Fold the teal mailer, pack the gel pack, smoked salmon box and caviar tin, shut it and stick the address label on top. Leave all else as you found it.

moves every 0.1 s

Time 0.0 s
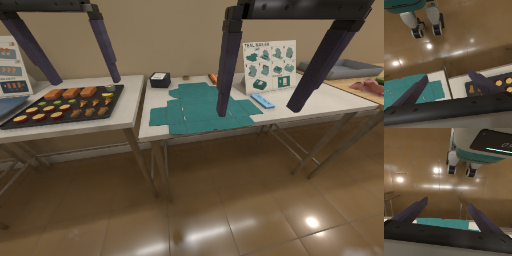C541 R530531299500600500401500490128e596479266 L436529327500600500401500490128e410480259

hold
R500498500 L500498500
R500493500e500493500 L500493500e500493500
R500486500e500485500 L500485500e500484500
R500479500e500479500 L500479500e500479500
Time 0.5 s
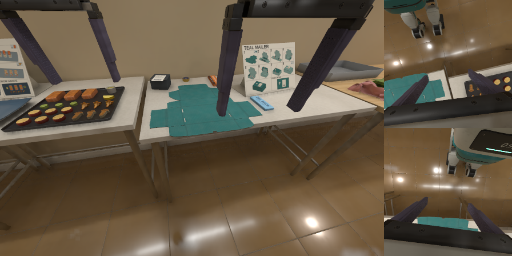C541 R530531299500600500401500490128e596480266 L436528327500600500401500490128e410481259

R500474500e499478500 L500475500e501478500
R500475500e499478500 L500475500e501479500
R500477500e499479500 L500477500e501479500
R500479500e500479500 L500479500e500480500
R500480500e500479500 L500480500e500479500
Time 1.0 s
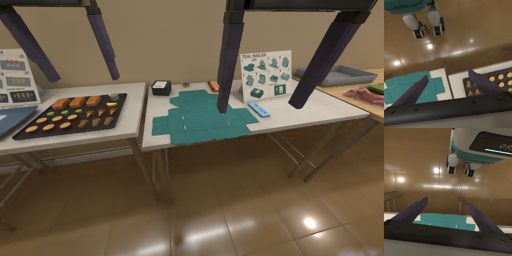C541 R530529299500600500401500490128e596480266 L436527327500600500401500490128e410481259

R500480500e500479500 L500479500e500479500
R500480500e500480500 L500480500e500479500
R500481500e500480500 L500481500e500480500
R500480500e500480500 L500480500e500480500
R500480500e500480500 L500480500e499480500
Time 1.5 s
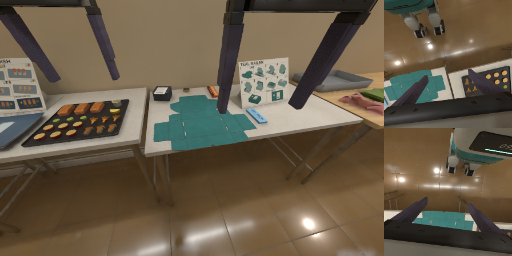C541 R530529299500600500401500490128e596480266 L436527327500600500401500490128e411481259

R500484500e501481501 L500485500e498480500
R500492500e502486501 L500492500e497486499
hold
hold
hold
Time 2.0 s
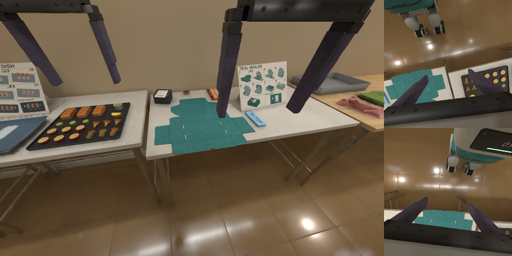C541 R530531299500600500401500490128e596479266 L436529327500600500401500490128e410480259

hold
hold
B500500494
B500500483
B500500470
L501500501 B500500458
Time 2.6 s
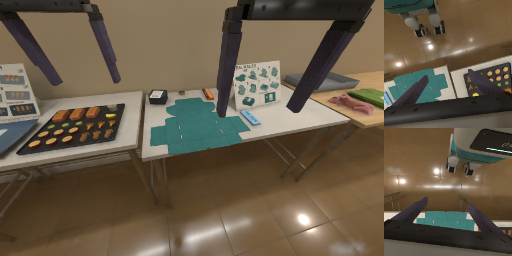C541 R530531299500600500401500490128e596479266 L436529327500600500401500490128e410480259

R501500500 L501500501 B500500448
B500500440
L501500500 B500500433
R501499500 B500500428
L501499500 B500500424
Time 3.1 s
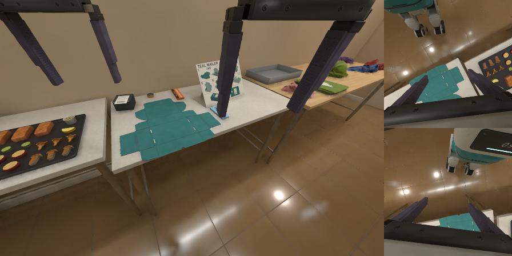C541 R531531299500600500401500490128e597479266 L436529327500600500401500490128e410481260

B500500423
R500500499 B500500424
B500500428
B500500433
B500500440
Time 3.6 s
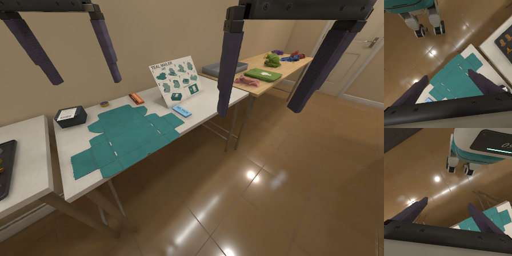C541 R531531298500600500401500490128e597479266 L436529327500600500401500490128e410481260

B500500449
B500500459
R499500500 B500500470
L499500499 B500500482
R499500501 L498500499 B501500494
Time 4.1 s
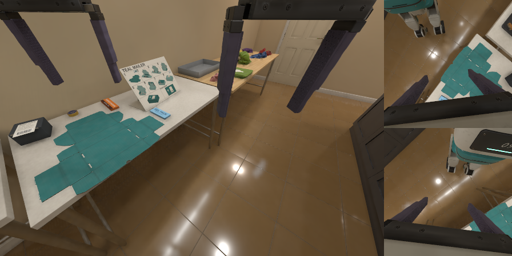C541 R530531298500600500401500490128e596479266 L436529327500600500401500490128e410480260

B508500500
B520500501
B533500500
B544500499
B552500499
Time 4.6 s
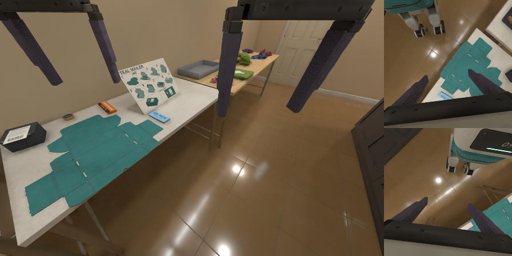C540 R530531299500600500401500490128e596479266 L436528327500600500401500490128e410481259

B558500499
B563500499
L500501501 B565500499
B563500499
B559500499
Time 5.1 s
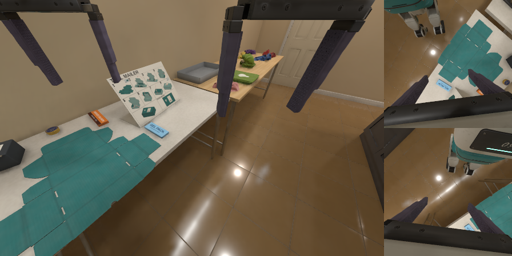C541 R530531299500600500401500490128e596479265 L436529327500600500401500490128e410480259

B553500499
B545500500
B535500500
B524500500
B511500500
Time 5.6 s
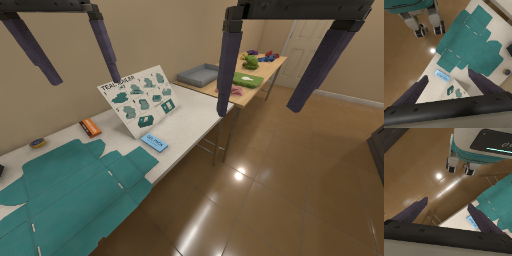C541 R530531299500600500401500490128e596479265 L436529327500600500401500490128e410480259

B502500504
B499500512
B500500524
R498500501 B500500536
L498501500 B500500546
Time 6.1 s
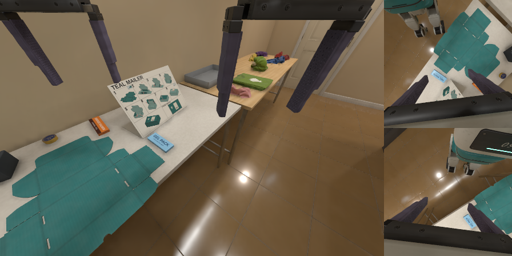C541 R530531299500600500401500490128e596479266 L436529327500600500401500490128e410480259

B501500555
L499499499 B501500563
B500500570
B500500574
B500500577
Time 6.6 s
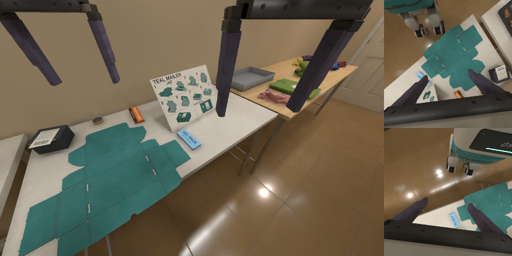C541 R530531299500600500401500490128e596479266 L436529327500600500401500490128e409481259

B500500578
L500500500 B500500577
B500500574
R500500500 B500500570
B500500564
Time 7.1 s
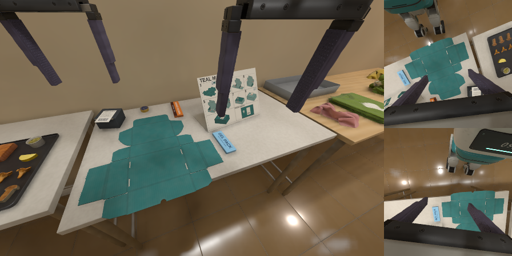C541 R530531299500600500401500490128e596479266 L436529327500600500401500490128e409481259

B500500557
B500500548
L501500500 B500500538
B500500527
R501500500 B500500515
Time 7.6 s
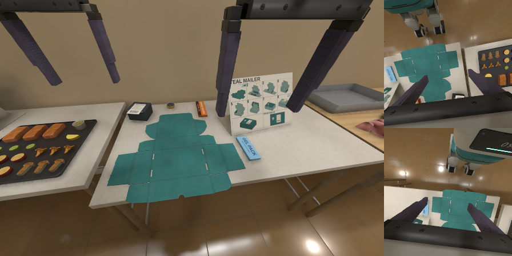C541 R530531299500600500401500490128e596479266 L436529327500600500401500490128e409481259

L502500501
hold
R501500500
L499500500
hold
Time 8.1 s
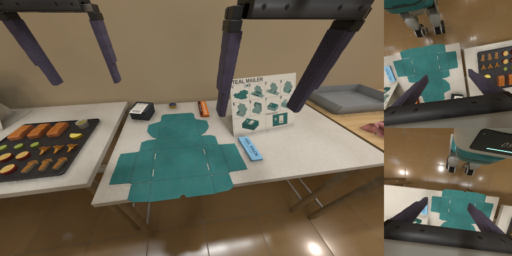C541 R530531299500600500401500490128e596479266 L436529327500600500401500490128e410481259

hold
hold
R502519518500500500460 L499519507500500500460e492511508
R503538535500500500460 L497539515500500500460
R503546544500500500460 L496548520500500500460
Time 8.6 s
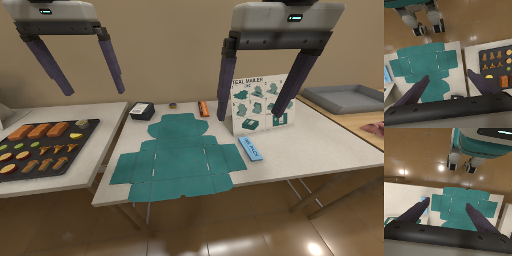C541 R531542308500600500401500490104e596482270 L435539331500600500401500490111e407485262

R504544543500500500460e496516523 L497546519500500500460e490523516
R504544540501499500460e494516522 L497545517500499500460
R503544541501499500460e493518522 L496546518500499500460
R504545543501500500460e492520523 L496546518501500500460e493527516
R504544543501500500465e490521523 L497545518501500500460
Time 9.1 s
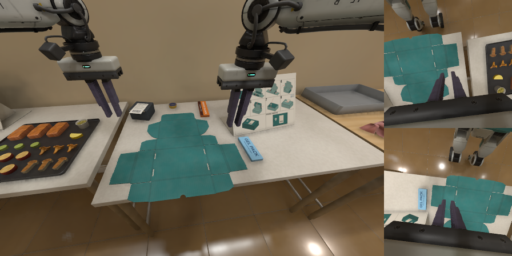C541 R533566331500600499401500489004e592492283 L433565341500600500401500489011e403497271

R504544542e488523523 L497545518501500500478
R504544542e486525522 L497545518
R504544542e484527522 L497546518
R504544542e482528522 L496546518500499499500
R503544543e480534522 L496546518
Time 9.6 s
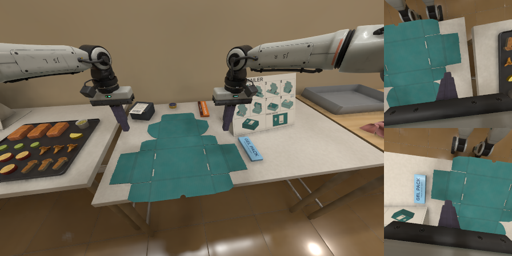C541 R536590353501600499401500489000e584507296 L431590351500600499401500488000e406511280

R503544543e479541521 L496545518
R503544543501499501500 L497545518
R504541540 L497542517e510533511
R502525525 L499526510e505525507
R499508509 L499509503
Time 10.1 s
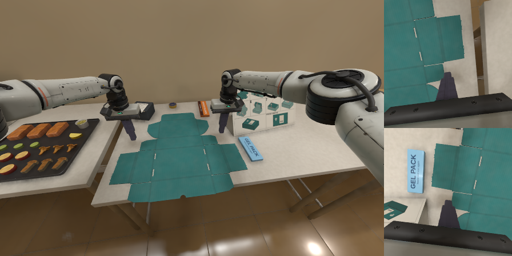C541 R537609371500600499401500488000e570527305 L430609358501600499401501488000e411526287

hold
hold
hold
hold
hold
R500499501
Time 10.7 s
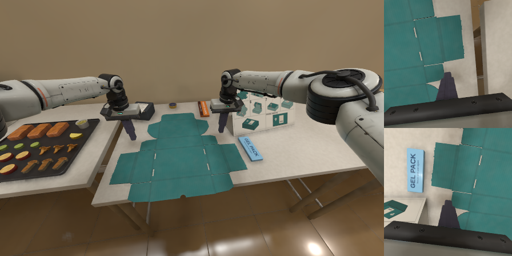C541 R537609371500600500401500488000e570527305 L430609358500600500401500488000e411527287

hold
hold
hold
R501512499 L501511500
R502524498 L502523499
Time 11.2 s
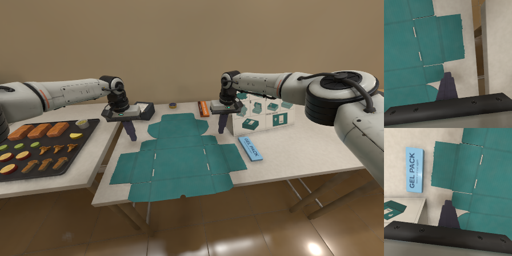C540 R537612371500600500401500488000e570528305 L430612358500600500401500488000e411527287

R503529498 L502529499500500501500
R502527499 L501527500
R501523499 L500523500
R500518500501501499500 L500518500
R500510500 L500509500
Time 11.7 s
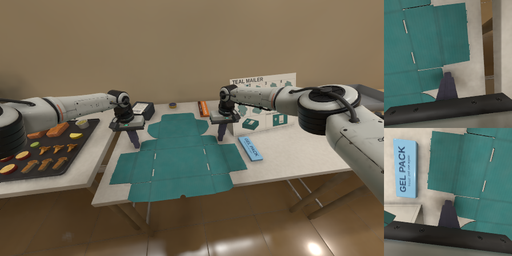C540 R538624371500600501401501489000e570535306 L431624358500600500401500488000e412535289

R500505500500500500500 L500504500
hold
hold
R495503501 L505502502
R491501503501499500500 L509500503501500500500
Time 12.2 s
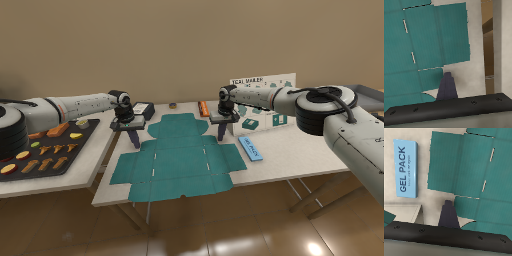C540 R537623371501600500401501488000e569536306 L431623359499600500401499488000e413535289

R490497504504494501500 L509496504504504500500
R494492503508491502500 L503491503508509500500
R494485501513492503500 L505485502513509500500
R491480499517494505500 L509480501517506499500
R486477498517498509500e534470487 L514477501518501496500e472472479
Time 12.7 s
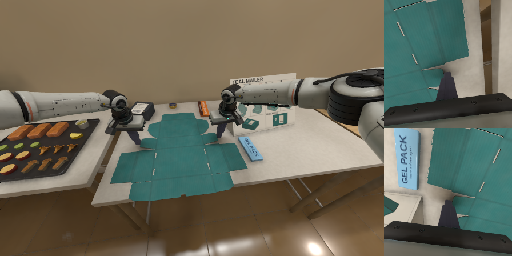C540 R535617372496598522403501478000e580527303 L433617359499598522400499498000e403526283

R480475496514503512500 L520475502517497492500
R475476495506507514500 L525477502509493488500
R473481494497508514500 L527481501500492486500
R472491495489504511500 L529490502492495487500
R470497496484499507500 L531497503487500490500
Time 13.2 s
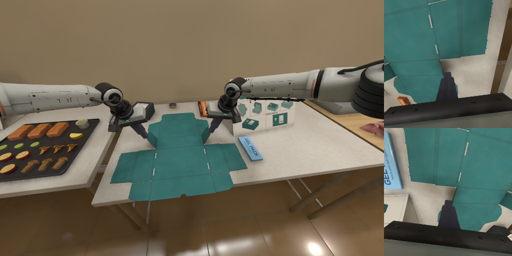C540 R522607370479595522403481488000e586521300 L446607361514595527403518487000e399521280

R471503496484497499500 L529503504485503497500
R474509496486496492500 L526509503485504504500
R477515497488497492500 L523515502487503504500
R479519498490499496500 L521519503490501501500
R482520498 L517520503494500500500
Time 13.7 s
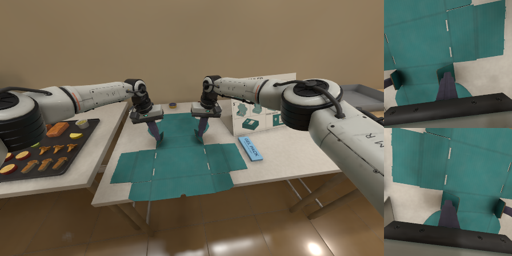C541 R509614368486599498402486487000e559532306 L459614362514599502402514488000e422531291

R485520498 L515519502
R491519500 L510519502
R494519500 L507519501
R497512501 L503512501
R500502501 L500503501
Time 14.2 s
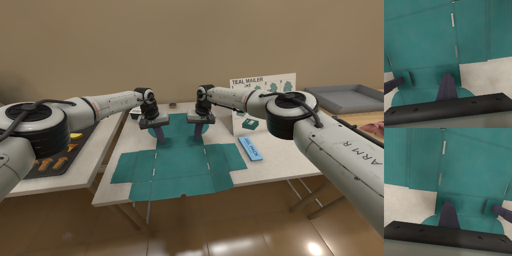C540 R505621368486599499402486488000e553539306 L463621363513599502402513488000e428538293

R504493501500500498500 L495492500500500502500
R509482502500500496500 L490481499500499504500
R512473502501500495500 L487473499500499504500
R515472502501500495500 L486473498499500505500
R525473503501500494500 L476473497499500507500
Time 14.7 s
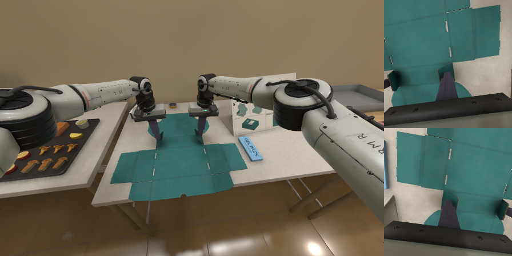C541 R511610368494600500401494487000e554532306 L457610362506600501401506487000e426531292

R535475502501501493500 L465474494499500508500e486477494
R535485490500501495500e531476497 L468485481499500505500e471477489
R530498475 L478499468e460480484
R528506466 L481506460
R529507461 L481507456
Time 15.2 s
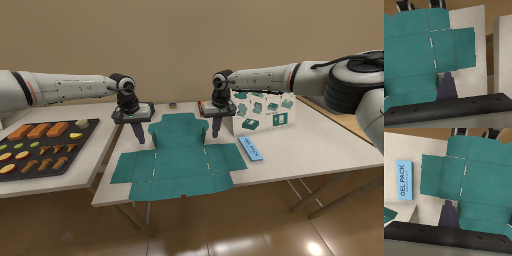C541 R529607358500600501401500488000e574520303 L443606347499600501401500487000e409520285

R528508458 L483508453
R524509456 L486509452
R520511455 L491511451
R515513453e532501485 L497513451
R512514452e529504486 L500514450e476505480
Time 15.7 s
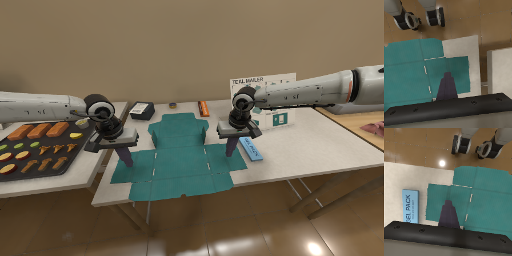C541 R540613333500600501401500488000e596516294 L438612321500600501401500487000e391516272

R511513452e528509486 L501513451
R510514457e525513487 L500515455e481511483
R509516463 L501516462e483516486
R506517475 L500517474
R503518489 L500518489
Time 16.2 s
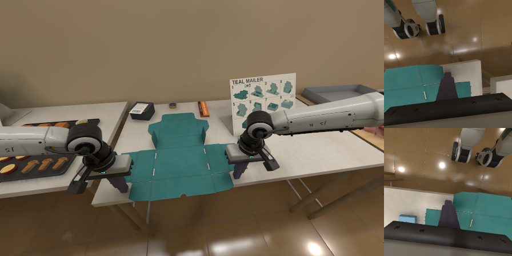C540 R545621315500600501401500488000e608521288 L438621302500600501401500487000e381522263

R502515497 L500515498
R500507500 L500507500
hold
hold
R495501501 L505500502
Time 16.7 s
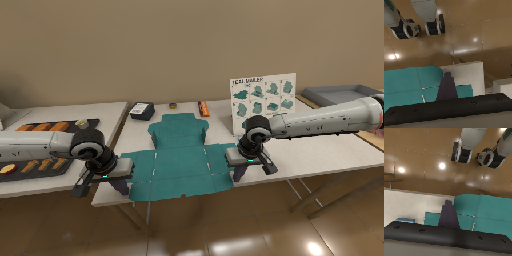C541 R545624315500600500401500488000e607522289 L438624301500600500401500487000e381524264

R492500502 L510500504499499500500
R493497502496504500500 L508496503496495499500
R497492501492509499500 L504491501492492498500
R495486500487509500500 L506486501488492497500
R491481498483506501500 L509482501484494495500
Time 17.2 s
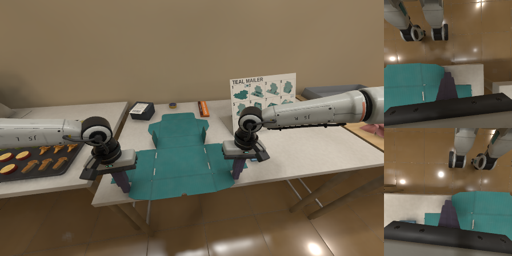C540 R543620315502599485400502499000e603522292 L440619302501599486403498477000e384523268

R485477498482501504500 L514478502484499491500
R480475498484496508500 L519475503486504488500
R475477498491492513500 L524477503494507486500
R473481497499491515500 L527481504502509486500
R470489497507495514500 L530489505510505488500e494496493
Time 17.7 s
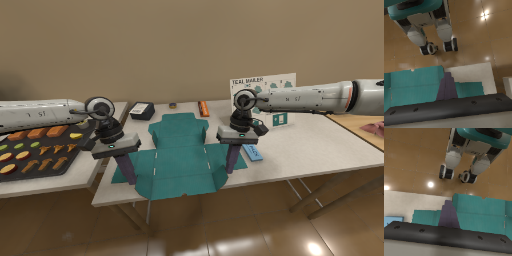C540 R533608314489594469402484488000e600523294 L450608304518594472402515487000e387524271

R469496497512500510500 L531497505515500493500
R471502497515503502500e497487499 L528502504516497501500
R474508497516504496500 L525507503514496508500
R477514498514503496500 L522514503512497507500
R480518498510501499500 L520519503510499503500
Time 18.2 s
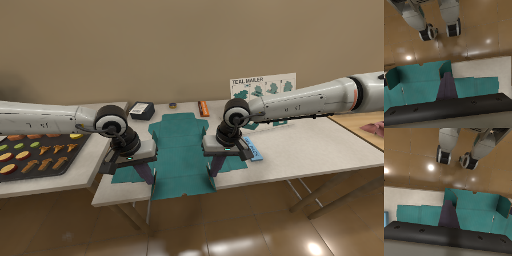C541 R519612312487599496402487488000e596518295 L464611305514599498402513487000e391519274

R483520498505500501500 L518520502506500500500
R485520498502500501500 L515520501502500500500
R489520499 L511520502
R493519499 L507519501
R497511500 L503511500
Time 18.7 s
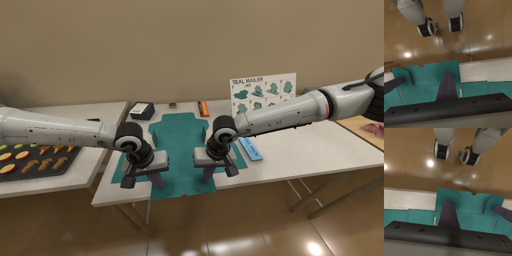C541 R513621311487599499402487488000e588523300 L471621306513599502402513488000e398523280

R500502500 L500502500
R504492500500500499500e500492498 L496492500500500501500
R509481501500500496500 L491481499499500503500
R512474502500500495500 L488474498499500505500
R514474502500500495500 L486473498499500505500e497480492
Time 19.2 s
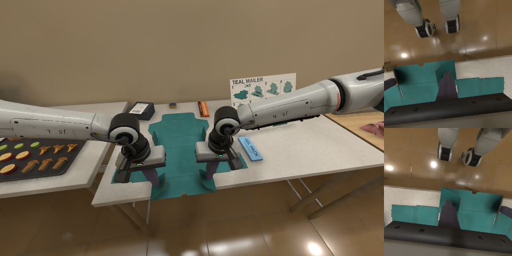C540 R517613312492600499401492488000e589518298 L467613306508600501401508487000e397520278

R525473503501500494500 L475473497499500507500
R536474506501500492500 L463475497499500508500
R541487516 L457487506
R541502527500500498500e523503488 L455501516499500502500
R540509532 L454508521
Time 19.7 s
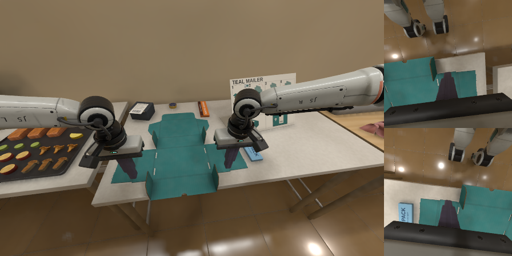C541 R536607321500600500401500488000e600514291 L446606309500600500401500487000e388515269

R539508533 L455509522500500501500
R539509532 L455509521e487507488
R538511534 L455510522
R532516537 L457513524
R525521537 L461518524
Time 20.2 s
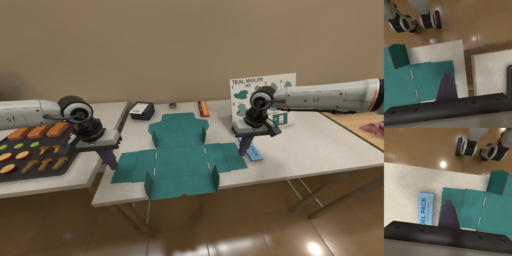C540 R555613339500600499401500488000e606521289 L422612322500600500401500487000e381521263

R519525529 L467521522
R515527518 L474522518
R513521509 L486521511
R512512504e501503500 L496518504
R508505502 L500511501
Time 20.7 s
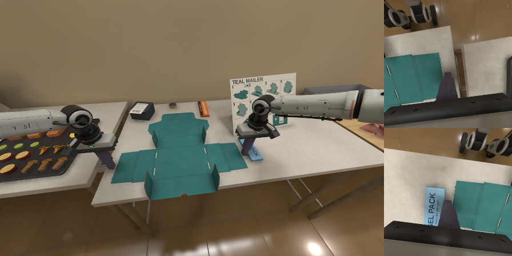C541 R563623347500600500401500488000e605527291 L413623328500600500401500487000e382527266

hold
hold
R496501501 L506500502
R493500502501499500500 L511500503501501500500
R492497502504495501500 L509496503504505500500
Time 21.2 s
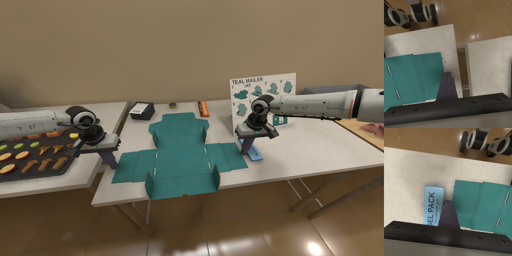C541 R562623347500600501401500487000e604527292 L415623329499600501401499489000e382527267

R495492501508491501500 L504491502508508500500
R494485500513491503500 L505485501513508500500e487489481
R491481500517494505500e527499477 L508481501517506499500
R485477499517499509500e529504474 L515477502518502496500
R479475497514503512500 L520476502517497492500
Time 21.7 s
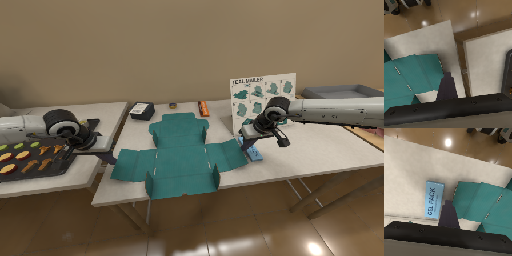C540 R560614347493596527402498479000e615526282 L417614330501596528400502496000e375524256

R475476496506506514500 L525477502510493488500
R472481496498508513500 L527482502501492487500
R472490496491505507500 L527489503492495491500
R473497496487500500500 L526497503487500497500
R479505497486498493500 L520506502485502503500
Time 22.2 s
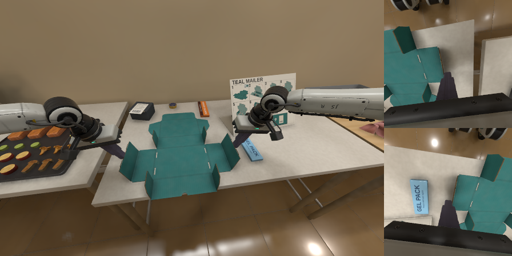C541 R547608346485597518401487488000e614524283 L430607331510597522402513487000e377522258

R486509498487498489500 L514509501485501507500
R488501498488499489500 L512501501486501508500
R486490498489499492500 L514490502487501506500
R482483498493499497500 L518484502492501501500
R478482497497500502500 L522482502497500496500
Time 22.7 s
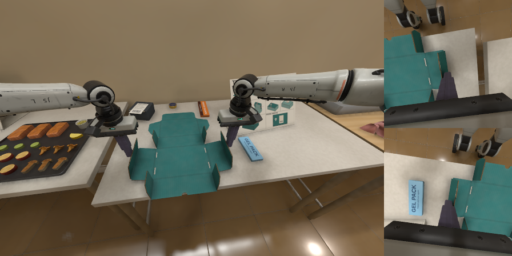C541 R540605344499600500401499487000e596521295 L438604331502600500401502487000e392519273

R471481496499500506500e491492502 L528481503500500493500e507493504
R464482495499500509500 L535482504502500492500
R459487495499500511500 L541487505502500490500
R456494495498500512500 L544493506501500488500
R455501495498500512500 L545501506501500488500
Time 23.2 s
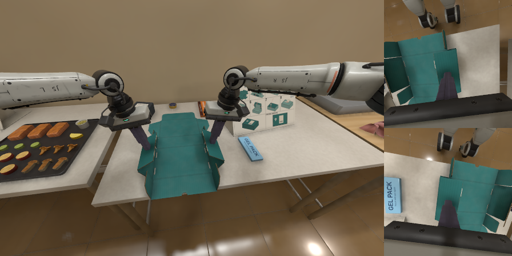C540 R519598342481598497403481488000e591520298 L458597334519598502403519487000e396518277

R456508495499500511500 L544508506502500488500e509510509
R460514495499500511500e489512507 L540514506502500489500
R464519495499500510500 L536518505501500490500
R470526496499500508500 L530526504501500492500
R476529497499500505500 L524529503501500495500
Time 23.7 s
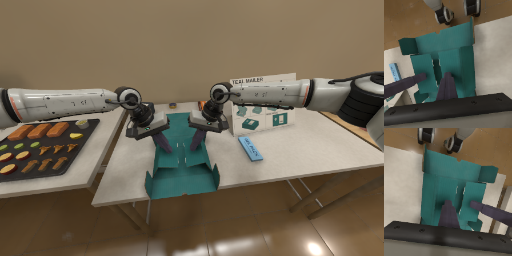C540 R499607339464593496407464488000e585527302 L478607337536593505407536488000e401525282

R487520498 L513520502
R499505500 L501505500
R513483502500500495500 L488483499499500504500
R524466503501500490500 L477465497499500509500
R529457504502500488500 L471456497499500513500
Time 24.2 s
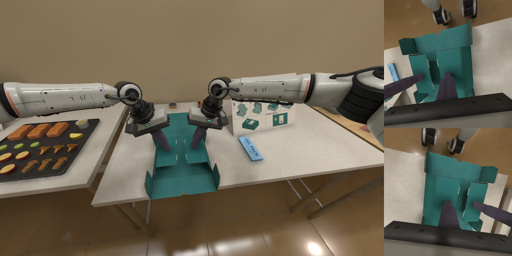C541 R503600340472596497405472488000e584525302 L474600336529596504405529488000e402523282

R531455504502500486500e499466493 L469455496498500514500e504466492
R529454504501500486500e494465492 L471454496498500514500e508466493
R526457499501500486500 L478458497498500514500
R520477481499499490500 L504481498498500512500
R515499462496499494500 L530507501498500509540
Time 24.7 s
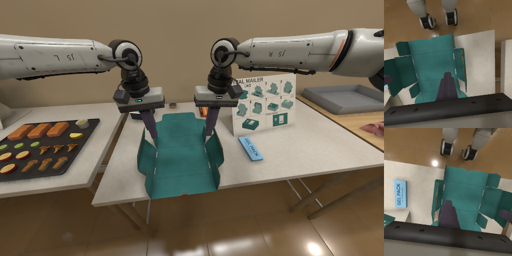C540 R516582335493600497401492487000e584510298 L468583335506600501401506487000e408508281

R513510453494500496500 L539525502499500507540
R512510452494500497500e517496492 L536532501500500505540
R510510451494500497500e516497492 L526538500500500502540
R510513452494500497500e513500494 L518544500500500500540
R510521456494500497500e510505497 L514547500500500500540
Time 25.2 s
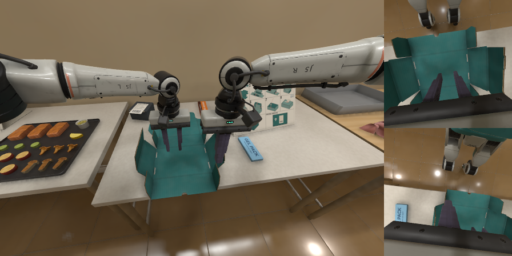C541 R522589309499599488401497488000e593509293 L483603335499600500401499487047e425516289

R509529462494500497500e505509501 L512546500501500500540
R507539471494499497500e499514506 L509541500501500499540
R505544479494499497500 L505535500501500499540
R502543488 L502527501500500500525
R501539495 L501521500
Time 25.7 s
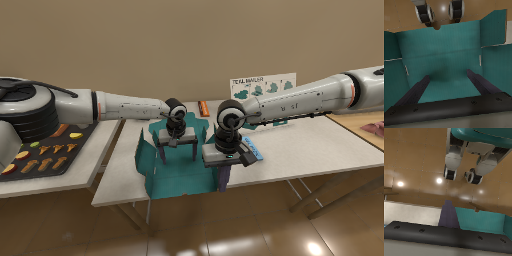C541 R525610297503598479401501487000e592516296 L486622335499600500401499487120e431527292

R501530498 L500516500
R500522500 L499514500
R499512501 L499515500
hold
hold
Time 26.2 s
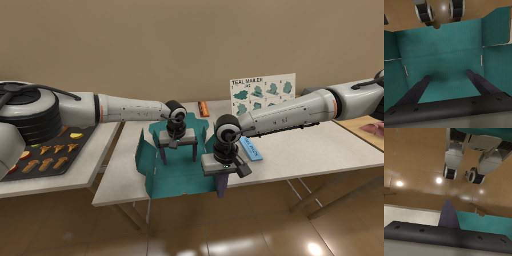C540 R525618297503598480401501487000e591522299 L486623336500600500401500487119e431529293

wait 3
R501501503
hold
hold
R500501502
hold
hold
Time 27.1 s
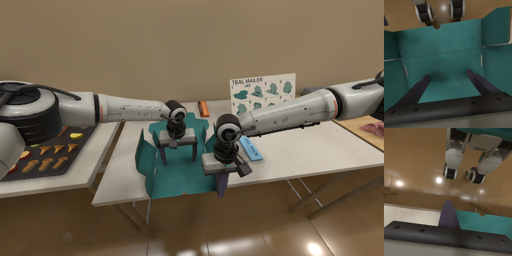C540 R525618298503598480401500487000e591522299 L486623336500600500401500487119e431529293

R500501507
R500500512499500501500
R499496513
R499491512e496494500
R498489514
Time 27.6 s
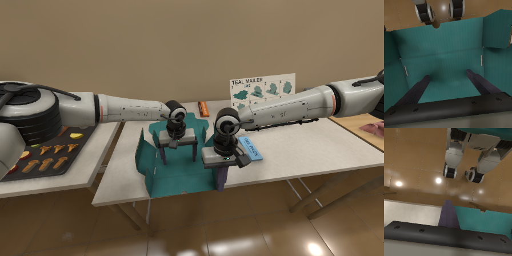C540 R525615302503598479401500487000e591522299 L486623336500600500401500487119e431529294

R498488513
R498486515 L499515499
R498486517503501500500
R497487519504500500500
R496487523506500501500
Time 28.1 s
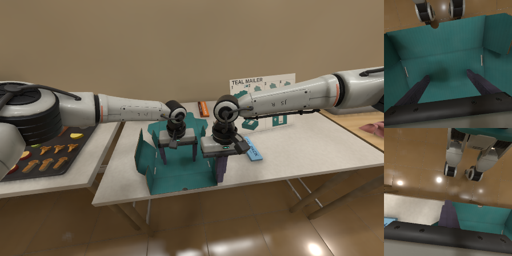C540 R524608307503598480401500487000e590518299 L486623336500600501401500487119e431529294

R497488526507500501500
R497489528507501501500
R495492531507501501500
R494496533507500501500
R494501533507500501500e492497502
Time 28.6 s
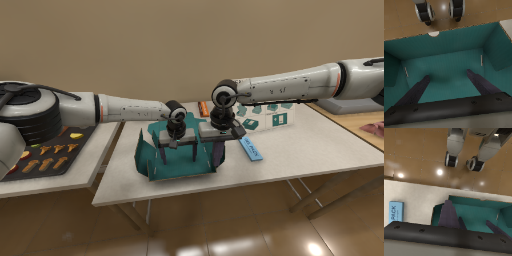C540 R522602320501600491401500487000e589516298 L486623336500600501401500487119e431529293

R494505532507500501500
R495509532506500501500
R495511531505500501500
R497510521
R499503508502500500500
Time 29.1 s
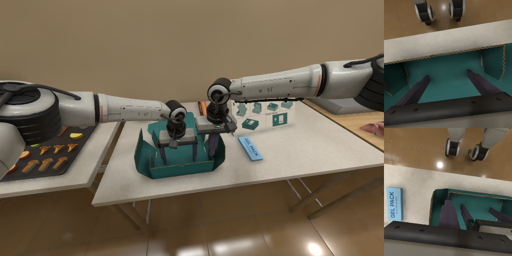C540 R520605333500600499401499488000e584517300 L486623336500600501401500487119e431528293

R502486493
R504469485 L498512499
R499472488 L497494501e500492499
R493486496 L494474505500501500460
R482496502 L484457514503500500460
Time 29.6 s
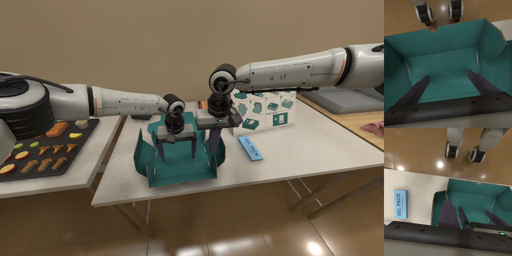C541 R518594328500600500401500488000e586512297 L484615337500600501401500487120e430525292

R474501506500500500540e473500509 L472454520505500501460
R467509513500500500540e465504511 L466459528505500501500
R463515519500500500540e459512513 L466466534505500501460
R463521521500500500540e458517512 L466477540505500501460
R467526521500500500540e461520509 L467486546505500501460
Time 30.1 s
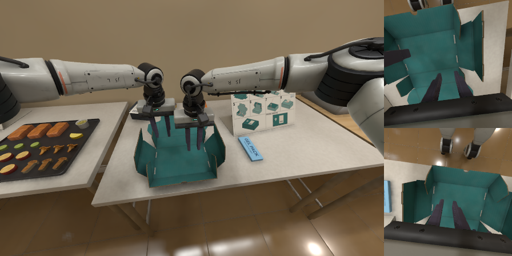C541 R500601336500600499401500488038e567516303 L466597355498599510401500487030e422517289

R475534519501500501540 L468493549506500501460
R483540516501500501540 L470499549506500501500
R490540510501500500540 L475516545506500501500
R495536506501500500534 L482533538506500501500
R498528504 L489541524505500501500
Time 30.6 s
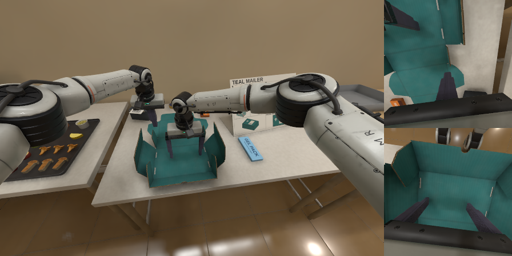C541 R493621342500600499401500488120e555529305 L453605378498598519401500487000e432529293

R499521502 L496540511
R500515500 L499533504
R501515499 L500524502
R501516499 L501514502
L501507502
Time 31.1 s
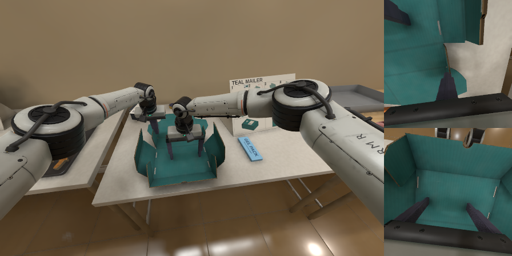C540 R493623343500600500401500488119e554532307 L452618380497598521401500487000e435539294

hold
hold
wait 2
L499502502
L499503503
L500503503
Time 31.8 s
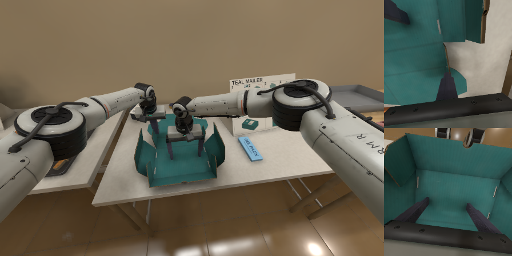C540 R493623343500600500401500488119e554532307 L452618380497598521401500487000e436540294

hold
hold
L499503498499499500500
L498502494498498500500
L498497492499498500500
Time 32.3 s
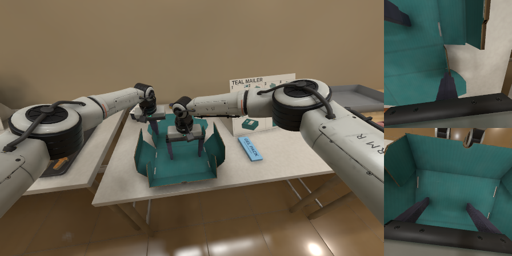C540 R493623343500600500401500488119e554532307 L452618378497598520401500485000e434539294

L500493491
L501490491
L501489492
L502488491
L502488488
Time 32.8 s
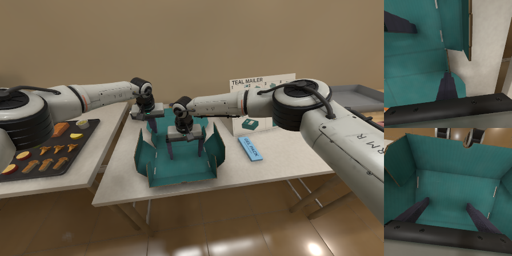C540 R493623343500600500401500488119e554532306 L452610374497597522401500485000e425531293

L503490484
L503491482e487483494
L504492478e487482493
L505492476
L506495473
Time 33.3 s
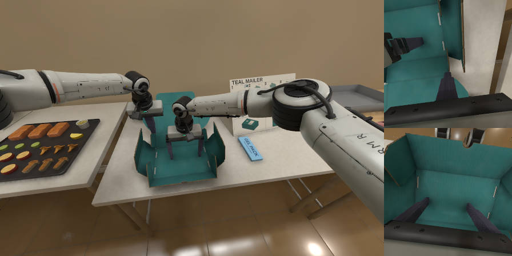C540 R493623343500600500401500488119e554532306 L454603364496597522401500485000e417521289

L507498471498500500500
L507502471500500500500
L506506472501500500500
L506509473501500500500
L506511476501500500500
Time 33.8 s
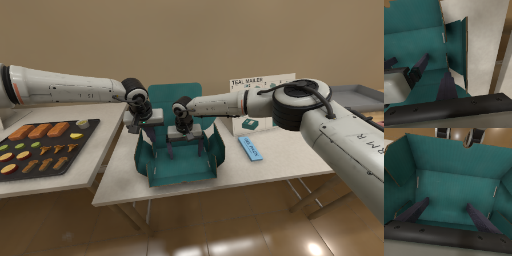C540 R493623343500600500401500488119e554532307 L457603349496596526401500485000e409514284

L503511485
R501514499 L501509496
R502505500 L500506501499500500500
R505493500499502500460
R516475496500515500500e519477499 L499505502
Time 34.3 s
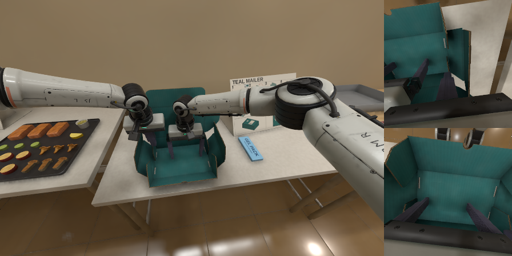C541 R494620342500600499400500492120e555531306 L458605346495596526401499485000e408513282

R524459492500528501500e531464496
R524453489500535500500
R521453487499536500500
R520460486501535502500
R521471486504534504500
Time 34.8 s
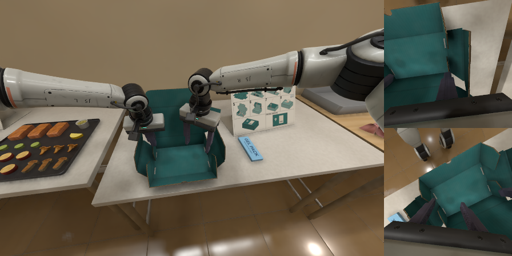C540 R507597336497600504415496553079e571512302 L458605346496596526401500485000e408513283

R519482487508533507500
R517490490511533508500e532475480
R516494490512533509500e525476479
R516497490512532509500 Le501499500
R516500489512532509500
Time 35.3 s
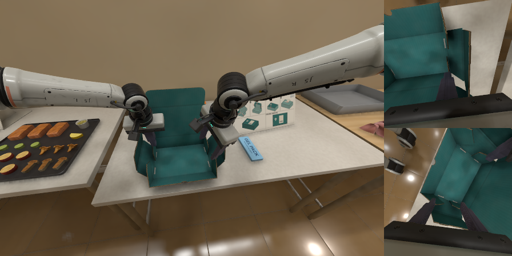C540 R516592330491595530463469588079e587499291 L458605346496596526401500485000e408513282

R516505488512530508500
R515517485507519505500e508506500
R514527483502508502500e511519507
R510528486e507520509
R506522490e504518508
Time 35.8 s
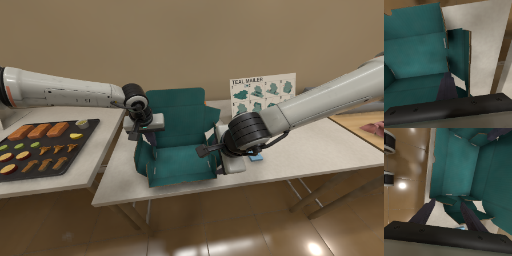C540 R523603321493591540487459590079e592502291 L458605346496596526401500485000e408513282

R502512495e502512505
R501505498
hold
hold
R499497505504500500500
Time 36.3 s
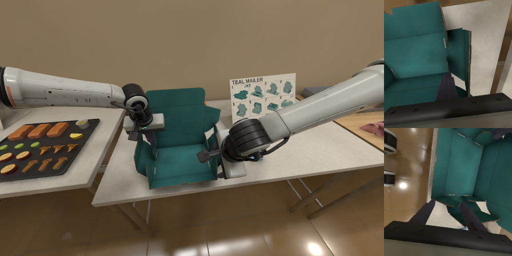C540 R523604320493591540487459590079e593505292 L458605346496596526401500485000e408513283

R498493509508500500500
R496492514504500500500
R496492519497500499500
R495493525493500499500
R494496527490500499500
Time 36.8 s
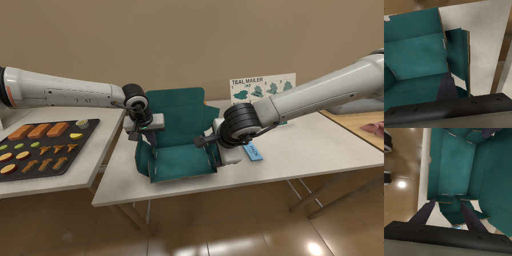C540 R521600330495592538486461591079e591504292 L458605346496596526401500485000e408513283

R496501523489500498500
R497504518489500498500
R498506516489500498500
R497506517489500499500
R496508519490500499500
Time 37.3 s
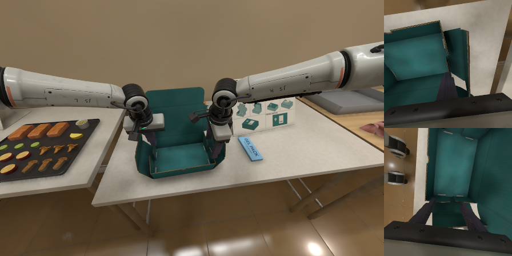C540 R520602339498599517485483597080e586509297 L458605346496596526401500485000e408513283

R496510521491500499500
R497512515490500498500
R498513509489501498500
R497511504493501499500
R496508501
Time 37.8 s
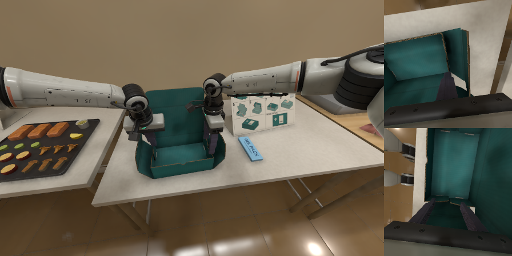C540 R518605345501600499485501599079e576517302 L458605346496596526401500485000e408513283

R496506500501500500500
hold
hold
R498506500
R498506500501500501508 L499501501499500499500
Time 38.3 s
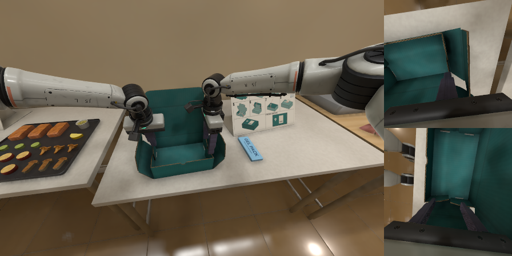C540 R518605345501600499485501599079e575517303 L458605346496596526401500485000e408513283

L499482498496500495500
L499460494492500490500
L499447493491500488500
L494450493490500488500
L478463493490500488500
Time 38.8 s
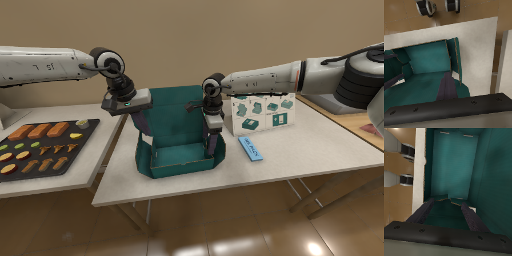C540 R517605345500600500485500599087e576517302 L455583342514598512403516484000e400510277

L462480493491500487540e472507482
L460501494495500486540
L467516496499500484540
L474525496501501483540
L479529498503500483540
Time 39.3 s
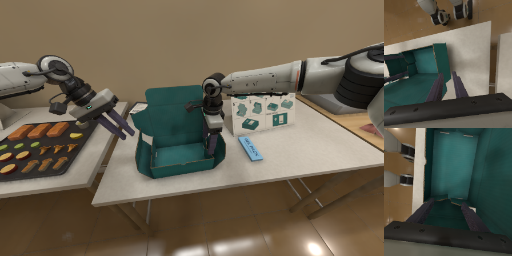C540 R517605345500600500485500599087e576517302 L438587339542591507411542484038e383520266

L490536499502500486532
L502538501501500491500
L517525505501500496500
L528508507e509498511
L533502507e513496516
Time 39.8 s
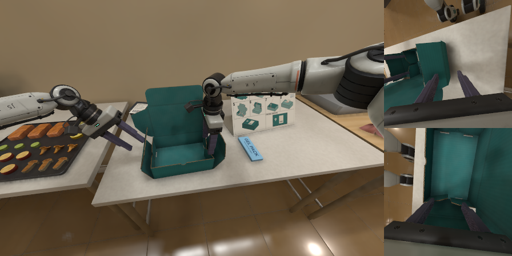C540 R517605345500600500485500599087e576517302 L444599340552585509417553485060e380530265

L532505507e513499515
L526514505e512503514
L521519504499500501500
L525515505499500506500
L530509506498500512500
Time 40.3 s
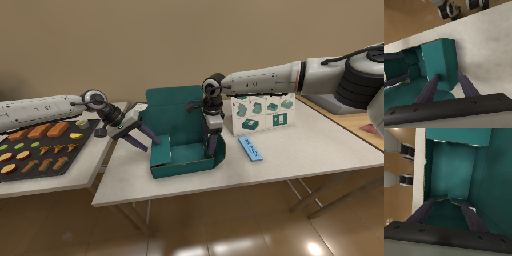C540 R518605345500600500485500599087e576517302 L459605343547588509414548484059e388530273

L523507505497500516500
L511507503496500517500
L504507502497500515500
L504506502498500511500
L503506502498500509500
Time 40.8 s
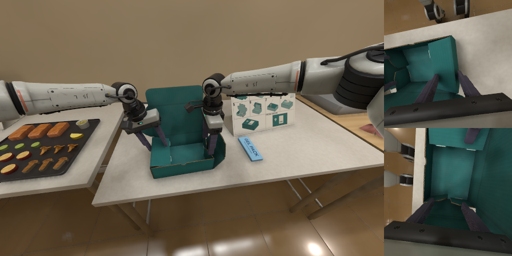C540 R517605345500600500485500599087e576517302 L463608344521598503404521482060e404523284

L503507501498500509500
L504509501498500512500e528494511
L503511501497500515460e535495512
L498514500498501510460e522502509
L492517499499500503460e502505502
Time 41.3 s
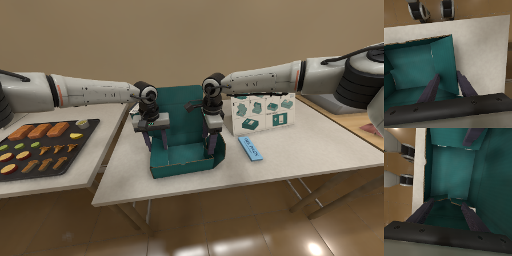C540 R517605345500600500485499599087e576517302 L461611344499600499402499482042e418520289

L489518499500500499460
L491516498500500499490
L494514498500500499490
L495510498499500500490
L496507499499500501479
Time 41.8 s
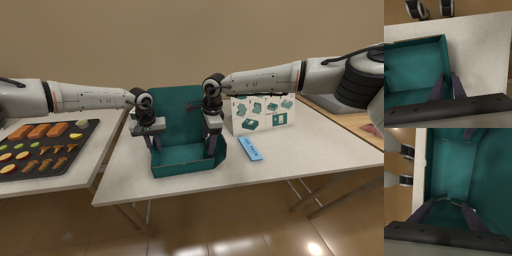C540 R517605345500600501485499599087e576517302 L459615343501600500402501482021e415522288

hold
hold
hold
L500503500
hold
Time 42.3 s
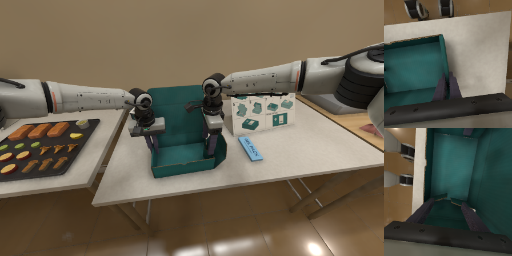C540 R517605345500600501485499599087e576517302 L458616343500600500402500482009e415522288

hold
hold
hold
hold
hold
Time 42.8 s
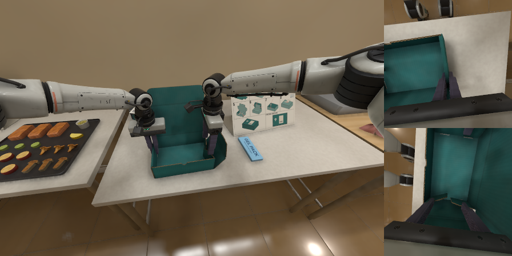C540 R517605345500600501485499599087e576517302 L458616343500600500402500482008e415522288

hold
hold
hold
R498489499503498501500e503488496 L501502500499499500504
R493473496507496503493
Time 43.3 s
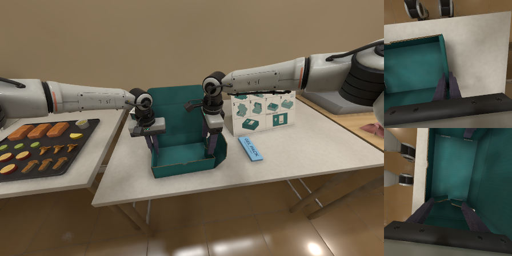C541 R516601344499600504483496598087e576515301 L458616343500600500402500481008e415521288

R481472487510496506500 L500502500
R471485477511495509500
R466493474512495511500
R464495474512495512500
R462497477511494512493
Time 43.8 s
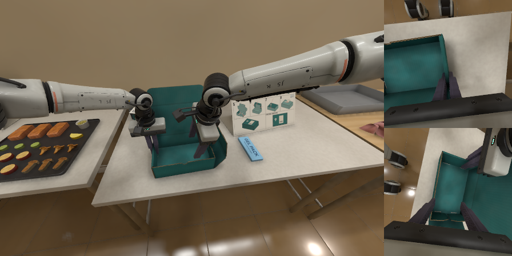C540 R500594332480595525477471593073e582506297 L458616343500600500402500481008e415522288

R460499480511494512500
R459501484511495512493e486495501
R458502487511495512500
R456504489510495511493
R455507491509495509500
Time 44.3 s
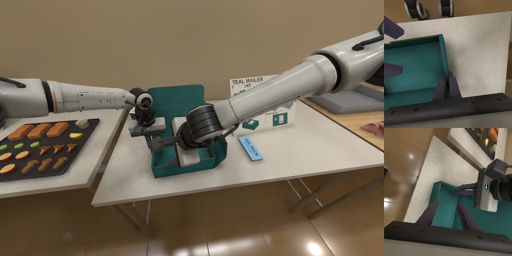C540 R477595324458582540477448582059e574505298 L458616343500600500402500481008e415521288

R454510493506497506493
R457512494e460513508
R473515496500500501493e471511505
R490518499 L500503499
R497522502500500501493 L503506499
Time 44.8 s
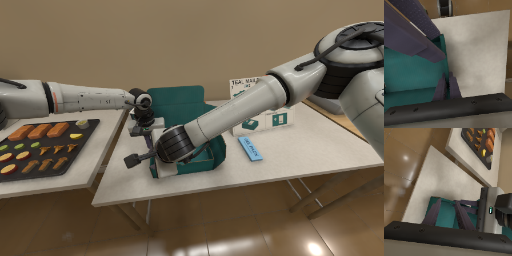C540 R462600322455578543478444580036e559512302 L457616343499600500402499483008e414522288

R497527503 L503510499
R499526502498500499493 L503514499
R499525502498500498500 L503518499
R499523505499500498493 L503520498
L503522498
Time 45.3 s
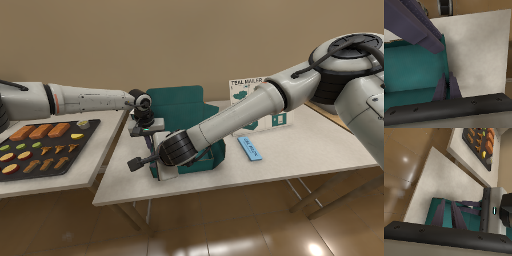C540 R462602322453577542478443579018e559515305 L457616345500600501402500483009e414523290

R498520508499501498493 L503522498499499500504
hold
R497518511500502498496
L503520498
R497516513500502498497
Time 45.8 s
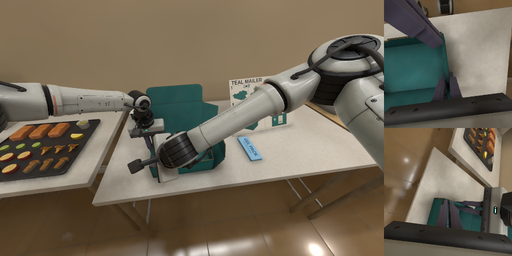C540 R462603320453578541477444580000e559515305 L457617345501600502401501483010e413523289

R497516513 L503519498497498501500
hold
hold
R499501513502495494500 L503512496497499500490
R501488511504489490500 L503508496
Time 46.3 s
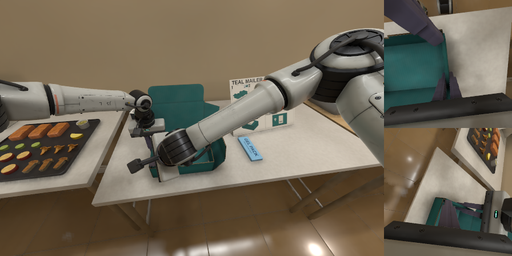C540 R463602320454580538469445578000e559514303 L457617344499600502401500483009e414523288

R508478511505486489500 L503506496
R517477506504485489500
R525483506504485490500
R529491506503485490500
R531494508503485490500e522488492
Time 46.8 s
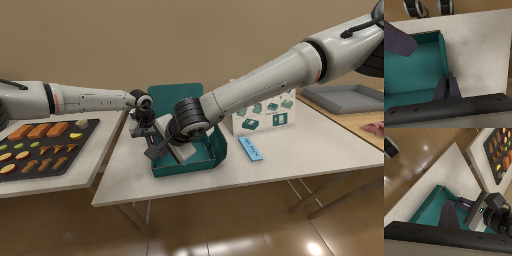C540 R474593324460586533440449561000e566501297 L458617343500600501402500482008e415522288

R532495508503485489500 L500506497
R531495507503485489500
R531496507503485490500
R531496508503484490500
R532495509503484490540
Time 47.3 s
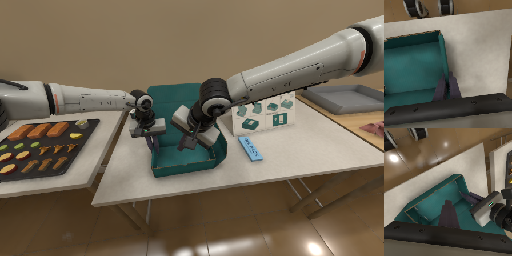C540 R491590328468590528417459537000e579500294 L458617343500600501402500482008e415522288

R533492512502484491540
R535489516500484492540
R537485522497484494540
R539482526494483495540
R540482528493483496528e515513499
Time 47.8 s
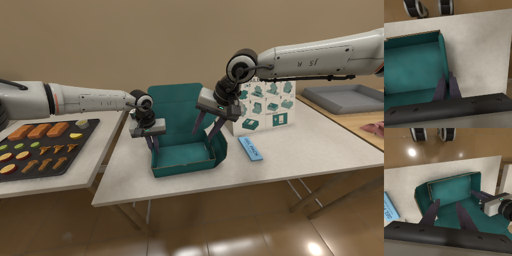C540 R511581338471595514405470511059e594505291 L458617343500600501402500482008e415522288

R540485529494482496500e506511502
R541492531494482496500e498513507
R540501532494484497500e493515510
R534512525496489503500
R528520515497494510500
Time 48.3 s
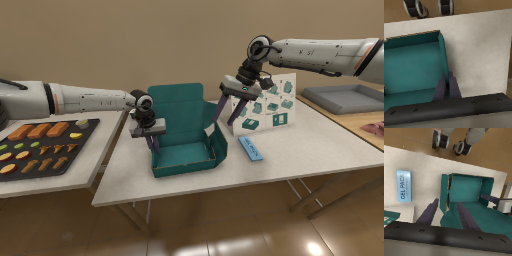C540 R532581353469595496406469488060e595514294 L458617343500600501402500482008e415522288

R526526509498498515500
R521529506498500517500
R510536503499500514500
R499538501499500509500
R485525499
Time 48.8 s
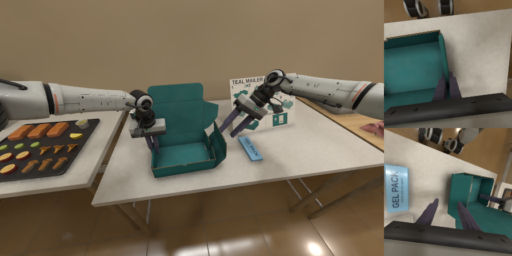C540 R537598354447585493416447489060e605530292 L458617343500600501402500482008e414522288

R474509497
R469504496e490495505
R470507496
R476513498500500500500
R480517498500500499500
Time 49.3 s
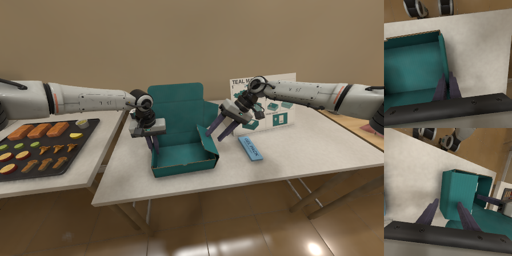C540 R523602352447585493416447488060e600530296 L458617343500600501402500482008e415522288

R475514497501500494500
R469509496502500489500
R477507498502500484500
R489507499502500482500
R497507500502500484500e472483507
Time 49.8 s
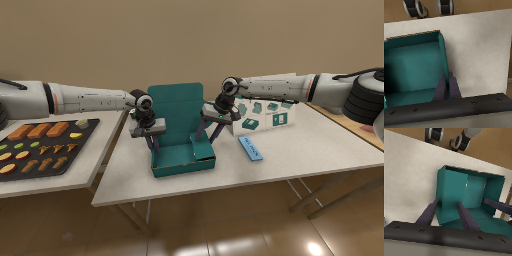C540 R512606351470595496406469487060e586525301 L458617343500600501402500482008e415522288

R498506500502500488500e477487505
R498506500501500490500
R498506500501500490500
R498508501502500487500
R499511501502500485460
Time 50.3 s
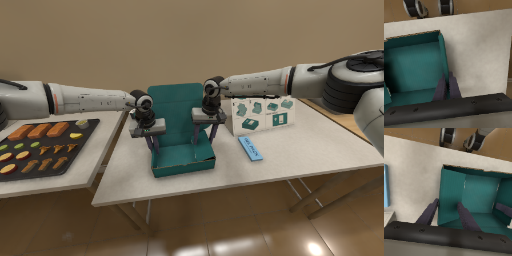C540 R512609351493600500401493486060e573520304 L458617343500600501402500482008e414522288

R504514501501500489460
R511519502500500495460
R516524502
R517526502499501498460
R506512500500501500472
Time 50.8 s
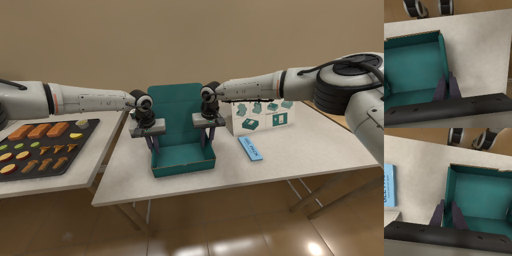C540 R517614352500600501401500486022e570521305 L458617343500600501402500482008e415522288

R504509500
hold
R498506499499501500500
hold
hold
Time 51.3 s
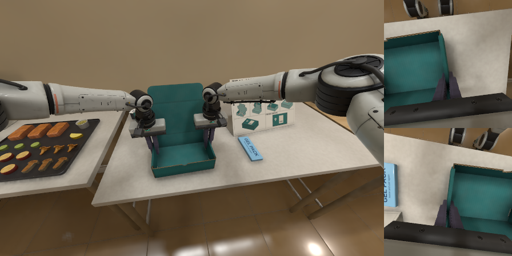C540 R518615352500600501401500484008e571522304 L458617343500600501402500482008e414522288

hold
hold
hold
hold
R498507499499500501500 L500506498498499500540
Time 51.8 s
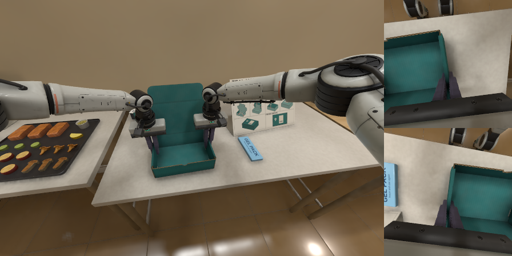C540 R518615352500600501401500484008e571522304 L458617343500600501402500482008e414522288

R499508499499498500500 L500506498498499500540
L500506498498500499540
L499505499498500500540
L498501501499499500540
L500501501500499500540
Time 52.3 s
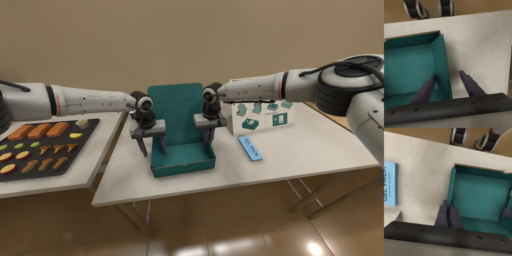C540 R518615352500600501402500482008e571522304 L458618343500600500402500481086e415523288

L500501501500500500540
L499501501500500500526
hold
L500497501
L500477501503500501500
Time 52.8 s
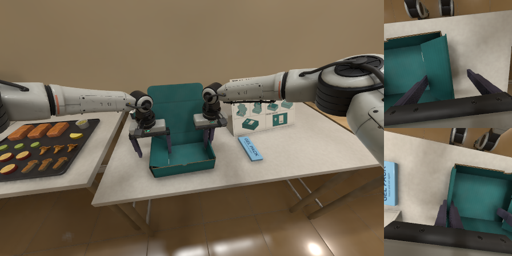C540 R518615352500600501402500482008e571522304 L458617343500600500402500481121e415523288

R500508499499500500500 L500455501506501501500
L501445500507501501500e492462485
L506447498507499501500
L515460493506493497500
L524475489505486492460
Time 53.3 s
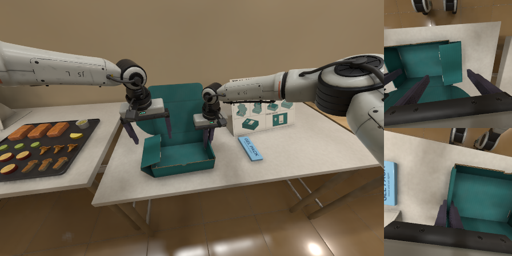C540 R518615352500600501402500482008e571522304 L463591340501599514403505475120e410506281

L530489487504480489460
L532497487503477486460
L533501487503475484460
L533501488504475484460
L533501490504475484460e505487495
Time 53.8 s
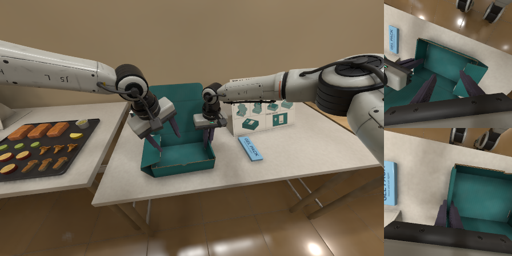C540 R518615352500600502402500482008e571522304 L480589333518595526428531438063e409501277

L533503492503475484460e512485497
L534505496503475484460
L535507499503474484466
L534508502503474484500e521503510
L534509504503475484500e512520517
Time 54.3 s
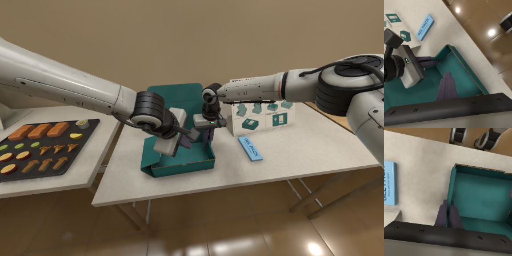C540 R518615352500600502402500482008e571522304 L499593332528586544476550417000e419496278

L534509506504475484500e516526520
L536509507504477486500
L543512509502486491500
L545514511501495496500
L530510507
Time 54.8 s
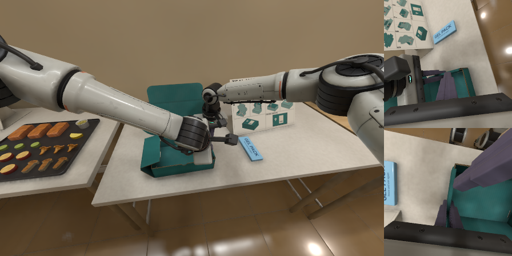C540 R518615352500600502402500482008e571522304 L520598335529579555506555417000e434508288

L510503503
L500500502
hold
R501508498498500500504 L500502501
L498508500e502502501
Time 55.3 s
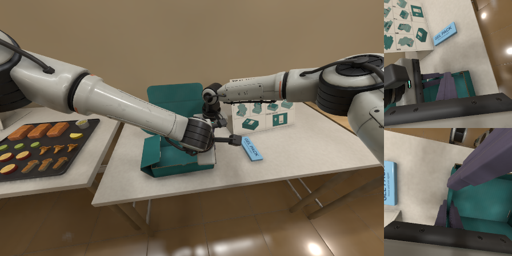C540 R518615352500600502402500482008e571522304 L521599336529578555507556417000e437510289

L497514500e502505502
R501511498 L498518501e502511504
R501513498 L498520503e503512504
R501515498 L498521503e504512504
R501518498
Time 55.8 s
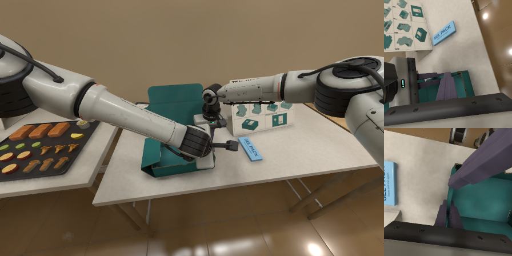C540 R518615353500600502402500483008e571523306 L521602337530577557507557418000e437512291

R501519498
R501521498 L498519503497499502500
hold
R501521498498499500504 L498519503
hold
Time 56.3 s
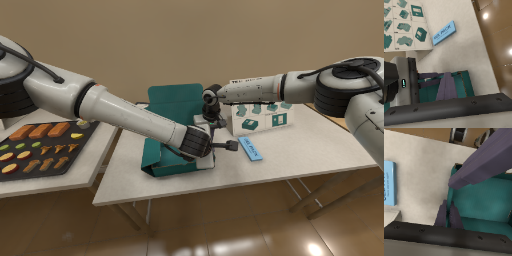C540 R518616354500600503402500482009e571523306 L521602337530577557507557418000e437513291

hold
hold
hold
hold
hold
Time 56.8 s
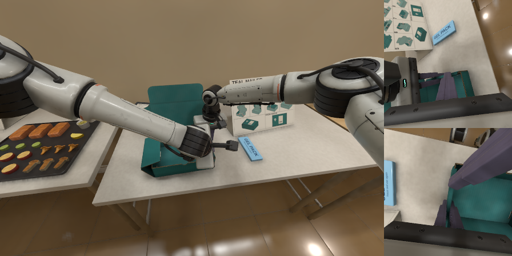C540 R518616353500600503402500482009e571523306 L521602337530577557507557418000e437512291

hold
R501517498497500500500
hold
hold
hold
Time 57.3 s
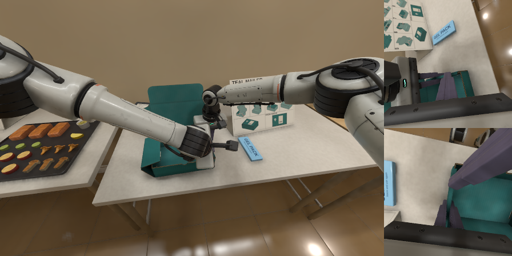C540 R518616353500600503402500482009e571523306 L521603337530577556507557418000e437513291

L498519503
L498521504
hold
hold
hold
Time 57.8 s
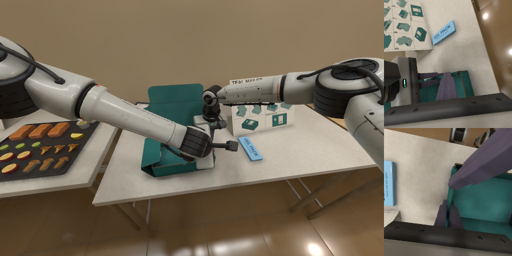C540 R518616353500600503402500483009e571523306 L521603337530577556507557418000e437513291

hold
R501511498497499500490 L497507502497506506500
R501505498 L495494500498512510500
R501504498498500500500 L490483498499515512500
L486476496500515511500
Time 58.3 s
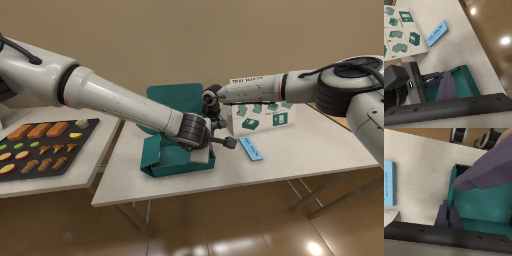C541 R518616352500600502402500482009e571522304 L518597335529582550485555418000e436506287

L480480495500515510500
L474488495499515510500
L470493496499515510500e478488490
L470495496500515510500
L470495496500515510500
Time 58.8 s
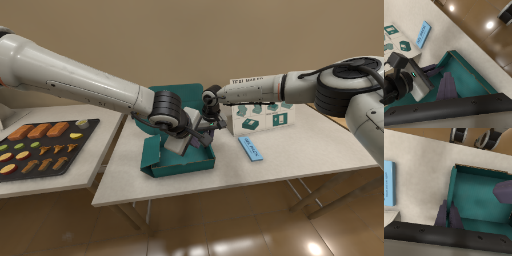C540 R518616352500600502402500482009e571523304 L503592332526587542454550427000e424498281

L470494496499515511540
L470494496499515511540
L470495495500516510540
L469495496500516510540
L468495499500515509540
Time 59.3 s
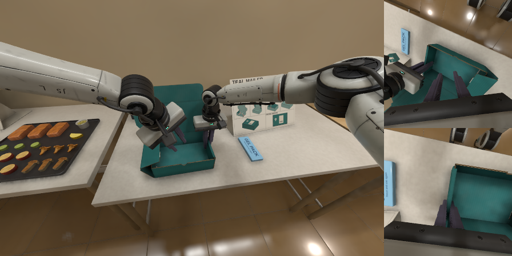C540 R518617352500600502402500482009e571523304 L487588330521591535426538444045e411498276

L464496504499515503526
L460498508498516496500
L457498511497516493500
L457499512497516493500e461531482
L459503514498516492500e470531485
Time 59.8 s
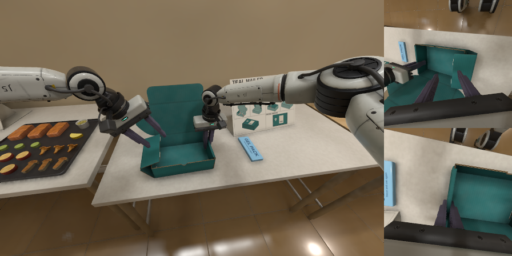C540 R518616352500600502402500482009e571522304 L464586334537590523417543466060e389510267

L460509516498516492500
L464518517498516493500
L471526517498516493500
L485537513499511495500
L500542509
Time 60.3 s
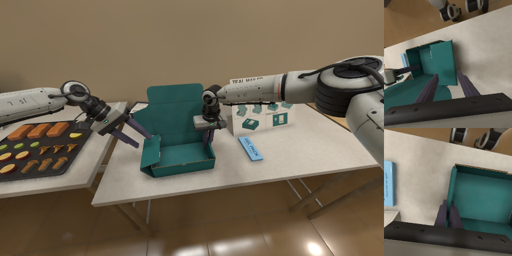C540 R518616352500600502402500482009e571522304 L450600342553585509417553485060e384528268

L514527506
L521506505e511497511
L519496503
L514497503500500501500
L514504503499500506500
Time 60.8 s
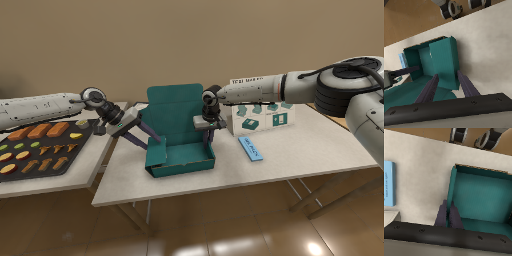C540 R518616352500600502402500482009e571523304 L459603344551586509416552485060e389530273

L516509503498500511500
L513510503497500516500
L506509502497500518500
L502506501498500515500
L501505501498500511500
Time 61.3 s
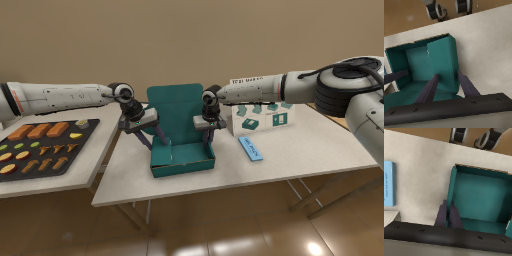C540 R518616352500600502402500482009e571523304 L463607345526597504405526483060e403523283

L500505501498500510500
L500505501499500510500
L501506500498500513500
L500509500497500516460
L495513500498500512460e524498508
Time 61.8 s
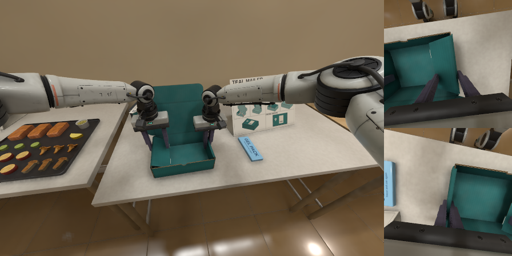C540 R518616352500600502402500482009e571522304 L463611345502600500402502483060e416520288

L489514499499500505460
L485513498500500501460
L488512498500500500463
L495510498
hold
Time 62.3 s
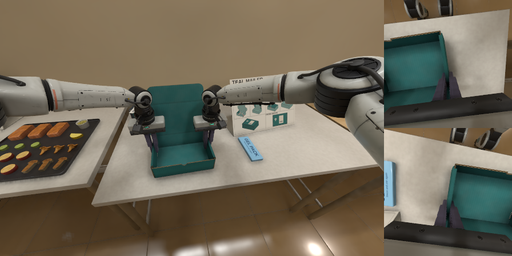C540 R518616352500600502402500482009e571523305 L457615344500600500402500482008e415521288

hold
R501504499
hold
hold
R501504499498500500517 L500506500500501500504
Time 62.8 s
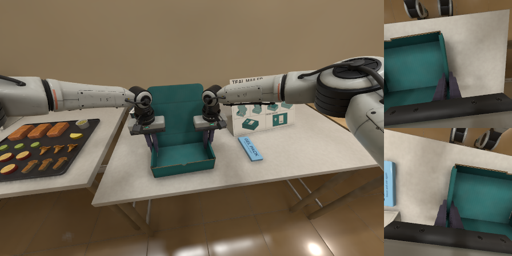C540 R518616352500600502402500482009e571523305 L457615344500600500402500482008e415521288

hold
hold
hold
R500500501
R500482501503500501500e505484496
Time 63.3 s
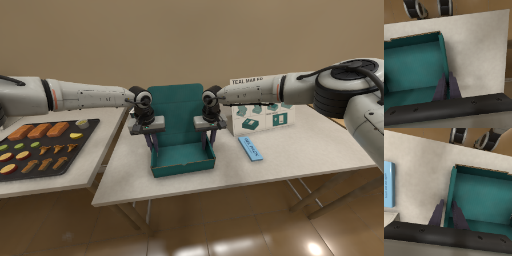C540 R518617352500600501402500482026e571523305 L457615344500600500401500483008e415521288

R500460500506500501500
R499448498508500502500
R498449495508501502493
R491464489505509506500
R481484483501518511500
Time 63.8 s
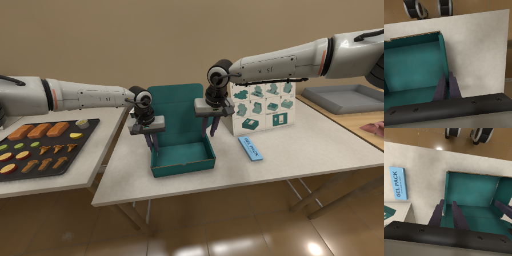C540 R515593348493599514401494491026e579507298 L457614344500600500401500483008e415521288

R475497480498522514500e508491494
R473500480498524515500
R473500480498524515493
R473501480498524516500
R472501481498524516496
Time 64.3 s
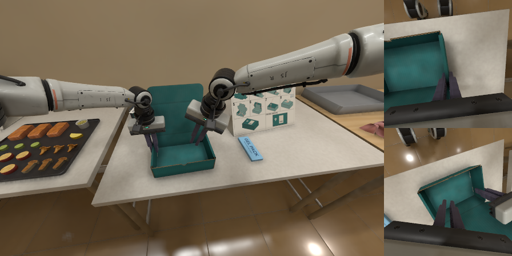C540 R501593337473594519412468535006e583503295 L457615344500600500401500483008e415521288

R471501482498524516500
R470502485497524515497
R469502489497525515500e485492500
R468503491498525515500e484499504
R467503492498524516500e486510509
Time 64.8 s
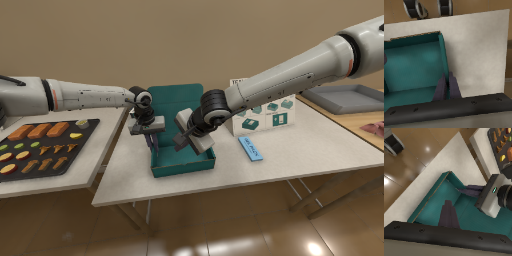C540 R484594329459585532448449569000e577499294 L457615344500600500401500483008e415521288

R466504493498524516500e483515512
R465505493498523514500
R459507493499515510500
R454511494e459518510
R467513496e467512505
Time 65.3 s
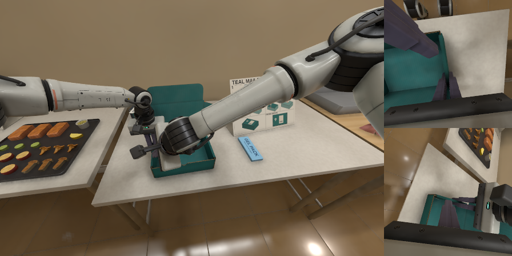C540 R463598325455579542477445580000e561508301 L457615344500600500401500483008e415521288

R487512499
R499510502
R501510502
R500514502 L500508500
R500520503 L501511500
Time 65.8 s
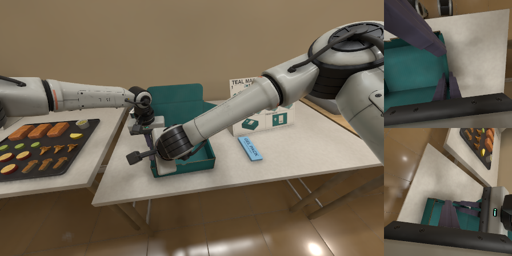C540 R461602326454578543478443579000e557512303 L457615345500600500401500483008e415521289

R501522504 L501514500
L501516500
R500520504 L501518499499500500504
L501518499
R500518504 L501518499
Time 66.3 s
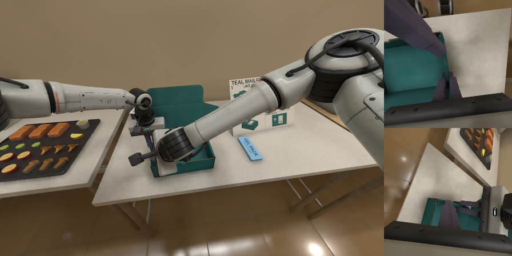C540 R461603326453577543478443579000e557514304 L457616345500600501402500482009e415522289

hold
L501518499
hold
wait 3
R509497498e504488496 L501517499498501500517
R521479494e518474491 L501513499498501500537
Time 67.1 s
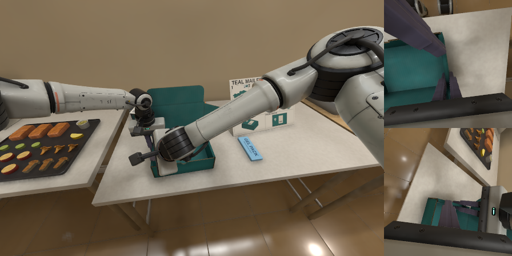C540 R463602325454578542478444580000e559512303 L457616345499600501402500483009e416522289

R537475495e536473488 L500490498
R550482501500498498500 L500462497
R553489506499492495500 L501442496
R550491510499486491540 L500445493e495470489
R546493514499483490540 L498459494499493499500e497476490
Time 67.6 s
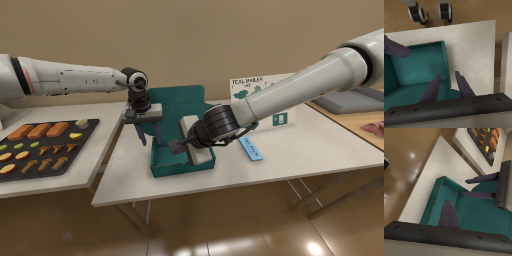C540 R487593326455582537465446577000e581500294 L457597342500600501401500483046e413512284

R542492515499483490540e537500485 L496472496499483500500
R542492516499483491540e544523492 L495480497500476500500
R547493516499481489540e543529493 L494480497500472500500
R553494518500479488540 L492479496500468500500
R554496518500478488539 L491479495499467500500
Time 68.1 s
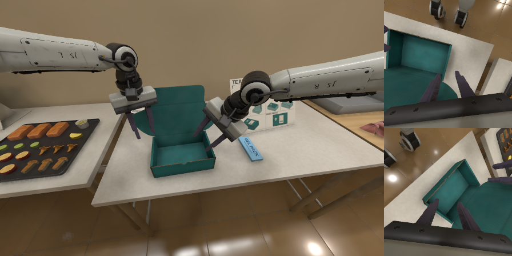C541 R512588335462590521432457560069e603508287 L454584340500600501419500441046e412503279

R555499519499478488500 L491478495499467500500
R555504519499478487500 L491478496500467500500
R555510519499478487500e503507501 L490479495500467500500
R554514519500478487500e500506503 L487482493500467500500e491492490
R553516519500478487500e498507504 L484485492500467500500
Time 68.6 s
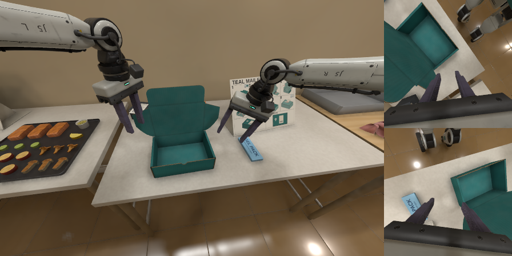C541 R542591345476597506407476526087e608514286 L449572337500600500469500405046e409496274

R553517519500478487500e496508506 L480490491500467500500e484498488
R553517519500479487500e495508507 L481493491500469500500e482501490
R553517519500479487500e495508507 L488496494499481500500
R549516518500480488500e494507507
R531511512500487492500 L500501500500499500500
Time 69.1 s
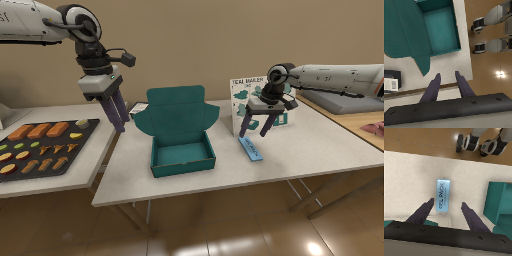C541 R570600354497600500401497488087e606519289 L442568333500600500511500401046e403496270

R511504505
hold
hold
R500500500
hold
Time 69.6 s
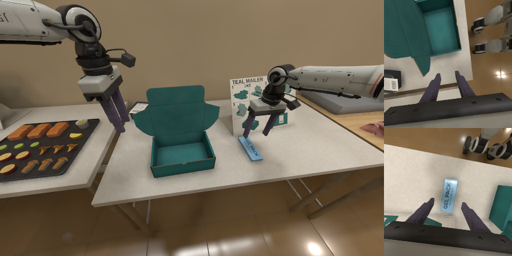C541 R573601355500600500401500484087e605519289 L442569333500600500511500401046e402496269

L500500499
L500499499
L500499499
hold
hold
hold
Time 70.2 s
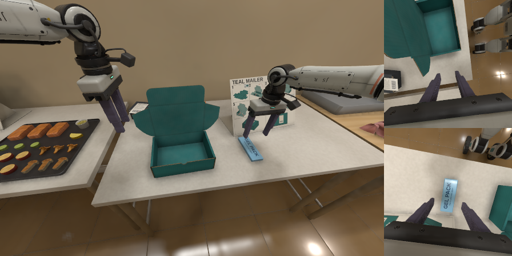C541 R573601355500600500401500484087e606519289 L442568333500600500511500401046e402495269

R500520500
R500539500
R500544500
R500536500e500521504
R500527500
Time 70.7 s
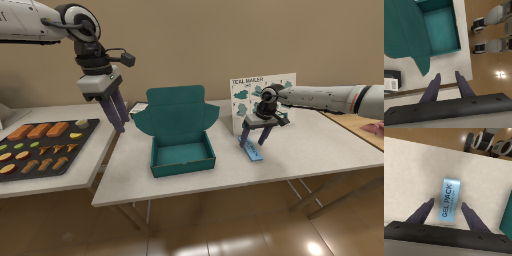C541 R573619355500600500401500484087e605527292 L442568333500600500511500401046e402495269

R500520500
R500511500
R500504500
R500500500
R500500500500500500460
R500500500500500500460
R500500500500500500460
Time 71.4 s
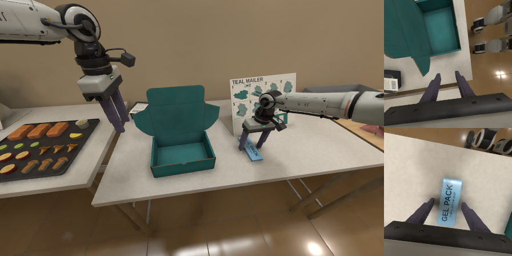C541 R573623355500600500401500484087e605530292 L442568333500600500511500401046e402495269

hold
hold
R500500500500500500460
R500500500500499500490
R500500500500500500490
R500500500500500500490
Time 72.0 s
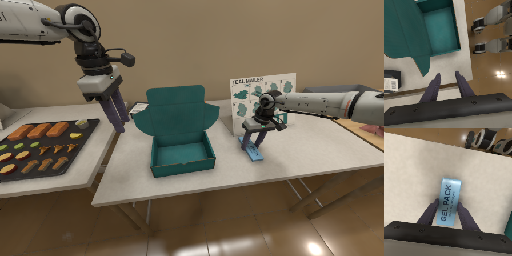C541 R573623355500600500401500483057e605530292 L442568333500600500511500401046e402495269

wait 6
R500499498
hold
hold
hold
R495477497500502500500
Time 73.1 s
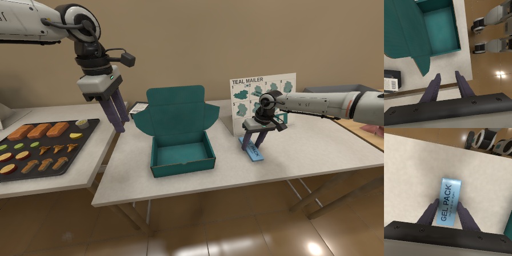C541 R573623355500600500401500483057e605530292 L442568333500600500511500401046e402495269

R488456493500506500500
R473457486501515500500
R460471478500524500500
R454478474499528500500e490480502
R452479474499528501500e486480504
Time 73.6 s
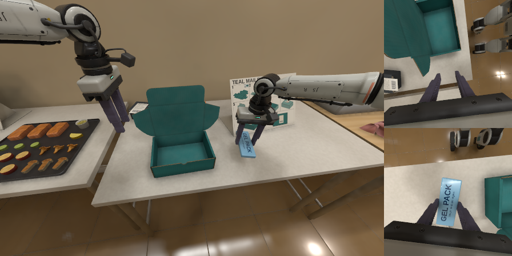C541 R557605346500600501401500516057e604520290 L442568333500600500511500401046e402495269

R451480474499529501500e483482506
R451482476499529500500e478483508
R448485481500529500500e470484511
R445489489500529501500e463487513
R443494497500529501500e456491515
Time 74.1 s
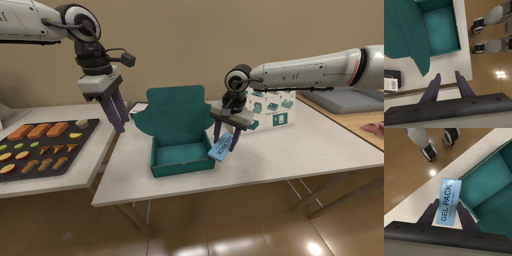C541 R529596335501600500424500565057e590510295 L442568333500600500511500401046e402495269

R443498504500529501500e451496515
R443500508500529501500e448500513
R443501510500529501500
R443502510501529500500
R447502509501526500500
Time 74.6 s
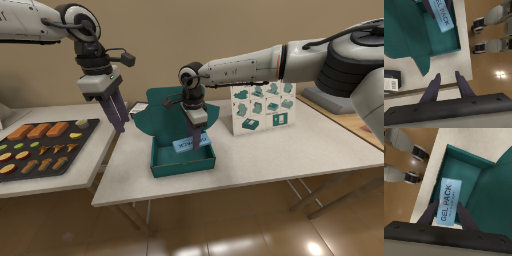C541 R498596339501600499469501595057e560511302 L442568333500600500511500401046e402495269

R467501506501516501500
R489500503
R501500502501501501500
hold
R501503500
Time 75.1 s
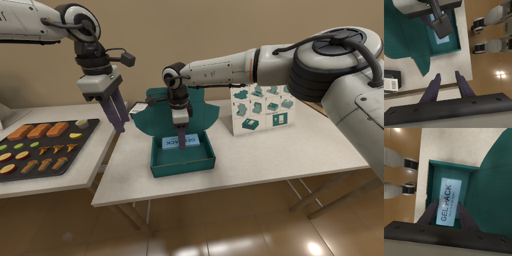C541 R489596340500600500483500599057e552513302 L442568333500600500511500401046e402495269

R502522500
R503542500500499500500
R502548500
R500543500e494520504
R500533500
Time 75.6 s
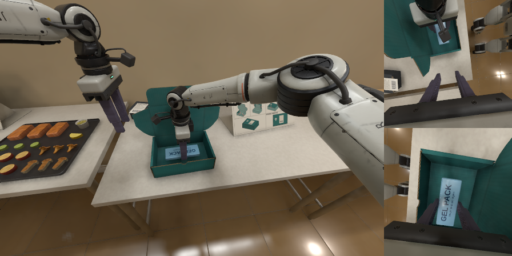C541 R490616340500600500482500598057e551523304 L442568333500600500511500401046e402495269

R500524500500500500520
R500513501
hold
hold
hold
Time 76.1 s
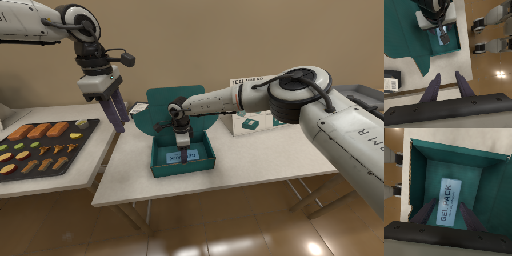C541 R490622340500600500482500598077e549527305 L442568333500600500511500401046e402495269

hold
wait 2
R500473500 L501500483
R501446498 L502500469
R507437491 L502499476
R514446481500500500500 L501500491
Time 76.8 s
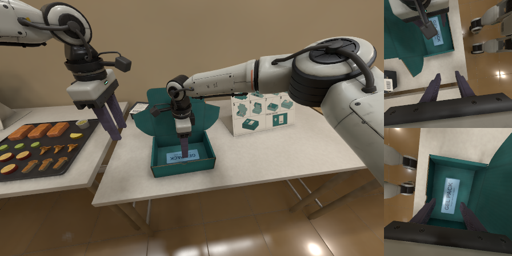C540 R492601338500600501482499598077e554516303 L442569324500600501511501401046e398494265

R524462469e535463488
R533476456e542467485
R537485450e545473483
R538489450
R538491450
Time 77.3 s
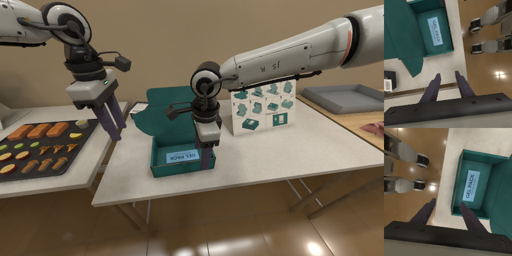C541 R510590314500600501482499598077e576499294 L442569324500600500511500401046e397494264

R538491449
R538491448e541488475
R536491452e537490474
R522495470
R508499489
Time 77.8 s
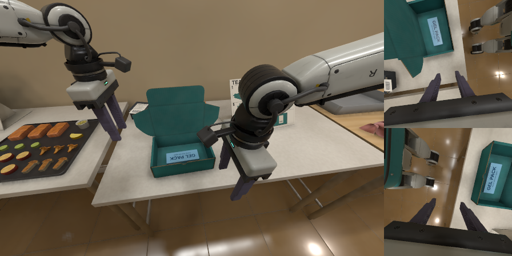C540 R526586293500600501482499598077e596494282 L442569324500600500511500401046e397494264

hold
hold
hold
hold
L500499500
hold
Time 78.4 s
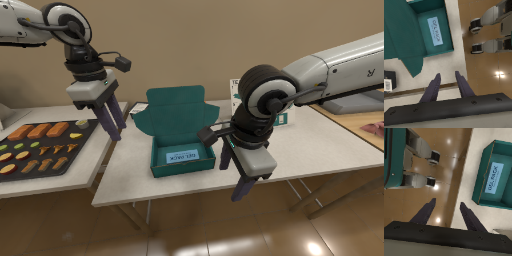C541 R526586292500600500482500598077e596494282 L442569324500600500511500401046e398494264

hold
hold
B504500503
B515500514
B530501528
R499501503 B544502540
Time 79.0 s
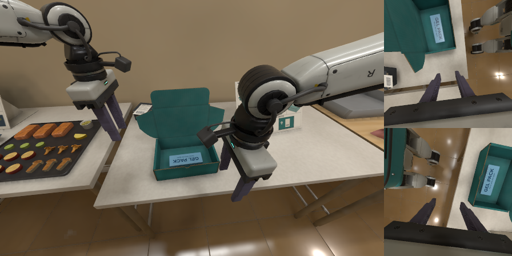C540 R526586293500600501482499598077e596494283 L442568324500600501511501401046e397494265

L498502502 B553502548
R499501501 B555502551
B552502548
B544502540
B531501529
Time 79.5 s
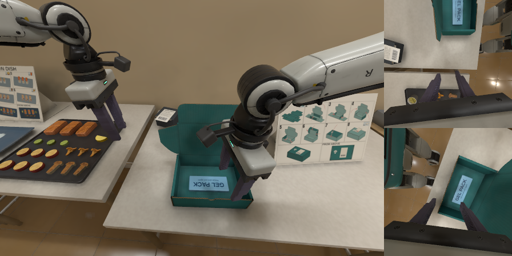C541 R526586292500600500482500598077e596494282 L442569324500600500511500401046e397494263

B515501514
L502498498
hold
hold
R500500501
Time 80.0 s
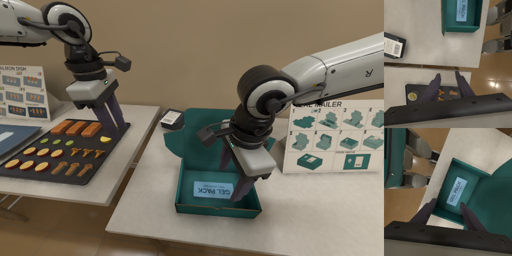C540 R526586292500600500482500598077e596494283 L442568324500600500511500401046e397494264

hold
hold
R505475506502495498500
R510450512503490497500
R513439513503488497500e511486479
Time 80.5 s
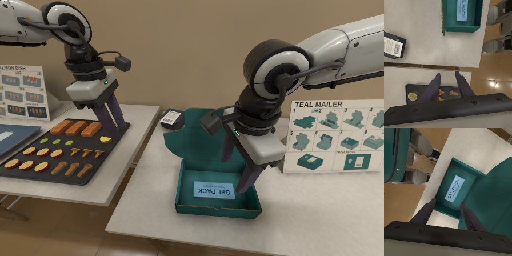C541 R528576295502600503475498597077e599492279 L442568324500600500511500401046e398494264

R514440513503488496500
R513440514504488495500
R513441515504488495500
R515446523504488496500e497491491
R517454533504487496513e495493496
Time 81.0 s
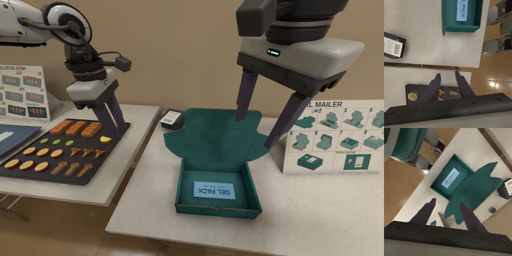C540 R535544304507599511454494588077e601486271 L442568324500600500511500401046e398494264

R519471546504487495500e494500505
R520486555504488495500e493505512
R520498560504488495500e493508515
R520504560504488496500e494510516
R521512559505488496500e496513516
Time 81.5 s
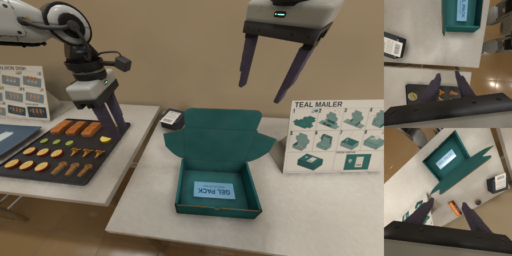C541 R546536332510598519434493575090e598489277 L442568324500600500511500401046e398494264

R521520557505488495500e497515516
R520531552505488495500e501518515
R520539546505488496500e506521513
R520544543505488496500e508523511
R520546541505488496500e507523510
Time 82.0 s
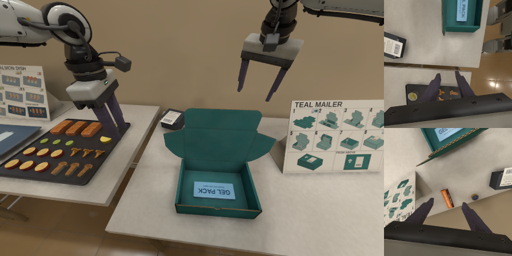C541 R556553359512595528419493558090e599499285 L442568324500600500511500401046e398494264

R519546540505487496500
R520546540505487496500
R520547540505488496500
R520548540505488496500
R519547540505487496500
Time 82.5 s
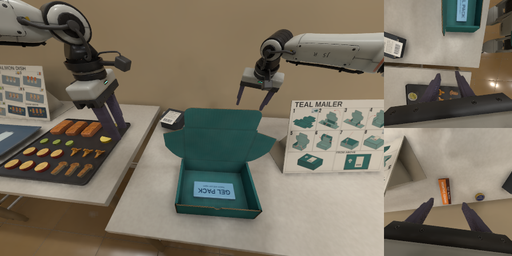C541 R567578380511592538407496537090e600512291 L442568324500600500511500401046e398494264

R519546540504487496500
R519546539504488496500
R518544537505489496500
R511528523504493497500
R504510508502497499500
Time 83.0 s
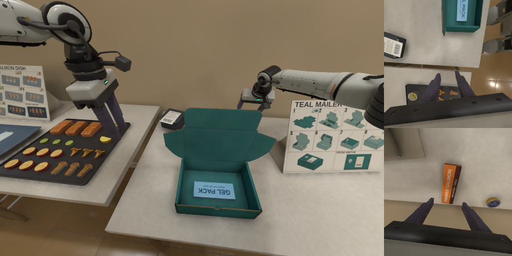C541 R576599398508589545402500518090e595527297 L442568324500600500511500401046e397494264

hold
R500501500
R500505501
R501521501
R501537501
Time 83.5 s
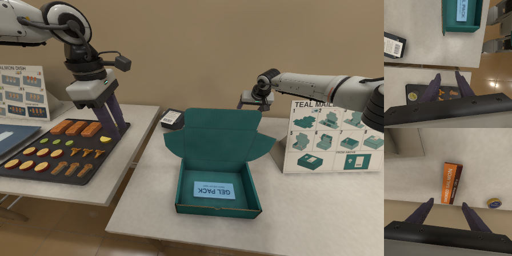C541 R576603399508588546402500518090e595529298 L442568324500600500511500401046e398494264

R501543500e495518504
R501537500501500500500e495514504
R501528500
R500520500
R500511500
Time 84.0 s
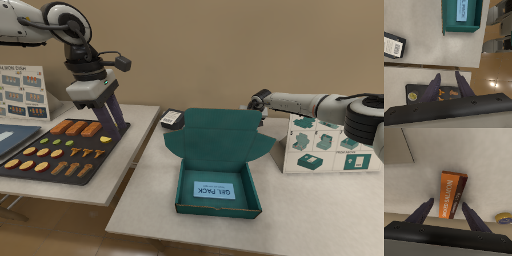C541 R577621399508588547402500518090e592537299 L442568324500600500511500401046e398494264

hold
hold
R500500500500500500460
R500500500500500500460
R500500500500500500460
hold
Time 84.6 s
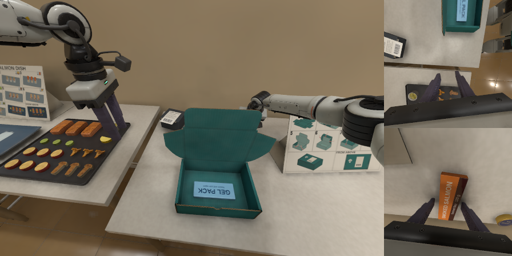C541 R577622399508588547402500518073e592538299 L442568324500600500511500401046e398494264

R500500500500500500460
R500500500500500500460
R500500500500500500490
R500500500500500500490
R500500500500500500490
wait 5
R500475497
R498450492500502500500
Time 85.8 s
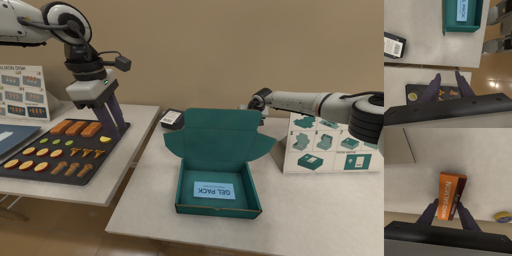C541 R577615398508588547402500518059e594535298 L442568324500600500511500401046e397494264

R496441481500507500500
R494447471499511500500
R493450466499512500500
R493450464500513500500
R493450464500513500500
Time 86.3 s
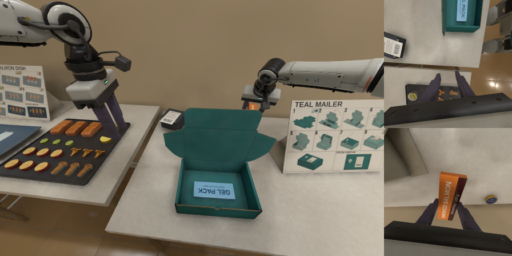C541 R573587381518588545407500538059e602517291 L442568324500600500511500401046e398494264

R493451464499513500500e504471486
R493451464499513500500e501471487
R493450464499513500500e499473487
R492450464499513500500e497475488
R492451464499513500500e495476488
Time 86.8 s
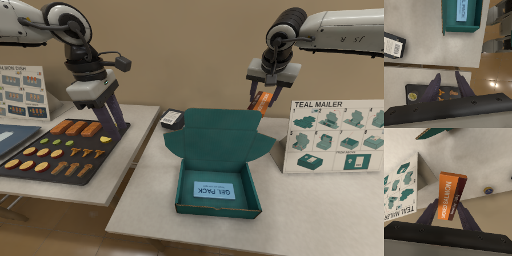C541 R569560362528588539419500558059e604503283 L442568324500600500511500401046e398494264

R492451464500514500500e493475488
R491451463500514500500e491475488
R487456460499513500500e489476489
R482464456499513500500e487478490
R475477453500513500500e483476489
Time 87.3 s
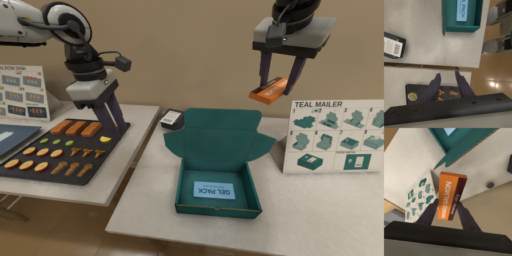C541 R562538341536588531436499576059e599490277 L442568324500600500511500401046e398494264

R468488451500513500500e478472487
R465497450499513500500e475475491
R464503450499513500500e474481495
R464506451499513500500e472484496
R463507451499513500500e469484496
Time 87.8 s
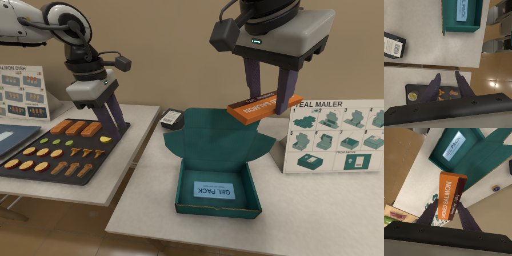C541 R544538314543588521455500590059e586478272 L442568324500600500511500401046e398494264

R463514454499513500500e467487499
R465524460499513501500e466492503
R471539474499513501500e468500510
R477552488500513501500e469507518
R483558497500513501500e471515524
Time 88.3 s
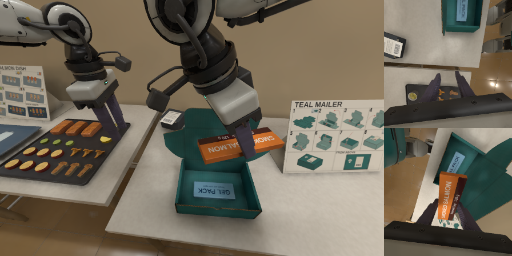C541 R528558300547588511478500598059e569476276 L442568324500600500511500401046e398494264

R486559502500513501500e475523529
R487559504500513501500e476527529
R487559504500513501500e475528525
R487559504500512501500e474529522
R489554503500511501500
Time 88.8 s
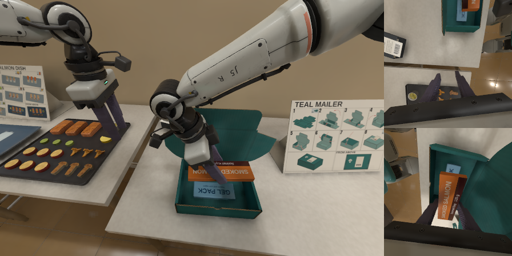C541 R522590302548588498503501600059e554490290 L442568324500600500511500401046e398494264

R493533502501507501500
R497511501
hold
hold
hold
hold
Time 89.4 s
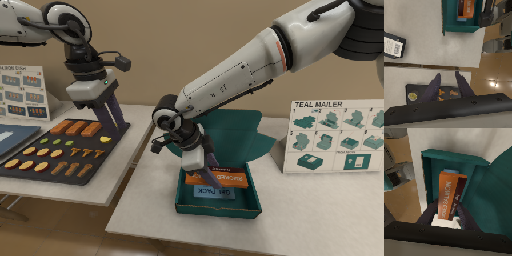C541 R520596302547588497507500600059e551495293 L442568324500600500511500401046e398494264

R499519500
R497538500
R498542500
R499535500500500500500
R500527500
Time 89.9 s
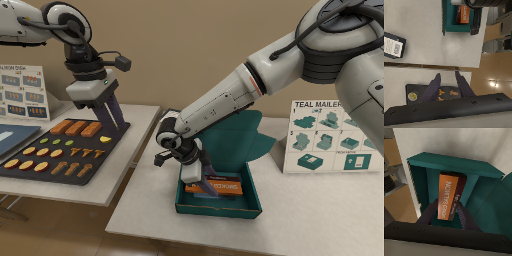C541 R520612302547588497507500600059e546505298 L442568324500600500511500401046e398494264

R500520500500500500521
R499511500
hold
hold
hold
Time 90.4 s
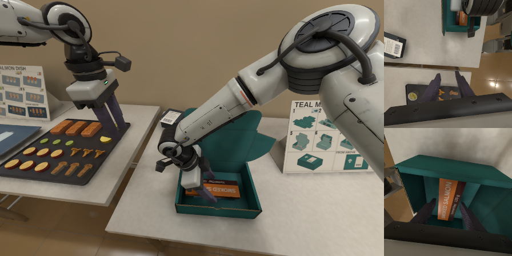C541 R519617302548588497507500600080e544509299 L442568324500600500511500401046e398494264

hold
hold
hold
R500477500 L480500505
R501453500 L460500509
R501444498 L451500510
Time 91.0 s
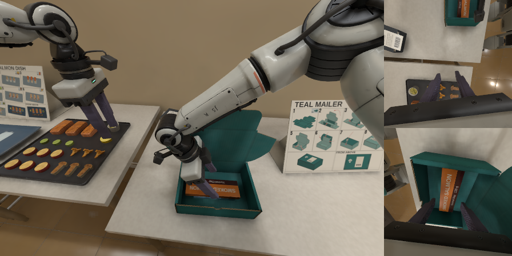C541 R520604302547588497507500600080e547503297 L431568327500600500511500401046e394496263

R504448492 L452500511e481517494
R513455481 L453500511
R520465472 L456501510
R515481479 L473500505
R506494492 L491500502
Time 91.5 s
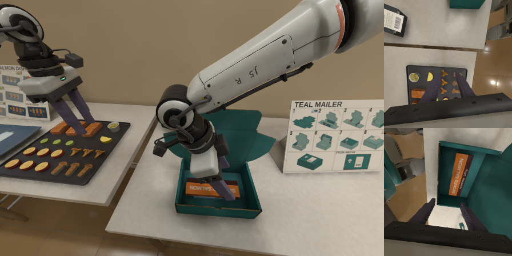C540 R526586293547588497507500600080e559489290 L411569331501600500511500401046e387503260

hold
hold
hold
B499500495
L500500500 B499500486
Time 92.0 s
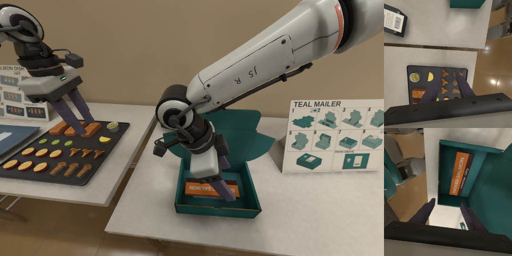C541 R526586293548588497507500600080e558489290 L411569331500600500511500401046e387503260

B499500476
L501500501 B499500468
B499500459
B498500450
L501500500 B498500443
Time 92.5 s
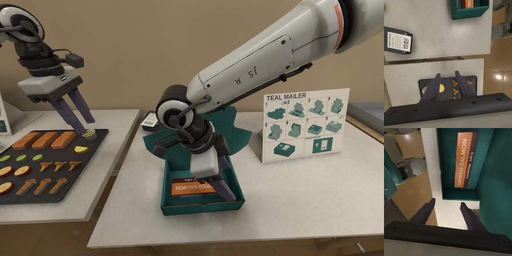C541 R526586293548588497507500600080e557489291 L412569331500600500511500401046e386503258

R501500499 B498500437
L501500500 B498500431
L501500501 B497500426
B497500423
B497501421
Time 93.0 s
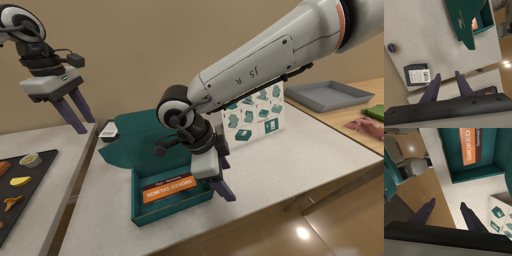C541 R526586293547588497507500600080e556489291 L412569332500600500511500401046e386503257

B497501419
B497500419
B498500421
B498500423
B497500426
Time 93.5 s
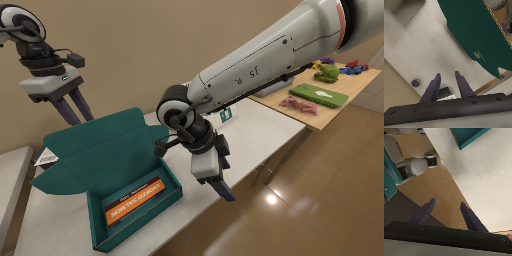C541 R526586293547588496507500600080e556489291 L412569332500600500511500401046e386503257

B497500431
B498500437
B498500443
L499500500 B498500451
B499500459
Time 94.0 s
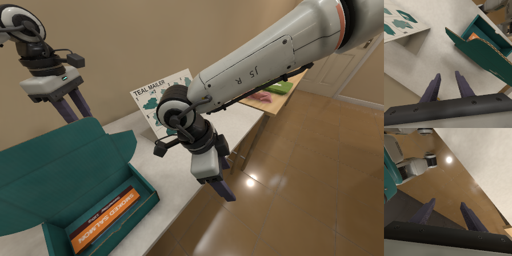C541 R526586293547588497507500600080e557489290 L412568331500600500511500401046e386503259

L499500499 B499500468
B499500477
R499500500 B500500486
L499499499
R499500501
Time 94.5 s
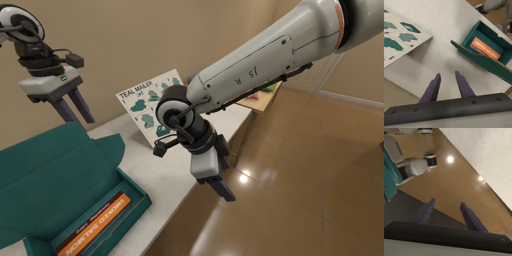C541 R526587293547588497507500600080e558489289 L411568331500600500511500401046e387503260

hold
hold
L500500500
hold
hold
L481507503503487498500
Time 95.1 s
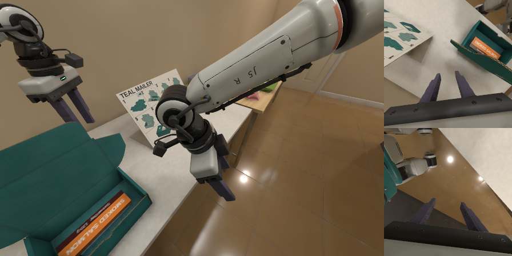C541 R526586293547588497507500600080e558489289 L411569331500600501513501401046e387503260

L461515506507474496500
L452519507509469495500e473523478
L453519507509469496540
L454518508508469496540
L454517508508469496540
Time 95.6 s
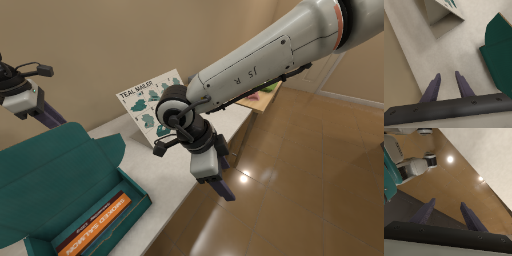C541 R526586293547588497507500600080e558489289 L385578335504598517566511425057e375513250

L453518508508469496540e486520483
L453518507509469496521
L454517507509469496500
L455517507508469496500
L454518508508469496500
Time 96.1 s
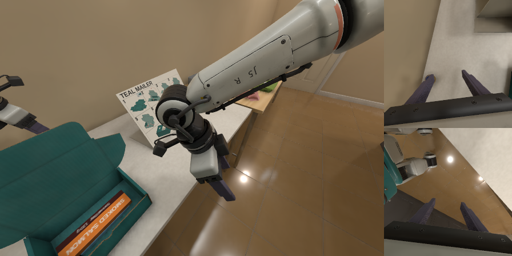C541 R526586293547588497507500600080e558489289 L360588339497594533597511477088e369521243

L453518508509469496500
L454517508509469496500
L454517507509469496500
L454517508508470497500
L457516507508472497500
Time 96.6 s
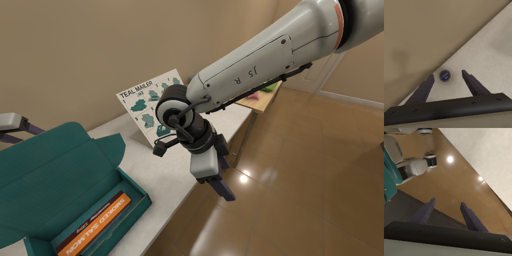C541 R526586293547588497507500600080e558489289 L335598343483590541594502535088e369527244

L474510505505482498500
L491503502
hold
hold
L502520499501500501500
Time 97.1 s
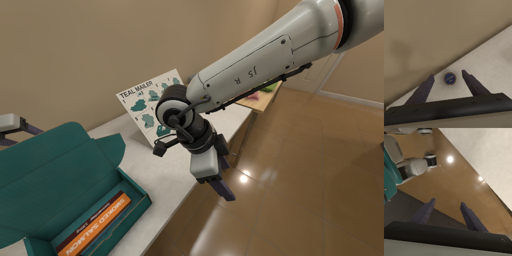C541 R526586293547588497507500600080e558489289 L330600344479588542589500545088e370528246

L503539497
L502544497
L501536499
L501527499
L501520500
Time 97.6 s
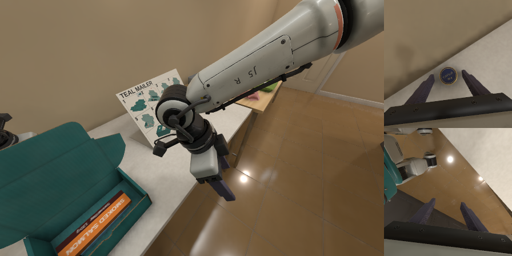C541 R526586293547588497507500600080e558489289 L331620343479588542589500545088e370535247

L501511500
hold
hold
L499499500500500500460
L499500500500500500460
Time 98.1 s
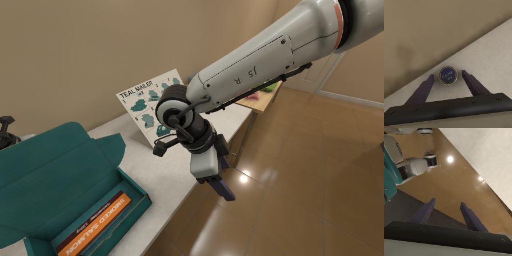C541 R526586293547588497507500600080e558489289 L331621343479588542589500545088e370536248

L500500500500500500460
hold
L500500500500500500460
L500500500500500500460
L500500500500500500490
L500500500500500500490
L500500500500500500490
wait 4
L504476499
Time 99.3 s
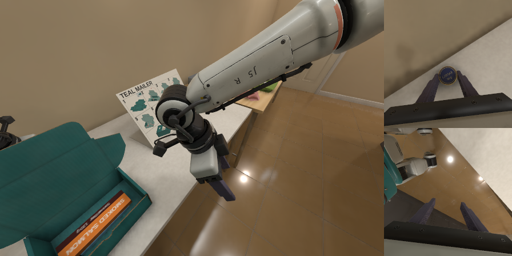C541 R526586293547588497507500600080e558489289 L331621343479588542589500545056e370536248

L509453498
L522447495
L533453493
L538457492
L540458492
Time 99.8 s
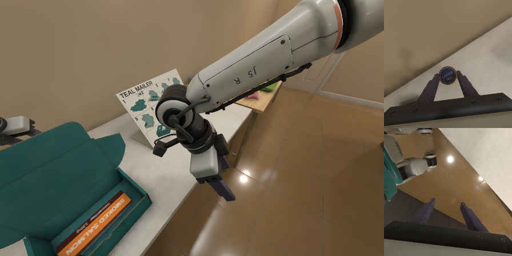C541 R526586293548588496507500600080e558489289 L344596340478588543589500545056e367528237

L541458491
L541458491
L541458492
L541458492
L541458491
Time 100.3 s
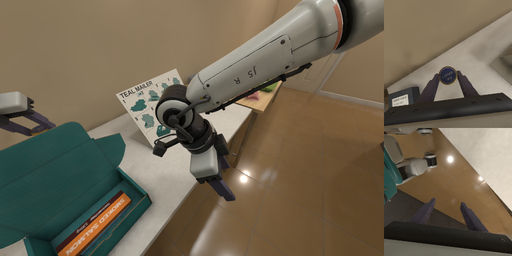C541 R526586293548588496507500600080e558489289 L366574336478588543589500545056e366523233

L542458491
L542458492
L541457492
L541457492
L538461492e512475511
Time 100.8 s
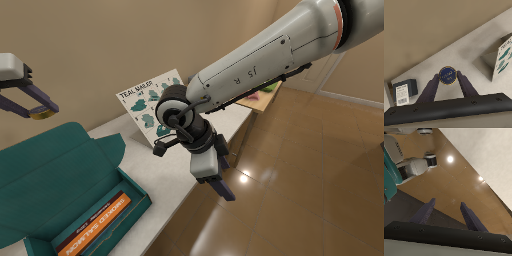C541 R526586293548588497507500600080e558489289 L388551331478588543589500545056e370513238

L524477495
L509492498
hold
hold
hold
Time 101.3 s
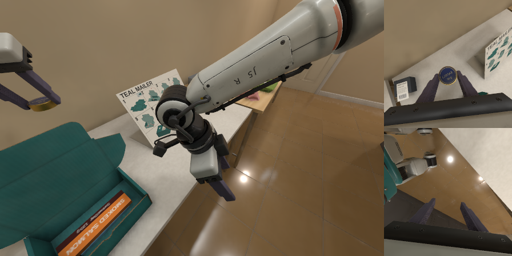C541 R526587293548588497507500600080e558489289 L394545329479588542589500545056e372509239

hold
B500500503
B500500510
B500500522
L499500499 B501500533
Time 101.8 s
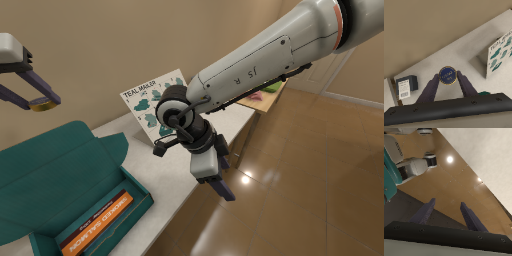C541 R526587293547588496507500600080e558489289 L394545329479588542589500545056e372509239

R499500500 B501500544
L499500500 B501500553
R499500500 B501500561
L499500499 B501500568
L499500499 B501500573
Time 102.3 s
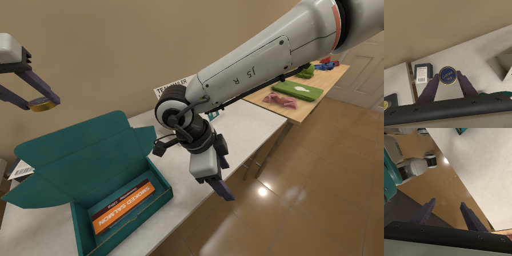C541 R526587293547588496507500600080e558489289 L394545329479588543589500545056e372509239

B501500576
B501500578
B501500578
B502500576
B502500572
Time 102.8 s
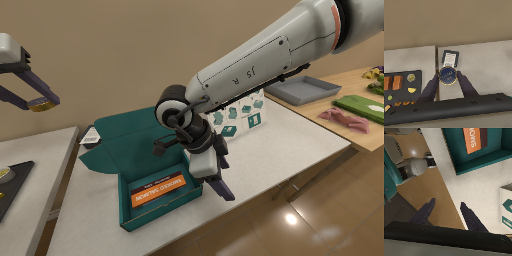C541 R526587293548588496507500600080e558489290 L394545329479588543589500545056e372509239

B501500567
B501500560
B501500552
B501500542
L501500501 B500500532
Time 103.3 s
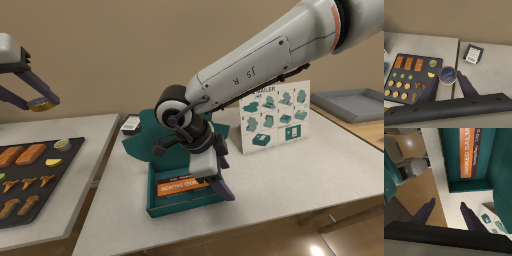C541 R526587293548588496507500600080e558489290 L394545329479588543589500545056e372509239

R501500500 B500500521
B500500510
R501500500 L502500501 B493500504
B479500505
B464500509
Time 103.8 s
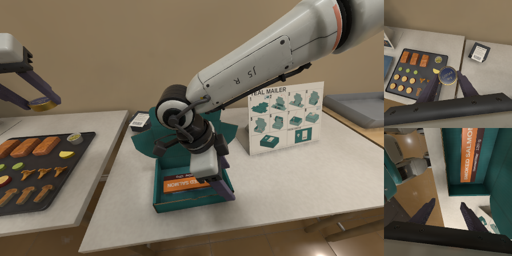C541 R526587293548588496507501600080e558489288 L394545329479588542589501545056e372509238

B452500513
B448500514
B451499513
B461499511
B475500507
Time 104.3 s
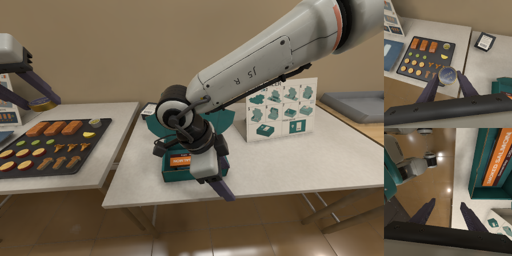C540 R526586293548588497507500600080e558489290 L394545330479588543589500545056e372509240

hold
hold
hold
hold
hold
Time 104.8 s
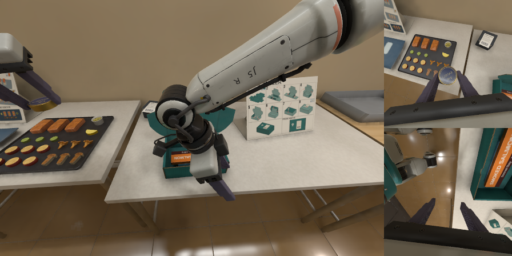C541 R526587293547588497507500600080e558489289 L394545329479588542589500545056e372509239

hold
hold
R504491519499500514466 L523511502500512500500
R507481539499499528500 L547521503500524500500
R510478547499499534500 L558525505500528500500
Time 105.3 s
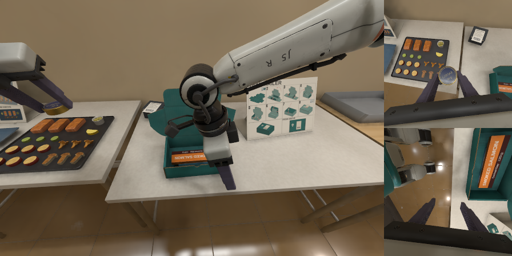C540 R527582301529596496506503600072e576490288 L404550330486588546596500529056e372511240

R509479546499499533500 L557525504500529500500
R507478546499499532500e566531484 L555526504500529499500e504502512
R507478546499499532500e552533484 L555526504500529499500e506501515
R509479546499499533500e540535488 L556525504500529499500e508503519
R509479546499499533500 L556525504500529500500e510504523
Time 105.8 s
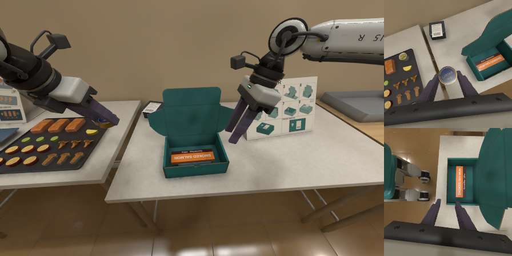C540 R532570326467594493501508600046e609507281 L434563332511588546597501475056e374512248

R508478546499499533500 L556525505500529500500e513505527
R508479546499499533500 L555526505500529499500e516507530
R508479547500499533500 L555526505500529499500e518508531
R507479545500499532500 L554525505500528499500
R506482539500499528500 L548521504500524499500
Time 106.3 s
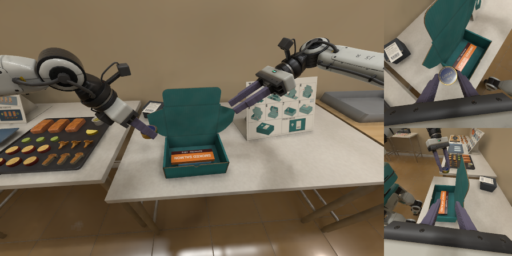C541 R537559351419558490494508599046e612524286 L464578335533589533570500429056e384516265

R504485533499499524500 L540518503500520499500
R502486528499499521500 L536516503500519500500
R500491517500500513500 L542520504500522500500
L551523505501526499500
L555525504501528499500
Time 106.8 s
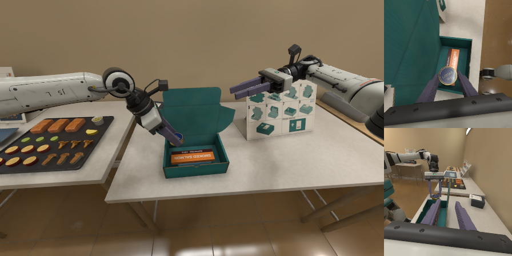C541 R539553363405531490491506599046e600533295 L488589336544588516534500406056e399524280

L553524504501527500500
L534516502500517500500e534511517
R500500500 L512505500e512501505
L500499500501500499500
L499499500
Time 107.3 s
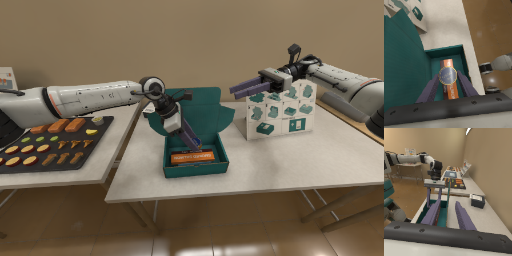C540 R539553363406531490491506599046e600533295 L503595337547588504509500400056e413530288

hold
hold
L499500500
R500500501 L499500501
hold
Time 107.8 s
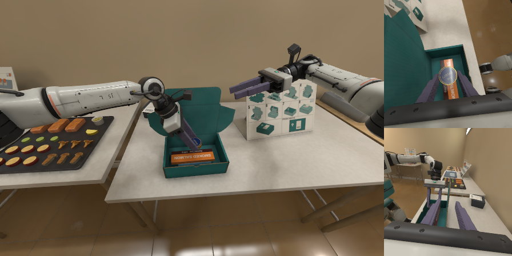C541 R539553363406531490491506599046e600533295 L503595338547588504509500400056e413530288

hold
hold
L499517501
L498532503
L499534502500499500500
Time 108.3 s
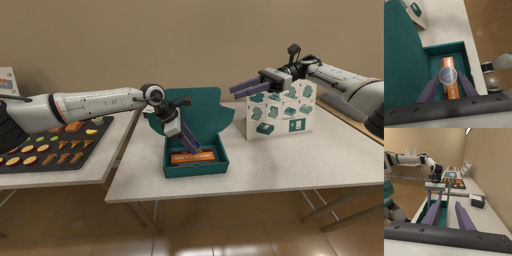C541 R539553363406531490491506599046e600533295 L503602338547588504509500400056e413534289

L500527501
R500500499 L500521500
L500516500500500500522
L500509500
hold
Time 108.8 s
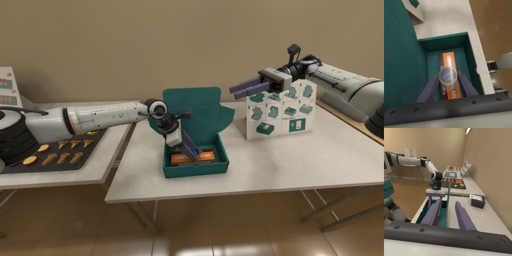C541 R538553363406531490491506599046e600533295 L503612339547588504510500400060e414539289

hold
L500500500
hold
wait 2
R483502499501500501500 L499473500500500501500
R467503497502499501500 L495448499500500503500
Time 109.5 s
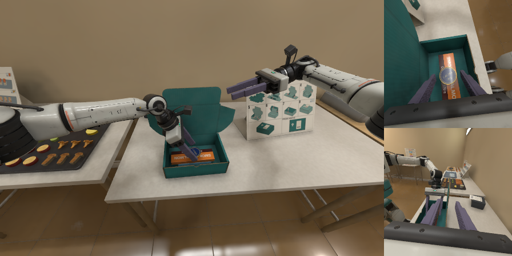C541 R533554363405531489491506599046e601533295 L502605339546589505510500401078e413537289

R465503496503499500500 L480443497501500504500
R471503497503500500500 L463454495500500504500
R478502498 L451463494499500503500e469478482
R484501499501500501460 L446469493499501503468e466483478
R491500499501500501460 L444471493500501503500e468486477
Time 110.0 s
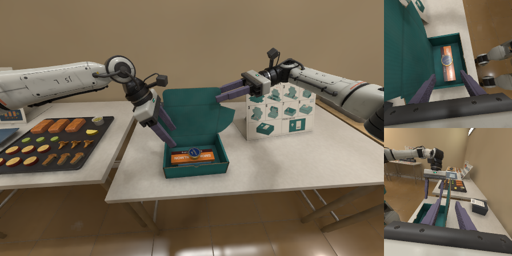C541 R521555362405530490490502599046e601534295 L480583336540591505510501400078e400523281

R497500499501500500460 L444471494500500503500
R500500500 L446467497499500504500
L449463502499500504500
R500501501500500500469 L454463513499500504500
R500500500 L464467524499500504500
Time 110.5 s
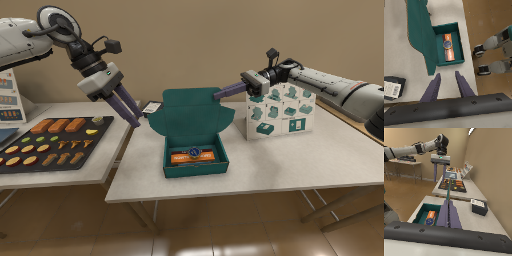C540 R521555362405531490490501600003e601534295 L453564338535594505510501401046e390517272

L485482538499501504500
L504498548500501504500
L510505538
L505504517
hold
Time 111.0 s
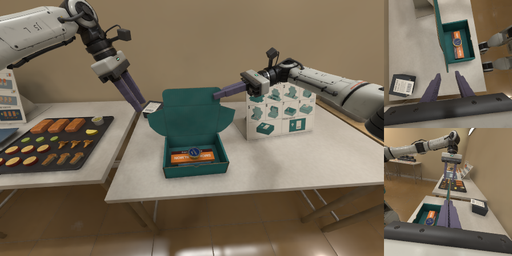C541 R520555362405531490490501599002e601534295 L453562354531595504509501400046e407515282

hold
hold
L500500501
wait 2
R501500491511500501500e519497487
R502501481524500502500
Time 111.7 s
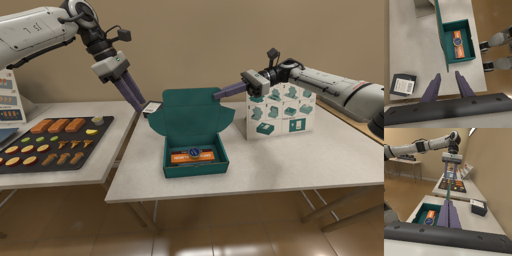C541 R521555360405531492490495599002e604533293 L453562354531595504509502400046e407515282

R503503476531500503500
R503505477534500503500
R503507480536500504500
R502508482537500504500
R502510484537499504500e520516472
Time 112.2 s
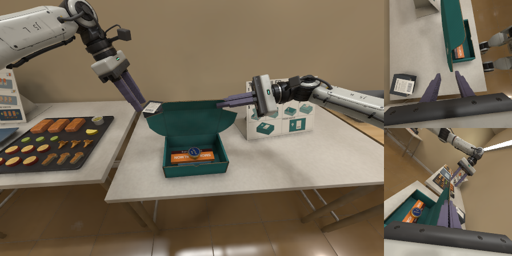C540 R522557349403524511493437577002e623540275 L453561354531595504509502400046e407515282

R502511486538499503500e514515478
R501512489537499503500e511517480
R501512492535499503500e505521487
R500509495527499502500e502520491
R499507497518499502500e498526494
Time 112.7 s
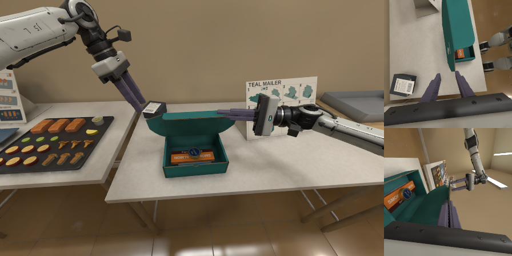C541 R522563343403508521498403525002e628550266 L453562354531595504509502400046e407515282

R499505499514499501500e494535495
R499505499513499501500e491541493
R499504499513499501500e487543493
R499504499514500501500e483545492
R499504500514500502500e478547492
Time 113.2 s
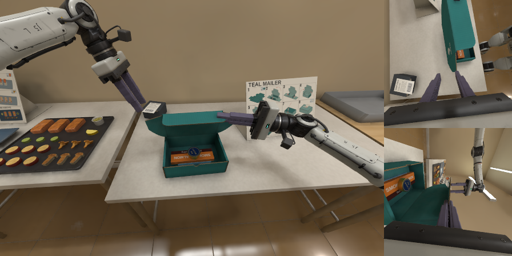C541 R522565342402501521499400500002e622571262 L453562354531595504509502400046e407515282

R500504500515500502500e471549493
R499504501515500502500e462551494
R499504501515500502500e449553496
R499504500515500502500e433553499
R500504500510501501500e444537500
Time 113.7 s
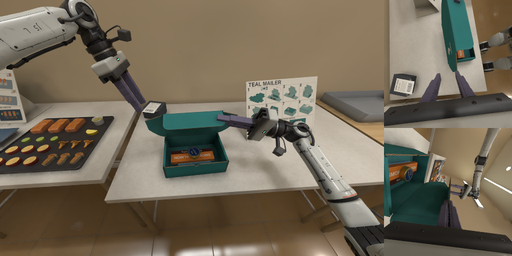C541 R522567342402492519502404473002e599597259 L453562354531595504509502400046e407515282

R499503501504501501540e473515500
R500498502494500500540
R502494503483500498540
R503495503484501498540
R502497501493500499525
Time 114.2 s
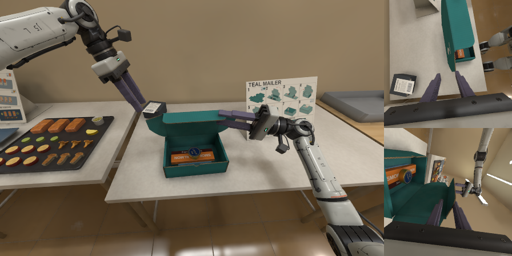C541 R523566344402496521501401487041e596598260 L453562354531595504509502400046e407515282

R514496501491502499500
R534492504482505498500
R540490506476508496500
R533490507474511494500
R523490508473513492500e532470498
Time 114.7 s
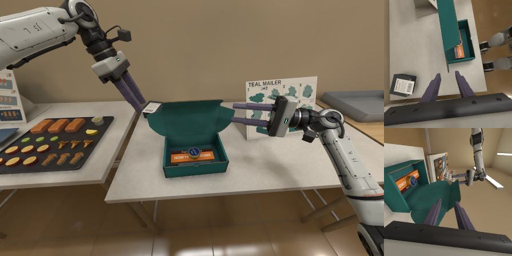C541 R538562346406511531495402521042e610589258 L453562354531595504509502400046e406515282

R517491508473515491500
R514492509473515490500
R513493510473515490500
R512495512474514488500
R511498513474513486500
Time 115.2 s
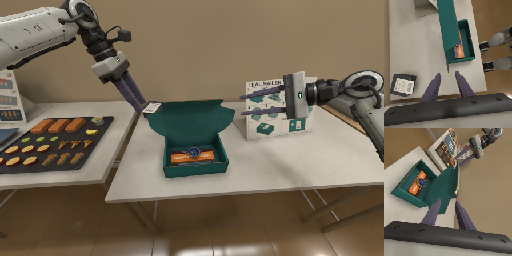C541 R545559351422548540490427568046e621568266 L453562354531595504509502400046e406515282

R509501515474511484500
R505503515475509482500
R502503515475507481500
R500504515475507481500
R500505513477506481500e457455538
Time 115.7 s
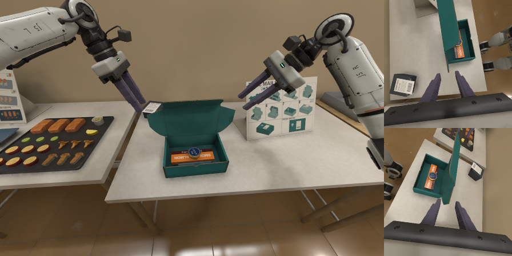C541 R548561359450585518487472595046e605548291 L453562354531595505509502400046e407515282

R500505512479505483500e458453528 Le500501500
R501502510483505486500e461459519
R500501506492503492500e477477510
R499500503499501497500
hold
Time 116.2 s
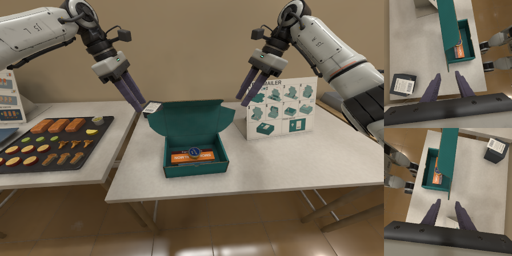C541 R549562363469595498490499600046e590531300 L453562354531595504509502400046e407515282

hold
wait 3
R499500500
hold
hold
hold
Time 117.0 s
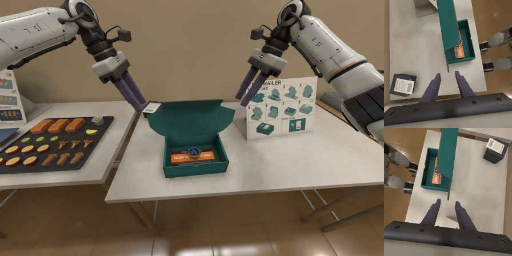C541 R548562363469595499490498600046e590531300 L453562354531595504509502400046e407515282

R491516500e503506499 L511515501500499500500
R482531500500499500500e504513499 L521530502501498500500e500509503
R483535500 L520534502e501511505
R487529500 L514529502e502510505
R491523500 L510523501
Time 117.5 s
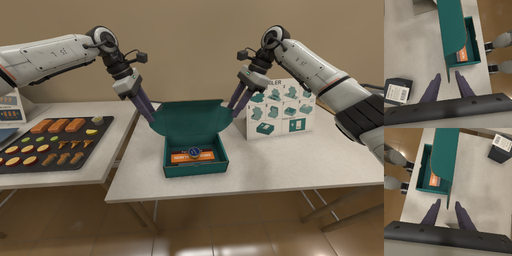C541 R541576363469595498489499599046e591537300 L461576355530595505511502401046e407519284

R494517500 L507517501
R497509500 L503509500
hold
L500500500
R500500500501500500460 L500500500500500500460
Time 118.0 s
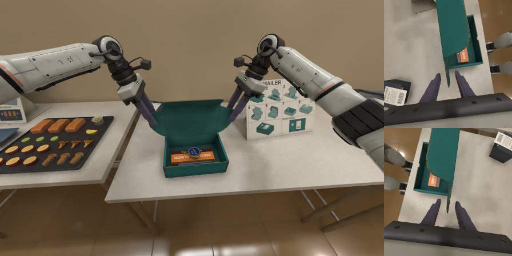C541 R540580363469595498489498599046e591540300 L462579355531595506511503401046e407521284

R500500500501500500460 L500500500500500500460
R500500500500500500460 L500500500500500500460
L500500500500500500460
R499500500500500500475
hold
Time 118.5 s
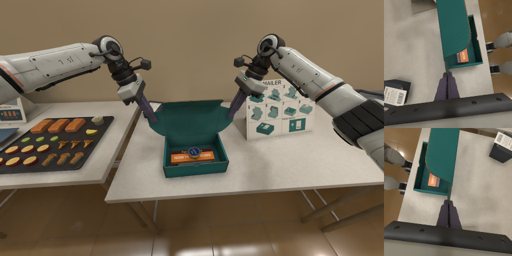C541 R540580363469595499490498599003e591540300 L462579355531595506511502401003e407521284

L500500501
hold
hold
hold
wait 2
R500500497500508500500 L501500498500492500500
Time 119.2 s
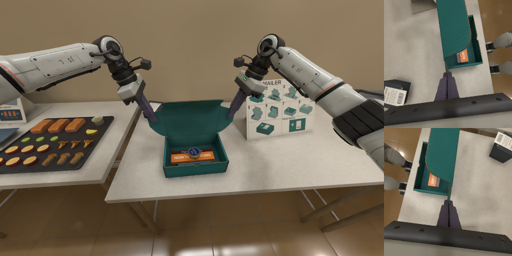C541 R540580363469595499491498600002e591540300 L462579355531595506512502401002e407522285

R500500494500516500500 L501500495500484500500
R499500491500523500500 L502500492501477500500
R498500490500528500500 L504500490500472499500
R497500489499531501500 L506500490500469499500
R496500489499532501500 L507500490499468499500
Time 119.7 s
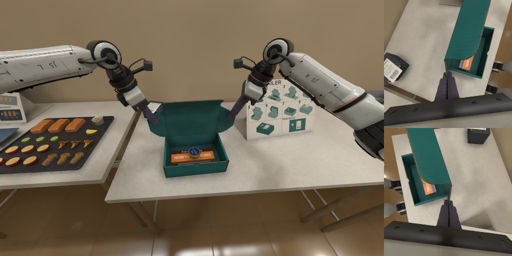C541 R539580358471595515539498592002e602544294 L464580350525595521558503418002e399518279

R494500490499532500500 L508500491499468499500
R493500491499532500500 L509500491499468499500e506482497
R492500492499533501500 L511500492499468499500
R492500492499533501500 L512500493499468499500
R491500494499532500500 L512500495499468499500
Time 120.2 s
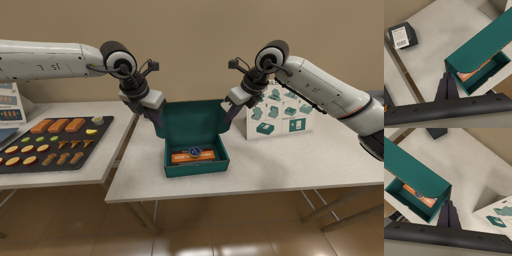C541 R535580353483594529585499553002e604545293 L469579346510594532594501466002e403509278

R490500495499531500500 L511500497499469499500
R490501496499529501500 L511501498500471500500
R492502496501526501500 L510503498501474500500
R495507491509519502500 L508507493509481500500
R498512486517512503500 L506512487517488501500
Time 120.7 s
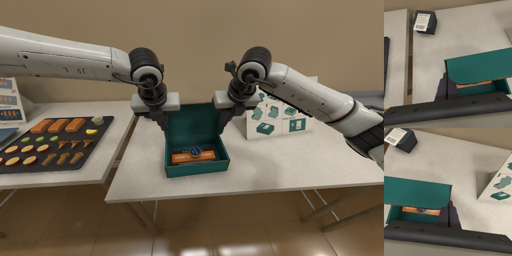C541 R531581350495590543599500510002e599545296 L474581344495590543599500512002e414502280

R501513484519506503500 L503514484519495501500
R502513486517502502500 L501514486517499502500e508491498
R502513488516501501500 L500515488516499502500e512495502
R502513488515500501500 L500515487515499501500e514502507
R502514489515500500500 L500516488515499501500e517509511
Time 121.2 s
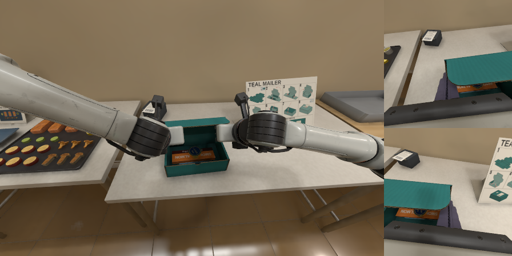C541 R531588342493568573600502508002e609554287 L475587337491568572599498514002e418498280

R501513491514500501500 L500516489514500501500e520513513
R501509494508500501500 L501511493508500501500
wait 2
L500504498498500499500
hold
L500504498498500499514
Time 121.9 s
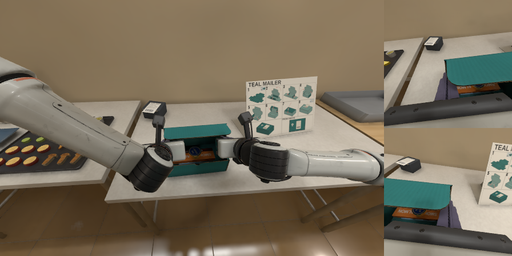C541 R531591340492559580600503508002e612559283 L475590335490559580599498514002e425501283

hold
hold
hold
hold
hold
L500501498498500500500
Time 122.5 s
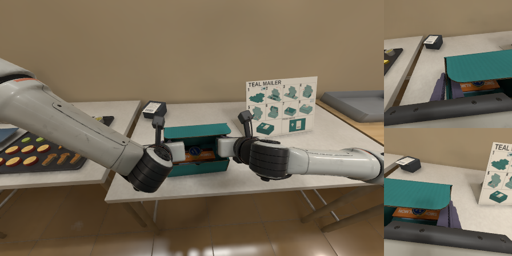C541 R531591340492560580600503508002e612558283 L475591334491561579599498514016e424502283

L503508484490500499500
L503514472482500498500
L487509482476501498500
L471498500474502498500
L472484517478503494500
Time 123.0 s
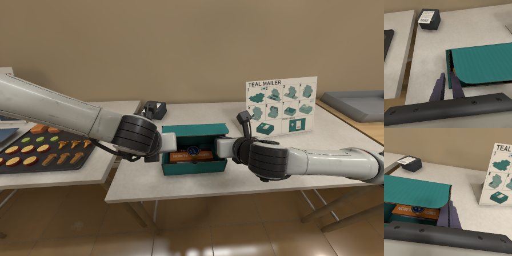C540 R530591340491560580599501510002e611558284 L470593328496585552599498511018e412500278

L475474527483503491482
L477467534487502490500
L478465538488500489500
L486469538488499490500
L496473537489498490500
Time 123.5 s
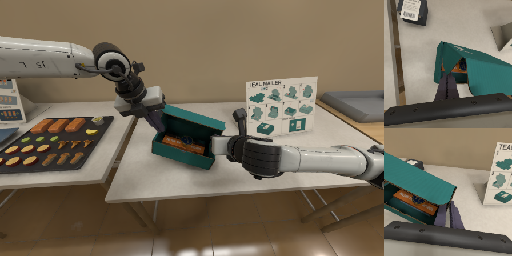C541 R527589340490560580600506507011e608559286 L472578342521594526597477505002e401505274

L511479531490498490500
L524486524491498490500
L534492519491499489500
L543498513491501489500
L529502508495500493500
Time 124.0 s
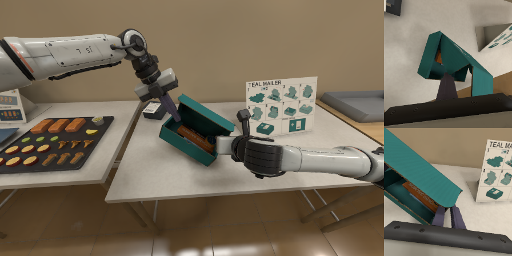C541 R533591341498561579600503501016e609559285 L489574350539592506591460509000e415514286

R493500496501492499500 L510502506499499498500
hold
hold
R500500500500500500500 L500500500500500500500
hold
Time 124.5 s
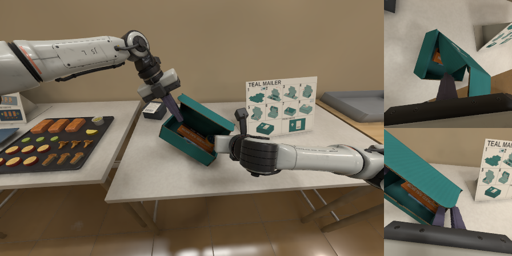C540 R533591342502562579600502495013e607560287 L489574350540591504591459510000e417515287

hold
hold
hold
L500500503
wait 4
L499502503500499499500
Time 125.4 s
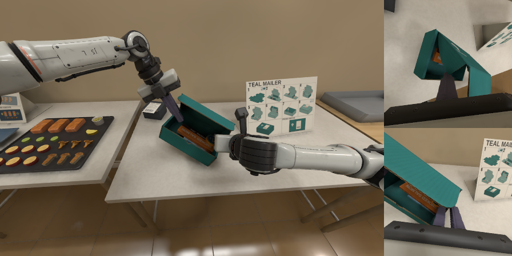C540 R533591342502562579600503496013e607560287 L490574350541591504591459510000e417515287

L498505504500499497500
L496509504499499495500
L496511504499499493500
L496514504498499492500
L496516504498500491500
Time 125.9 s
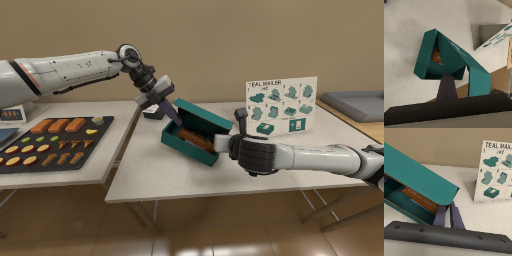C540 R534590342503560580600502495012e606560287 L488580350551586501585449511000e412521287

L496517505498499491500
L497517504498499491500
L497517503498498492500
L498516501498497492500
L498515498499496493500
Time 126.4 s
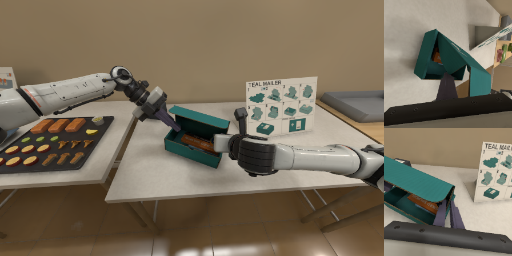C540 R533590342503560580600502495012e606560287 L487587350565576499575436515000e406531285

L498514496499495494500
L499512492499493496500
L499509489499491497500
L499506485499489498500
R498504497 L499503482500487499500
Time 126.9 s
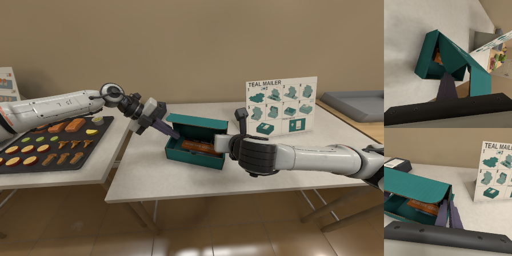C540 R534590342503560580600502495006e606560287 L486591343570571509567431527000e395535279

L500502480500487500500
L502501479500487501500
L503501479499487501500
L504502479499488500500e493476489
L504502482499490500500e497476492
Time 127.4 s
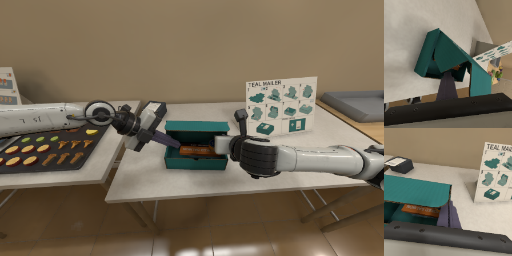C541 R533590342501560580600500498002e607560287 L487592332565571526559431543000e386525270

L504500486500492500500e501479495
L502501492500495500500e501489497
hold
hold
L500500500
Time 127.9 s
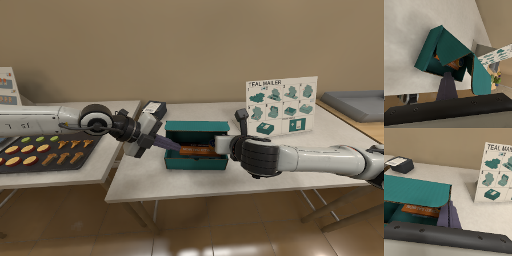C540 R533590342501560580600500499002e607559287 L488591329564571530556431546000e386519269

L500500500502503501500
L500500500516517507500
L500500500531531514500
L500501500539538517500
L500500501540539518500e497503498
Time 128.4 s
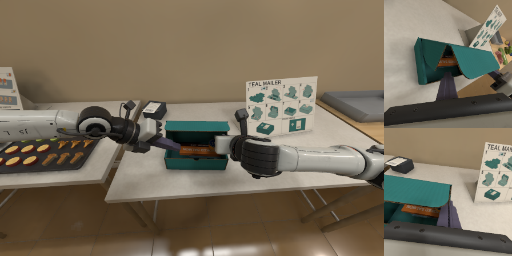C540 R533590342501560580600500499002e607559287 L488591329564570533577438482000e385522268

L500500500539539519500
L501501500539538520500
L502502500539537522500
L504502501538535524500e508489505
L505502501530528522500
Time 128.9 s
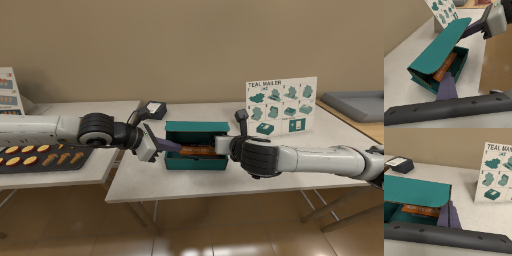C540 R533590342501560580600500499002e607560286 L489592329560569540549508413000e385521268

L505503500522520519500
L504504500518517517500
L504503500517517516500
L505503500516516517500
L505503500516516518500e517486509
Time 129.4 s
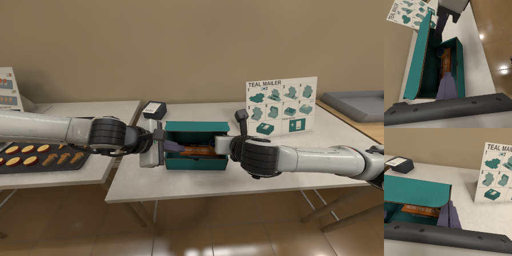C540 R533590342501560580600500499002e607559286 L492594329551573546510549413000e392516273

L505503500516517518500e520485509
L505504501516518519500e521484509
L507505501519524527500
L510506500522531534500
L509506500521535537500
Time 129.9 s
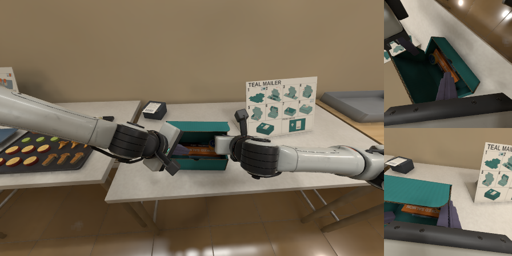C540 R533590342501560580600500499002e607560287 L495597329537576553445564446000e407505278

L507505501519537537500e547470503
L505503501518539536500e535481501
L504505501516538533500e523494503
L507514510511528526500e523507510
L511524518506516519500e524519517
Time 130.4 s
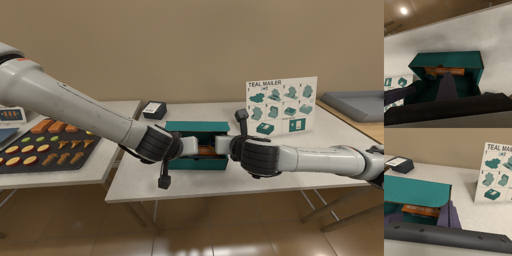C540 R533590342501560580600500499002e608559287 L499601332525579556403523510000e426497281

L511528517500507510500e515528518
L509527511495502503500e504529515
L505523505491500500500e498525511
L504519501489500500500e496521508
L504515499489500500500e498514505
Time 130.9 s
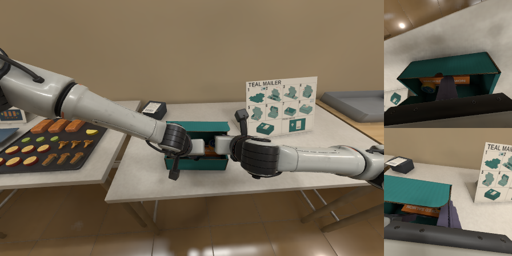C540 R533590342501560580600500499002e607559286 L503614336522587544402518511000e429511288

L503512499491500500500
L502507500
L501503500
L500500500500500500500
hold
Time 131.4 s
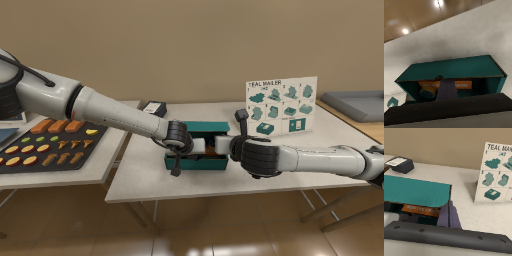C540 R533590342501560580600500499002e607559286 L504617335522590538402519510000e430514290

hold
L500501504501500501500
L500502508503499501500
L500503510503499502500
L500502510503499502500
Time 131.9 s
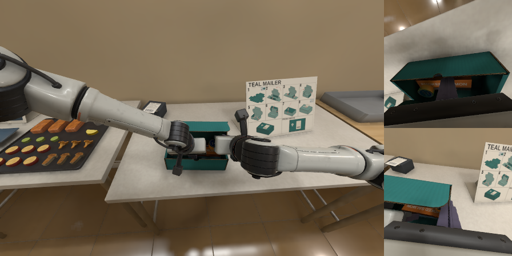C540 R533590342501560580600500499002e607559286 L503617339519589542402517510000e432514290

L501503506
L500505502
L500506501
L500505500
L498505500500500500500
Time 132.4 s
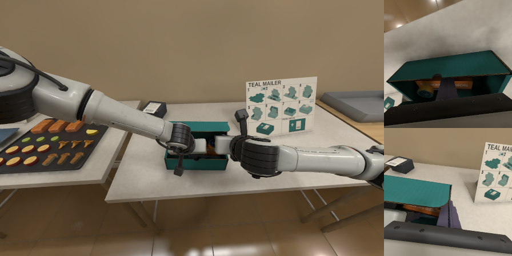C540 R533590342501560580600501499002e608560287 L504618340519588543402516510000e433515291

L496505500
L493505500
L489505500
L490505498
L490506498e491505500
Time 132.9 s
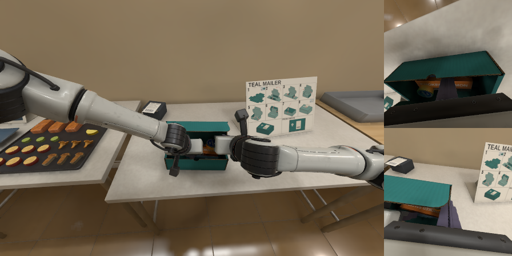C540 R533590342500560580600501499002e607559287 L500618340519588544402516510000e430515290

L491505498e490509501
L490505499e488507500
L495505499e495507501
hold
hold
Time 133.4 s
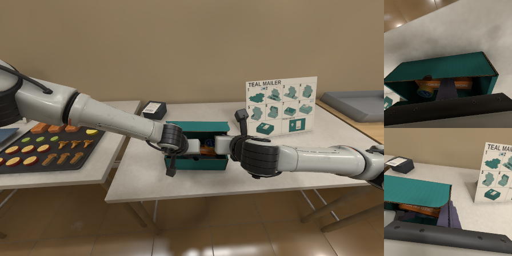C540 R533590342500560580600500499002e607559287 L498618340520588544402517510000e426517290

L498500497499500500500
L499493495500500499500
L501481493505500498500
L500472489510501498500
L498465485511501499500
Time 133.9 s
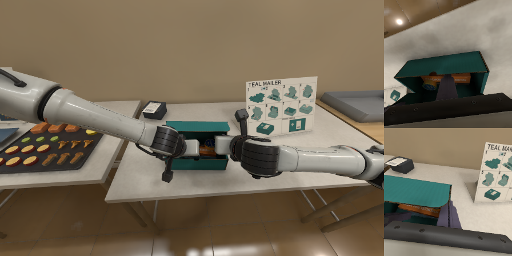C540 R533590342500560580600500499002e607559286 L498609335522583552402518513000e423513288

L495460482510500499500
L494458475506500499500
L494458469501501499500e485468479
L494457467499501499500e485466475
L495456469499501499500e483468472
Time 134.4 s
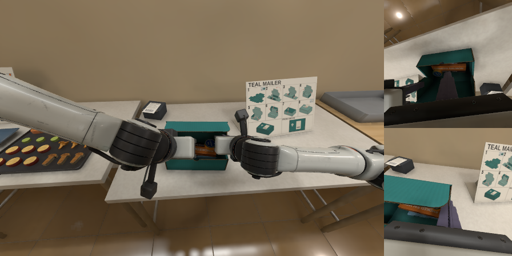C540 R533590342500560580600501499002e607559286 L495586320525578557403519515000e414498278

L496453478495502498500
L498450489489502497500
L502450506485503496500
L505455521483503495500
L508473538483503494500
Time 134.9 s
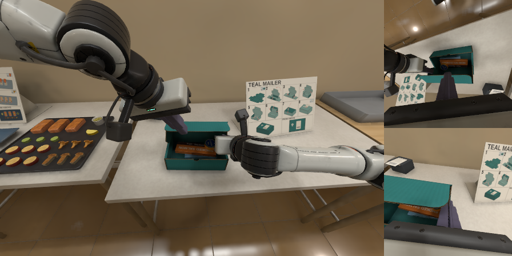C540 R533590342500560580600501499002e608559286 L495560322532587538405529514000e404491267

L509492549484503494500
L509507553485502495500
L509515551486501495500
L508522544487501496500
L507528538487500497500
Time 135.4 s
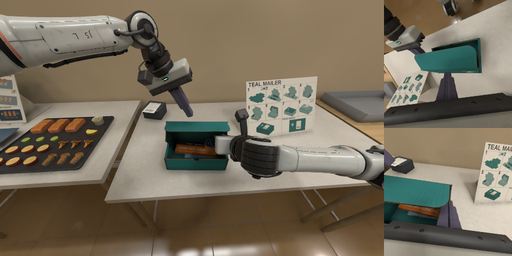C541 R533590341500560580600501499002e608559286 L499566347541591511409540507000e418508285

L507530530489500498500
L506531521491500499500
L504529512494499499500
L502523502
R499503499498499502528 L500515498
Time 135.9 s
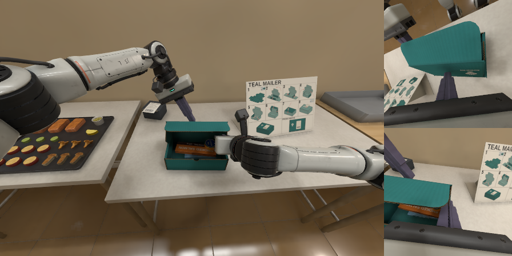C541 R533590341500560580600501499002e607559286 L501581354543590499410543502000e432522292

L499507498
hold
hold
hold
hold
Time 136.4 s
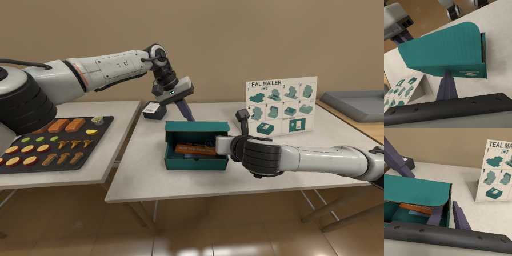C541 R533591341499561579600502500030e608559286 L501582354543590500410543502000e430522292

hold
hold
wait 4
R501502489493500498500
R502504477486500497500
R501506471483500498500
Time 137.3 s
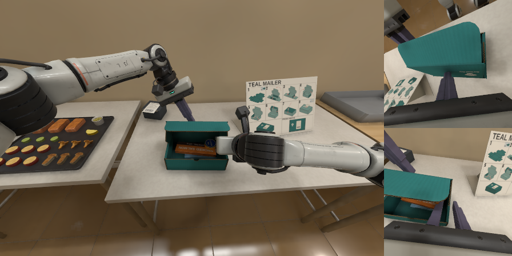C541 R533592335500571570600500500030e607558287 L501582354543590500410543502000e430522292

R504508472482500500500
R520503484481499502500
R535495496481497505470 L500502500
R528483496485495510500 L500508500
R511474491489493514500 L500516499e500502501
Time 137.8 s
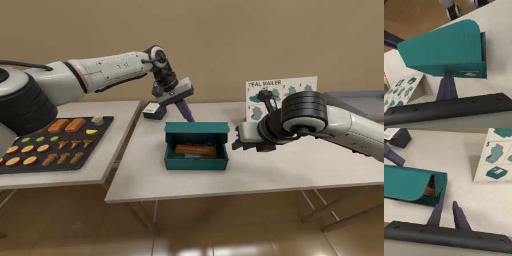C540 R544589328488588545599511505030e619552277 L501583354543590500410543502000e430523292

R502470488491493515500 L500521499e499505501
R501470487492493516500 L500521499500499501500
R501471487492493516500 L500521499
R501473488492494515500 L500520499
R500483493494496509500 L500514500
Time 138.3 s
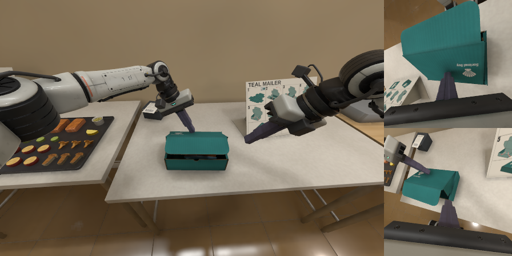C540 R545573321459586530591539513000e629545264 L501593353542591500409542501000e429526292

R500494498
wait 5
R500501501
hold
R500501500
hold
hold
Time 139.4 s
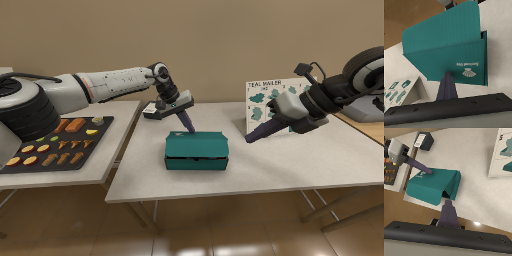C540 R545573321458586528591540513000e630544263 L501593353542591500409542501000e429527292

R479502495
R458503490
R450503488e476506538
R451503488500501501500
R452507489
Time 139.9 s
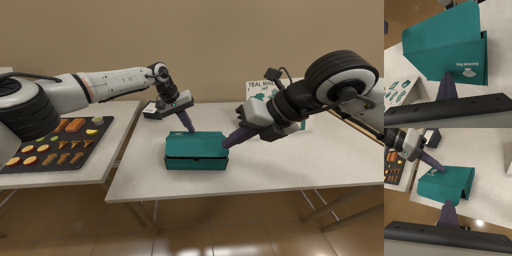C540 R523574315458586528591540512000e619547279 L501593353542591500409542501000e429527292

R454513491
R458523495
R465531499
R480533504
R494530509
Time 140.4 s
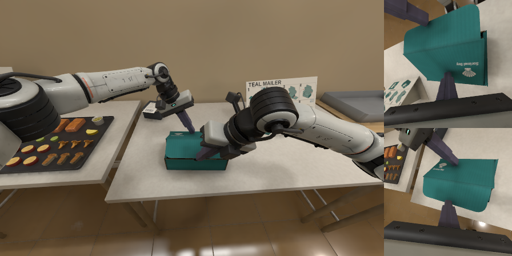C540 R505588314458586528591540512000e604555290 L501593353542591500409542501000e429527292

R500524513 L500502501
R501518517
R501513519
R501510521
R501506523
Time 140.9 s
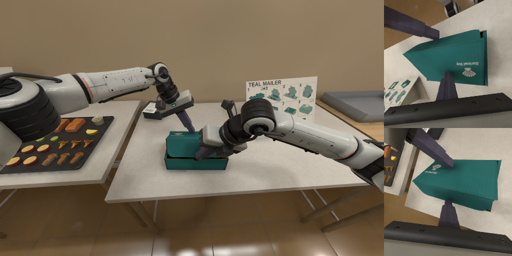C540 R505596323457586528590541512000e605559289 L501593354542591500409542501000e429527292

R500503522 L500502500
R500504512 L500506500
R500507501 L500510500
R501509496501500500500 L500512501
R501508496 L500512502
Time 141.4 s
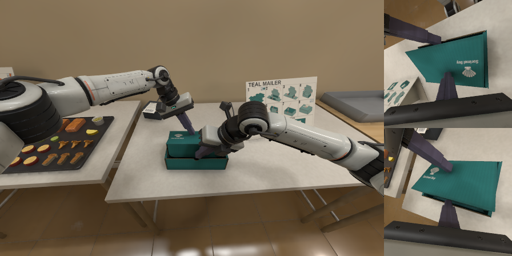C540 R506600326457586528591541513000e604561289 L501596354542591500409542501000e429528293

R500505497
hold
hold
hold
R512489494 L500506500
R525478487500500500526 L500510500
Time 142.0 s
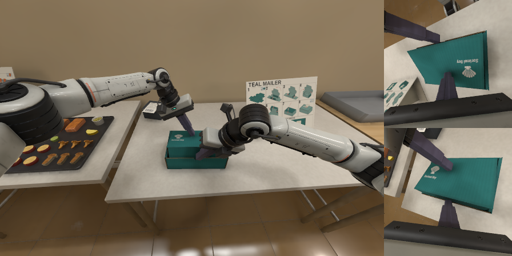C541 R507599324458586528591541513000e607560287 L501597353542591500409542501000e430529293

R530474483e527480483 L500512501
R526477483 L500511502
R516486490 L500511502500500500500
L500511502
R500500499
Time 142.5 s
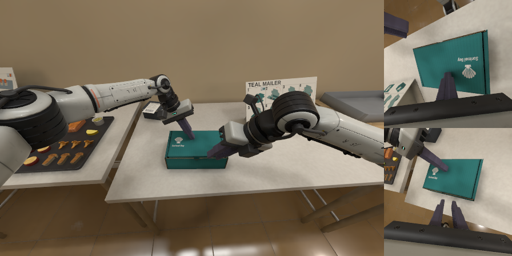C540 R518589318457586529590541513026e616554280 L501603353542591499409542501000e430532293

L500504503
hold
R500501501
hold
hold
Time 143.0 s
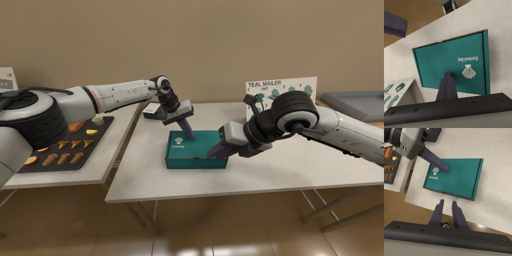C540 R518589318457586528591541513026e616554280 L501603353542591499409542501000e430532293

R522502506498500499474 L500503501504499501500
R543504512495500499500 L500503500506498500500
R552505515494499500500
R548507515494499499500 L500503500501500500500
R538519517496500499500 L500502501
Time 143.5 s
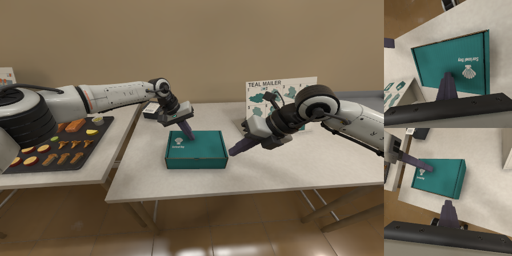C540 R538592323458588521591540510000e626550268 L501603353542591505409542502000e426530292

R525531520497500499500
R511538519
R499536516
R491527511
R486516505
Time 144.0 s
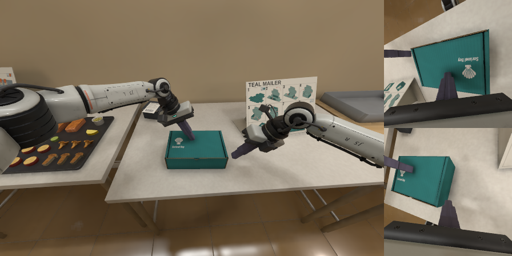C540 R542609332459589518591540509000e625555268 L501603353542591504409542502000e426530292

R486507499501503500500 L501502503501500500500
R489502493501506500500 L503502505503500500500
R489500489500509500500 L505502509504500500500
R486501486500511500500 L507502510504500500500
R482501484500513500500 L508502511505500500500
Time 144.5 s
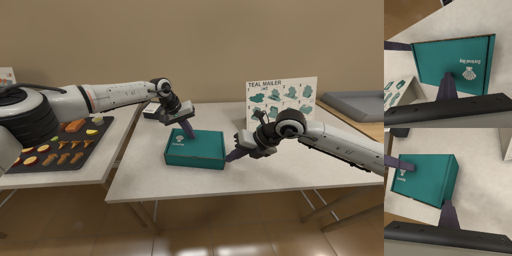C540 R536610328462589525592539498000e623557270 L502603356541591508409541503000e427530292

R478501484499514501500e492505510 L509501511506500499500
R475501487499514501500 L510501511506500499500
R474501490499513501500 L510502510505500499500
R474501493499512501500 L510502509505500499500
R476501497500511501500 L509502508504500499500
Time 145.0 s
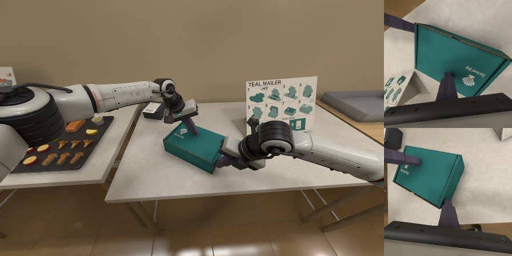C540 R525610322470589533588539474000e616562277 L505602362541589518409541507000e430530293

R481501499500508501500 L507502505503500500500
R488499499500505501500 L505500502
R501490492 L500485497
R513478486 L493469492500500499526
R518470487 L483462488e474473491
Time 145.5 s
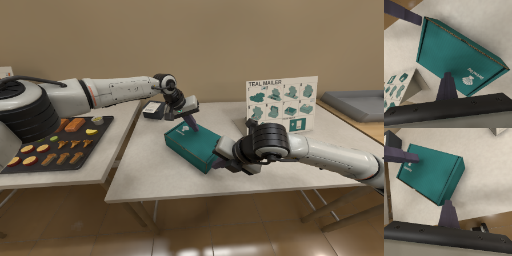C541 R523605318472589536585540466000e613562280 L505596362541589521409540509000e428526292

R516466492 L476467484e469475488
R514464495 L471472484e467479486
R512467496 L471475484
R507479497 L482484489
hold
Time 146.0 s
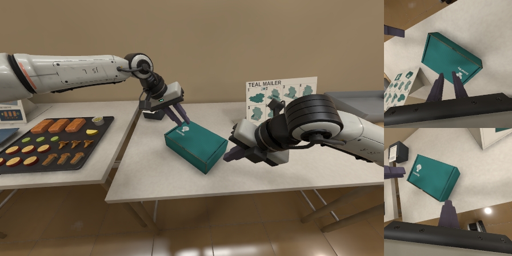C540 R530589315472589536585541467000e619554278 L492582354542588521409541509026e413516286

hold
hold
R500500500
hold
hold
L500500500500500499500
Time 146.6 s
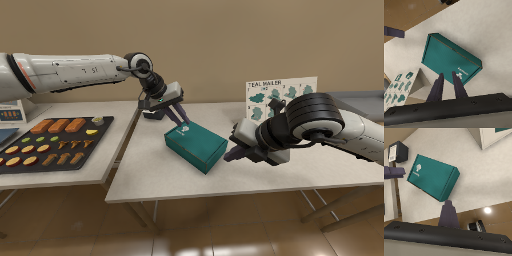C541 R530589315472589536585540466000e618553278 L492582354542589521409541509026e413516285

L502500501500500498500
L506501504500499495500e499503500
L512501507501497491500e498504500
L515500510501495487500e496506500
L516499513501493483500e494508500
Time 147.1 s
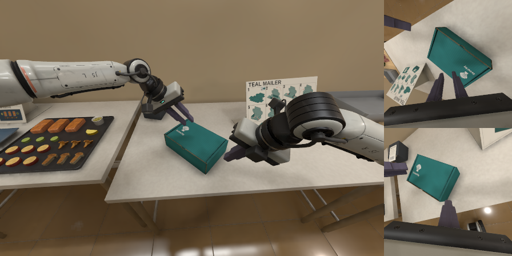C541 R530589315472589536585540466000e618553278 L498582357554581524417555504026e412518286

L515498518502491481500e492510499
L512496524503488479500e491512499
L505495530503484478500e491513499
L496495536504481478500e490514498
L486497540504478479500e490516498
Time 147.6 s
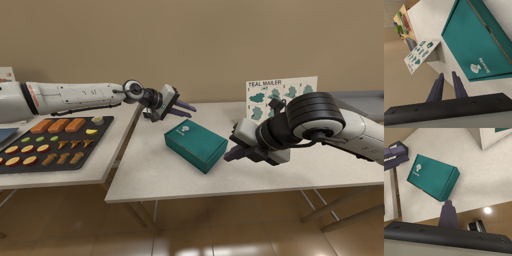C541 R530589315472589536585540466000e618553278 L500580373571553546445583488026e407524285

L473499543504475481500e490516498
L460505544504473483500e491514497
L448509542504471485500e490515496
L438516537503469489500e490514495
L434519529502470491500e492512496
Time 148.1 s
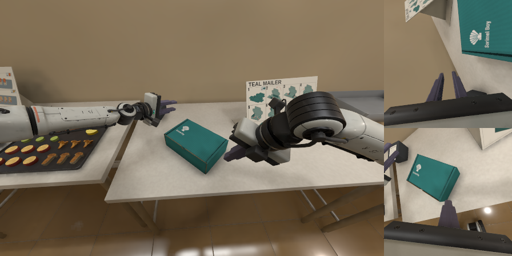C541 R530588315472589536585540466000e618553278 L474584395548532582480595474026e402532283

L431522521501471494500e492512496
L433523513501473496500
L438523506500475498500
L447521501499479500500
L458517498499484501500
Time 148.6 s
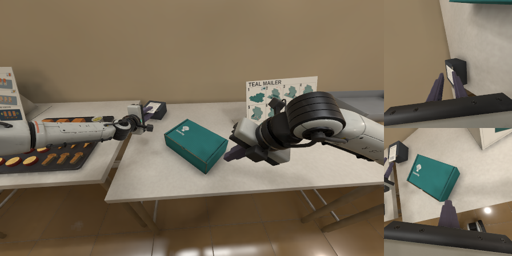C541 R530589315472589536585540466000e618553278 L441596399509531595497595470026e399537282

L469512497499489501500
L482507498500493500500
hold
hold
hold
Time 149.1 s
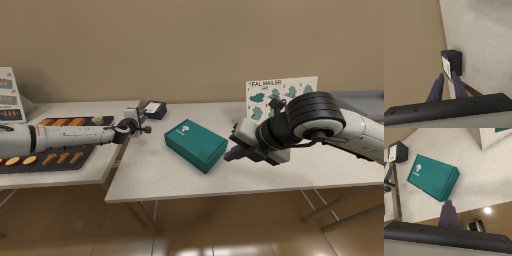C541 R530589315472589536585540466000e618553278 L435599399501531595500595469026e398539281

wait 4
L500500499
hold
hold
hold
L499505510507500500500
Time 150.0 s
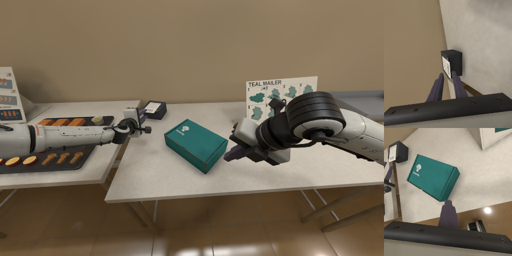C541 R530589315472589536585540466000e618553278 L435599399501529596500596471026e398538281

L498511520513500500500
L499515524514500500500
L500510523512500500500
L500506520507500500500
L500502517
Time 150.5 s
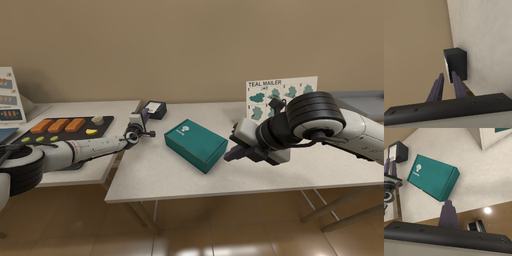C541 R530589315472589536585540466000e618553278 L434604411501511599500599489026e409557284

L500500510
L500501503
hold
L501500500500500500474
hold
hold
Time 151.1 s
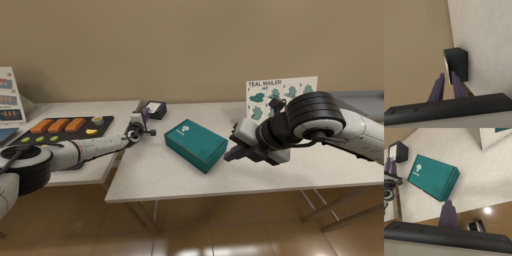C541 R530589315472589536585540466000e618553278 L434604413501511599500599489011e412558285

hold
hold
hold
R494495523497497496500 L502475495
R487489545495494492500 L507454486
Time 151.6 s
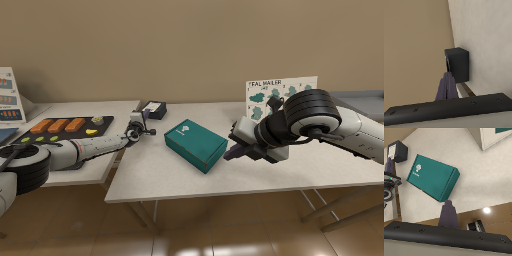C541 R529588319474590534586538467000e615553281 L435600412501510599499599490000e409555285

R482487553495493490500 L520462473500504500500
R483487553496494490500 L535483462500508500500
R484487553496494490500 L543493457500510500500
R484487553496493491500 L544497457500510500500
R484487552496493491500 L543499458500510500500
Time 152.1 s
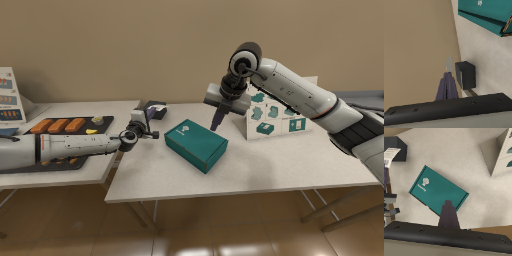C541 R520581348487597522595519476000e590545300 L452589392514511598498599489000e397544280

R485488549497494491500 L542499459501510500500
R490492532499496494500 L543499458501510500500
R496497513 L545500457500510500500
L546499456500510500500
L546499456500510500500
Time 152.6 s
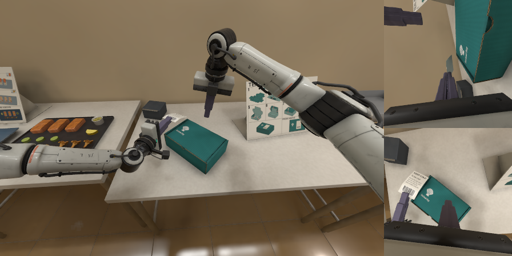C541 R516578362494598517598509481000e574538305 L476589369532511594496599490000e395545279

L545500457500510500500
L545500457500510499500e511503507
L545500456500510499500
L544499457500510500500
L529499471500507500500
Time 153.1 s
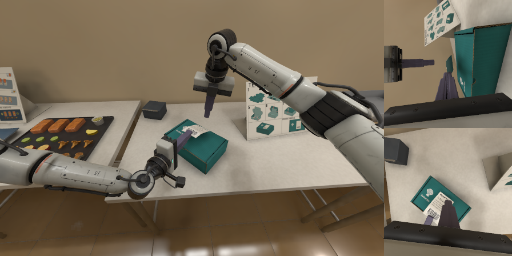C541 R516578362494598518598510481000e575538305 L500589345548511587495599490000e401547282

L511500489
hold
L500500501
hold
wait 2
R499499500
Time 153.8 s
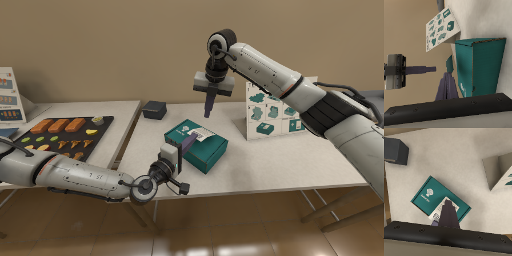C541 R516578362494598518598510481000e575538305 L503589343550511586495599491000e402548283

hold
hold
hold
R500513500 L500514499501498500500
R500527500500499500500 L501528498501497500500
R500533500500498499500 L501529498
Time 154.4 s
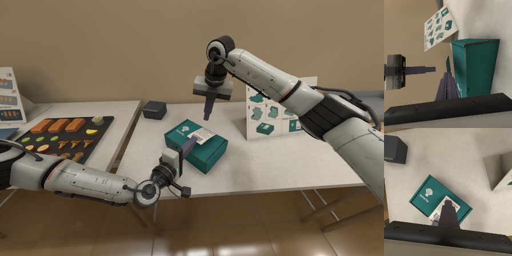C540 R515583362494598518598510482000e575541305 L503595342548510587495599491000e404553283

R500533499 L500520499
R500534499500499500500 L499511499
R500536500
R500531500
R500522500
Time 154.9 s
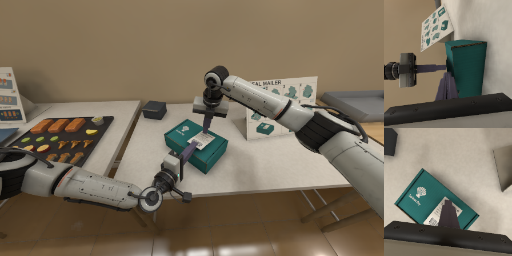C541 R515601361494598518598509484000e577550303 L503600342548510587495599491000e405557282

R500511500
hold
L500500500
hold
hold
L500500500500500500514
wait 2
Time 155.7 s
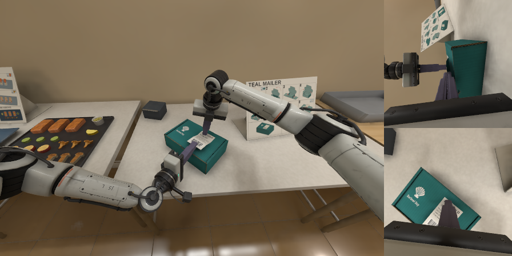C540 R515603362494598518598509484000e577551303 L503600342548510587495599492000e405557283

hold
hold
hold
hold
hold
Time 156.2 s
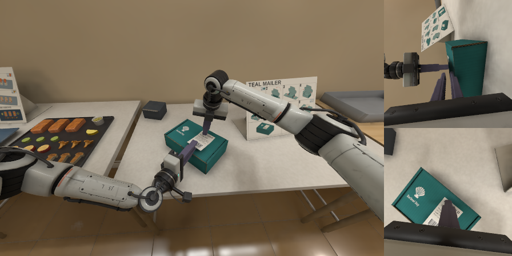C540 R515603362494598518598509484000e577551303 L503600342548510587495600492014e405557283

L496500493
L489498480
L478492478
L466483493e469481484
R500501500 L459479506e464471480
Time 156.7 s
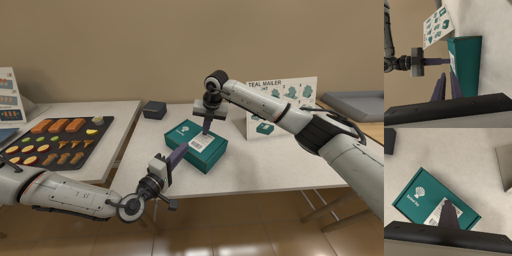C540 R515603362494598518598509484000e577551303 L492595336548510587495599491014e396553278

R499494498 L457481513
R495491493 L457484517
R489493486499500500500 L456488520
R488502486498500500500 L456490522500500500540
R493512493 L456491523500500500540
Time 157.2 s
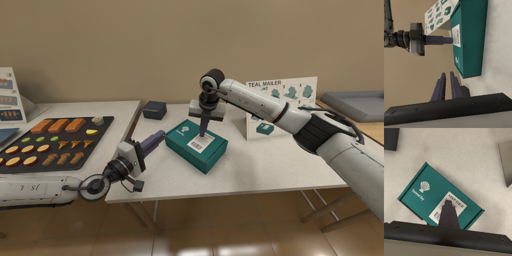C541 R511602356494598516598509483000e576550304 L468588346548510587495599491014e379541263

R499513498 L466493518500499500540
L484497508500499500540
R500501499 L497500502500500500540
R499494498 L500501501500500500536
R494491492
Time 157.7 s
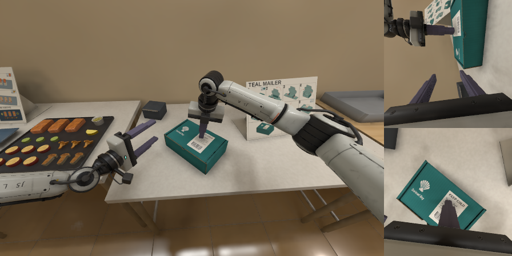C541 R511602355494599516598509483000e576551303 L462587349548510587495599491086e375540257

R488493486500500501500
R488502486
R493511493
R498513498
hold
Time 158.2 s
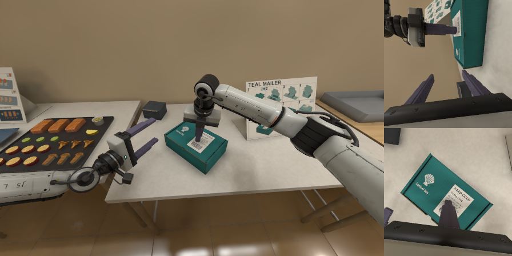C540 R507604351493598517598510483000e575552304 L462587349548510587495599491090e375540258

R500501499
R499493498
R494490492
R487493485500500501500
R487502485
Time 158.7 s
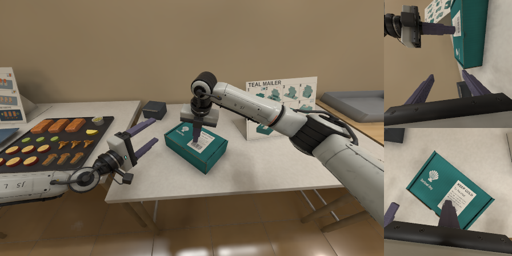C540 R503601347492598516598510483000e574551304 L462587349548510587495599491090e375540257

R493511493
R498513499
R500507500
hold
hold
hold
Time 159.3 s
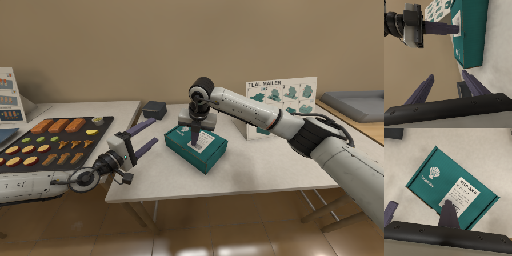C540 R502604346493598516598510483000e573553304 L462587349548510587495599491090e375540258

R501483497
R503463492499500500540
R507460479500500500540
R512471464500500500540e522480498
R515480456500500500540e528473496
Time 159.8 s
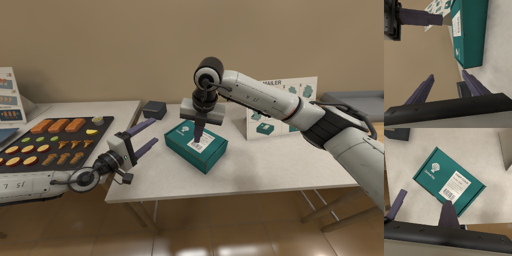C541 R506588334492598517598510483001e578546304 L462587349548510587495599491090e375540257

R515482454499500500540e529471494
R515484453499500500540e523476494
R514485456499500500540e518484494 Le500498501
R509491472498500499540
R503497490498500499527
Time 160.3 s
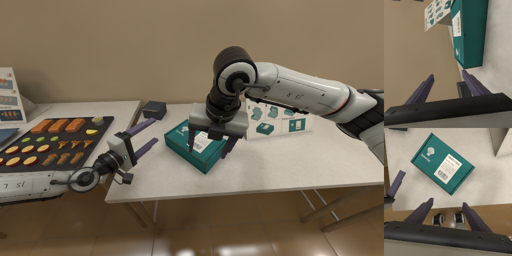C540 R512581315493598516598510483100e589535301 L462587349548510587495599491090e375540258

R500500499
hold
hold
hold
hold
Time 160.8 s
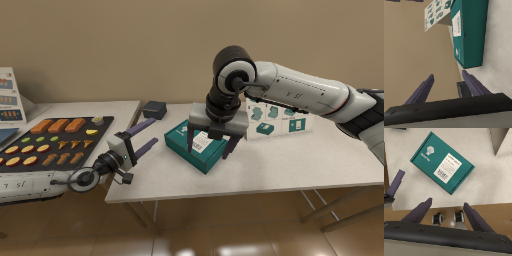C541 R512582315493599515598510483100e589535301 L462587349548510587495599491090e375539258

hold
hold
hold
hold
hold
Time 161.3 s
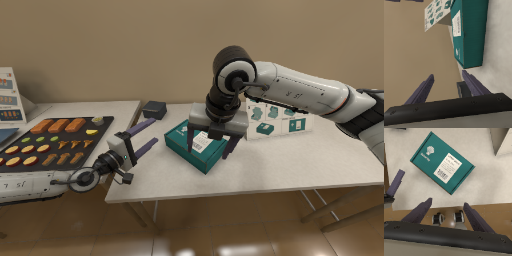C541 R512582315493599515598510483100e589535301 L462587349548510587495599491090e375539258

done
